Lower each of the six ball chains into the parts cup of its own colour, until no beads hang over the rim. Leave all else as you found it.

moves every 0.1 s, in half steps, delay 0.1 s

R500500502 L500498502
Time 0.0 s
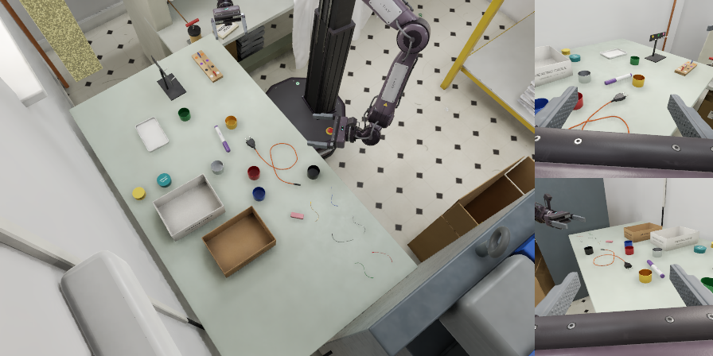C565 R456818553520510403402500480110e443742657 L532824445404518522523501597110e605738477

B501503502
B504512506
B509524511
B513535516
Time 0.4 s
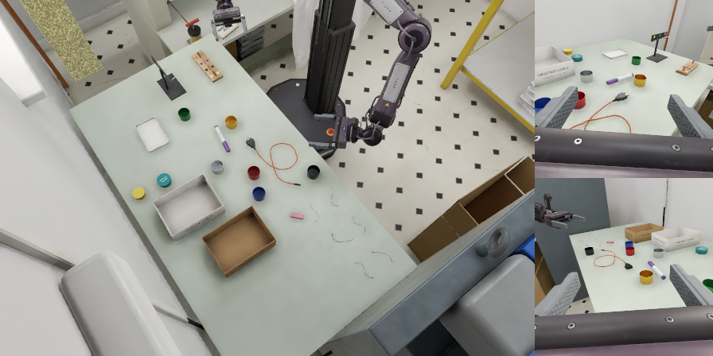C565 R456819548522510403402500478110e442742650 L535823442404518520521501598110e608738473

R504498489 B515544520
B517551523
B519555525
B519555526
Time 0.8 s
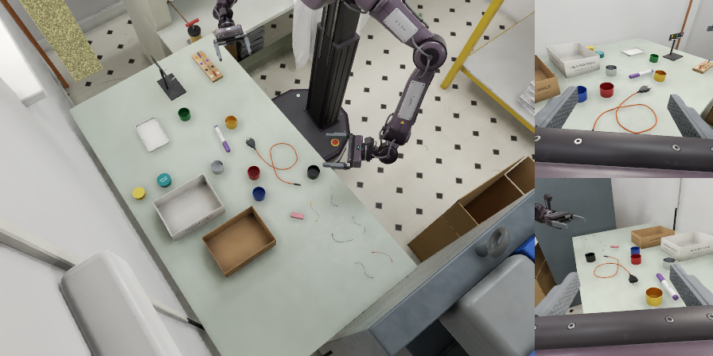C565 R463818518528510405404500471110e441742620 L548824417403518514514501599110e618738455

B518553525
B516548523
B514541519
B511532515
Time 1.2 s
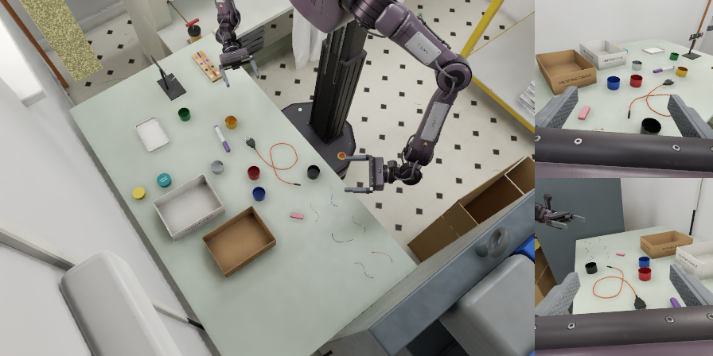C565 R471818490535511407406500465110e442742591 L563825396402518507507500600110e630738439

B508522510
B503510505
hold
hold
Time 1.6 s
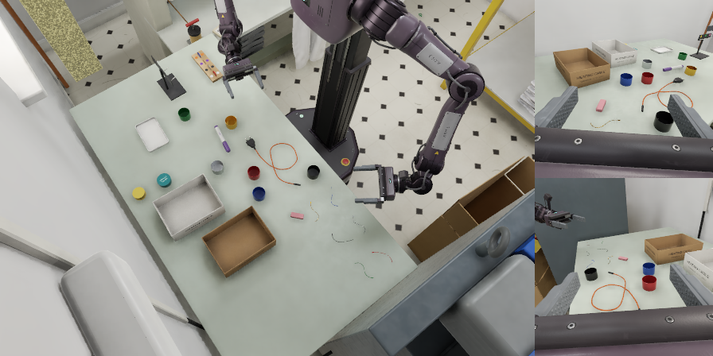C565 R474819483537510408407500463110e443742583 L568825390402518505505500600110e634738434

hold
hold
hold
hold
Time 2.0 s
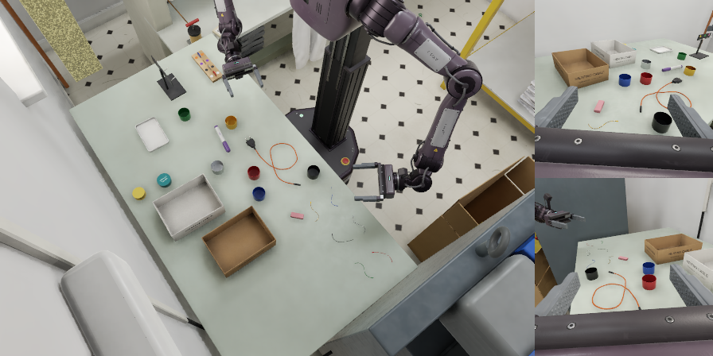C565 R473819484537510408407500463110e443742583 L567824391402518505505501600110e634738434

hold
hold
hold
R491494518500504500500 L501510506499494494493
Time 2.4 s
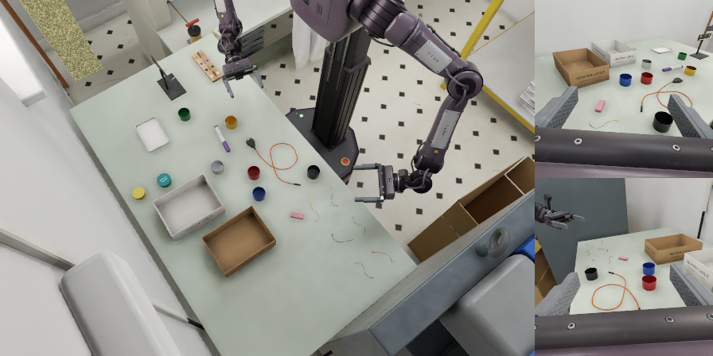C565 R473818484537510408407500463110e443742583 L568824391402518505505501600110e634738434

R480488534500508500500 L501526506499490486483
R468480557500512500500 L504536509500486480500
R457472573500516500500 L504544511502482475477
R452470580498518500500 L505548513501480473500
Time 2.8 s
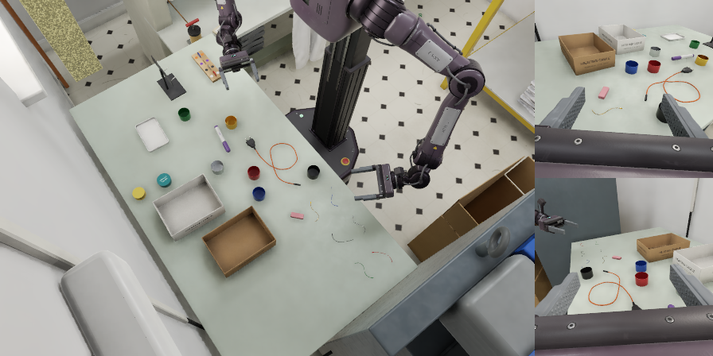C565 R466814495528511405404500472110e445735593 L568832392405532495495500600082e636736435

R452470582498518500500 L505548513501480473489
R452470580500518500500 L504548511503480473500
R451470578500518500500 L504548509505480473489
R451472578498518500500 L504550511505480473500
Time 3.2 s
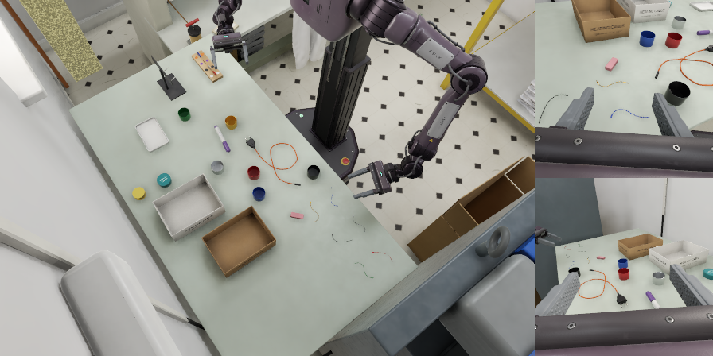C565 R455808512515511402401500485110e450726605 L568843394415550483480500598059e637735436

R451470578498518500500 L504550511505480473491
R457474573498516498500 L506546509507480474500
R463478562500514500500 L506542509508482478496
R473482544500510500500 L504532509507488482500
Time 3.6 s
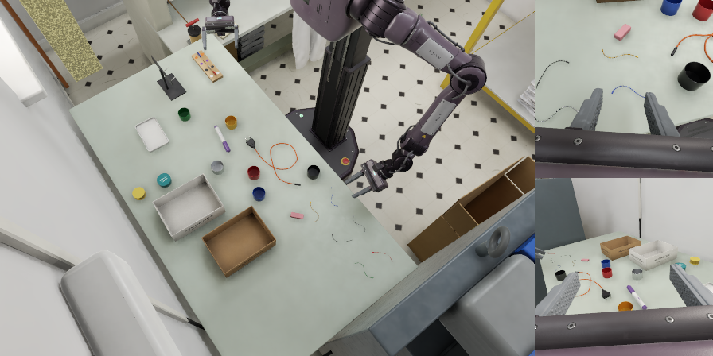C565 R445803528503511401400500497110e455720611 L569854396429566474466500594046e636736437

R485488527498506500500 L503522504504492487500
R492494514498504500500 L502512502503494493500
hold
L500500502500500500500
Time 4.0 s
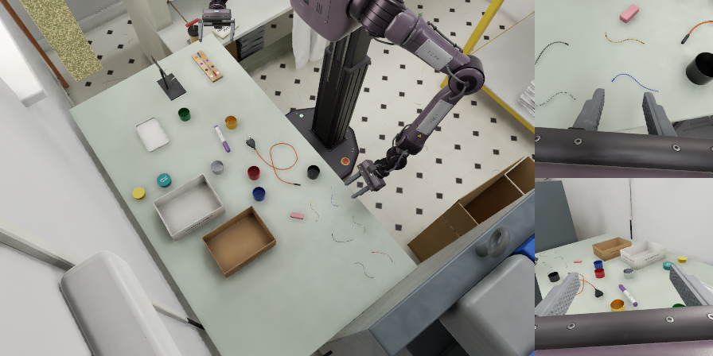C565 R443801531499510401400500501110e455719612 L569857397435571473462500592046e636737437

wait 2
R502500502 L502498500
R504500501
L504498499
R502498502
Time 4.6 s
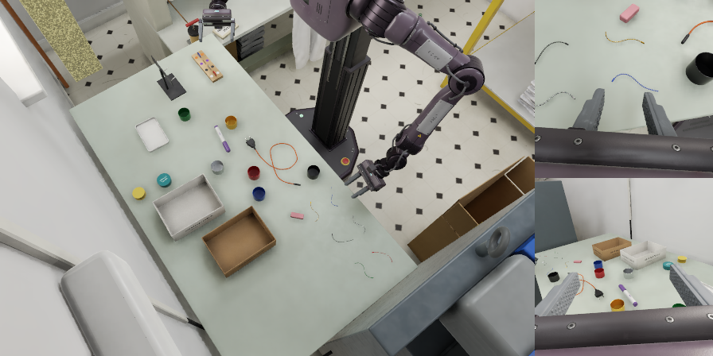C565 R443801531499510401400500501110e455719612 L570857397435571473462500592046e636737437

hold
hold
R502500502
L489504498500502500500
L470512491500506500500
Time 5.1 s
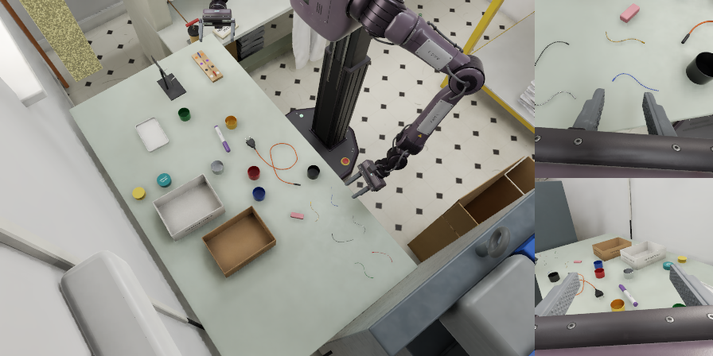C565 R443801531499510401400500501110e455719612 L569857397435571473462500593046e636738437

L455520486500508500500
L446526484500510500500
L453528486500510500500
L472528491500506500500
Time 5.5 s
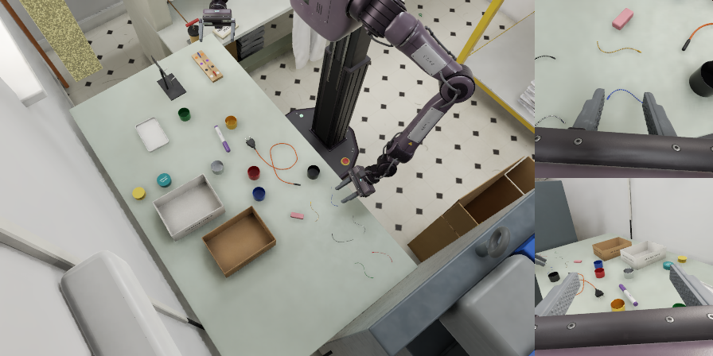C565 R443801531499510401400500501110e455719612 L558863393433571478469500595046e630746434

L487526496
L494522499
L496514501
hold
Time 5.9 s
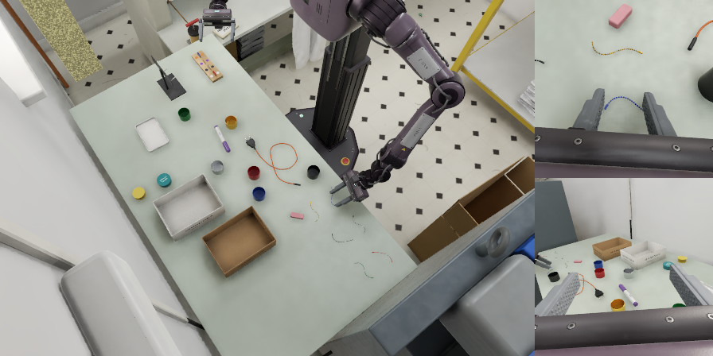C565 R443801531499510401400500501110e455719612 L556868392433571479470500595046e626751435

hold
L502498500
hold
L502502500
L500506500
L498508500
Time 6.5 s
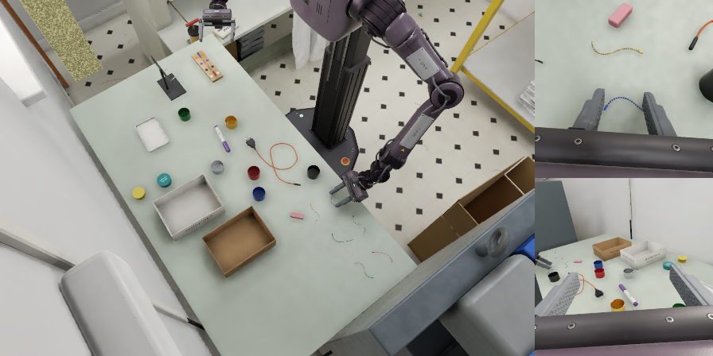C565 R443801531499510401400500501110e455719612 L556868392433571479470500595046e626751435

L496508499
L496506499
L498508500
L498508500
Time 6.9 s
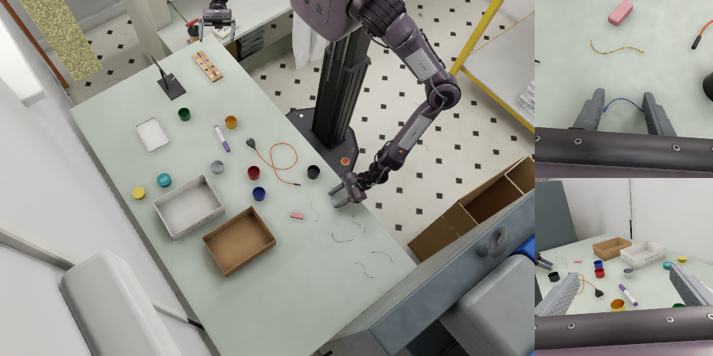C565 R443801531499510401400500501110e455719612 L555870392433571478470500595046e625753435

L496508501
L498508500
L502500500
hold
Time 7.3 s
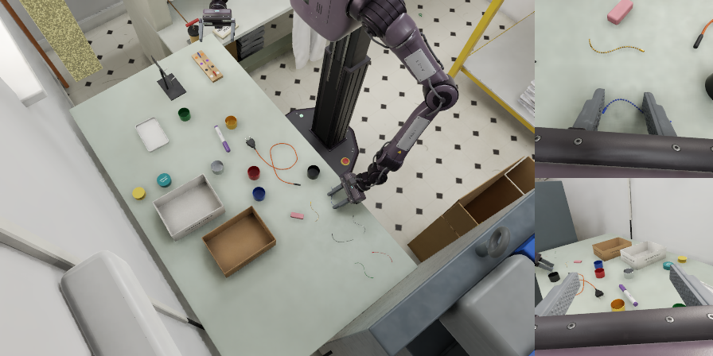C565 R443801532499510401400500501110e455719612 L554871392432570479470500595046e624754435

L502500500
hold
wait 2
L500506500
L498510498500502500460
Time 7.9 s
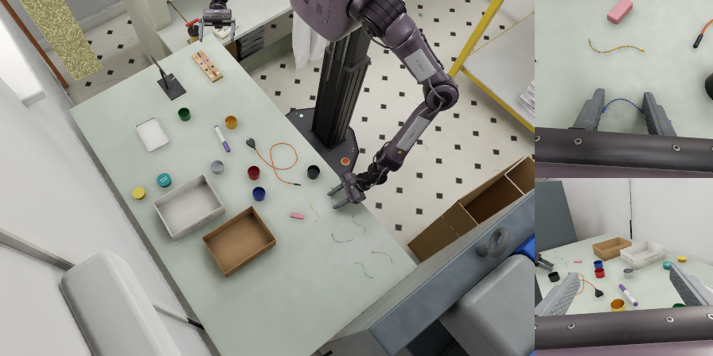C565 R443801531499510401400500501110e455719612 L554871392433571479470500595046e624754435

L498512498
hold
hold
hold
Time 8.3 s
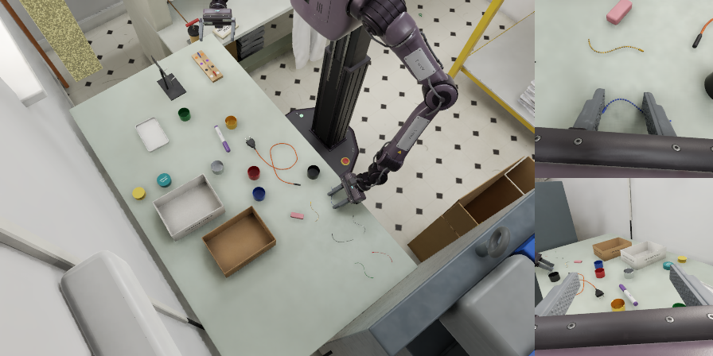C565 R443801532499510400400500501110e455719612 L554871392432570479471500596032e623754435

hold
hold
hold
L496510499
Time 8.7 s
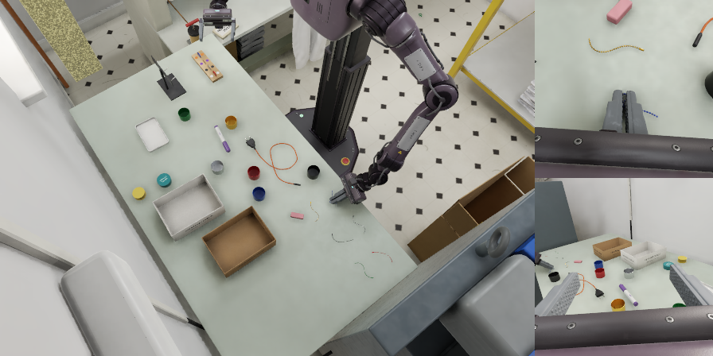C565 R443801532499510400400500501110e455719612 L555871392432570479471500596004e623754435

L498502500
L498494500
hold
L502496500
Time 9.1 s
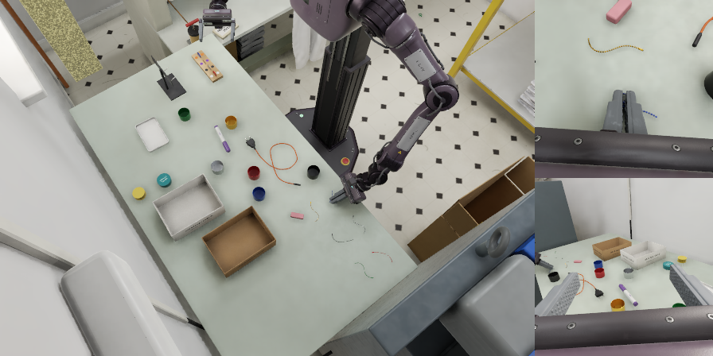C565 R443801531499510401400500501110e456719612 L554871392432571479471500596003e624753434

hold
hold
hold
hold
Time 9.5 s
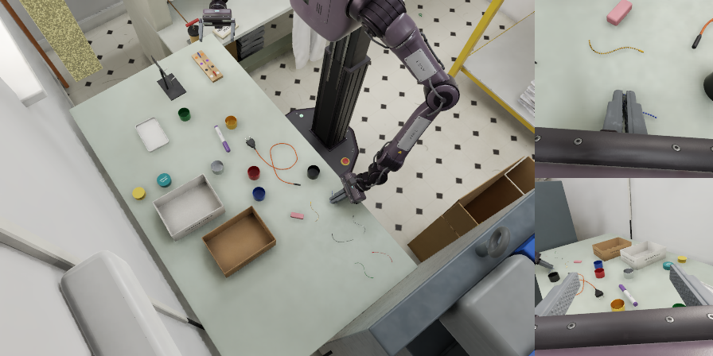C565 R443801531499510401400500501110e456719612 L554870392432571479471500596003e624753434

hold
L500500502
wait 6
L502472502
L502444502
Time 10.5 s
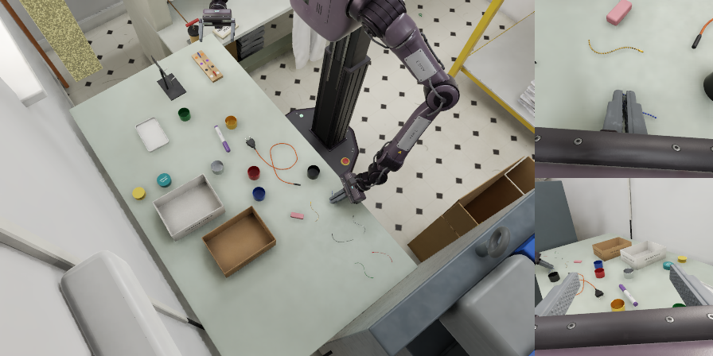C565 R443801531499510401400500501110e455719612 L554870392432571479470500596003e626751434

L496420501
L484408503498498500500
L459416508498496502500
L431434513500496502500e506476491
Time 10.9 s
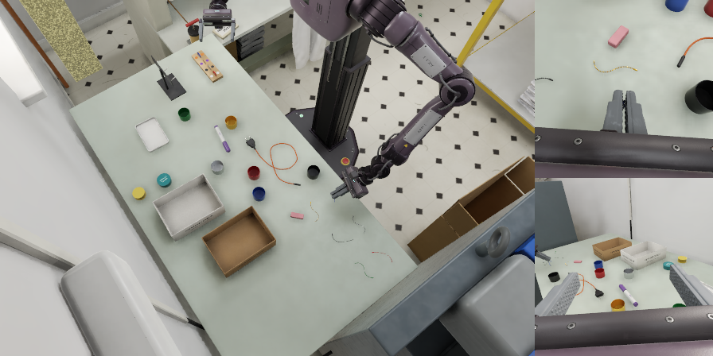C565 R443801531499510401400500501110e455719612 L552852392433571478470501595003e631737429

L411460514500494502500e494516503
L401482516499492504500
L397494517499492504500
L399498517500494502500
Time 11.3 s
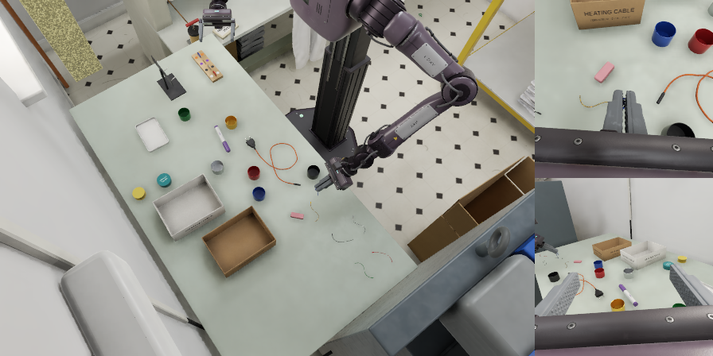C565 R443801531499510401400500501110e456719612 L532845395433569474465500594003e628745431

L399498517498494502500
L402498518498492502500
L406498517500492502500
L415498514500494502500
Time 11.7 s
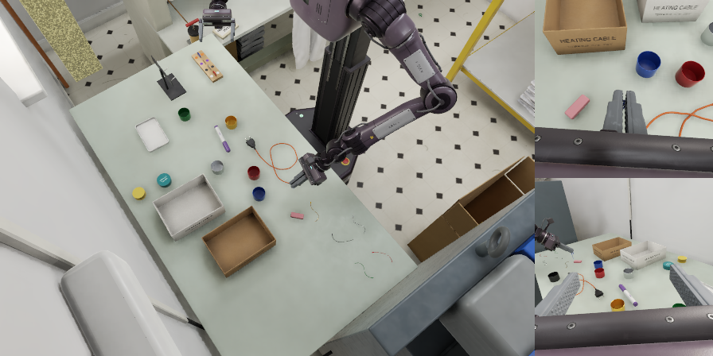C565 R443801531499510401400500501110e456719612 L509845399433568470460500591003e618760434

L435498512498496502500
L459498508
L480498504500498502500
hold
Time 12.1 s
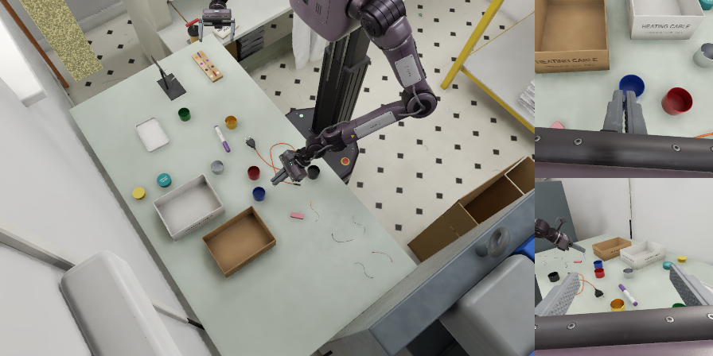C565 R443801532499510401400500501110e456719612 L496845400433567468457501590003e611766436

hold
hold
hold
hold
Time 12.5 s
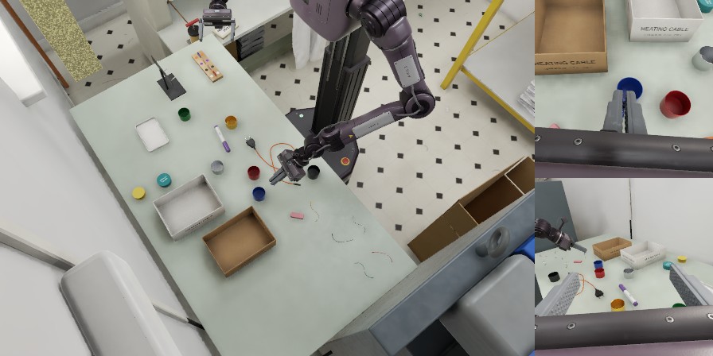C565 R443801532499510401400500501110e456719612 L496845401433567468457500590003e611766436

hold
hold
hold
hold
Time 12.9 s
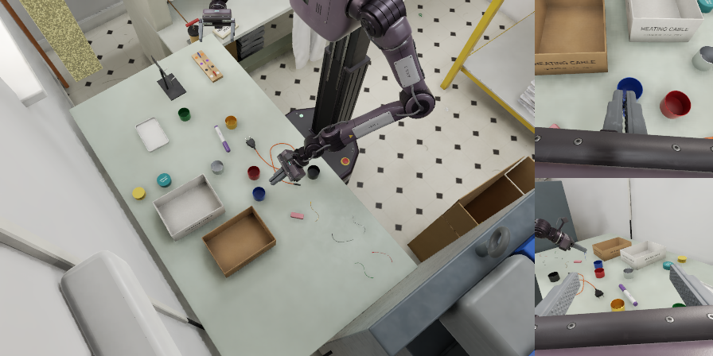C565 R443801532499510401400500501110e456719612 L496845401433567468457500590003e611766436

hold
hold
hold
hold
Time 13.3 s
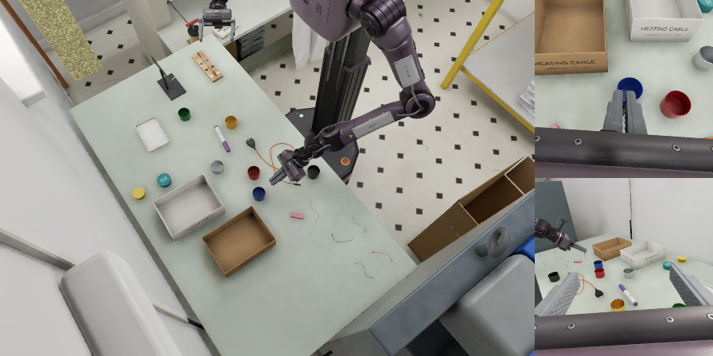C565 R443801532499510401400500501110e456719612 L496845401433567468457500590003e611766436

hold
hold
hold
L479500496
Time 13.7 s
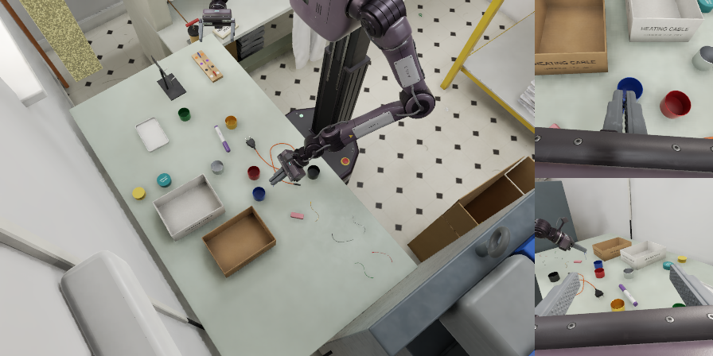C565 R443801531499510401400500501110e456719612 L496845401433567468457500590003e611766436

L456502492e460526505
L443504490
L448510493
L465526496
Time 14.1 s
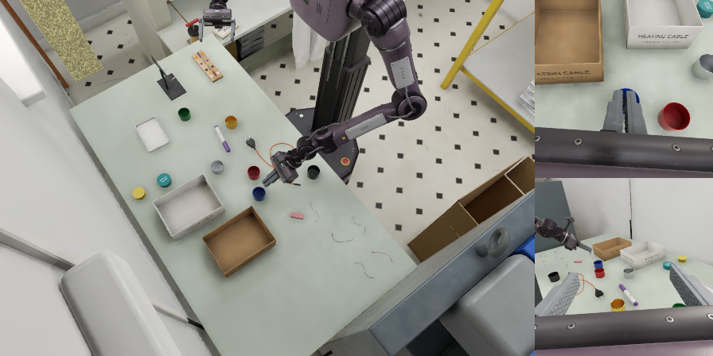C565 R443801531499510401400500501110e456719612 L486846399433567468457500590003e601772437

L486540499
L498544498
L502544500
L502540500
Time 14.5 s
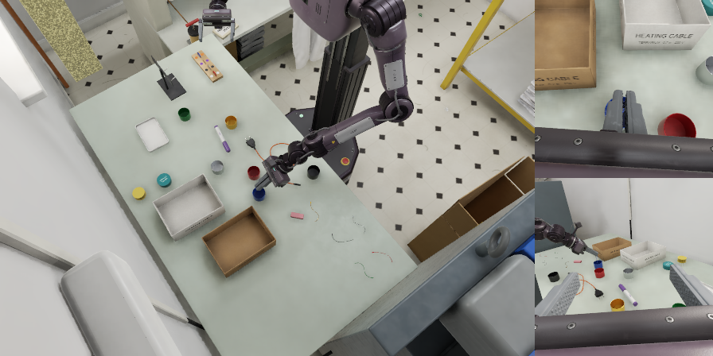C565 R443801532499510401400500501110e456719612 L482855398433567468457500590003e595775438

L500536500
L500528498
L502522500
L502520502
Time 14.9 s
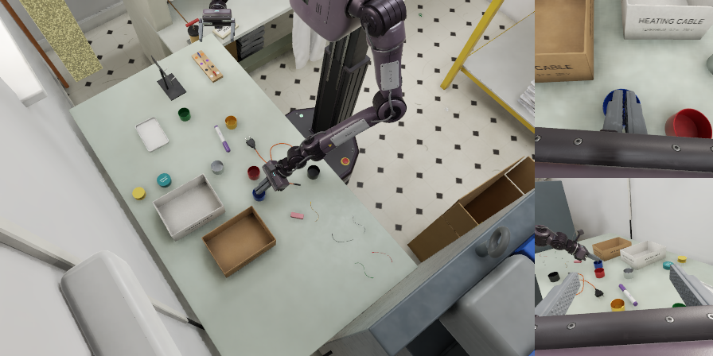C565 R443801532499510401400500501110e456719612 L482862398433567468457500590003e591776439

L502518500
hold
L502502500
hold
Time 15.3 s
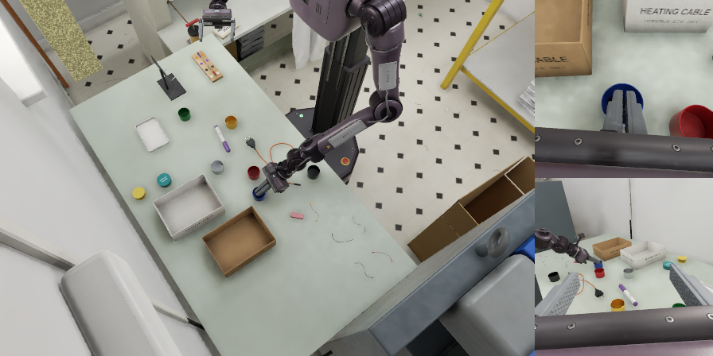C565 R443801532499510401400500501110e456719612 L482865398433567468457500590003e589777439

hold
hold
hold
L502498500500500500506
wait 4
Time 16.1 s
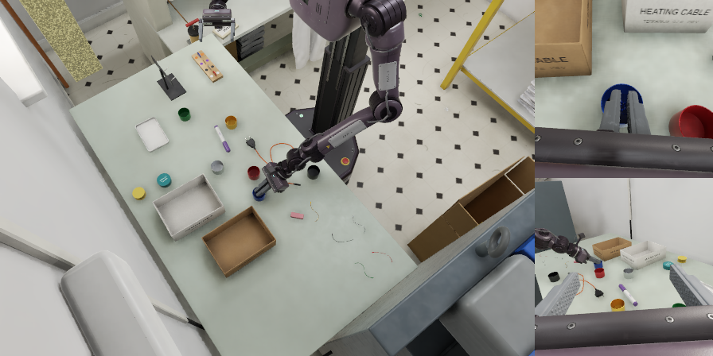C565 R443801532499510401400500501110e456719612 L482865398433567468457500590008e589777439

hold
hold
hold
hold
L504470497e516496501
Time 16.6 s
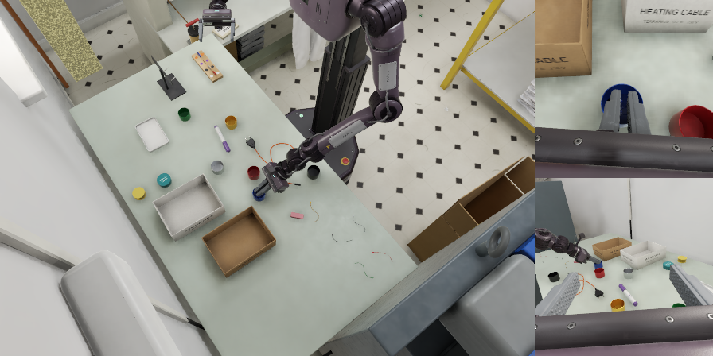C565 R443801532499510401400500501110e456719612 L482865398433567468457500590008e589777439

L513444495500498500509
L544444484500490500500
L576458470500480500519
L597478462500474500500
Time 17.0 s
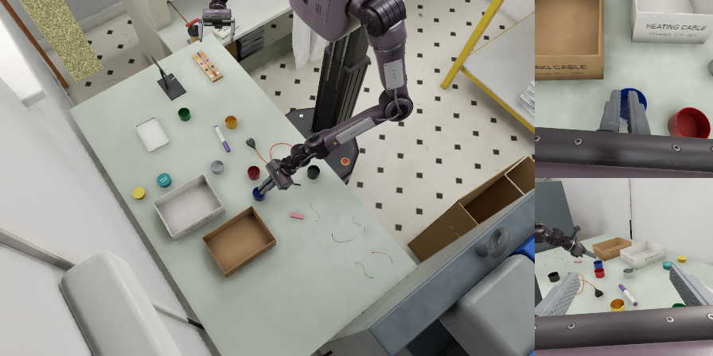C565 R443801532499510400400500501110e456719612 L490854395436567463450500586008e601773439

L604494458500474500528e559476513
L606500456500472502500e554476516
L608500456500472502512e550476515
L606500458498472500500
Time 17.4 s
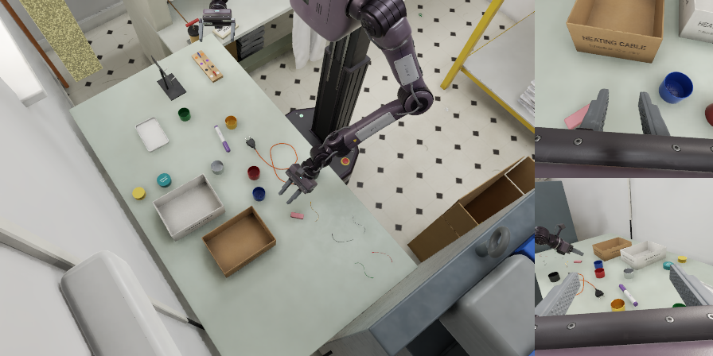C565 R443801532499510401400500501110e456719612 L513854386445567451433499574045e613767442

L608500458498472498509
L606500458500472500500
L608500458500472500509
L606500458500472500500e530478517
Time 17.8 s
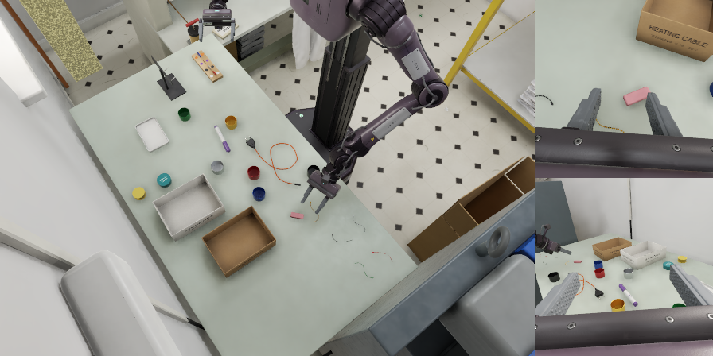C565 R443801531499510401400500501110e456719612 L537854377456567440419500559064e622761444

L606502458500472500506e526482520
L603510461498474500500
L595516464498476500500
L575518474500480500500
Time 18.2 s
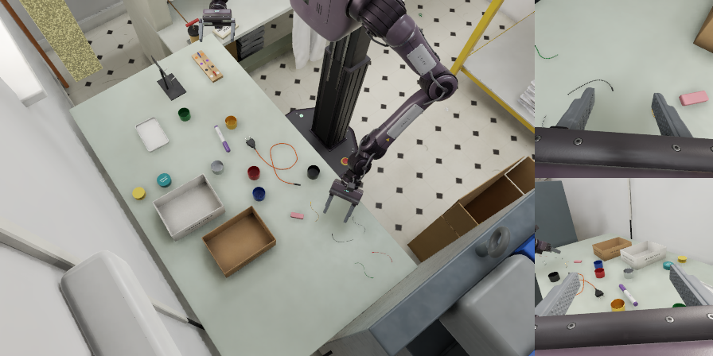C565 R443801531499510401400500501110e455719612 L559856368469567432409500542070e626758448

L550518483500486500500
L525512491
hold
hold
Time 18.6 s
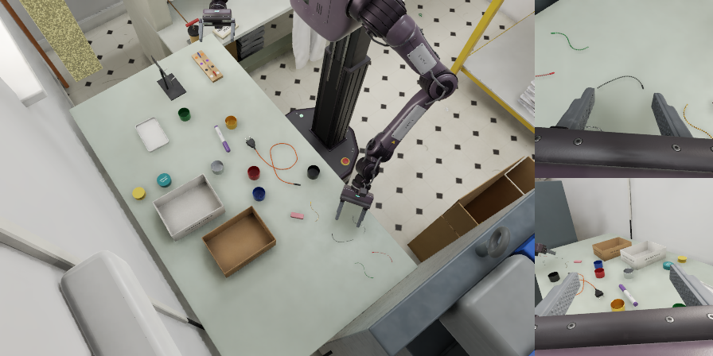C565 R443801531499510401400500501110e455719612 L565858365473567431407500536070e626759448

hold
hold
hold
L500500502
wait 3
L490510481500502500485
L479524461500506500500
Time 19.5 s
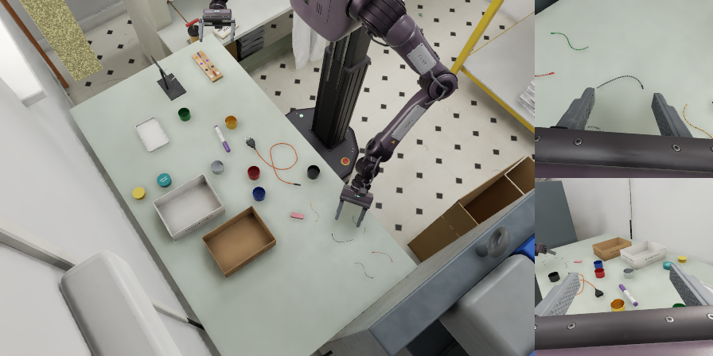C565 R443801531499510401400500501110e455719612 L565858365473567431407500536070e625760447

L470532447500510500500
L469536445500512500500
L476536460500508500500
L489532482
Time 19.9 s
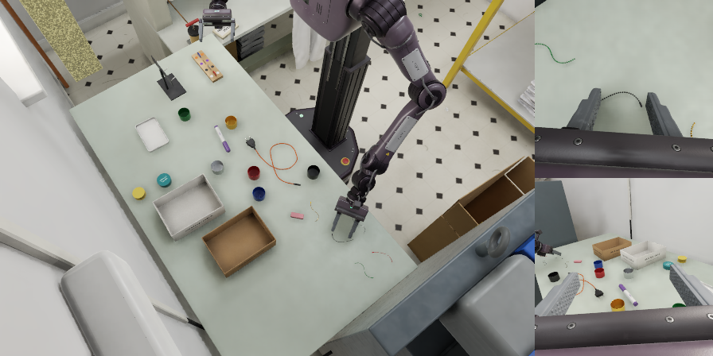C565 R443801531499510401400500501110e455719612 L558866354468567433410500543055e614766440

L499522496500502500500
L502514502
L502508502
L500508500
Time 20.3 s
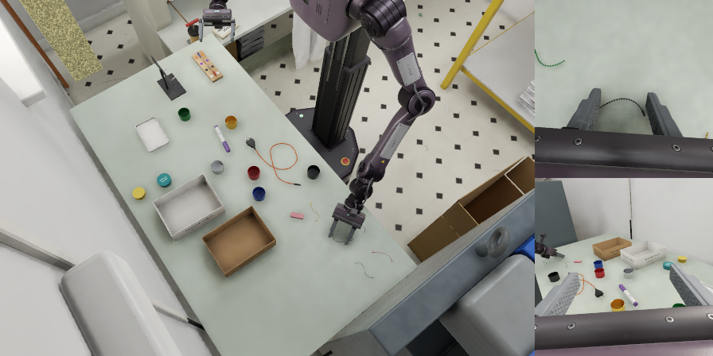C565 R443801532499510401400500501110e456719612 L557871352467567433410500544055e610768440

L500510498
L499512496
L499512496502500500460
L499512496502500500460
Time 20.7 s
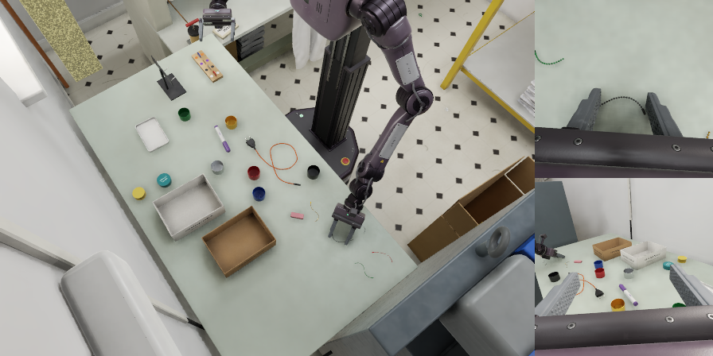C565 R443801532499510400400500501110e455719612 L557871353467566432410500544055e609768439

L499512496502500500460
hold
L499512496502500500460
L494512499502500500469
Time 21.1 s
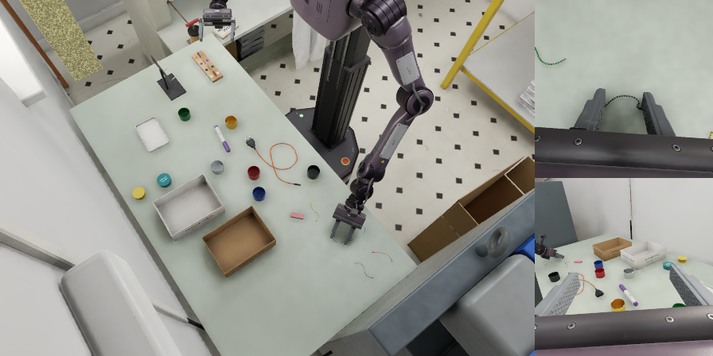C565 R443801532499510400400500501110e455719612 L558871352467566433410500544029e609768439

hold
L499512494
hold
hold
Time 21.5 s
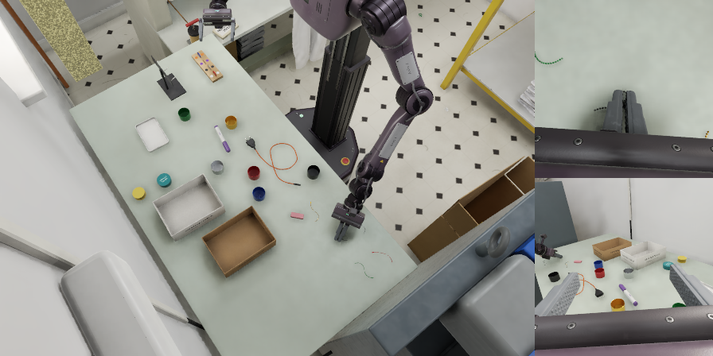C565 R443801532499510400400500501110e455719612 L557871353467566433410500544003e609768439

L501508494
L501498496
L502494498
L502494498
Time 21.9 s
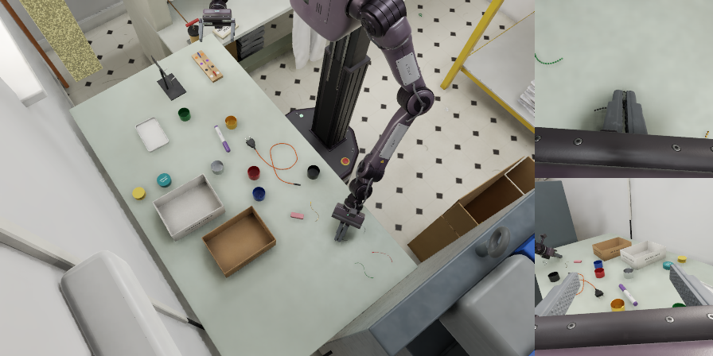C565 R443801531499510401400500501110e456719612 L557871352467567433410500544003e611768439

hold
hold
hold
hold
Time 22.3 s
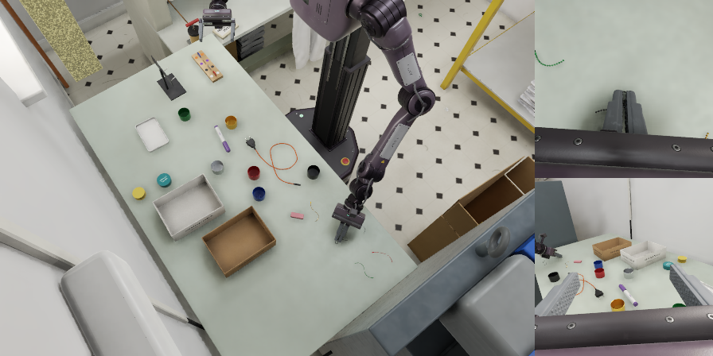C565 R443801532499510401400500501110e456719612 L557870352467567433410500544003e611767439

L500474500
L500446502e540474505
L504424509e554460508
L502414522e560450507
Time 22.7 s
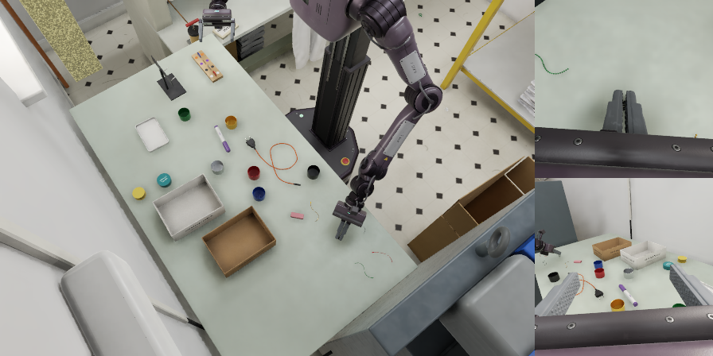C565 R443801531499510401400500501110e455719612 L557860353468567433410500544003e619762440

L496422545500500500500
L493440572
L492466589502500500500
L492486597
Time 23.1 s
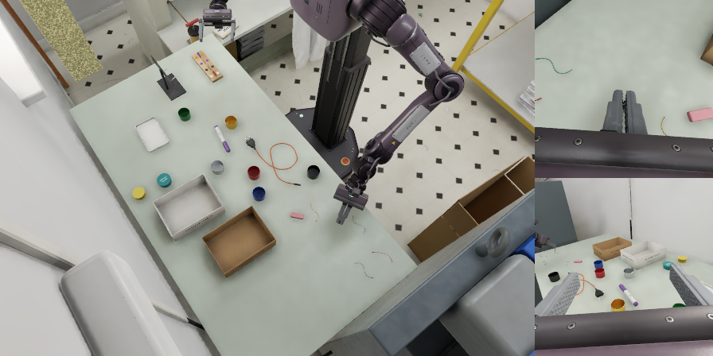C565 R443801531499510401400500501110e455719612 L556847367468568434410500544003e630752445

L493498603502500500500
L493502603
L491502603e509506549
L491502603502500498500e507508551
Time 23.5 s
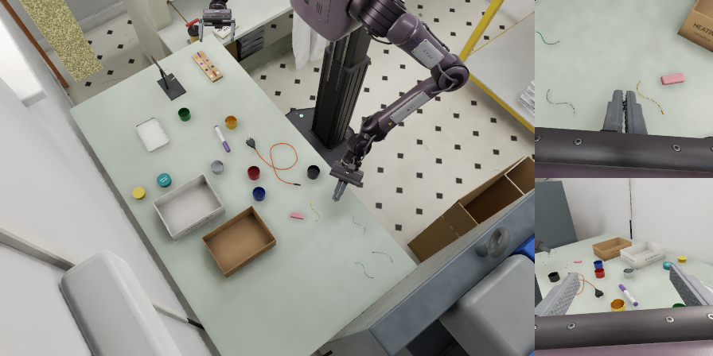C565 R443801531499510401400500501110e455719612 L553847390468569435410500544003e633752454

L493500603
L492500601502500500500
L493502593
L495502582
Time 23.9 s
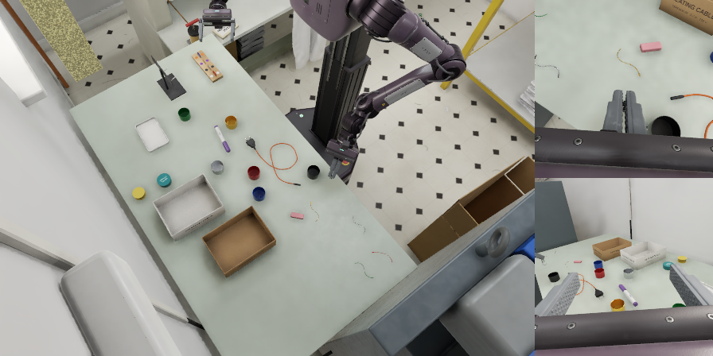C565 R443801532499510400400500501110e455719612 L551847412469570436410500544003e634753464

L496500564502500500500
L496500543
L500502522
hold
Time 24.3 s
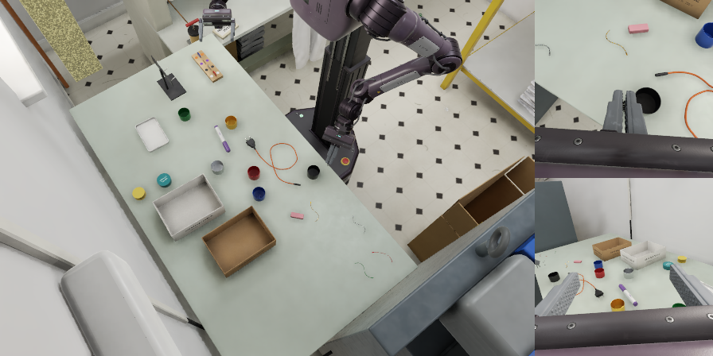C565 R443801532499510400400500501110e455719612 L550847422469571437410500544003e633754469

L502500500
hold
hold
hold
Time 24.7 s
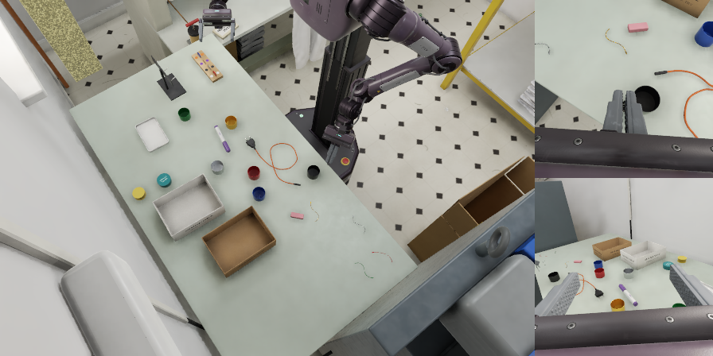C565 R443801532499510401400500501110e455719612 L550847422469571437410500544003e633754470

L502500498
L502502498
hold
L502500500
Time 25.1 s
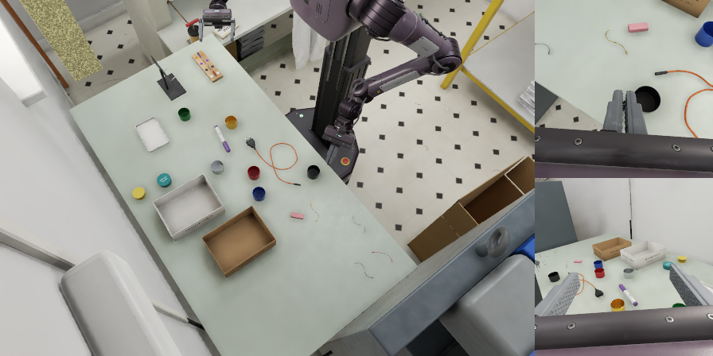C565 R443801532499510401400500501110e455719612 L550847422469571437410500544003e633754469

hold
hold
hold
hold
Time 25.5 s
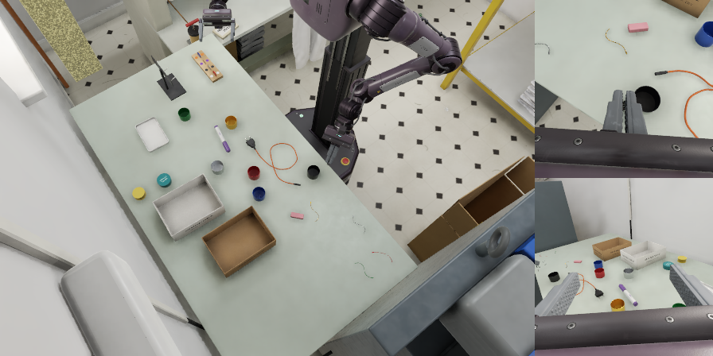C565 R443801532499510400400500501110e455719612 L550847422469571437410500544003e633754469

hold
hold
hold
hold
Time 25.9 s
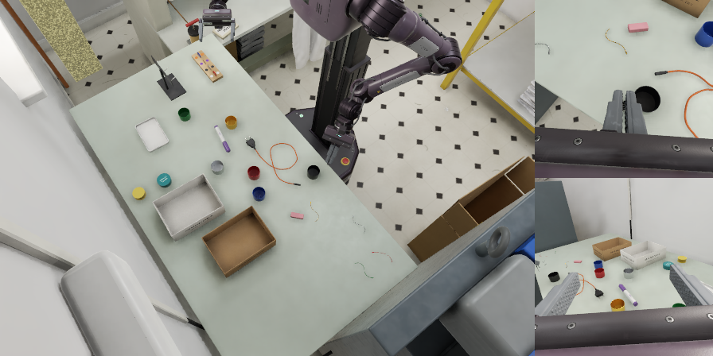C565 R443801532499510401400500501110e455719612 L550847422469571437410500544003e633754469

hold
L481502497
L458504495
L448506493
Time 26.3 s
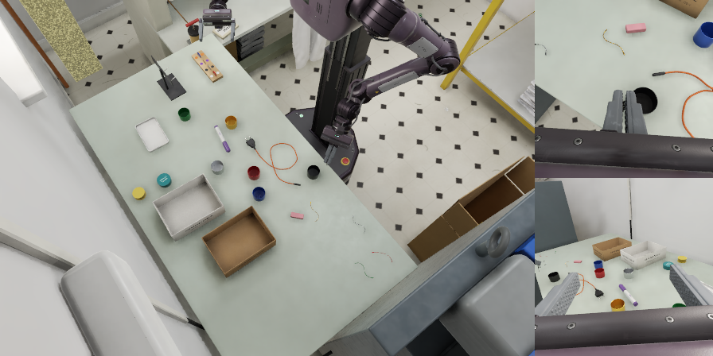C565 R443801532499510401400500501110e455719612 L546847422469571437410500544003e630757470

L450510493
L465522496
L483536497
L496544499
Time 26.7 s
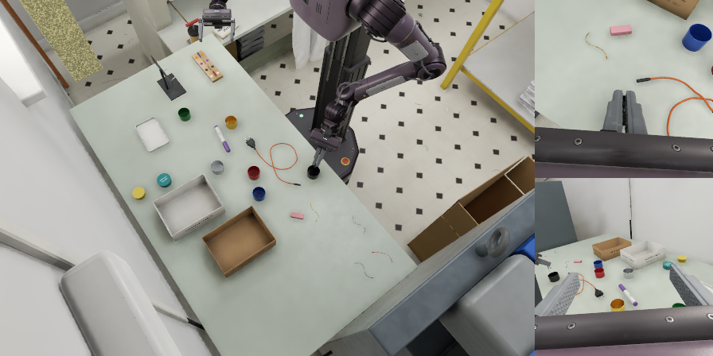C565 R443801532499510401400500501110e455719612 L537852421469571436410500544003e623764471

L500544500
L502536500e483514507
L502528500e485510509
L502522498
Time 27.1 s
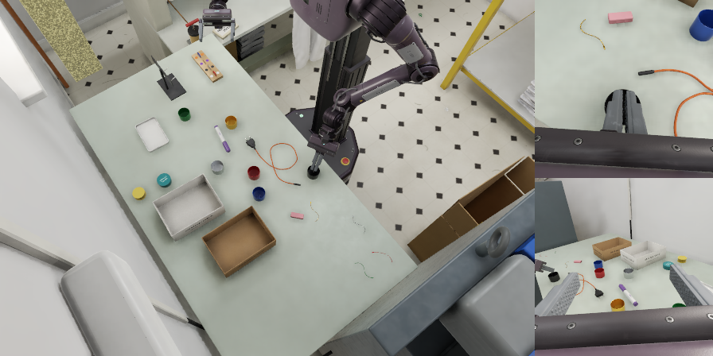C565 R443801532499510401400500501110e455719612 L537861421469571437410500544003e619768472

L504520497
L502520498
L502518498
L502512500
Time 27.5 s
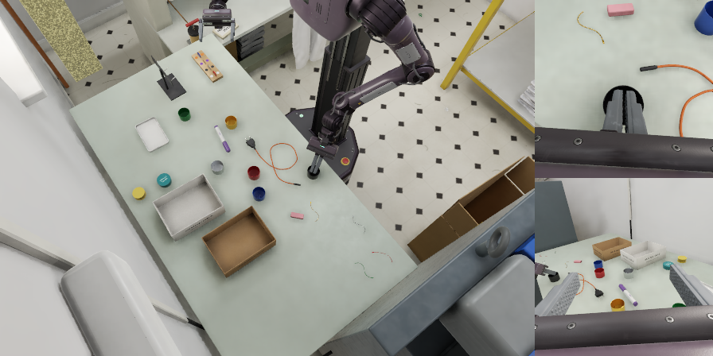C565 R443801532499510401400500501110e455719612 L537865420469571436410500544003e617769472

hold
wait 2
L504500499500500500506
hold
hold
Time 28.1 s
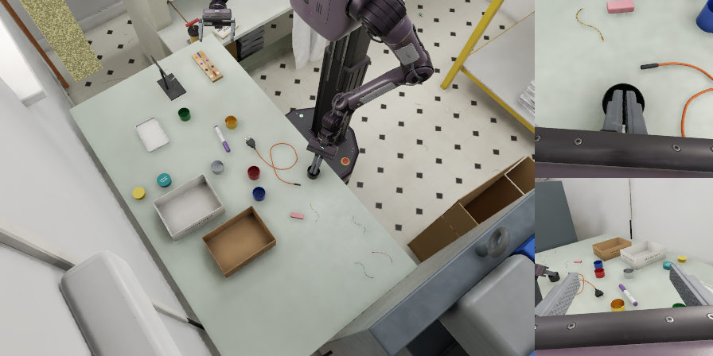C565 R443801532499510401400500501110e455719612 L537866420469571437410500544003e617769472

L502498500
hold
hold
hold
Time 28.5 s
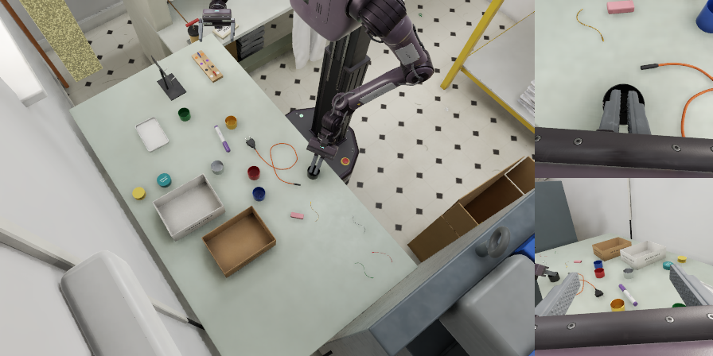C565 R443801532499510401400500501110e455719612 L537865420469571437410500544008e617769472

hold
hold
L504472497
L509446494500502500512
L532446476500506500500
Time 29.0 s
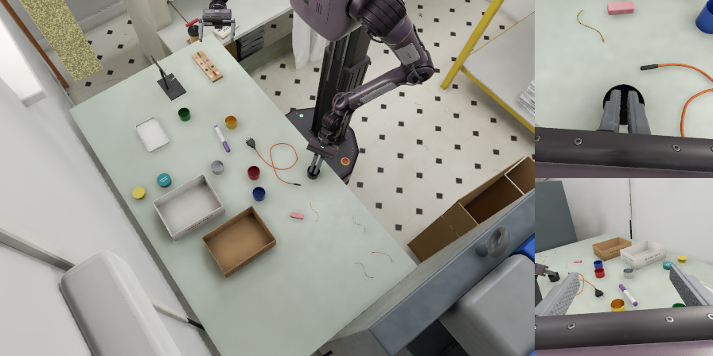C565 R443801532499510400400500501110e455719612 L537861420469571437410500544008e621767471

L554458453498510500525
L568474441498514502500
L575490435498516502529
L577500433500516500500e537442446
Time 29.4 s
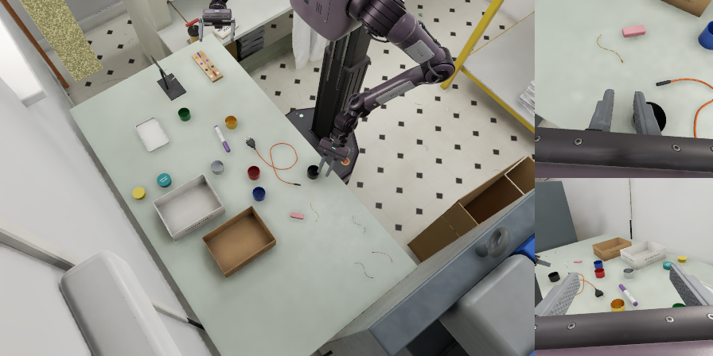C565 R443801532499510400400500501110e455719612 L549854410463570439414500552038e633754459

L577500433500514500513
L577500435498514500500
L577500435498514502513
L579500433498514502500
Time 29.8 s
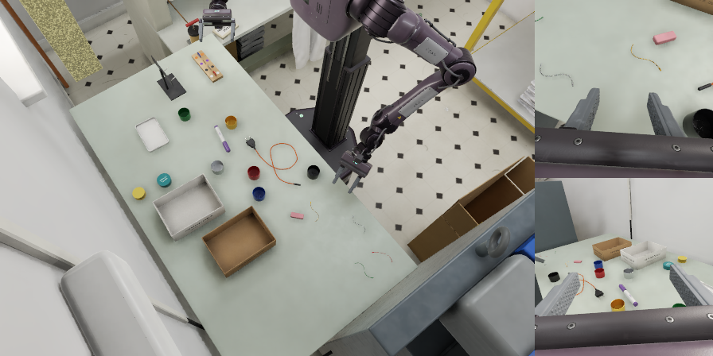C565 R443801531499510401400500501110e455719612 L566854395456570443421500561065e638743449

L577500435498516500506
L574508438500516500500
L567516443500512500500
L553520456498508500500
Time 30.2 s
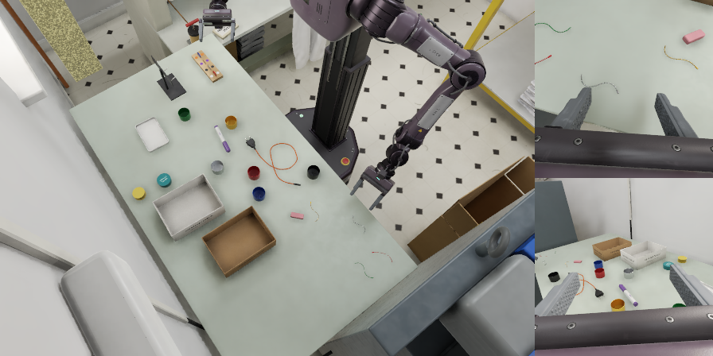C565 R443801531499510401400500501110e455719612 L583855381449569448428500570077e637738441

L536518473498506500500
L518510489500504500500
hold
hold
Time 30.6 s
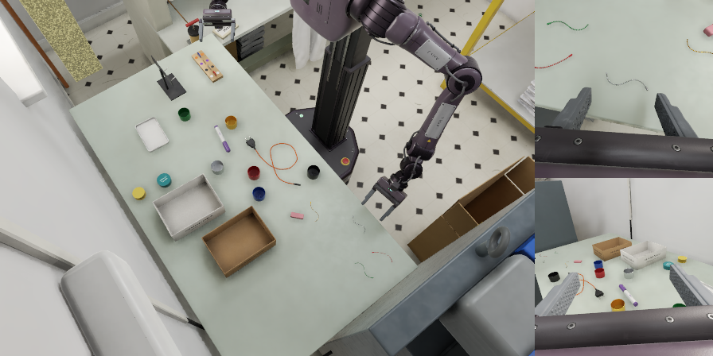C565 R443801531499510401400500501110e455719612 L589858376447569450431500573077e636741440

hold
L502498500
hold
hold
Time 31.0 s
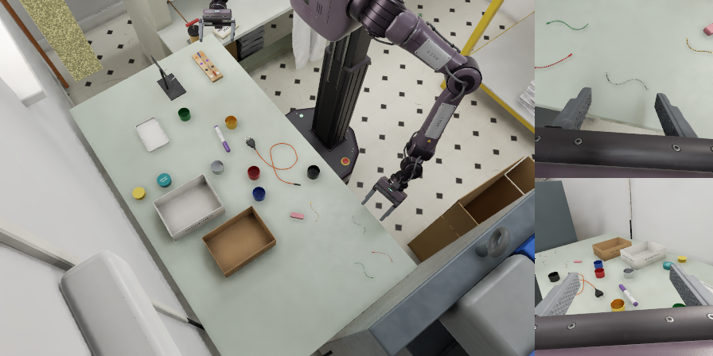C565 R443801531499510401400500501110e455719612 L589858376447569450431500573077e636740440

hold
hold
L484510489
L467524476
L457532467
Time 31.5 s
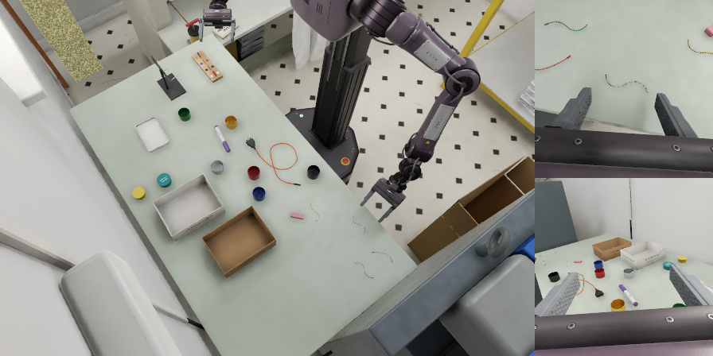C565 R443801532499510401400500501110e455719612 L585861373447569450431500573077e633744439

L455538468
L467536478
L484530491
L496522499
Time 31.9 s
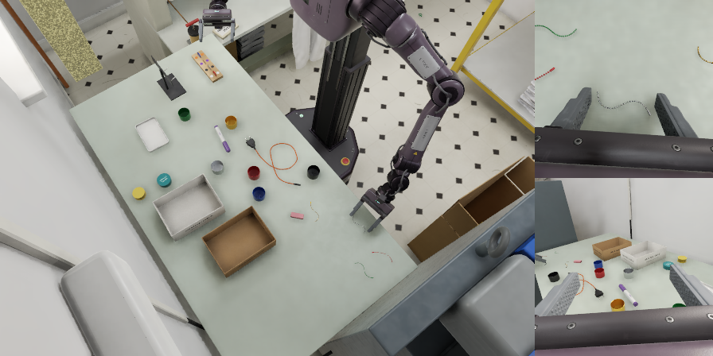C565 R443801531499510401400500501110e455719612 L578869368447569450431500573077e626753437

L500512500
L502510502
L502508502
L500508498
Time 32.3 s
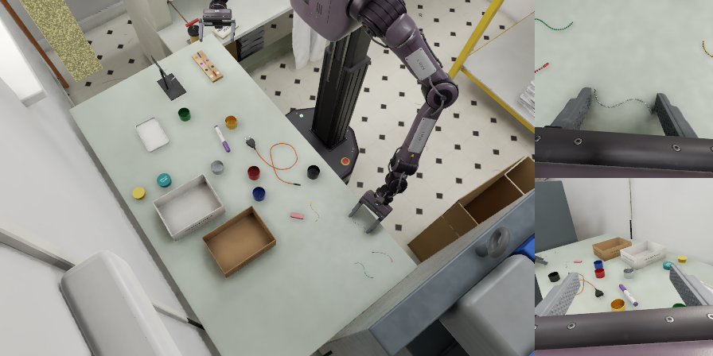C565 R443801532499510401400500501110e455719612 L578871368447569450431500573077e624756438

L497510496
L497512496502500498460
L499512496502500498460
L500512498500500500460
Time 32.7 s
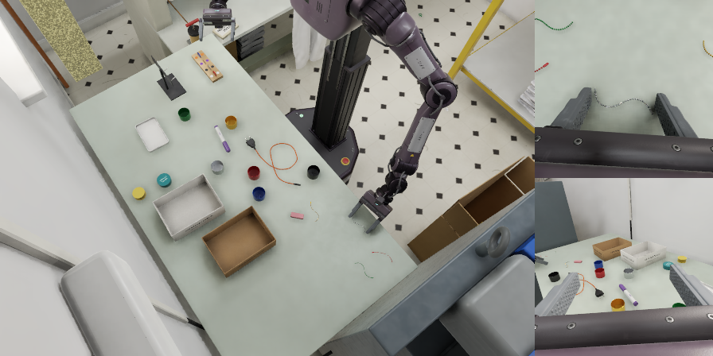C565 R443801532499510400400500501110e455719612 L578871368447569450431500573077e623756437

hold
L498512498502500498500
L499512496502500498460
L499512494502498498460
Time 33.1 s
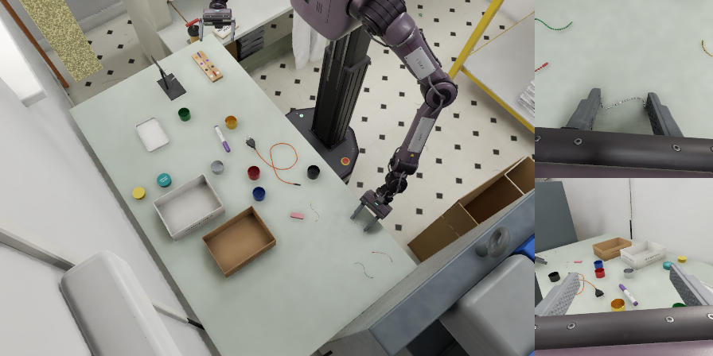C565 R443801532499510400400500501110e455719612 L578871368447569450432500573041e623756438

L499512494502498498490
L499512494500500500479
hold
L497512494
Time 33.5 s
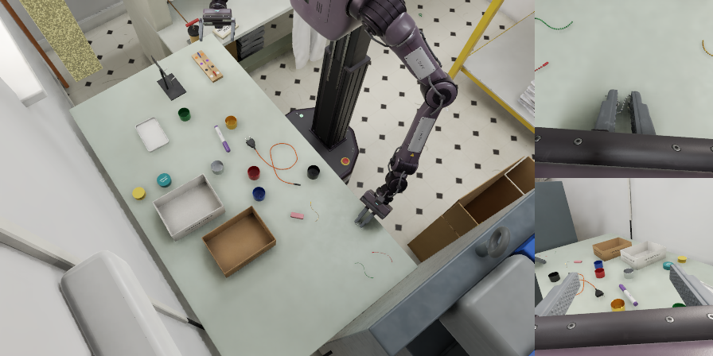C565 R443801532499510400400500501110e455719612 L578871368447568450431500573015e623756438

hold
hold
hold
L497510494
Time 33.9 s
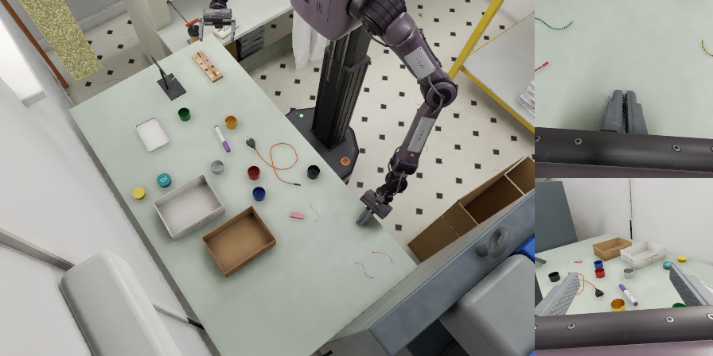C565 R443801532499510400400500501110e455719612 L578871368447568450431500573004e624756438

L499502494
L501494496
hold
hold
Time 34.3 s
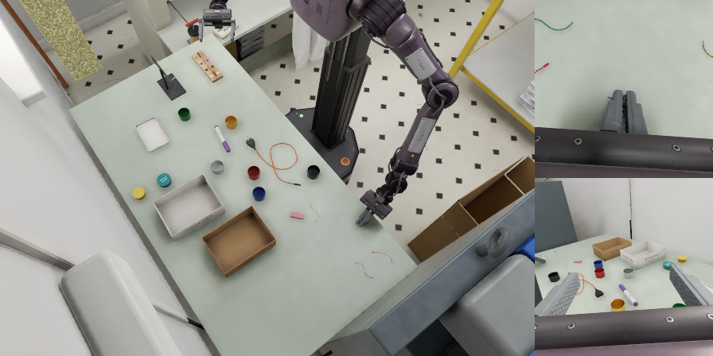C565 R443801531499510401400500501110e456719612 L578871367447569450431500573004e624755437

L500496502
hold
hold
hold
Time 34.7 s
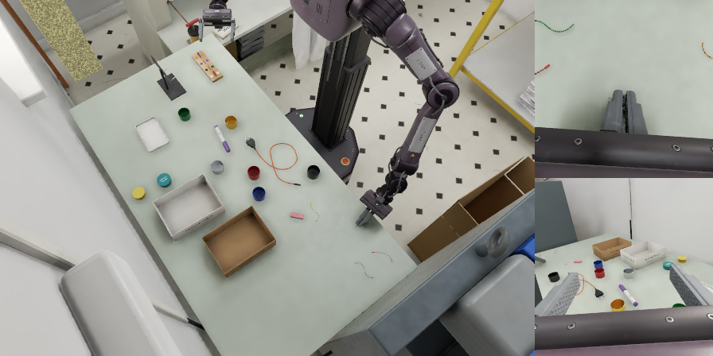C565 R443801532499510401400500501110e455719612 L578870368447569450431500573004e625755437

hold
hold
hold
hold
hold
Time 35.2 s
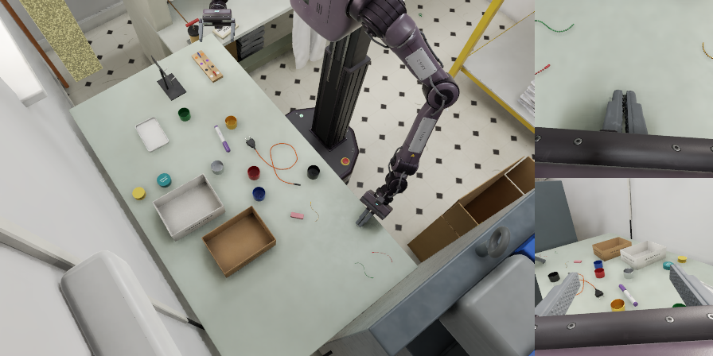C565 R443801531499510401400500501110e455719612 L578870368447569450431500573003e625755437

hold
hold
hold
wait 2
L502494502
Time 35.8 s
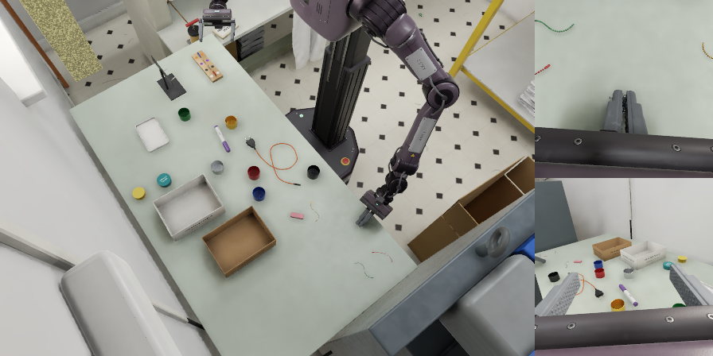C565 R443801531499510401400500501110e455719612 L578870368447569450431500573004e625755437

L502470502
L502442502e538450495
L495418505e545428490
L481406510e541416480
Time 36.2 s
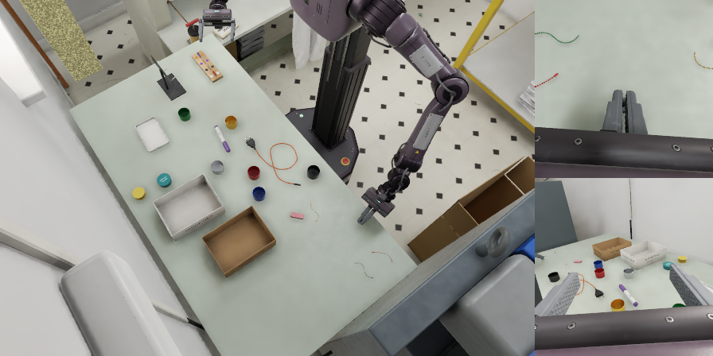C565 R443801531499510401400500501110e455719612 L578859368448569450431500572004e632744436

L453416519500504500500e527428479
L424436530
L407464537498506502500
L400488543498506502500
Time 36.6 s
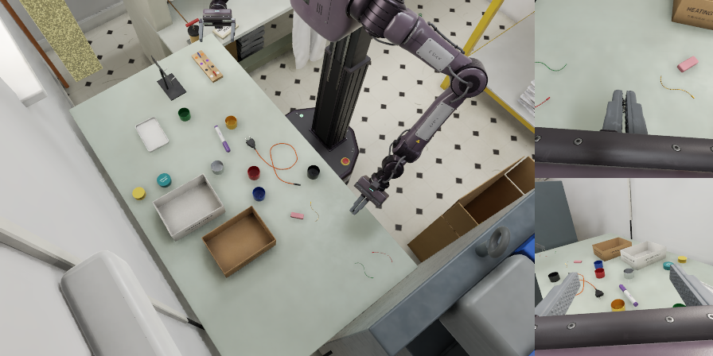C565 R443801531499510401400500501110e456719612 L563845374446569451433500575003e635734432

L398496543498506502500
L398498543498506502500
L398498543498506502500
L398498543500506502500
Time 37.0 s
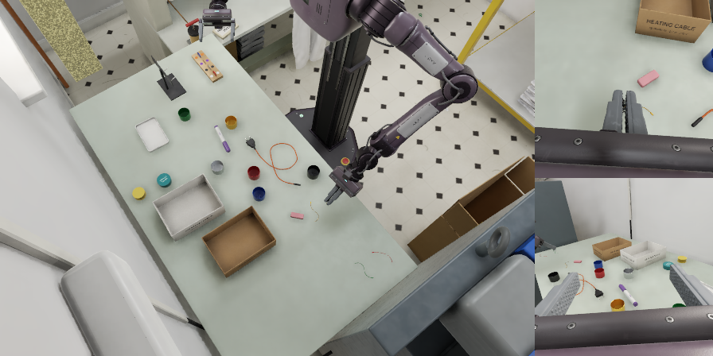C565 R443801531499510401400500501110e456719612 L540845383443567453436501577003e630744434

L398498543500506502500
L400500543498508502500
L400500545498508502500e457562520
L400498543500506502500e451560521
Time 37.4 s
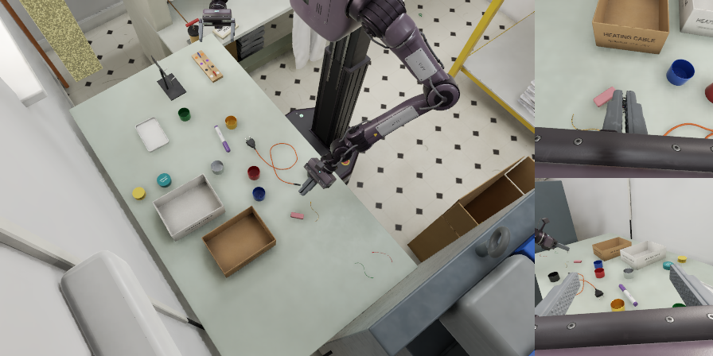C565 R443801531499510401400500501110e456719612 L517845392440566455441500580003e622757437

L398498543500506502500e444558518
L398498543498506502500
L400498543498506502500
L400498543500506502500
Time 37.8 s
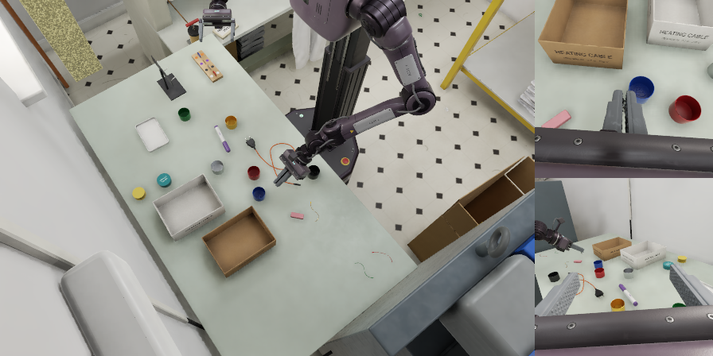C565 R443801532499510401400500501110e456719612 L494845401437565457444500583003e609769440

L400498543500506502500
L400498543498506500500
L400498543498506500500e417534522
L402498542500506502500e415528522
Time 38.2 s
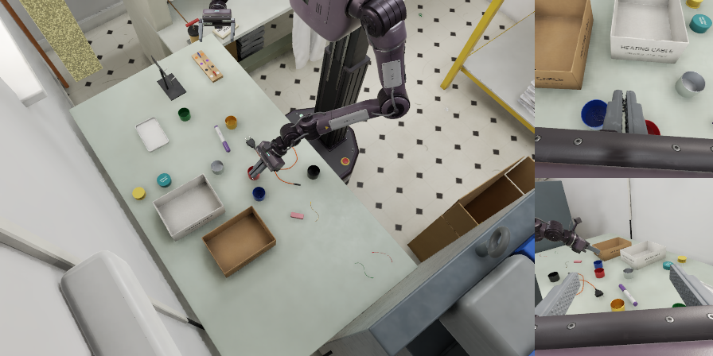C565 R443801532499510401400500501110e456719612 L471845410435564460448501585003e591778444

L408500539500506502500e417518513
L415498536500506502500e422506494
L434498528500504502500e437502491
L457498518
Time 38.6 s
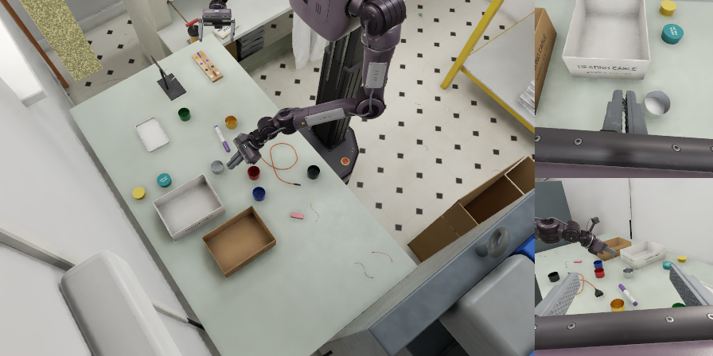C565 R443801532499510401400500501110e456719612 L452845418433564462451500587003e575780444

L481498510
L496496503
L504498499500502500500
hold
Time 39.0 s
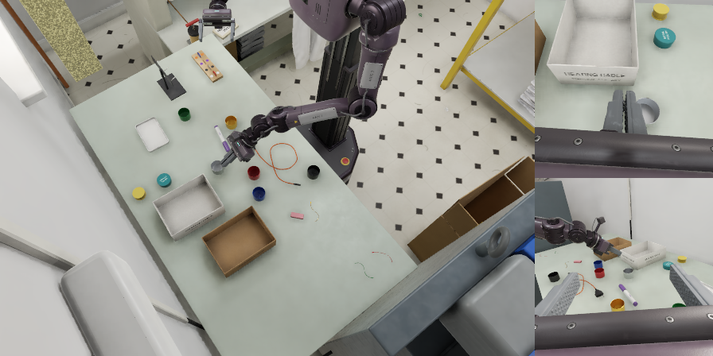C565 R443801532499510400400500501110e456719612 L450845419433564463452500588003e572780444

hold
hold
hold
hold
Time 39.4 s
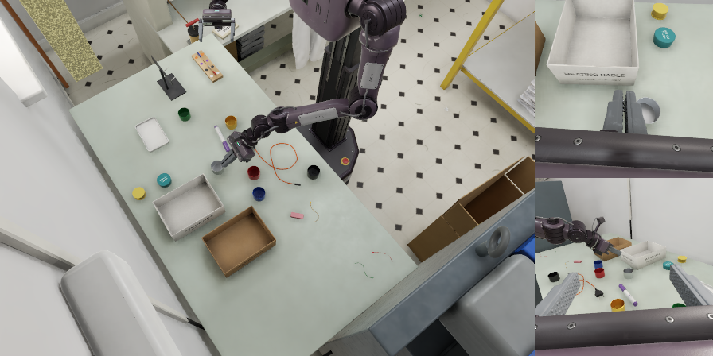C565 R443801532499510401400500501110e456719612 L450845419432564463452500588003e572780444

hold
hold
hold
hold
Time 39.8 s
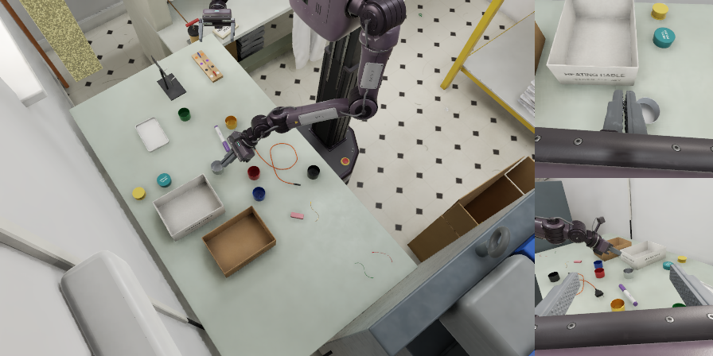C565 R443801532499510401400500501110e456719612 L450845419432564463452500588003e572780444

L486500515
L469504530
L462508537
L466516535e452496507
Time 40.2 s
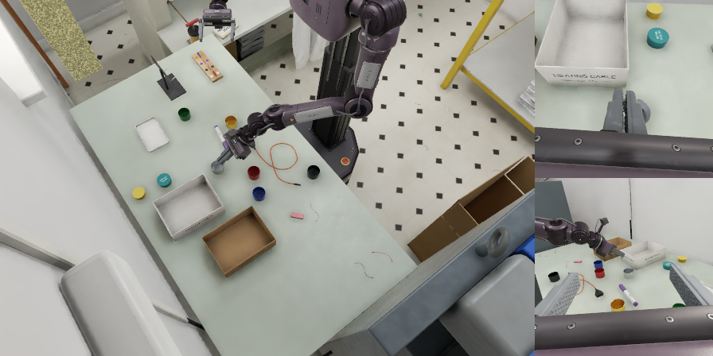C565 R443801532499510401400500501110e456719612 L444846424432564463452500588003e566781447

L480528522e460494501
L493538505
L502544500
L504544501
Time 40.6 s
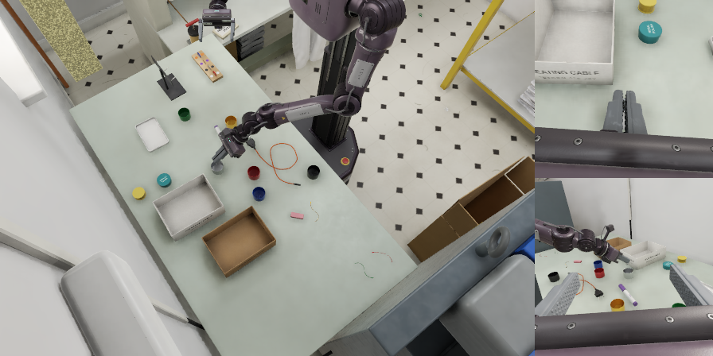C565 R443801531499510401400500501110e456719612 L441854427432564463452500588003e559780448

L504538499
L500530500
L500524500
L502520500
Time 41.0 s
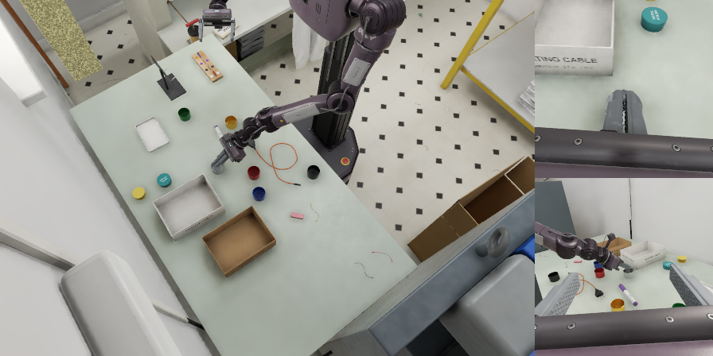C565 R443801532499510401400500501110e456719612 L440862427432564463452500588003e554779450

L504518497
L502516500
hold
L502502500
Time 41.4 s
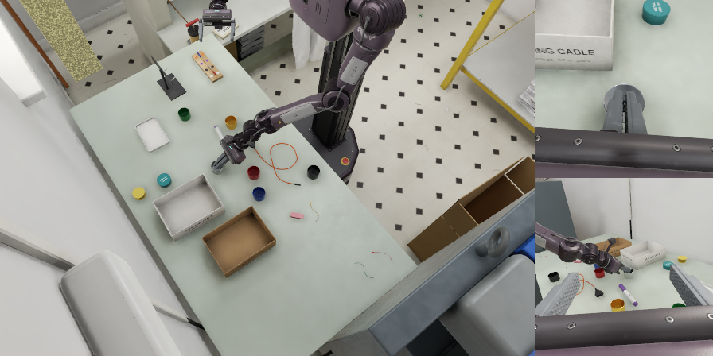C565 R443801532499510401400500501110e456719612 L440865427432564463452500588003e551779451

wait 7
L504498499500500500507
hold
hold
hold
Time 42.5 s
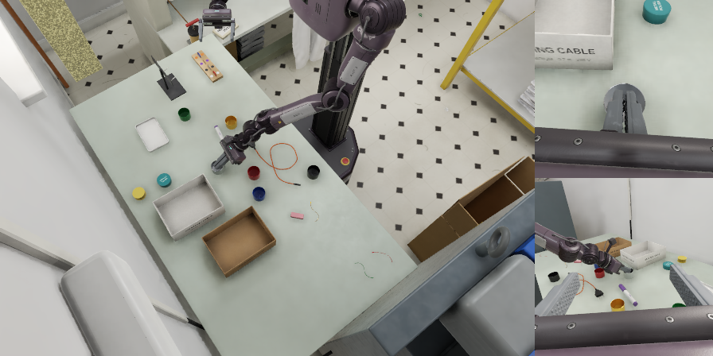C565 R443801532499510401400500501110e456719612 L440865427433564463452500588003e551779451

hold
hold
hold
hold
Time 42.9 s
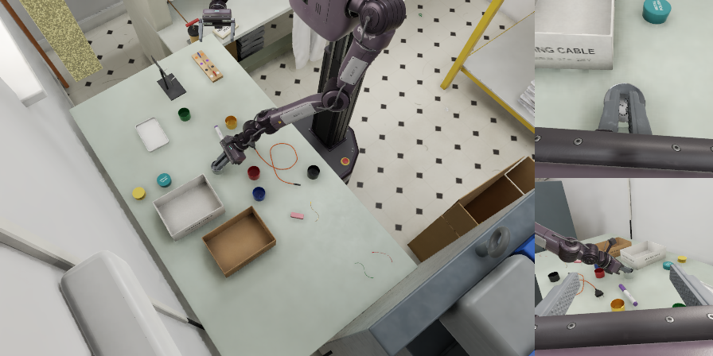C565 R443801532499510401400500501110e456719612 L440865427433564463452500588010e551779451

hold
L504470499
L510444498500500502505
L540444486500500500500
L571456475500500498512e588506470
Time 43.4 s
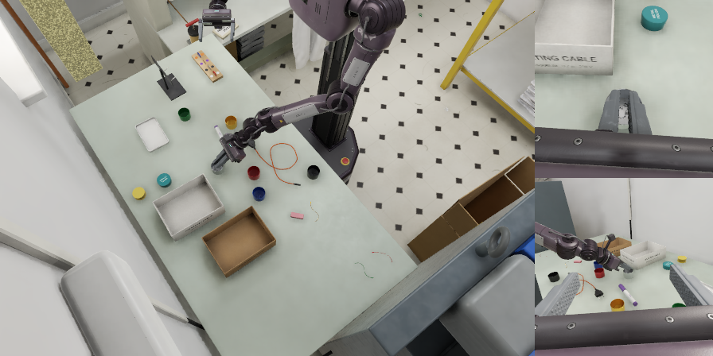C565 R443801532499510400400500501110e456719612 L442858426432564463452500588010e561780447

L590474467e595500472
L599492463502500500516
L601500463
L599500463500500498507
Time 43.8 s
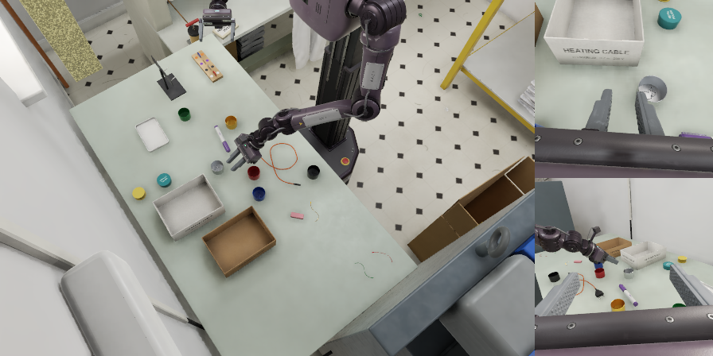C565 R443801532499510400400500501110e456719612 L462853419433565463452500588029e582778440

L599500465
L599500465502500498507
L601500465
L601500465502500500507e570460481
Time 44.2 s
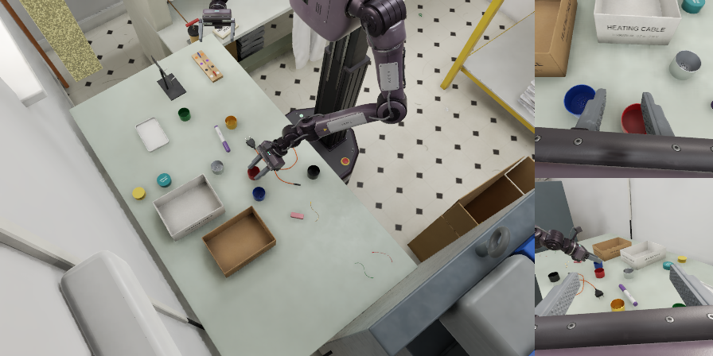C565 R443801532499510400400500501110e456719612 L483853412434566464452500588043e600771434

L599500465502500498500
L599500465500500498507
L599500463500500498500
L599502463502500498507
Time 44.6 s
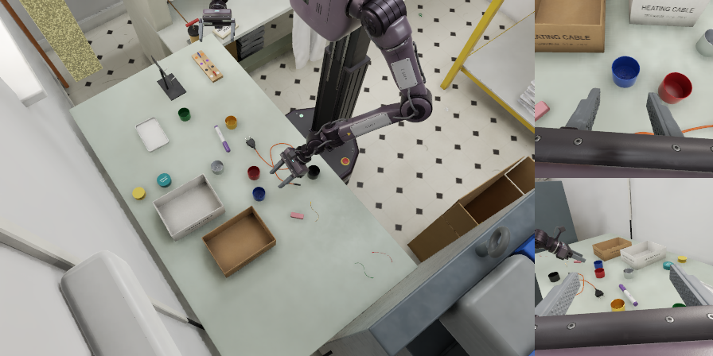C565 R443801532499510401400500501110e455719612 L505853405435567464452500588057e613760430

L599500465
L601500465500500500507
L599500465502500498500
L597502466502500498504
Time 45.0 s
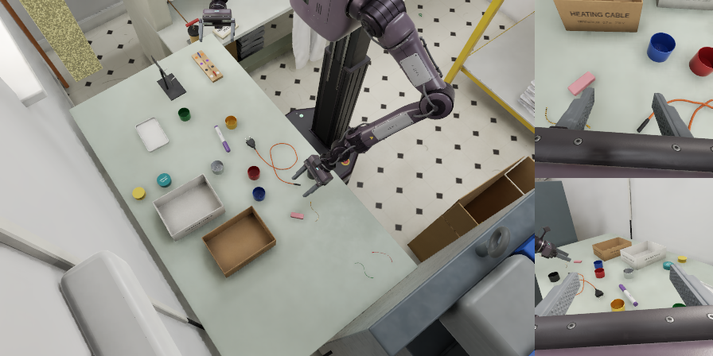C565 R443801531499510401400500501110e455719612 L527853397436569465452500588071e622747424

L596510468
L588518470500500498500
L567520475
L544518486
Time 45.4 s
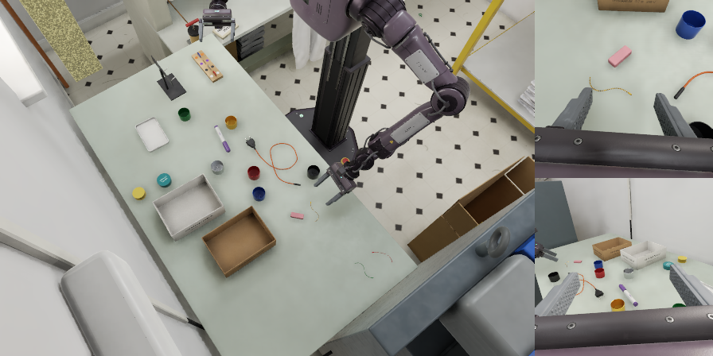C565 R443801531499510401400500501110e455719612 L547856390437570466453500588075e625741423

L523510494
hold
hold
L500500502
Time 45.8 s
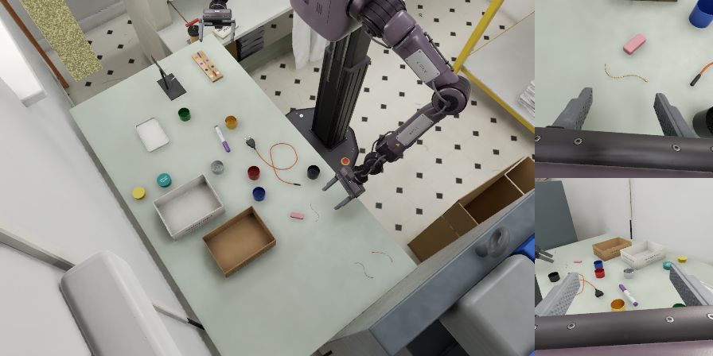C565 R443801531499510401400500501110e455719612 L551858389437570466452500588075e625741423

L498502500
L480512491
L460522481
L446530473
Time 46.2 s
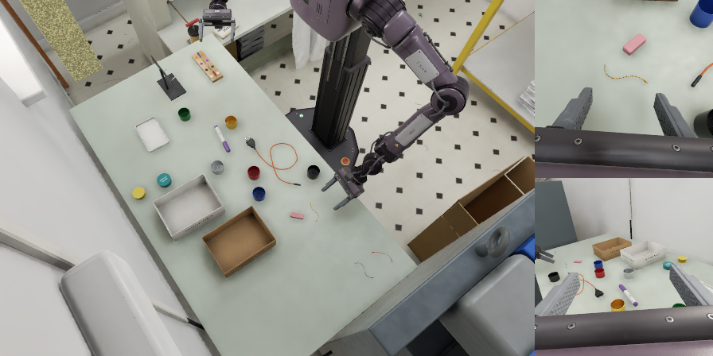C565 R443801531499510401400500501110e455719612 L548860387437570466452500588075e623745424

L442536472
L456536482
L478532492
L493522497
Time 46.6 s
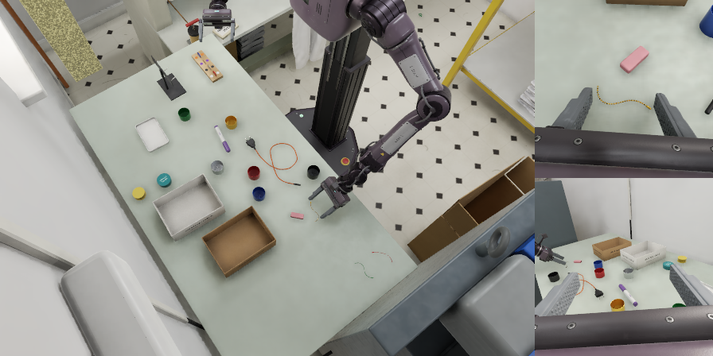C565 R443801531499510401400500501110e455719612 L537868382437570466452500588075e615756426

L500512500
L502508502
L502508500
L500508498
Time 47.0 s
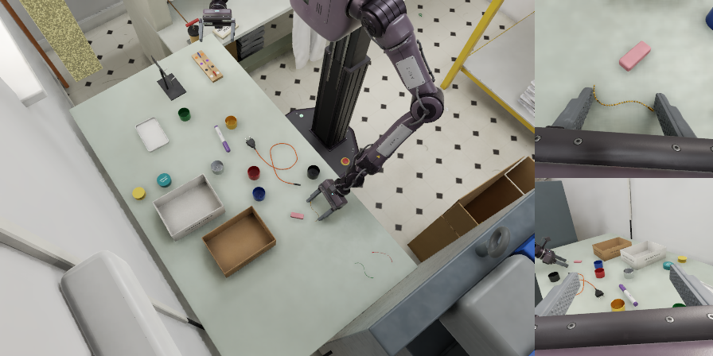C565 R443801531499510401400500501110e455719612 L536871382437570466452500588075e613758427

L498510498500500500460
L498510498500500500460
L498512498500500498460
hold
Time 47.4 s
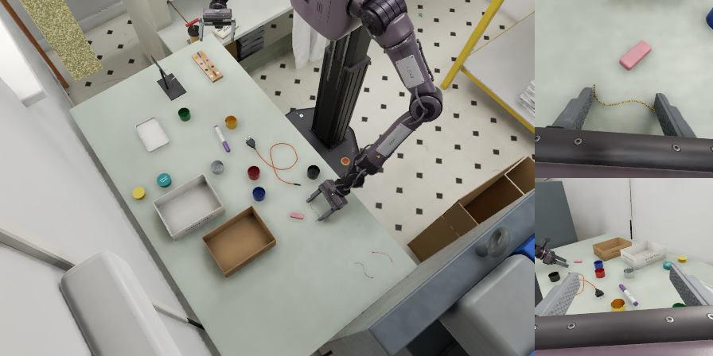C565 R443801532499510400400500501110e455719612 L536871382437569466452500588075e613758427

hold
hold
hold
L499512496502498498460
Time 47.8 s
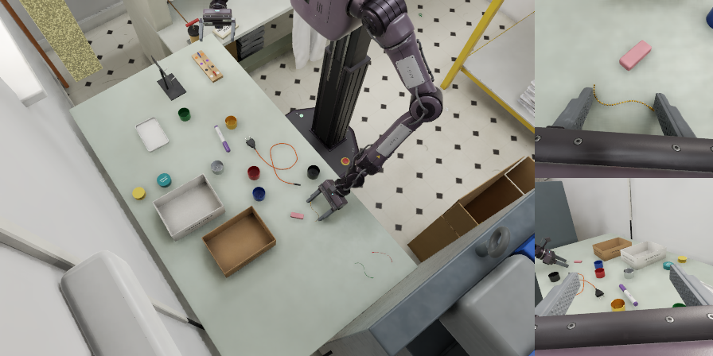C565 R443801532499510400400500501110e455719612 L536871383437569466453500588060e613758427

L502512487502498498460
L501512492500500500490
L501512494500500500470
hold
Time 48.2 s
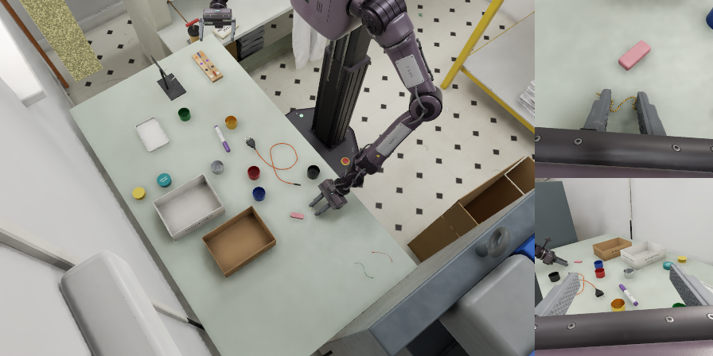C565 R443801532499510400400500501110e455719612 L536871383437569465452500588016e613758427

hold
hold
L503512483500500498500
L500512490
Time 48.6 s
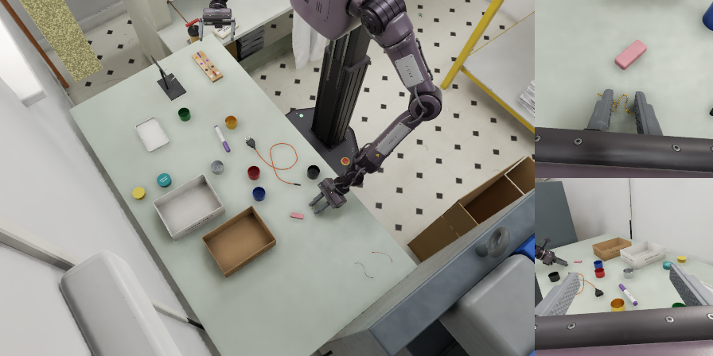C565 R443801532499510400400500501110e455719612 L536871383437569465452500588013e613758427

hold
hold
L497510496
L499502496
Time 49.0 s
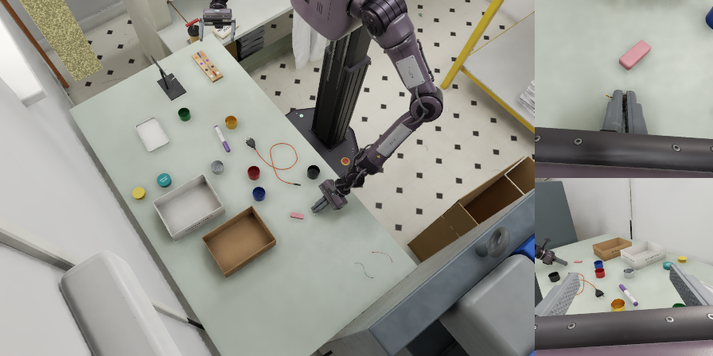C565 R443801532499510400400500501110e455719612 L537871382437569466452500588003e613758427

L502494498
L500492498
hold
hold
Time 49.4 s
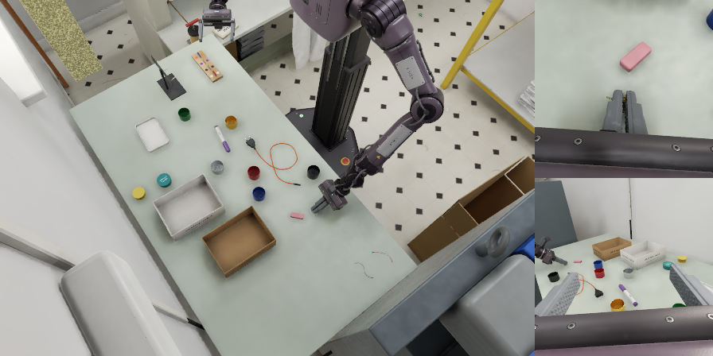C565 R443801531499510401400500501110e455719612 L536870382437570466452500588004e614757426

hold
hold
hold
L502500502
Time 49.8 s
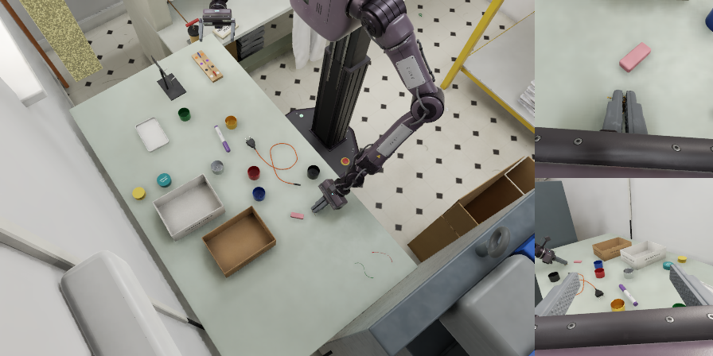C565 R443801531499510401400500501110e455719612 L536870382437570466452500588003e614757426

L502500502
hold
hold
hold
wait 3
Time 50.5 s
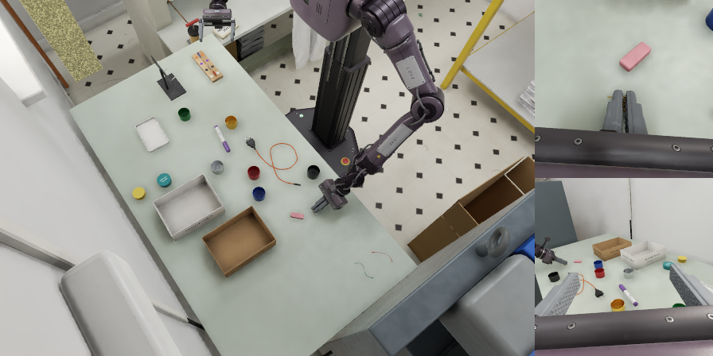C565 R443801531499510401400500501110e455719612 L536870382437570466452500588003e614757427

hold
hold
hold
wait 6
L502474502
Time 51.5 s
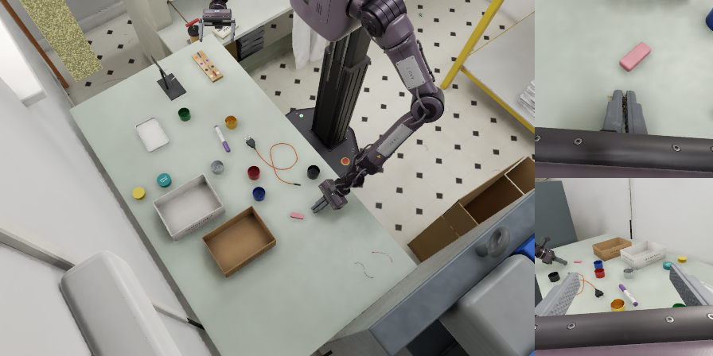C565 R443801531499510401400500501110e455719612 L536870382437570466452500588003e614757427

L502444502
L498420502
L492410512e533430471
L475414531500504502500
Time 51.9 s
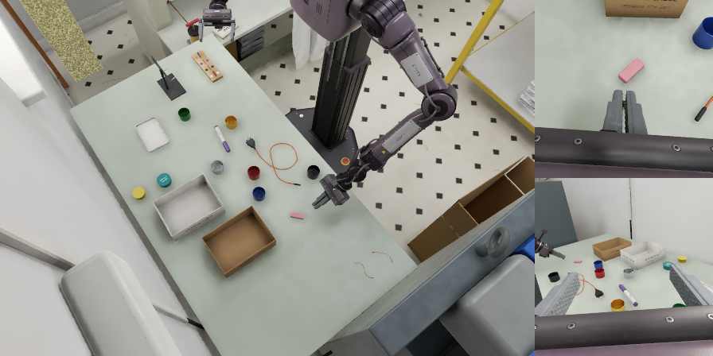C565 R443801531499510401400500501110e455719612 L536855383437570466452500588003e621744421

L457430553500508502500
L441456568500510500500
L435480577498510500500
L432494582498510502500
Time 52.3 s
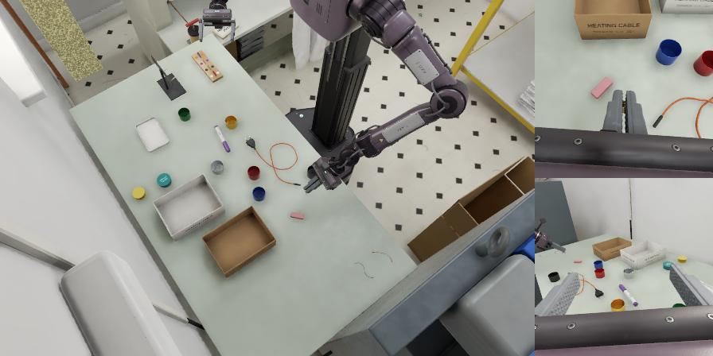C565 R443801531499510401400500501110e456719612 L524844397435570470458501591003e622741420

L432498584500512502500
L434498581500512502500
L434498581500510502500
L432498582500510502500
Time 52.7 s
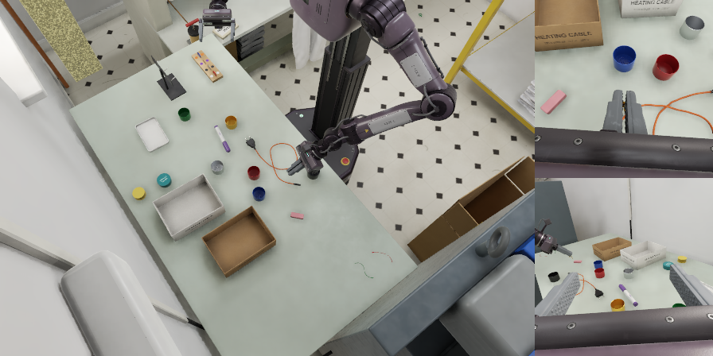C565 R443801531499510401400500501110e456719612 L508844415432569475466500594003e618752425

L432498582498512502500
L434500581498512502500
L436500581500510502500
L434498581500510502500e458550538
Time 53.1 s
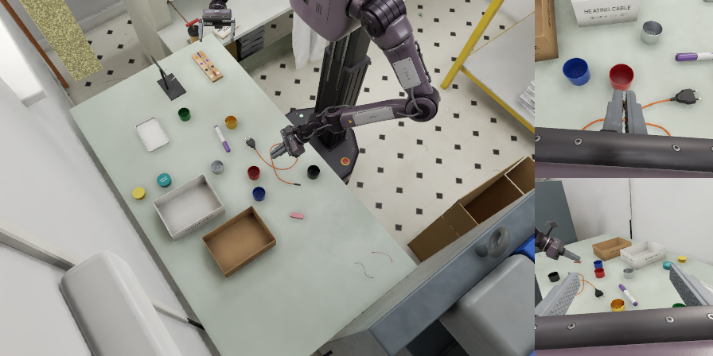C565 R443801532499510401400500501110e456719612 L493844432429568480473500596003e610764432

L434498581500512502500e455548541
L434500581500512502500
L434498581500512502500
L434498581500510502500
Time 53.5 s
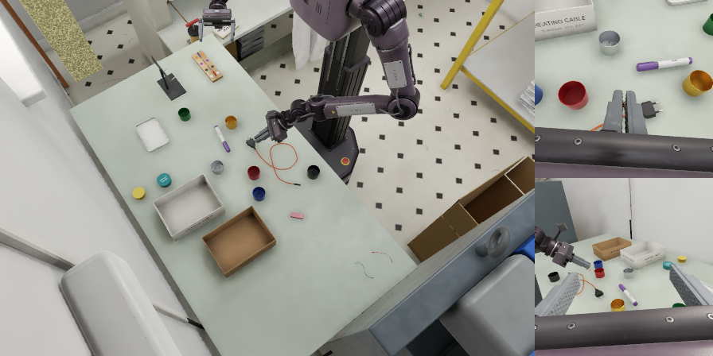C565 R443801532499510401400500501110e455719612 L477844450427567487482500598003e599774440

L435498579500510500500e432528519
L439498576500510500500e427520501
L447498565500510502500e431514499
L461500552e448510506
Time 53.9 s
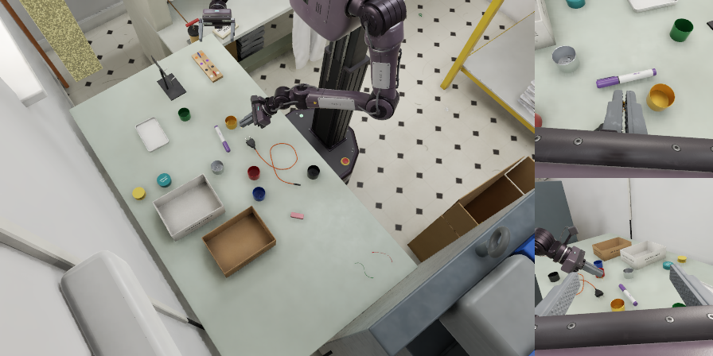C565 R443801532499510401400500501110e456719612 L463844467426566492490501599003e584779442

L474498535500504502500e462506505
L487498519e480502500
L499498504500502500500
hold
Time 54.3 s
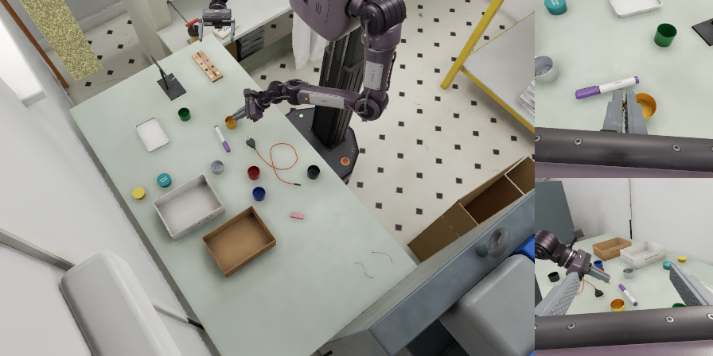C565 R443801532499510400400500501110e456719612 L459844471425566493492501600003e579779443

hold
hold
hold
hold
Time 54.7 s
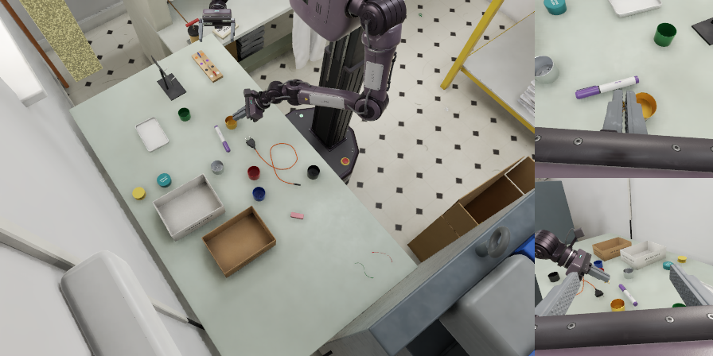C565 R443801532499510401400500501110e456719612 L459844471425566493492501600003e579779442

hold
hold
hold
hold
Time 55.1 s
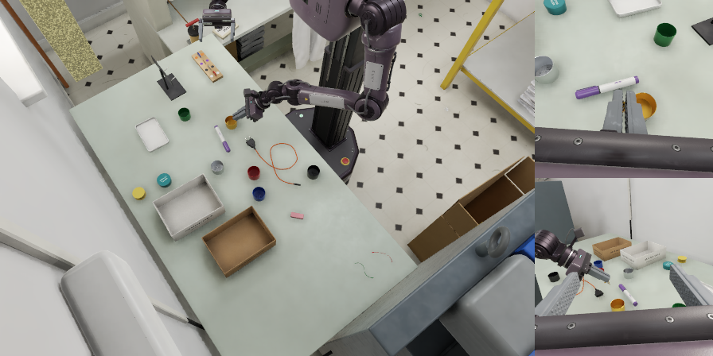C565 R443801532499510401400500501110e456719612 L459844471425566493492501600003e579779442

hold
hold
L490500520
L477504539e461508517
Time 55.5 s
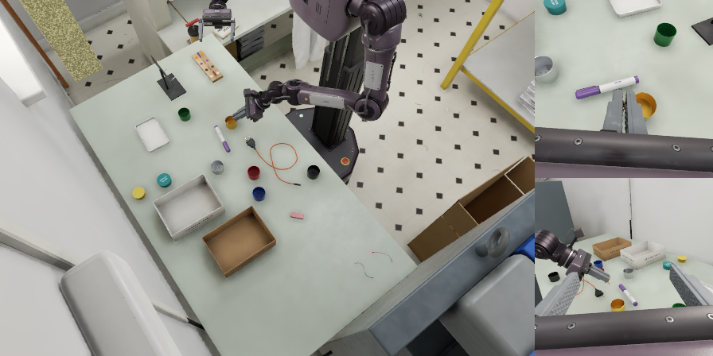C565 R443801531499510401400500501110e456719612 L458844473425566494492500600003e578780444

L472510544e450506515
L472518538e455506521
L484530523
L498540509
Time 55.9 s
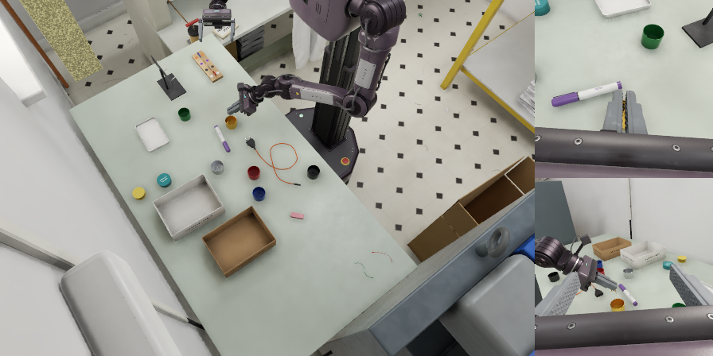C565 R443801532499510400400500501110e456719612 L452849481425566493492501600003e569781448

L504546501
L502544500
L502538498
L500532500
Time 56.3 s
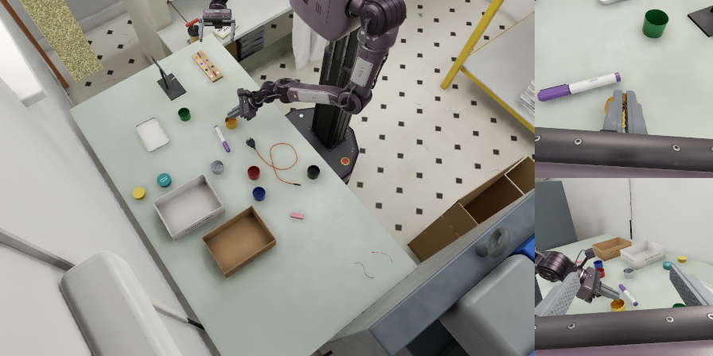C565 R443801532499510401400500501110e456719612 L452859481425566493492501600003e566782451

L502526500
L502520500
L502520500
L502518500
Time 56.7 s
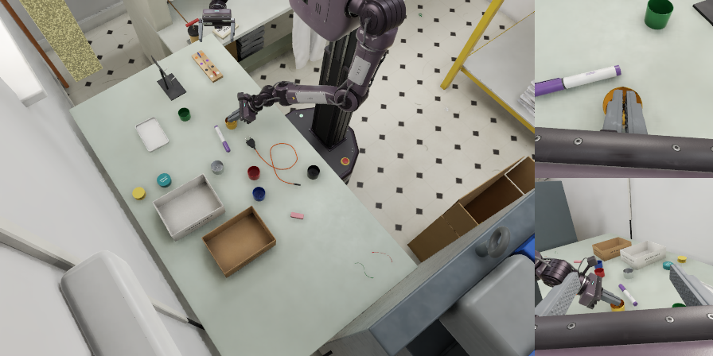C565 R443801532499510401400500501110e456719612 L452864481425566493492501600003e563782453

hold
L502502500
hold
hold
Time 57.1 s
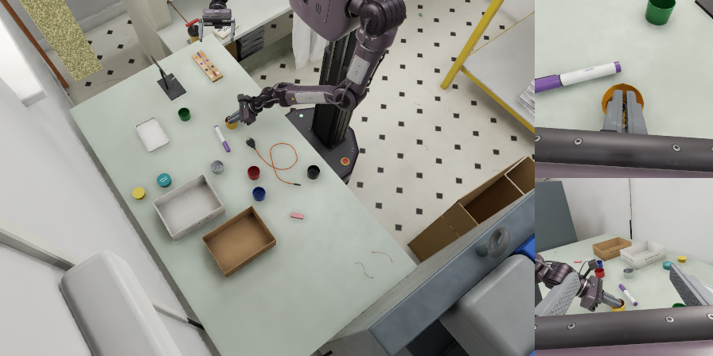C565 R443801532499510401400500501110e456719612 L452866481425566494492501600003e562782454

hold
hold
L502498498
hold
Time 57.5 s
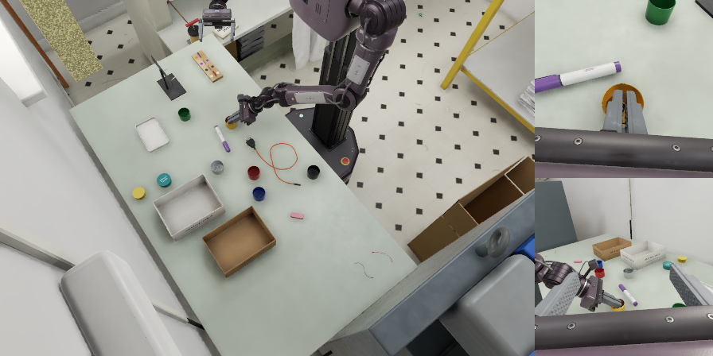C565 R443801532499510401400500501110e456719612 L452866481425566494492501600003e562782454

hold
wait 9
L502498500500500500506
hold
hold
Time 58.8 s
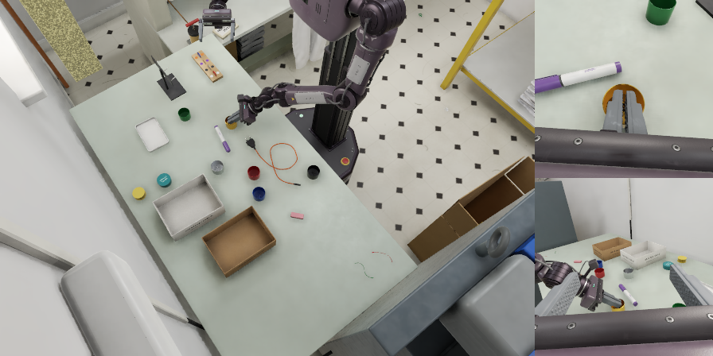C565 R443801532499510401400500501110e456719612 L451866481425566493492501600003e562782454

hold
hold
hold
L504498499
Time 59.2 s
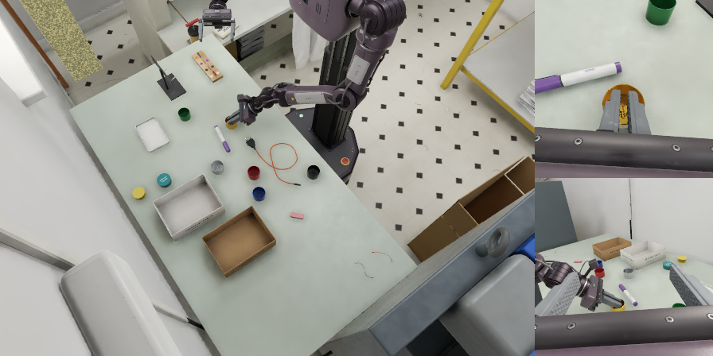C565 R443801532499510401400500501110e456719612 L451866481425566493492501600008e562782454

hold
hold
hold
L504468499
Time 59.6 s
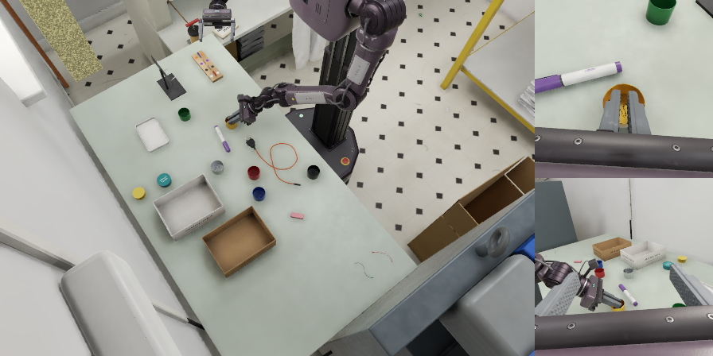C565 R443801532499510401400500501110e456719612 L452866481425566493492501600008e563782454

L509440494500498500504
L532436474502494500500
L558446451502490502508
L575460435500488502500e577486455
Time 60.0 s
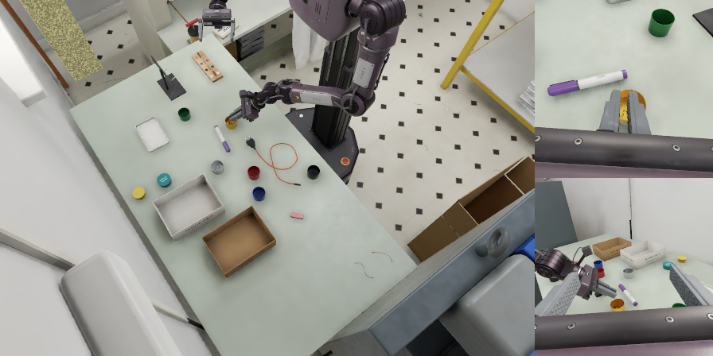C565 R443801532499510400400500501110e456719612 L458853475426566491488500599013e573781445

L582474428498486500507e578480461
L584480426498486500500e574474460
L582482426500486502504e570470461
L582482428500486502500
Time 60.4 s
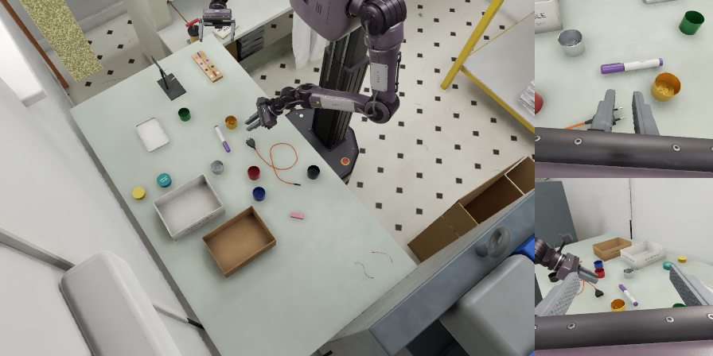C565 R443801532499510401400500501110e456719612 L476848460427566483478500597024e590775436

L584482427500486500505
L584482426498486500500
L584482426498486502504
L583482430500486502500
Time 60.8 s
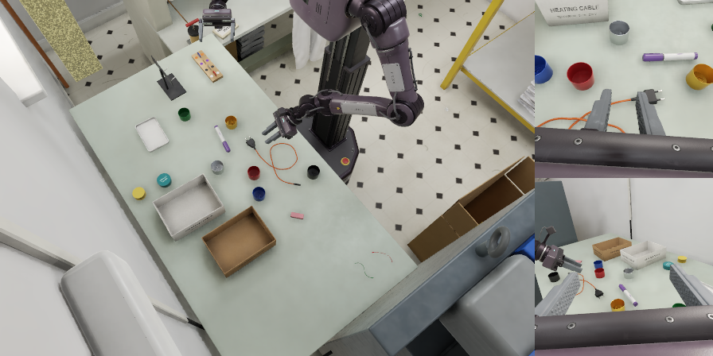C565 R443801532499510400400500501110e455719612 L494844444429566475468500595033e604765428

L582480428500486500504
L584480427500486500500
L584482427500486502504
L584482427498484502500
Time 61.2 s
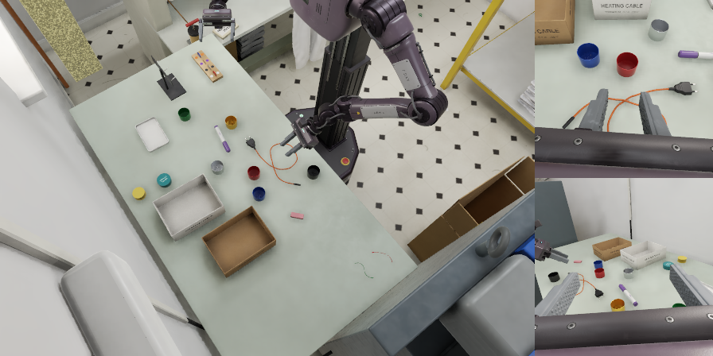C565 R443801532499510400400500501110e455719612 L513840428431565468458499591041e615750420

L582482428498486500504
L582480428500486500500
L584480426500486500504
L584482427498486500500
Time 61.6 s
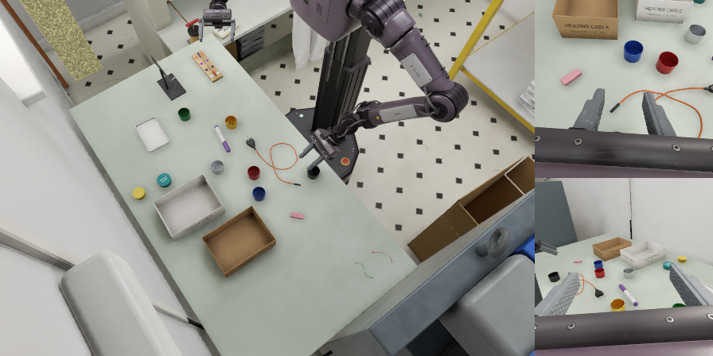C565 R443801531499510401400500501110e455719612 L531836412435565461448500586049e620734414

L583482430498486500505
L583482430498486500500
L584482427500484500504
L584482427500484500500
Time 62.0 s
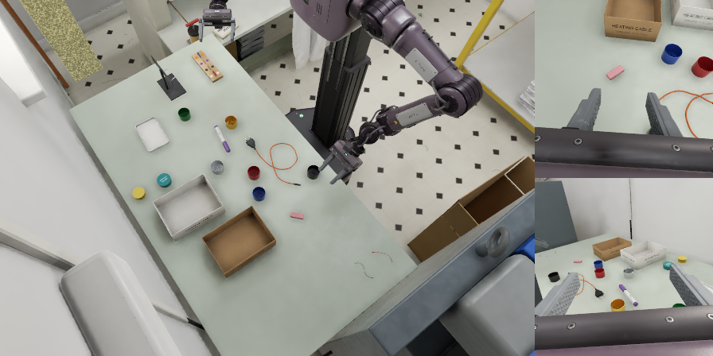C565 R443801531499510401400500501110e455719612 L549832396440565454439500579058e620720409

L582480428498486500504
L585480429498486500500
L585480429500486500504
L585482429500486500500
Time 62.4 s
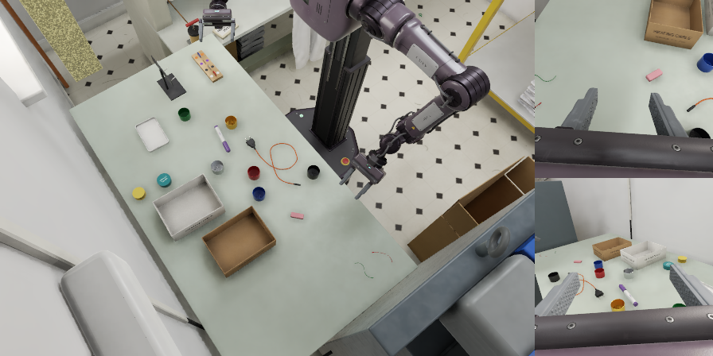C565 R443801531499510401400500501110e455719612 L568827381445565448431500573066e618710406

L583482430498486500504
L585480429498486500500
L583480430498486500504
L584480427498486500500
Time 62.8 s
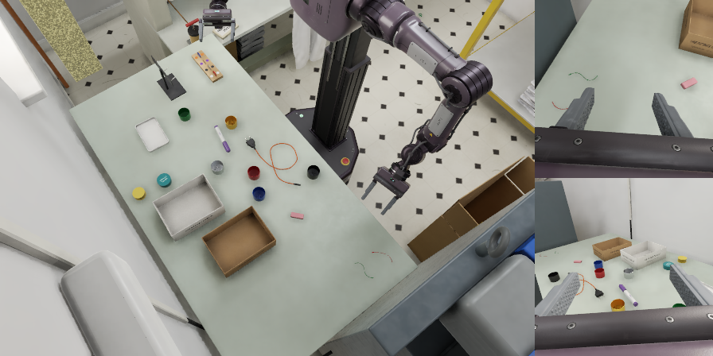C565 R443801531499510401400500501110e455719612 L586823365450564442424500565074e616705405

L583482430500486500504
L581482432500486500500
L576482437498486500500
L560486452498488500500
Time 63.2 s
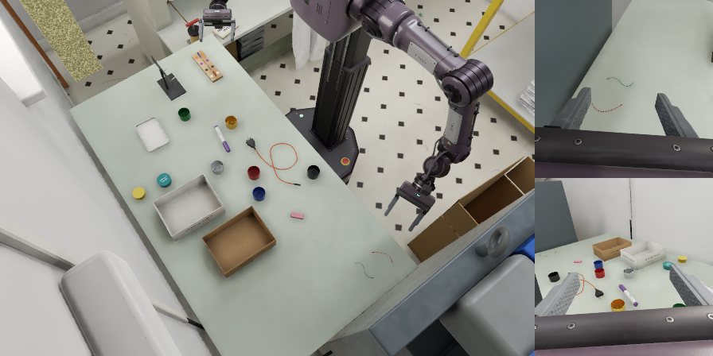C565 R443801531499510401400500501110e455719612 L603819350456564437418500557078e616704405

L543488468500492500500
L521492484
L508496497500498498503
L500500502
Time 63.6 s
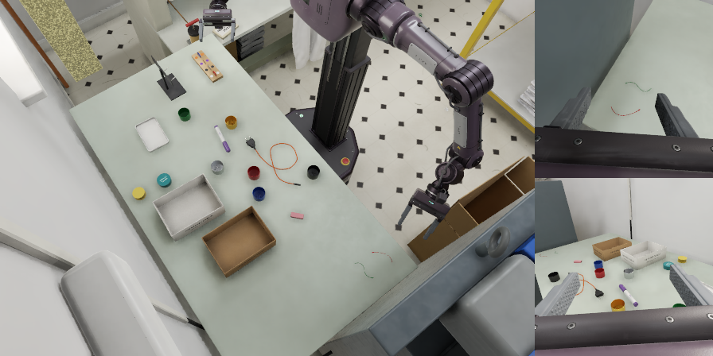C565 R443801531499510401400500501110e455719612 L609818345459564435416500554078e616704405

L498498502498500500500
L500498502
hold
hold
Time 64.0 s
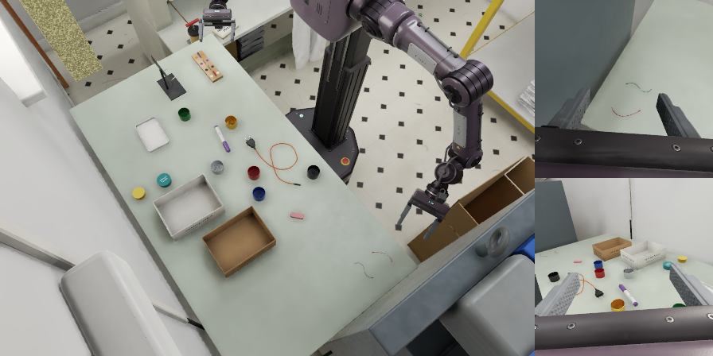C565 R443801531499510401400500501110e455719612 L609818345459564435416500554081e616705406

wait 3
L499500506
hold
L501498504
hold
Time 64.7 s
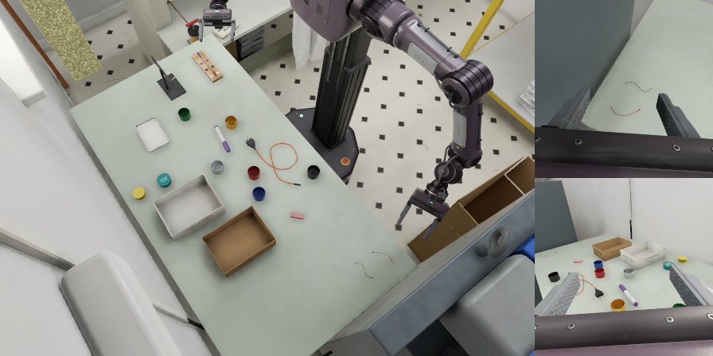C565 R443801531499510401400500501110e455719612 L609818345459564435416500554081e616705406

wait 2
R500506502e500506500 L500504502e500506500
R500518502e500518500 L500516502e500516500
R500530502e500530500 L500530502e500530500
R500540502e498540498 L500540502e502540502
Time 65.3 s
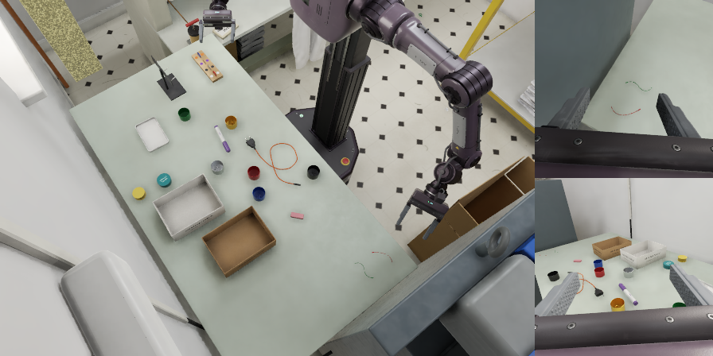C565 R443804531499510401400500501110e455723612 L609821345459564435416500554081e617708406

R502548502e497550494 L500548502e502548502
R502544502e497546494 L500544502e502544502
R501534504e500534498 L503532504e500534502
R500530502e500530500 L500528502e500530500
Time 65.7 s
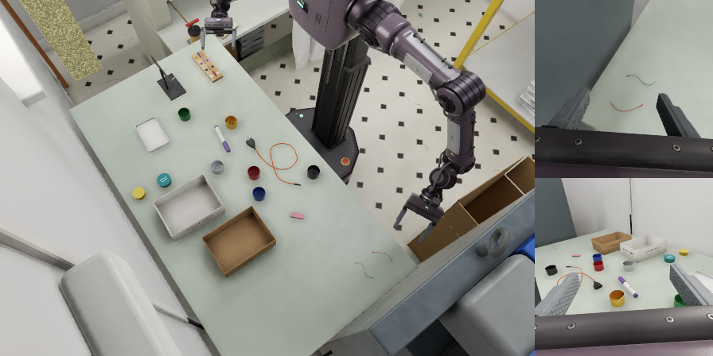C565 R443814531499510401400500501110e455732611 L609831345459564435416500554081e617718406

R500530502e500530502 L502528502e500528500
R500534502e500534502 L500532502e500534500
R500542502e500542500 L500540502e500540500
R500540502e500540500 L500540502e498540498
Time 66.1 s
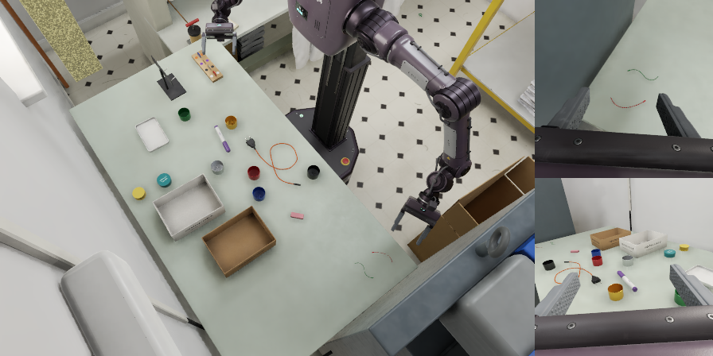C565 R443821531499510401400500501110e455740611 L609838345459564435416500554081e617726406

R500538502e500538500 L500536502e498538498
R500538502e500538500 L500536502e500538500
R503538504e500538500 L502536502e500536500
R500534502e500536500 L502534502e500534500
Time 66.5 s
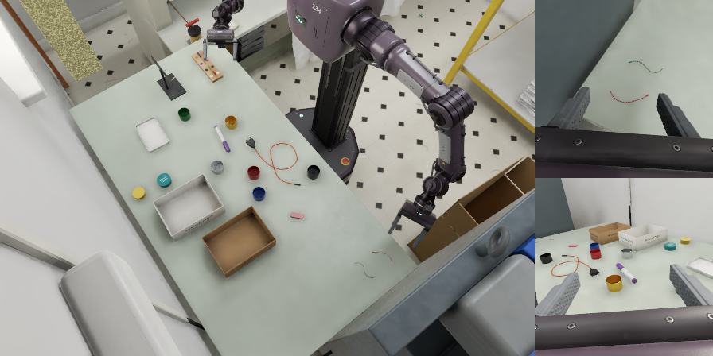C565 R443830531499510401400500501110e455749611 L609847345459564435416500554081e617734406

R500534502e500534500 L500534502e500534500
R500532502e500534500 L500532502e500532500
R500532502e500532500 L500530502e500532500
R500528502e500528502 L500526502e498528498
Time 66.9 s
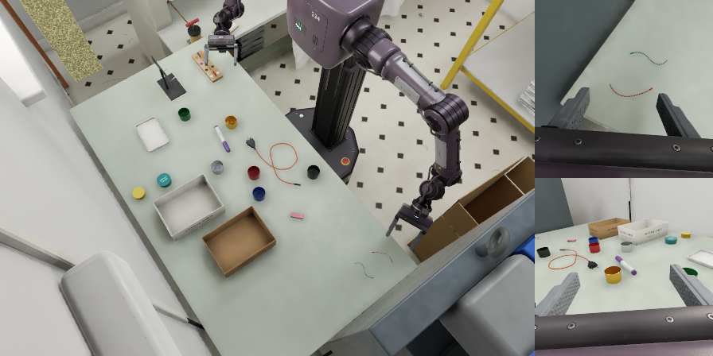C565 R443838531499510401400500501110e455756611 L609855345459564435416500554081e617742406

R502520502e505520507 L500520502e495520497
hold
hold
R500500502
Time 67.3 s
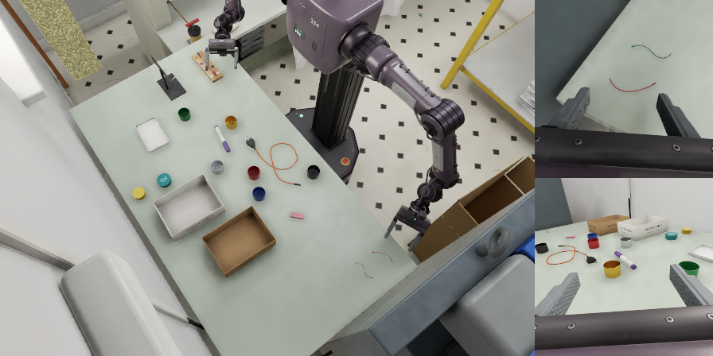C565 R443841531499510401400500501110e456758612 L609858345459564435416500554081e616744405

L500500502
hold
L498502498500500500494
L485512486
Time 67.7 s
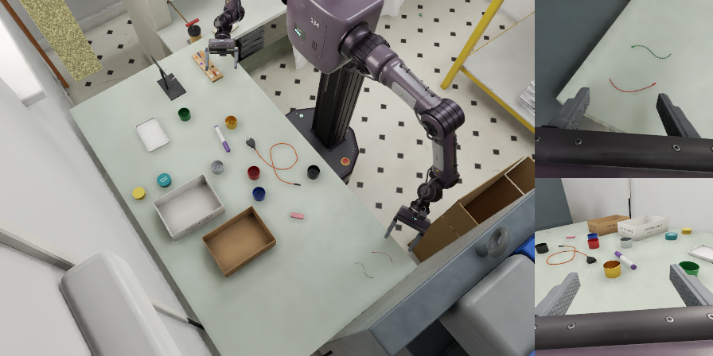C565 R443841531499510401400500501110e456759612 L609858345459564435416500554081e617745406

L471524475502500500500
L461532465
L461536465
L473534476
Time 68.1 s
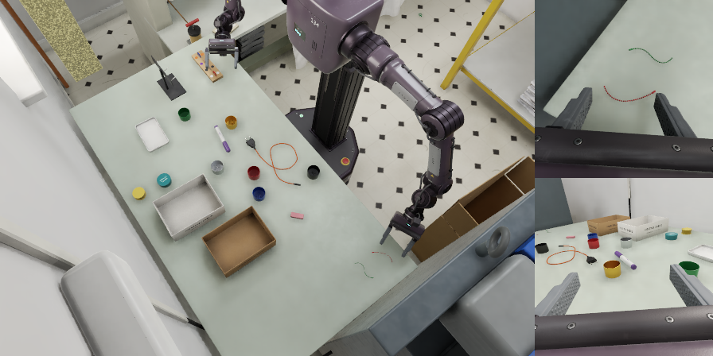C565 R443841531499510401400500501110e456759612 L602864339459564436416500554075e618751407

L486528490
L495520497
L500512500
L502508502
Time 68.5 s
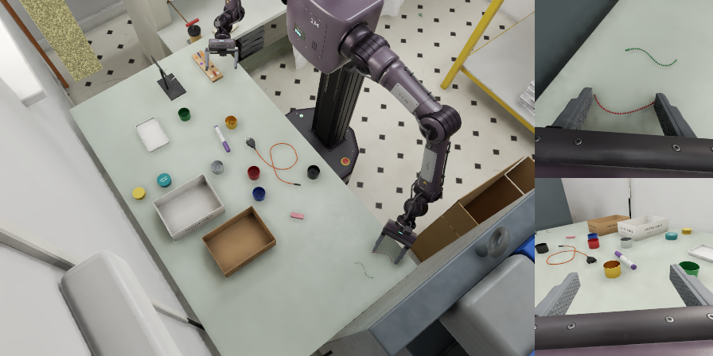C565 R443841531499510401400500501110e456759612 L599870336459564436416500554075e619756408

L500508502
L498508500
L498512498502500500500
L498512498502500500460
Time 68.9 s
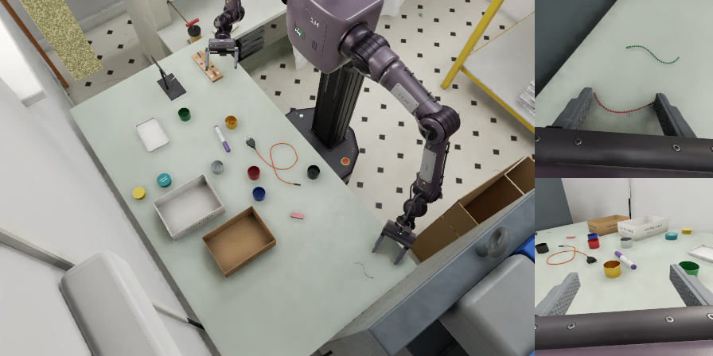C565 R443841532499510400400500501110e455759612 L599871336459564435416500554075e620758409

L500512498502500500460
L500512498502500500460
hold
L498512498502500500460
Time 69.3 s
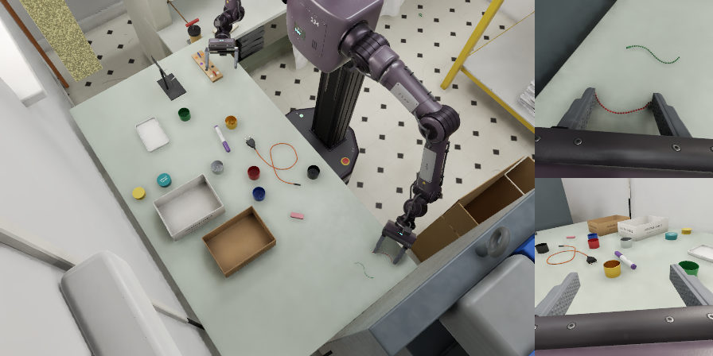C565 R443841532499510400400500501110e455759612 L599871336459564435416500554054e620758409

L498512498502500500460
hold
hold
hold
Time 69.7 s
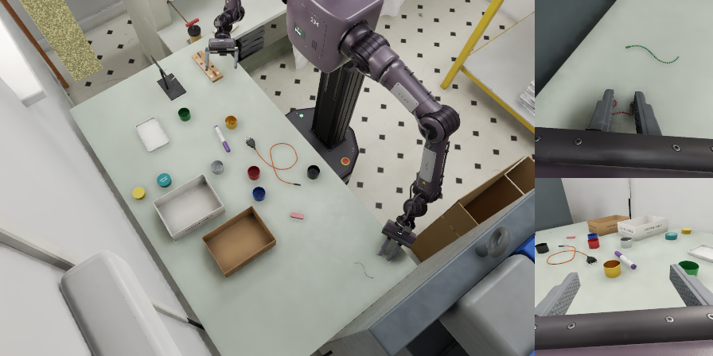C565 R443841532499510400400500501110e455759612 L599871336459564435416500554011e619758409

hold
hold
L500506498
L502498500
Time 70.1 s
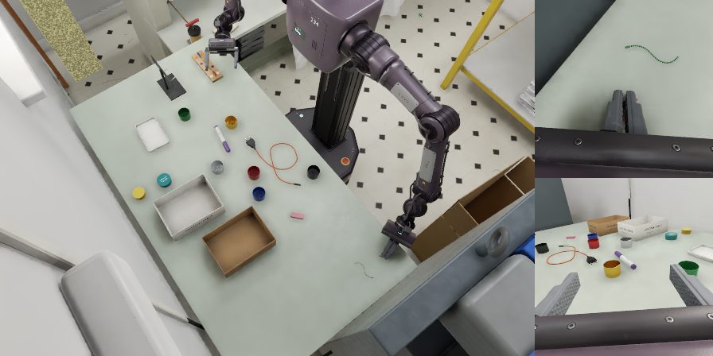C565 R443841532499510400400500501110e456759612 L599871336459564435416500554003e619757408

L502494502
hold
hold
hold
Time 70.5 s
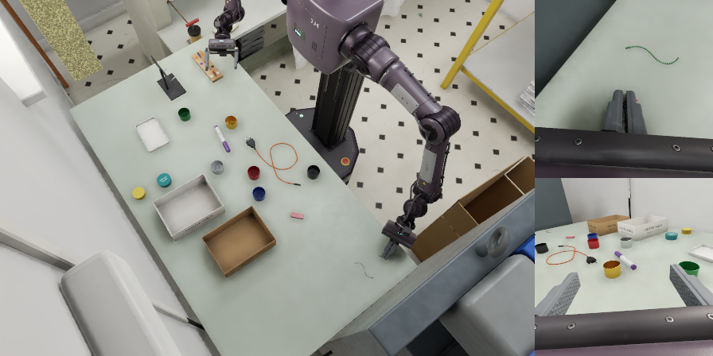C565 R443841531499510401400500501110e456759612 L599870336459565436416500554003e619756408

L500496502
hold
L500492502
L500470502
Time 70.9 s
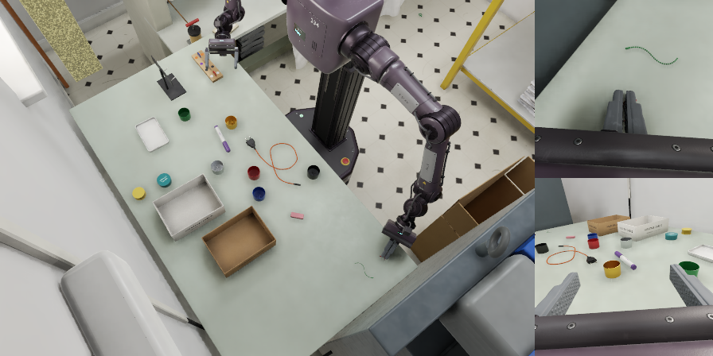C565 R443841531499510401400500501110e456759612 L599870336459565436416500554003e619755408

L500442502
L491418508
L477410518500502500500
L454426535500504500500
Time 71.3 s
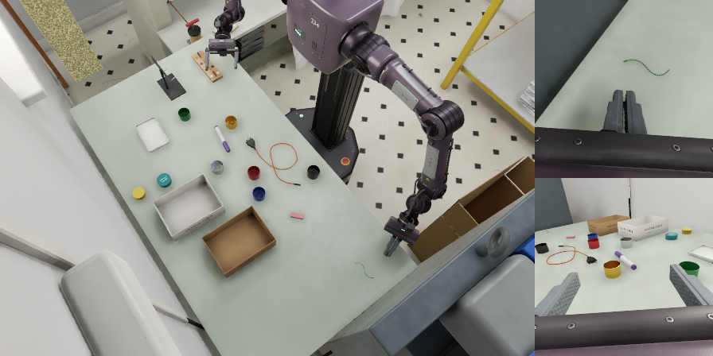C565 R443841531499510401400500501110e456759612 L598856337459565436416500554003e614738404

L432448551500506500500
L419472560500508500500
L414490563502508500500
L412498565502508500500
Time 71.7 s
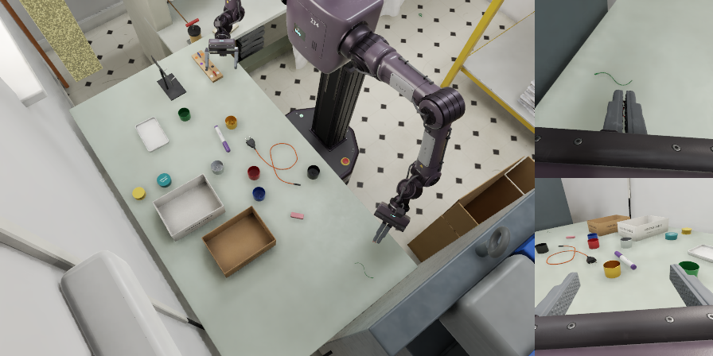C565 R443841531499510401400500501110e456759612 L582847348457565438418500558003e609727404

L414498565500510500500
L414498565500510500500
L414500565502508500500
L412500565502508500500
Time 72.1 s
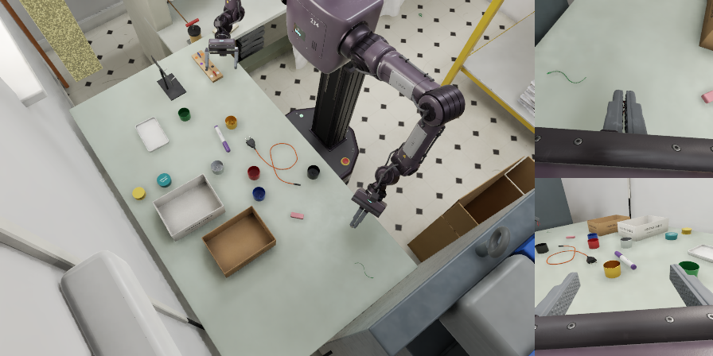C565 R443841531499510401400500501110e456759612 L563847362453566441422501563003e609727404

L414498565502508500500
L414498565500508502500
L414498565500508500500
L416500564502508500500
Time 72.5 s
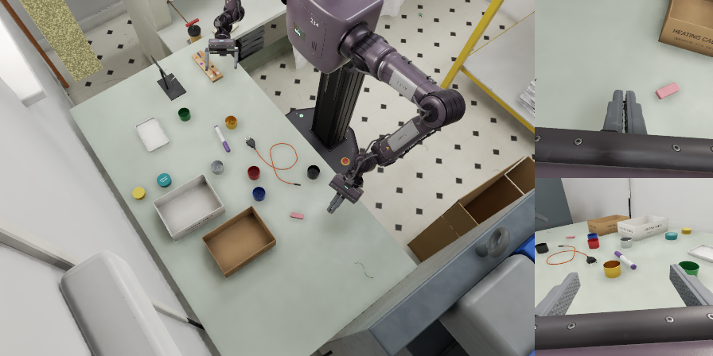C565 R443841531499510401400500501110e456759612 L543847376450566445426500567003e612734404

L416498564502508500500
L414498565500508500500
L414498565500508500500
L416498564502508500500
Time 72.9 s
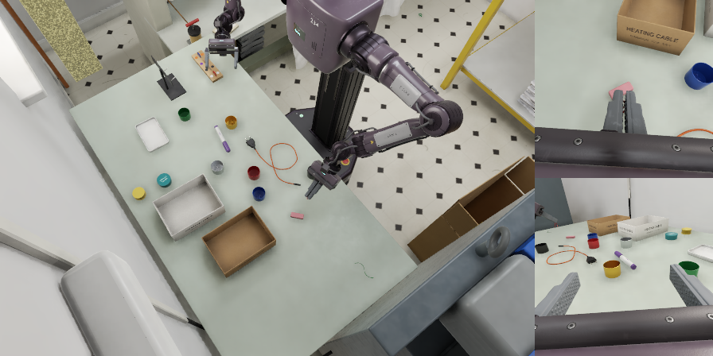C565 R443841531499510401400500501110e456759612 L524847390447567448430500571003e617751406

L414498565502508500500
L414500565502508500500
L416500564502508500500
L421498559500508500500
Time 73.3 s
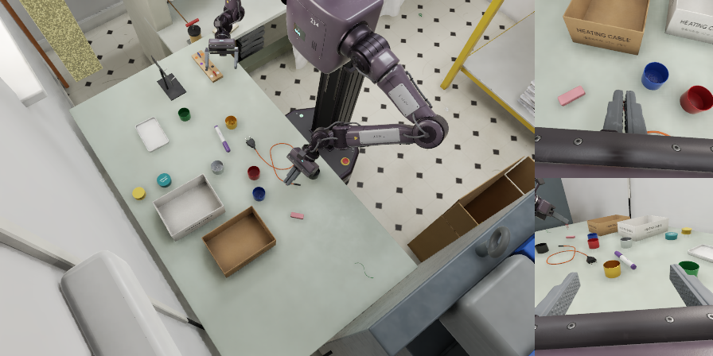C565 R443841531499510401400500501110e456759612 L505847404445568452434500575003e615778412

L431498554500508500500
L447498542
L467500529500504500500
L484500515
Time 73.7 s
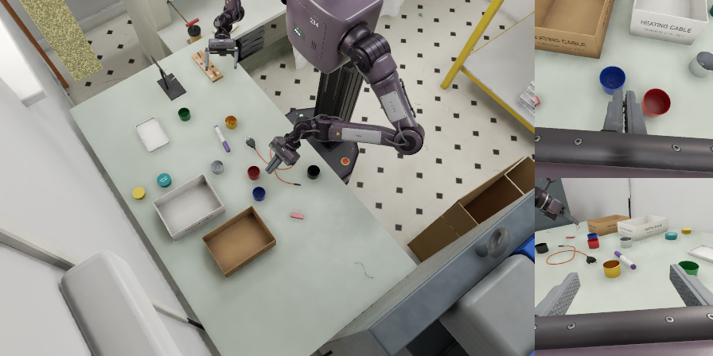C565 R443841531499510401400500501110e456759612 L490847414443568454438500578003e606793417

hold
L504500499502500502500
L504500499
hold
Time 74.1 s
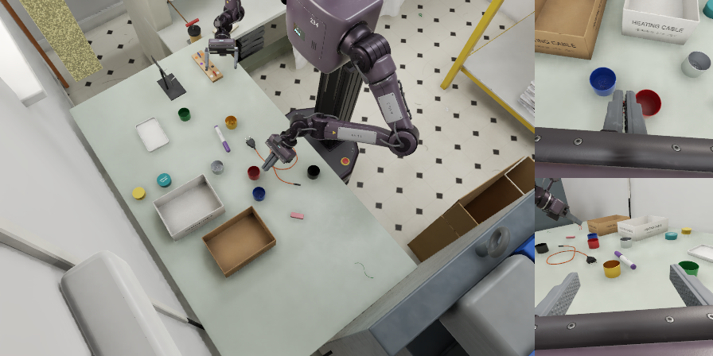C565 R443841532499510401400500501110e456759612 L489847415443569455438500579003e606793417

hold
hold
L504498497
hold
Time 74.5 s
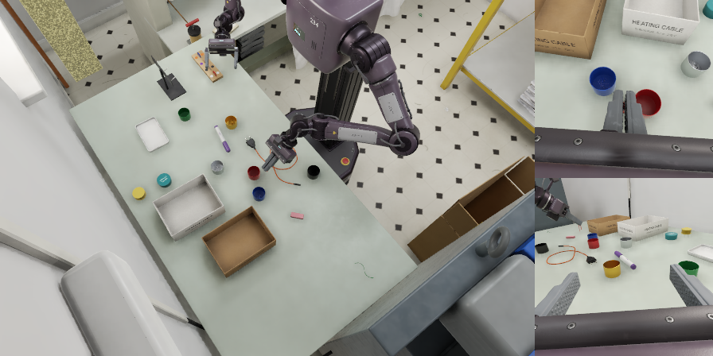C565 R443841532499510401400500501110e456759612 L489847415443569455438500579003e606793417

L504500499
hold
hold
hold
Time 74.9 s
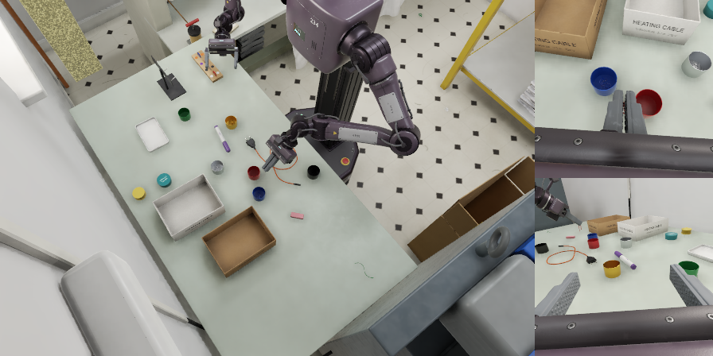C565 R443841531499510401400500501110e456759612 L490847415443569455438500579003e607793417

hold
hold
hold
hold
hold
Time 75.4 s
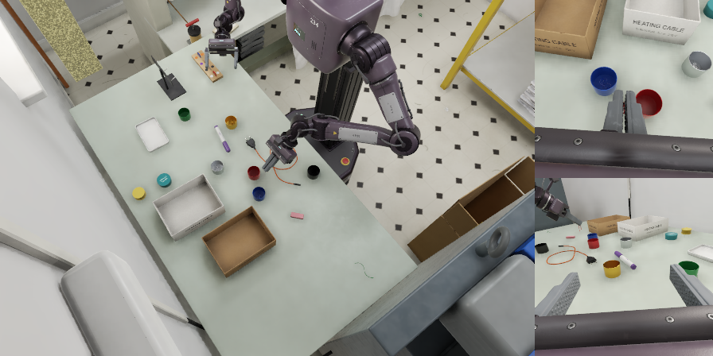C565 R443841531499510401400500501110e456759612 L490847415443569455438500579003e607793417

hold
hold
L481500508
L462502517
L453506523
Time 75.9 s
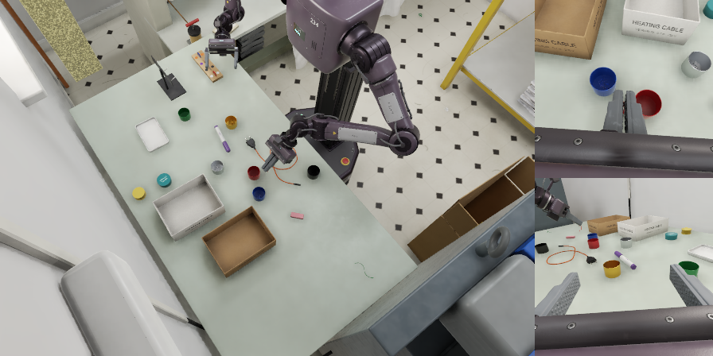C565 R443841531499510401400500501110e456759612 L486847416442569455438499579003e602797418

L455510522
L468522516
L483534509
L496540503e487518508
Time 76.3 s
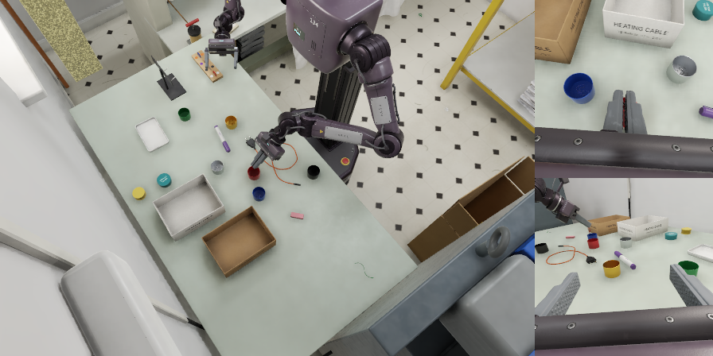C565 R443841532499510401400500501110e456759612 L478851420443569455438500579003e594803420

L502542500e494516509
L502536500e494512509
L502528500
L502524500
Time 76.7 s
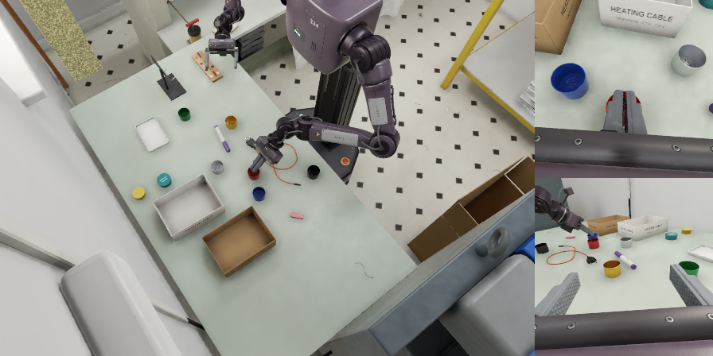C565 R443841531499510401400500501110e456759612 L477859420442568455438500579003e593805421

L502520500
L500518500
L502516500
L502510500
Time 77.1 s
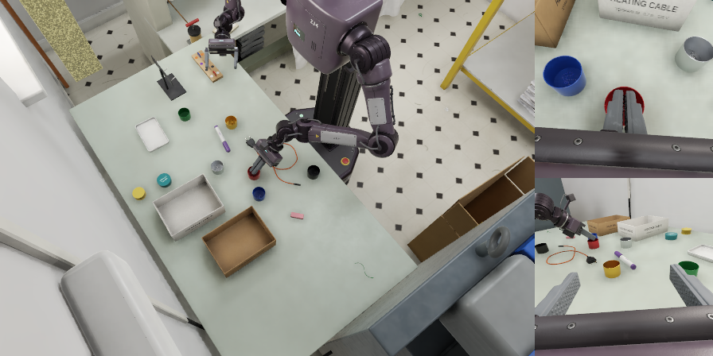C565 R443841532499510401400500501110e456759612 L477864420443569455438500579003e592806422

hold
hold
L502498500
hold
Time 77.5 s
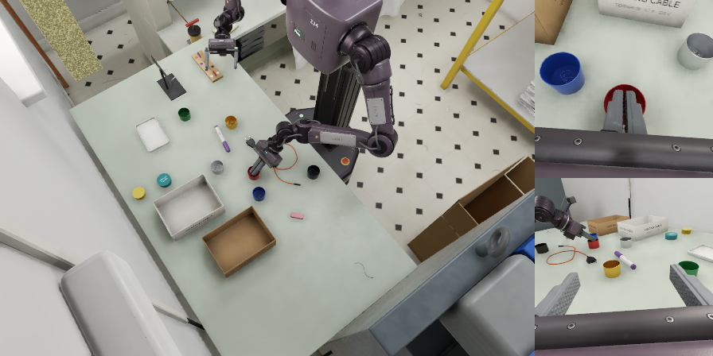C565 R443841532499510401400500501110e456759612 L477865420442569455438500579003e592806422

hold
hold
hold
hold
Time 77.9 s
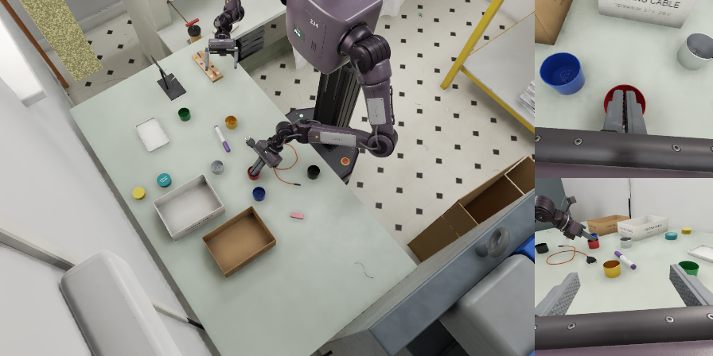C565 R443841532499510401400500501110e456759612 L477865420443569455438500579003e592806422

hold
hold
L502498500500500500507
hold
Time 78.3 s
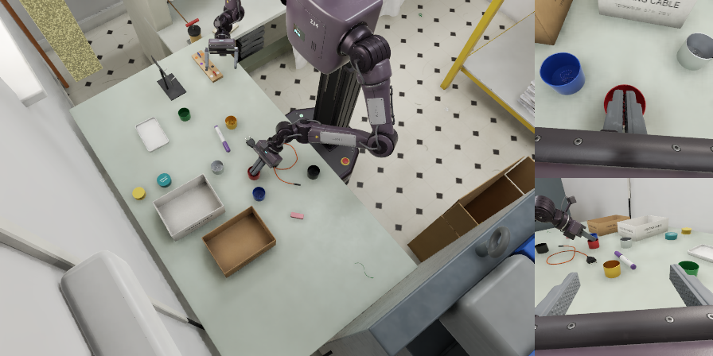C565 R443841532499510401400500501110e456759612 L477865420443569455438500579003e592806422

hold
hold
hold
hold
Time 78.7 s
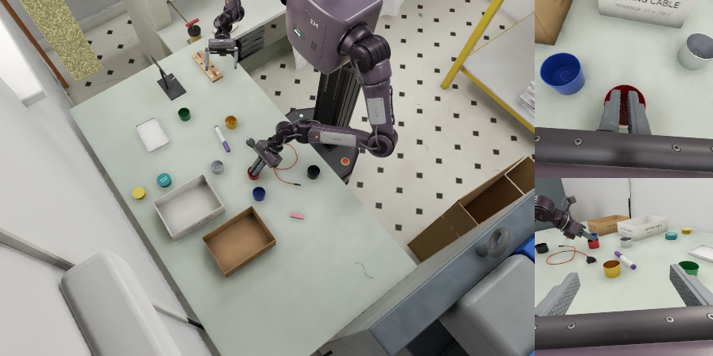C565 R443841532499510401400500501110e456759612 L477865420443569455438500579009e592806422

hold
hold
hold
hold
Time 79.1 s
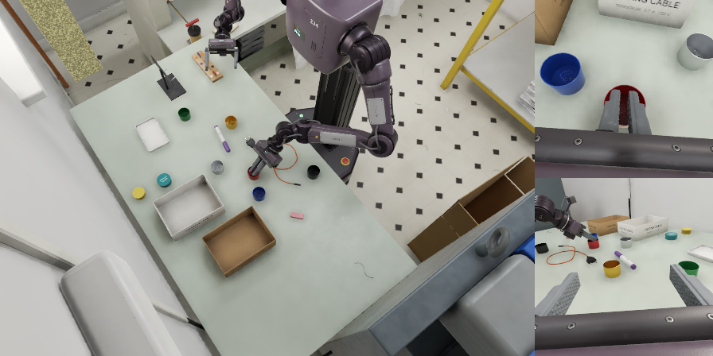C565 R443841532499510401400500501110e456759612 L477865420443569455438500579009e592806422

hold
hold
L502494500
L504470499
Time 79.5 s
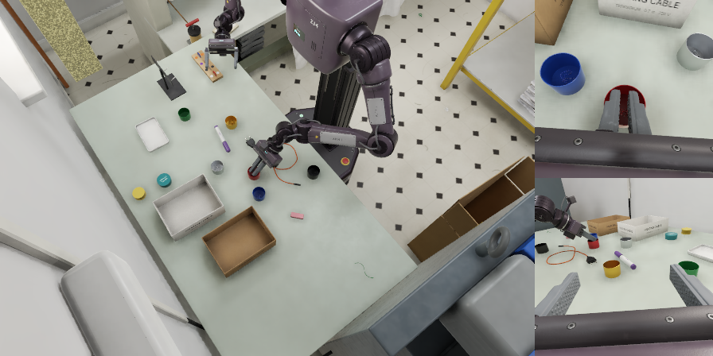C565 R443841532499510401400500501110e456759612 L477865420443569455438500579009e592806422

L511446492498500500505
L536446473
L562458452500500502511
L581478440500502502500
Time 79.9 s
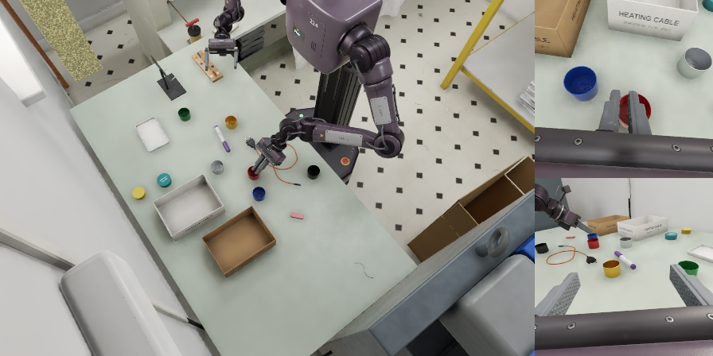C565 R443841532499510400400500501110e456759612 L484854414442568455438500579020e601798418

L586492435498502502506
L586498435498502500500
L586500435500502500506
L586500435500502502500
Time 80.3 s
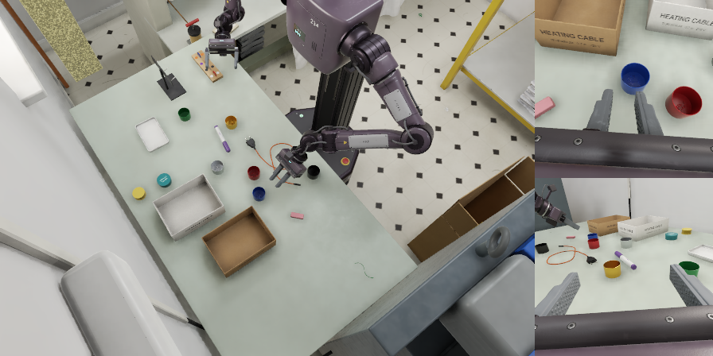C565 R443841531499510400400500501110e456759612 L503853400441567456440500580032e615776411

L585500433498502502506
L585500433
L586500435498502500506
L585500433
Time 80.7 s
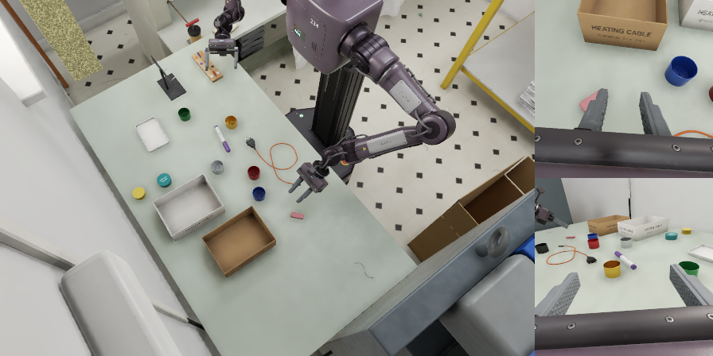C565 R443841531499510401400500501110e456759612 L522853386440567456441500581044e617752406

L585498433498502502506
L588498435
L588500435498502500506
L585500433
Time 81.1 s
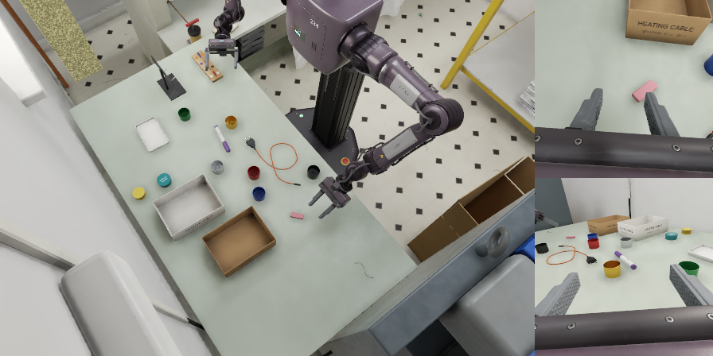C565 R443841531499510401400500501110e456759612 L540853371438566456442500582056e614739404

L586500435500502502506
L586500435498502502500
L588500435498502500506
L586500435498502500500
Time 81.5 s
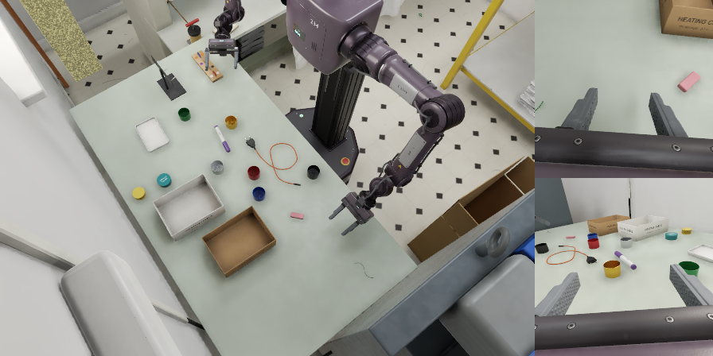C565 R443841531499510401400500501110e456759612 L559853357437565457444500583068e613736404

L586500435498502502506
L586500437
L584500438498500502503
L582508438
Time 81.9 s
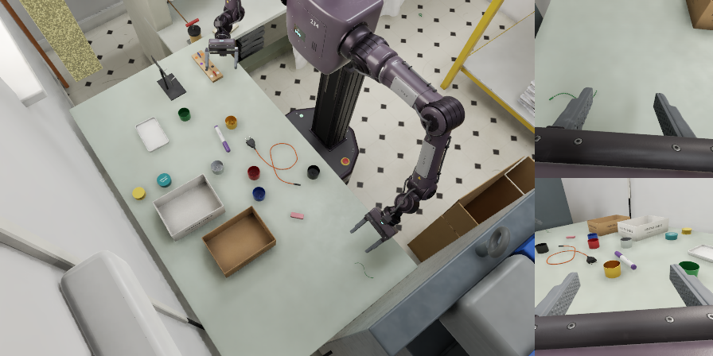C565 R443841531499510401400500501110e456759612 L578854343436564458445499583077e615742405

L575516443498502500500
L559520457
L539516470
L520508486
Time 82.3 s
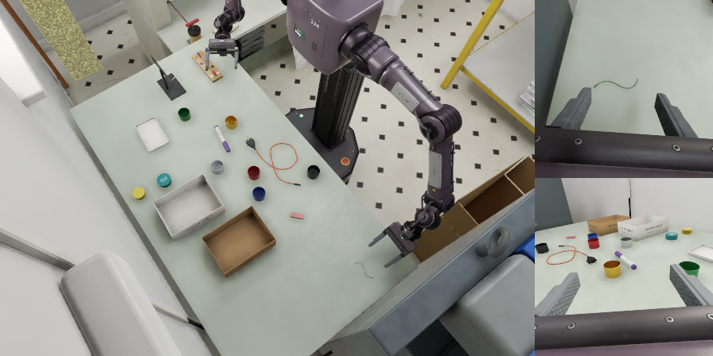C565 R443841531499510401400500501110e456759612 L591858333435563459446499584077e619755407

L506500497
hold
hold
hold
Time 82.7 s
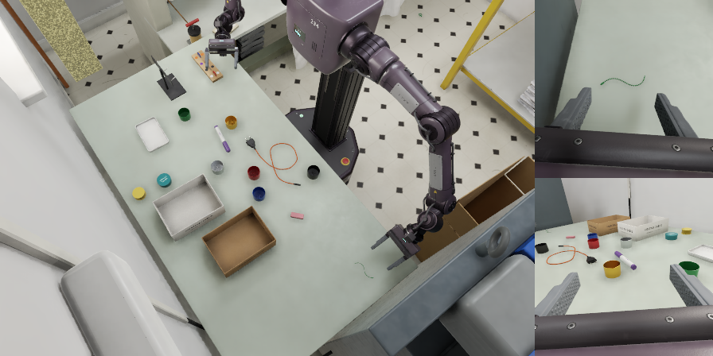C565 R443841531499510401400500501110e456759612 L592858332435563458446500584077e619756408

hold
hold
L501498504
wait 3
L482510489
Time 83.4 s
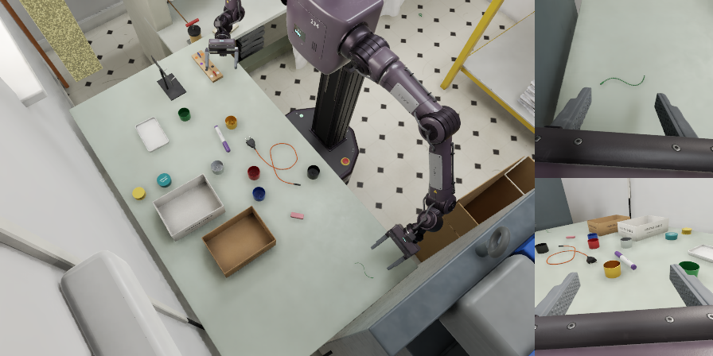C565 R443841531499510401400500501110e456759612 L592858332435563458446500584077e619756408

L463522476
L450532471
L449534469
L461534479
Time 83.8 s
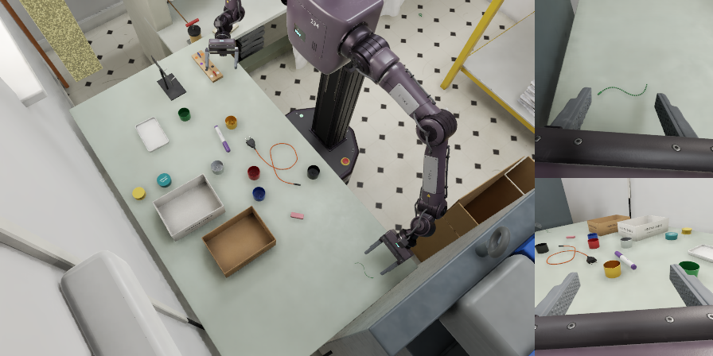C565 R443841531499510401400500501110e456759612 L583864327435563458446500584077e617765408

L480530490
L493522497
L500512500
L502508502
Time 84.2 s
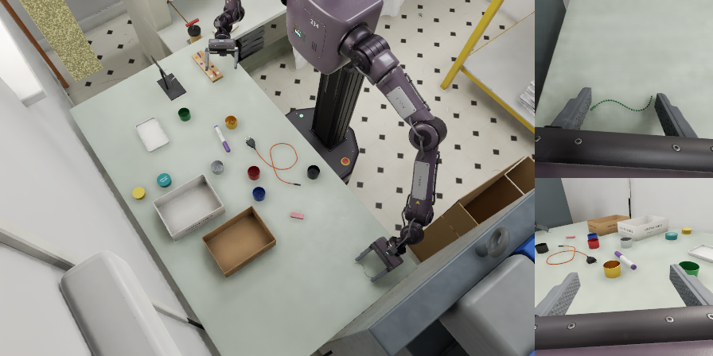C565 R443841531499510401400500501110e456759612 L579870324435563458446500584077e615771409

L500508502
L498506500
L496510501
L496512501
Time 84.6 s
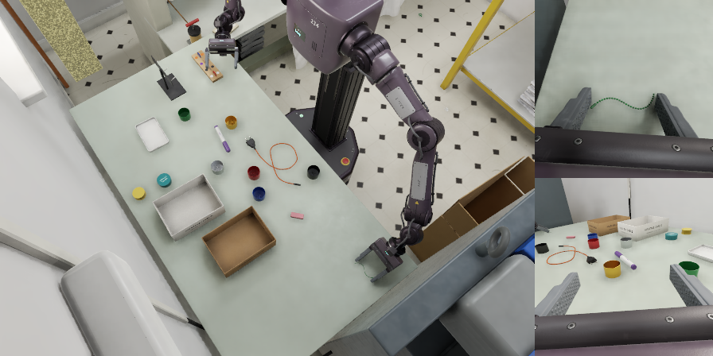C565 R443841532499510400400500501110e456759612 L579871324435563458446500584077e615773409

L496512501500500500460
L496512501502500500460
L496512501502500500460
hold
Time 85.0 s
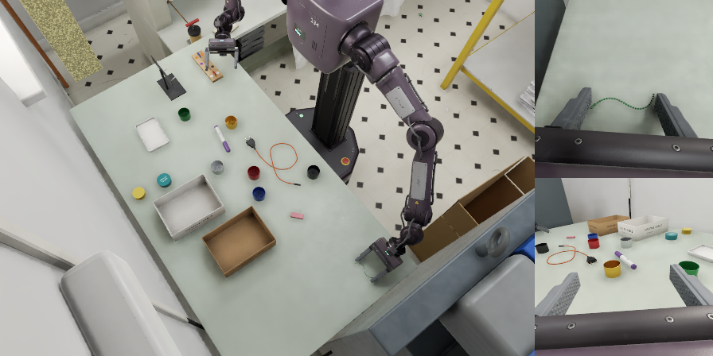C565 R443841532499510400400500501110e456759612 L579871324435563458446500584077e615773409

hold
L496512501502500500460
L498512498502500500460
L496512501502500500465
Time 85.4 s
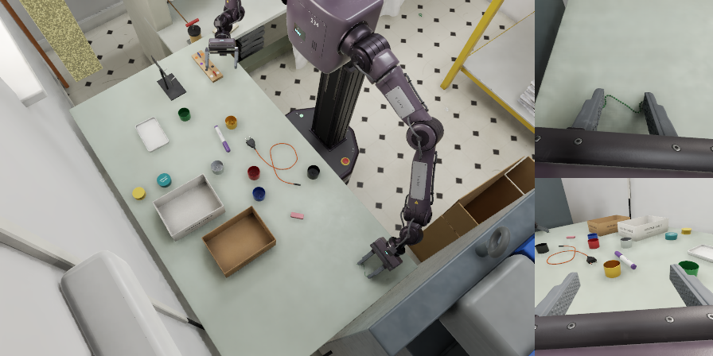C565 R443841532499510400400500501110e456759612 L579871324435563458446500584033e615773409

hold
hold
hold
hold
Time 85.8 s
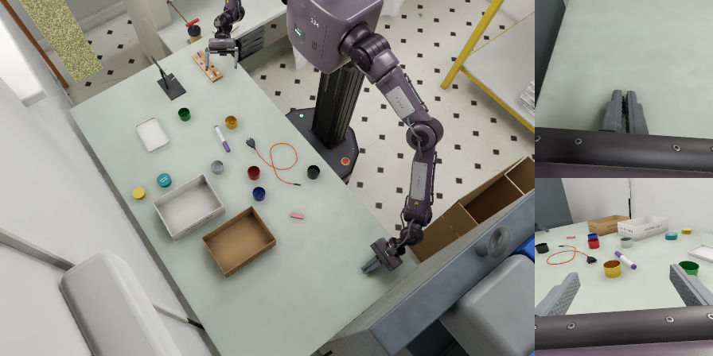C565 R443841532499510400400500501110e456759612 L579871324435563458446500584005e615773409

L498506502
L501498504
L501494504
L501492504500500500497
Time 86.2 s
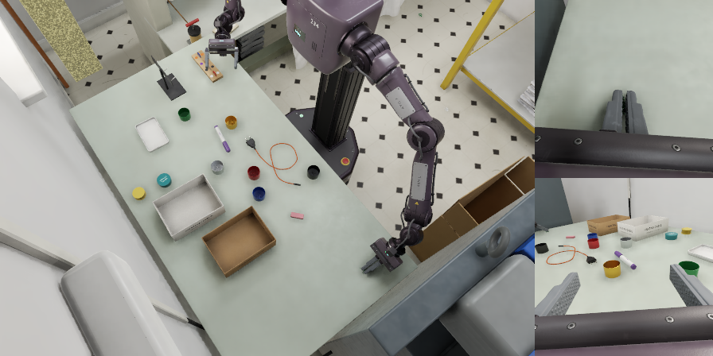C565 R443841531499510401400500501110e456759612 L579871324435563458446499584004e615772409

hold
hold
L500498502500500500508
hold
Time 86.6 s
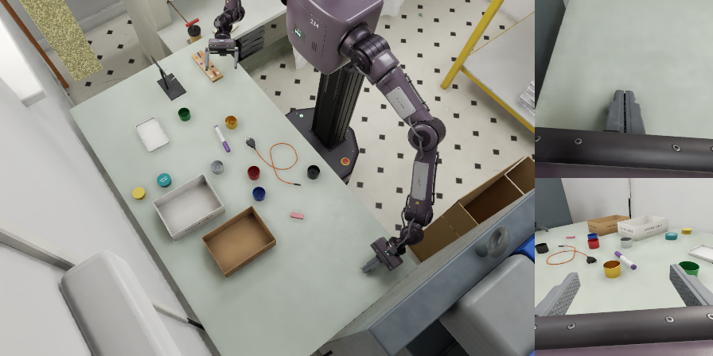C565 R443841531499510401400500501110e456759612 L579870324435563458446500584000e615771409

hold
hold
hold
hold
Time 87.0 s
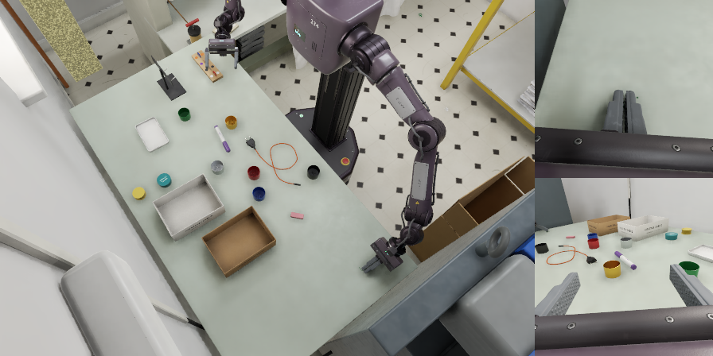C565 R443841531499510401400500501110e456759612 L579870324435563458446500584002e615771409

hold
hold
L500470502
L500440502
L497414507
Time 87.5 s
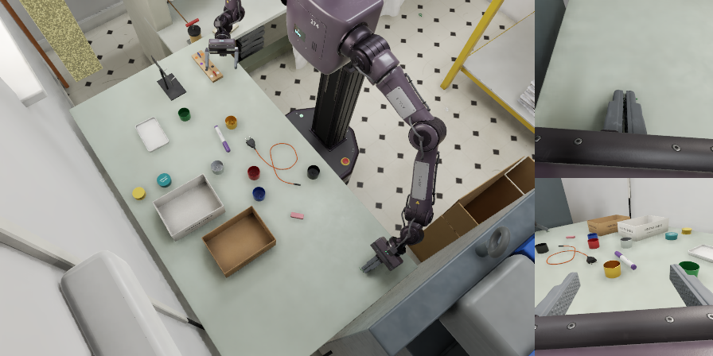C565 R443841531499510401400500501110e456759612 L579866324435563458446500584002e617764408

L487406517500502500500
L468412534498506500500
L447432555500508500500
L432460570500508502500
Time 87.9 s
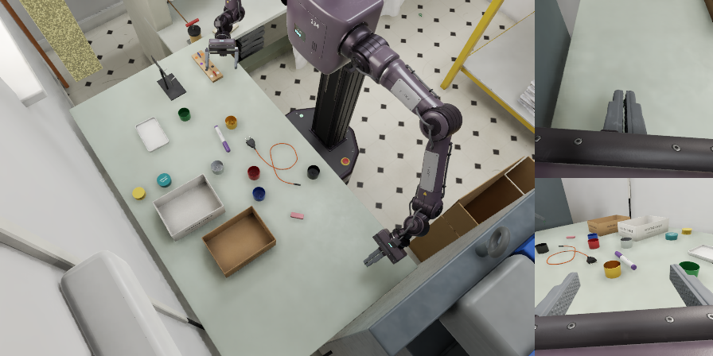C565 R443841531499510401400500501110e456759612 L574848329434563459448500585002e616741405

L425484577500510502500
L423496579500512502500
L423498577498512500500
L423498579498510500500
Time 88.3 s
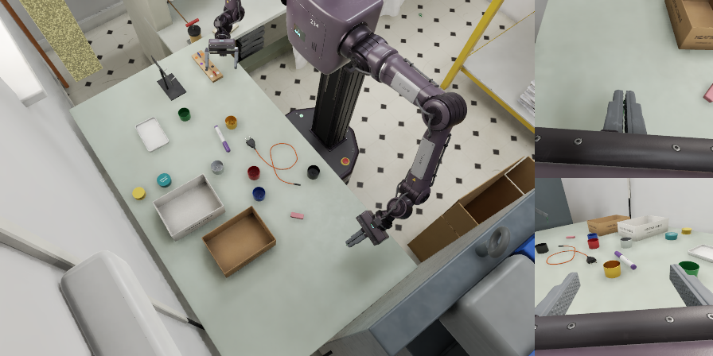C565 R443841531499510401400500501110e456759612 L558844345431563464454500589002e613733405

L421498580500510502500
L421498580500510502500
L423498579500510502500
L423498579500510502500
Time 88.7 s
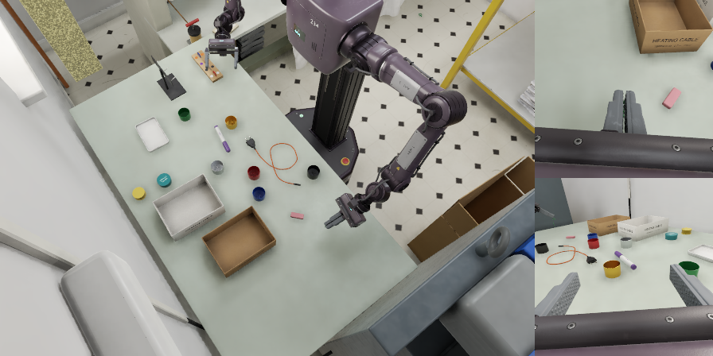C565 R443841531499510401400500501110e456759612 L540844362428562469460501592002e613733405

L423498579500510500500
L423498577500510500500
L423498577500510502500
L425498577500510502500
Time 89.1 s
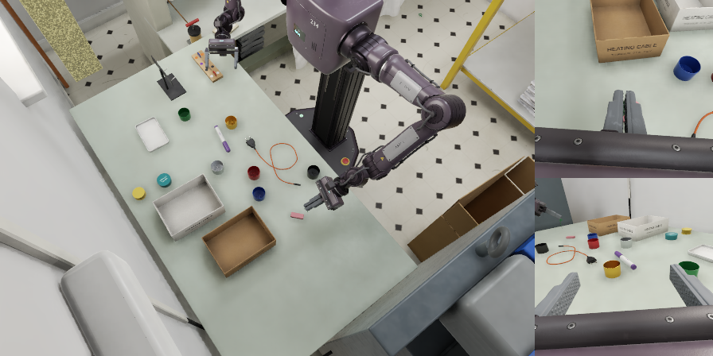C565 R443841531499510401400500501110e456759612 L522844379426562474467500594002e615739405

L425498579500510500500
L425498579500510500500
L425498577500510502500
L423498577500510502500
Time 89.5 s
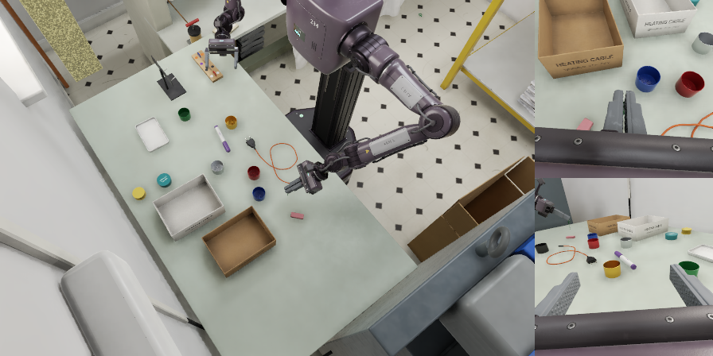C565 R443841531499510401400500501110e456759612 L505844396424561480474500597002e617756406

L423498577500510500500
L425498579500510500500
L425498579500510502500
L425500579500510502500
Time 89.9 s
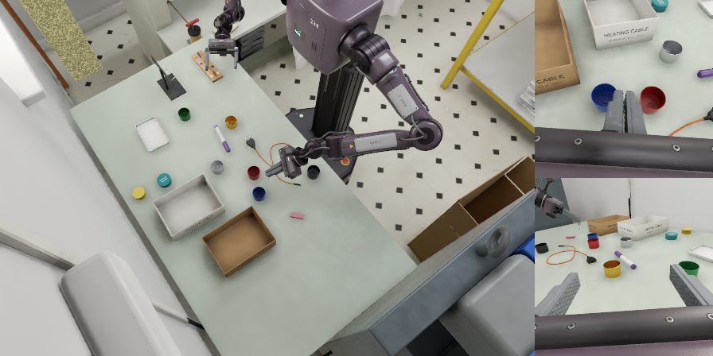C565 R443841531499510401400500501110e456759612 L487844413422561485482500598002e612779410

L425500577500510500500
L425498577500510500500
L425498577500510502500
L425498579500510502500
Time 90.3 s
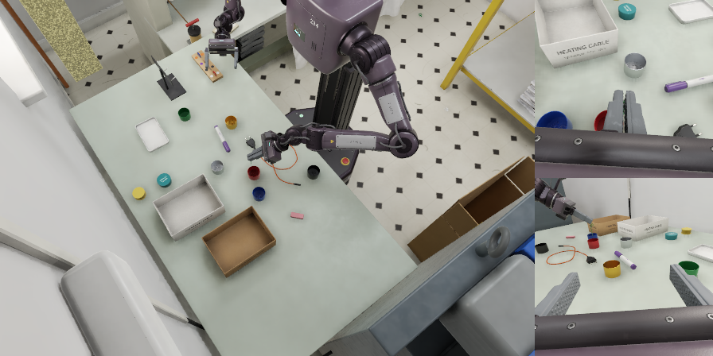C565 R443841531499510401400500501110e456759612 L470844430421560491489500599002e598798416

L425498577500510502500
L425498577500510502500
L427498577500508500500
L427498577500508500500
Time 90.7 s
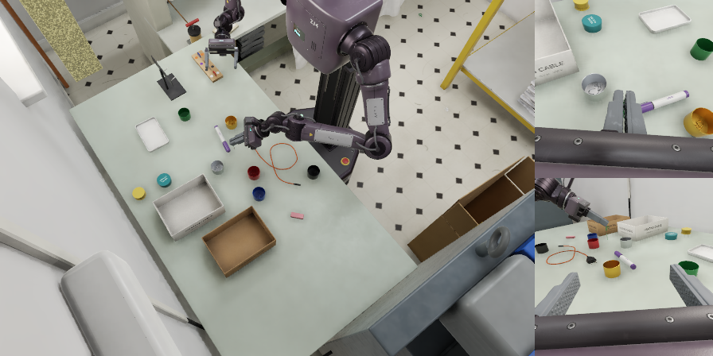C565 R443841532499510401400500501110e456759612 L452844447420560497497500600002e580809423

L427498577500510502500e416528540
L425498577500510502500e416522542
L427498577500510502500e414514542
L427498577500510502500e414508542
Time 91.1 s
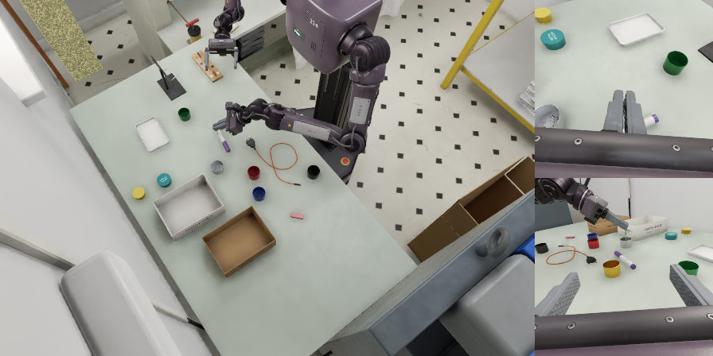C565 R443841532499510401400500501110e456759612 L435844464419559503504501600002e562814431

L426498575500510502500e415500544
L432496570502508500500e421494545
L439496564502508500500e429490544
L454498549500506502500e445490534
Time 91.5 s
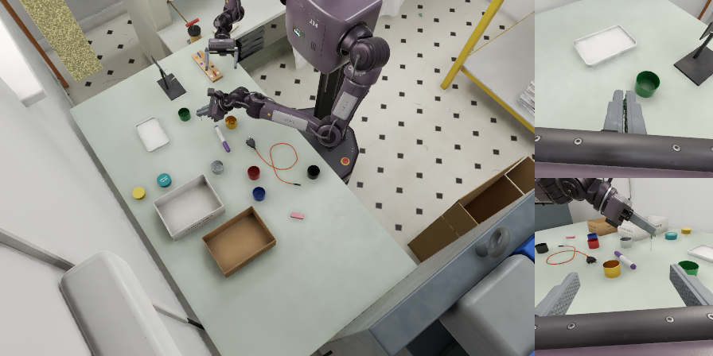C565 R443841532499510401400500501110e456759612 L418844480420559509511500599002e544813441

L470498534500504502500e462490525
L487498517e480494514
hold
hold
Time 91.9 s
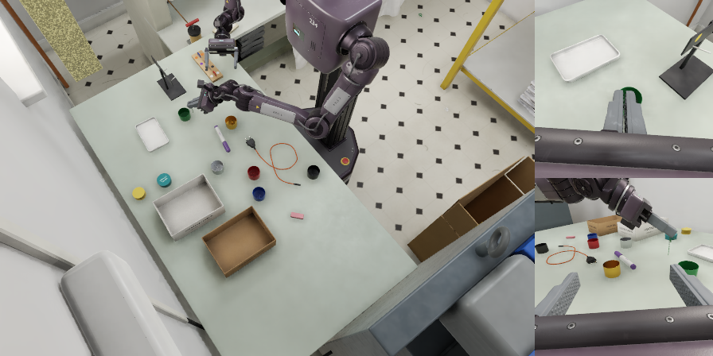C565 R443841532499510401400500501110e456759612 L412844487420559511513500599002e539812444

hold
hold
hold
L502500498
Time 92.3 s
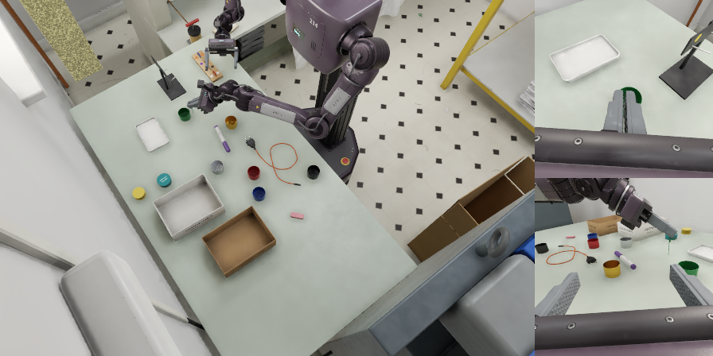C565 R443841532499510401400500501110e456758612 L412844487420558511513500599002e539812444

L503500495
hold
hold
hold
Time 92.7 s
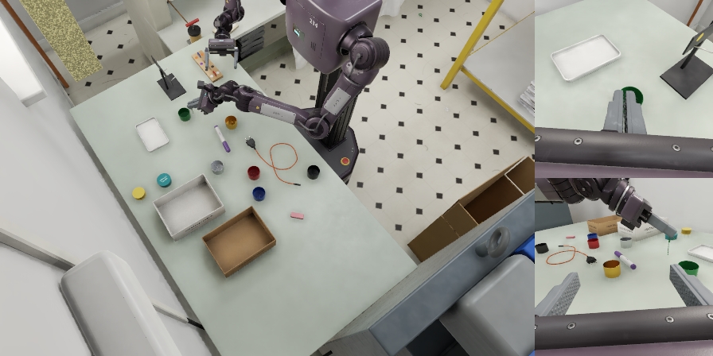C565 R443841532499510401400500501110e456759612 L412845486420558511513500599002e540812444

hold
hold
hold
hold
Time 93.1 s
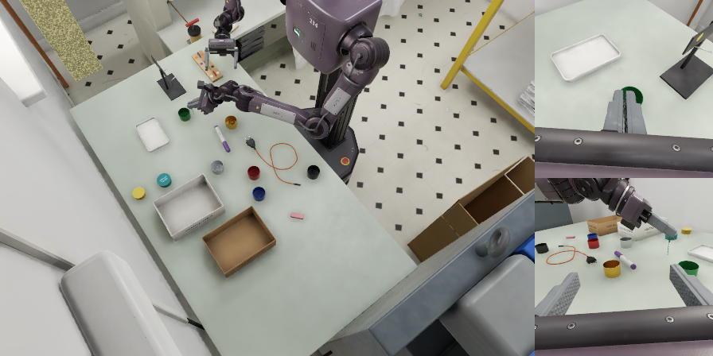C565 R443841532499510401400500501110e456759612 L412845486420558511513500599002e540812444

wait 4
Le490490490
L502496502e481478473
Le475472464
Le475470466
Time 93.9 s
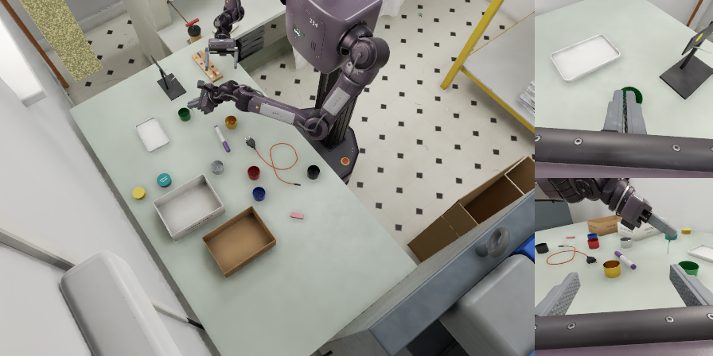C565 R443841532499510401400500501110e456759613 L412844486419558511513500599002e537808439

L491500506e471474487
L470502516
L458506524
L456510524
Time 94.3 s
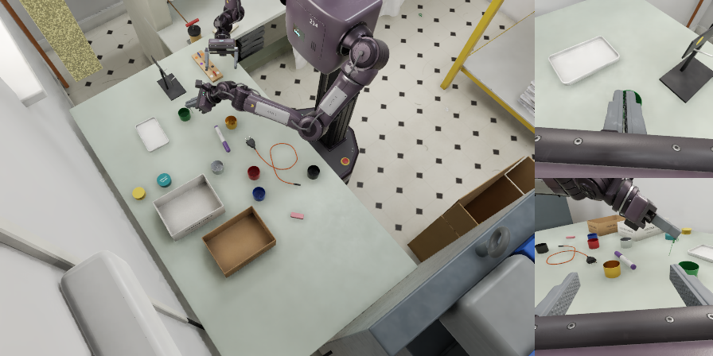C565 R443841531499510401400500501110e456759613 L408845488420558511513500599002e530804440

L469522518
L487534508
L498542500
L502544500
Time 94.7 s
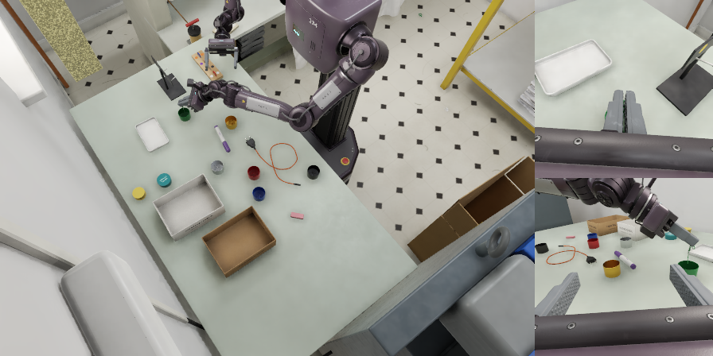C565 R443841532499510401400500501110e456758613 L401852491420559511513500599002e525802446

L504542499
L502534500
L502526502
L502522500
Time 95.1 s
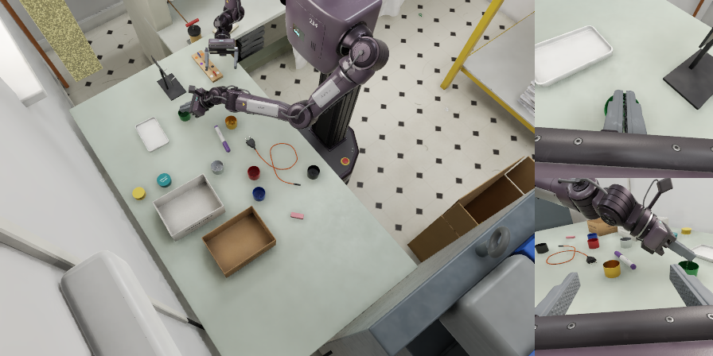C565 R443841532499510401400500501110e456758613 L401860492420558511513500599002e524803449

L502520498
L502518500
L502512502
hold
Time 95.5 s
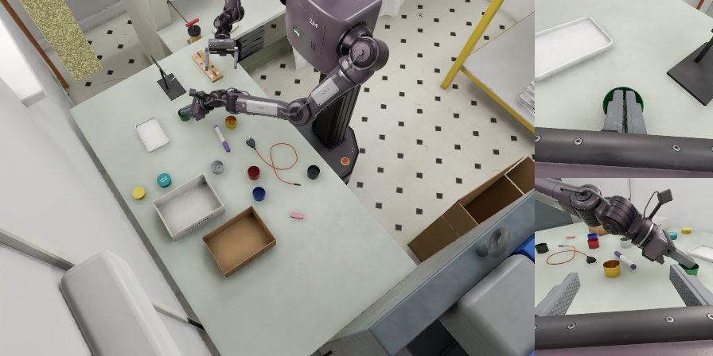C565 R443841532499510401400500501110e456758613 L401865491420559511513500599002e524803451

hold
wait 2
L502498498500500500507
hold
hold
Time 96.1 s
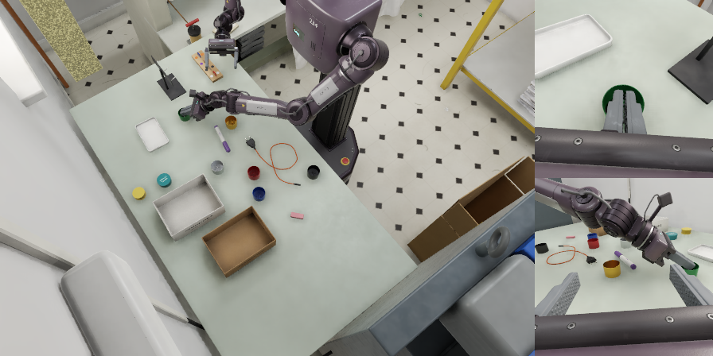C565 R443841532499510401400500501110e456758613 L401865491420559511513500599008e524803451

hold
hold
hold
L504468499
L510438498500500500514
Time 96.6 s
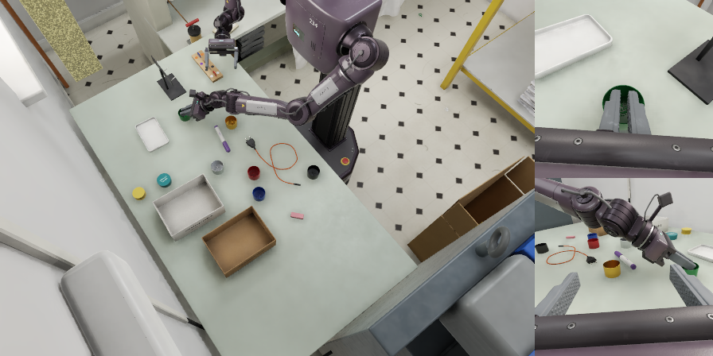C565 R443841532499510401400500501110e456758613 L401865492420559511513500599008e524803450

L530426495
L551428493500500500532
L569434489
L575446490500502500532
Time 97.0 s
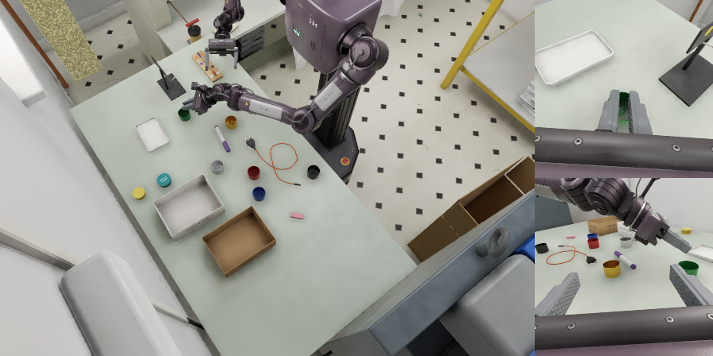C565 R443841531499510400400500501110e456758613 L408849490420559511513500599025e532804438

L564458492
L546470494
L526484497
hold
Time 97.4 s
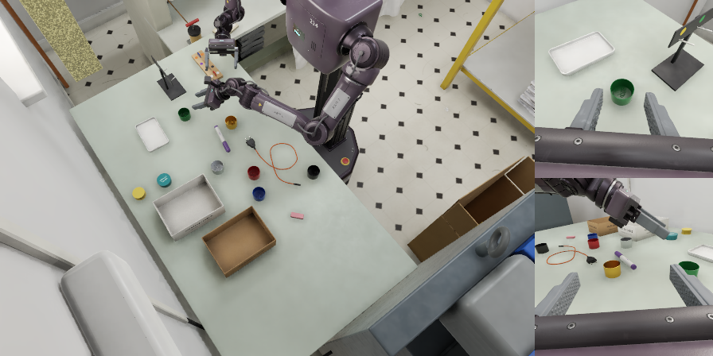C565 R443841532499510400400500501110e456759612 L420841489420559511514500599050e539805431

hold
hold
hold
hold
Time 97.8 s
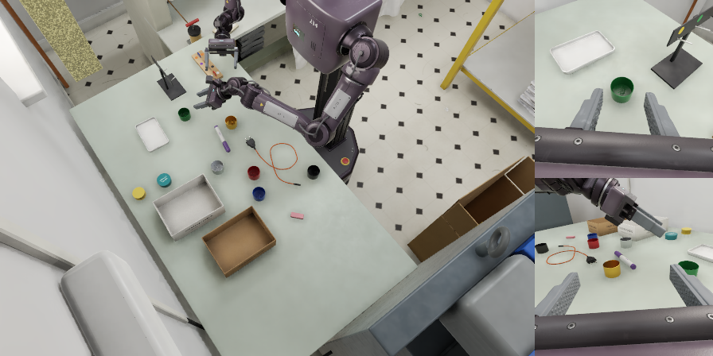C565 R443841532499510400400500501110e456759612 L421841489420559511514500599050e539805431

hold
hold
hold
hold
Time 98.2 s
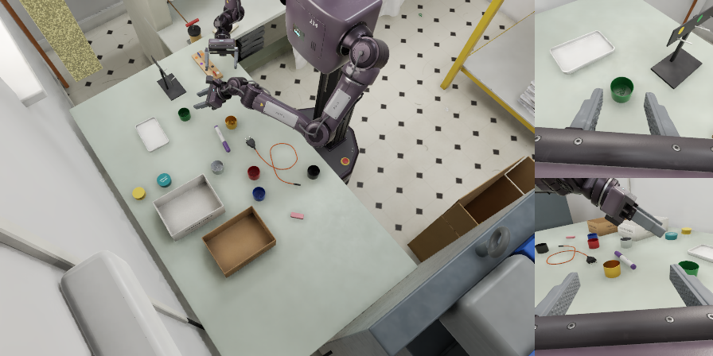C565 R443841532499510401400500501110e456759612 L421841489420559511514500599050e539805431

hold
hold
hold
hold
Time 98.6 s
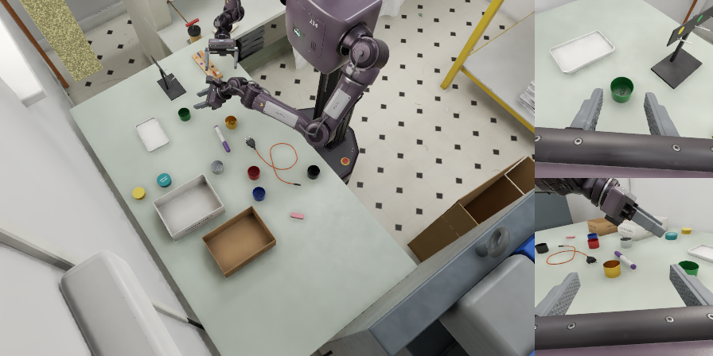C565 R443841532499510401400500501110e456759612 L421841489420559511514500599050e539805431

done
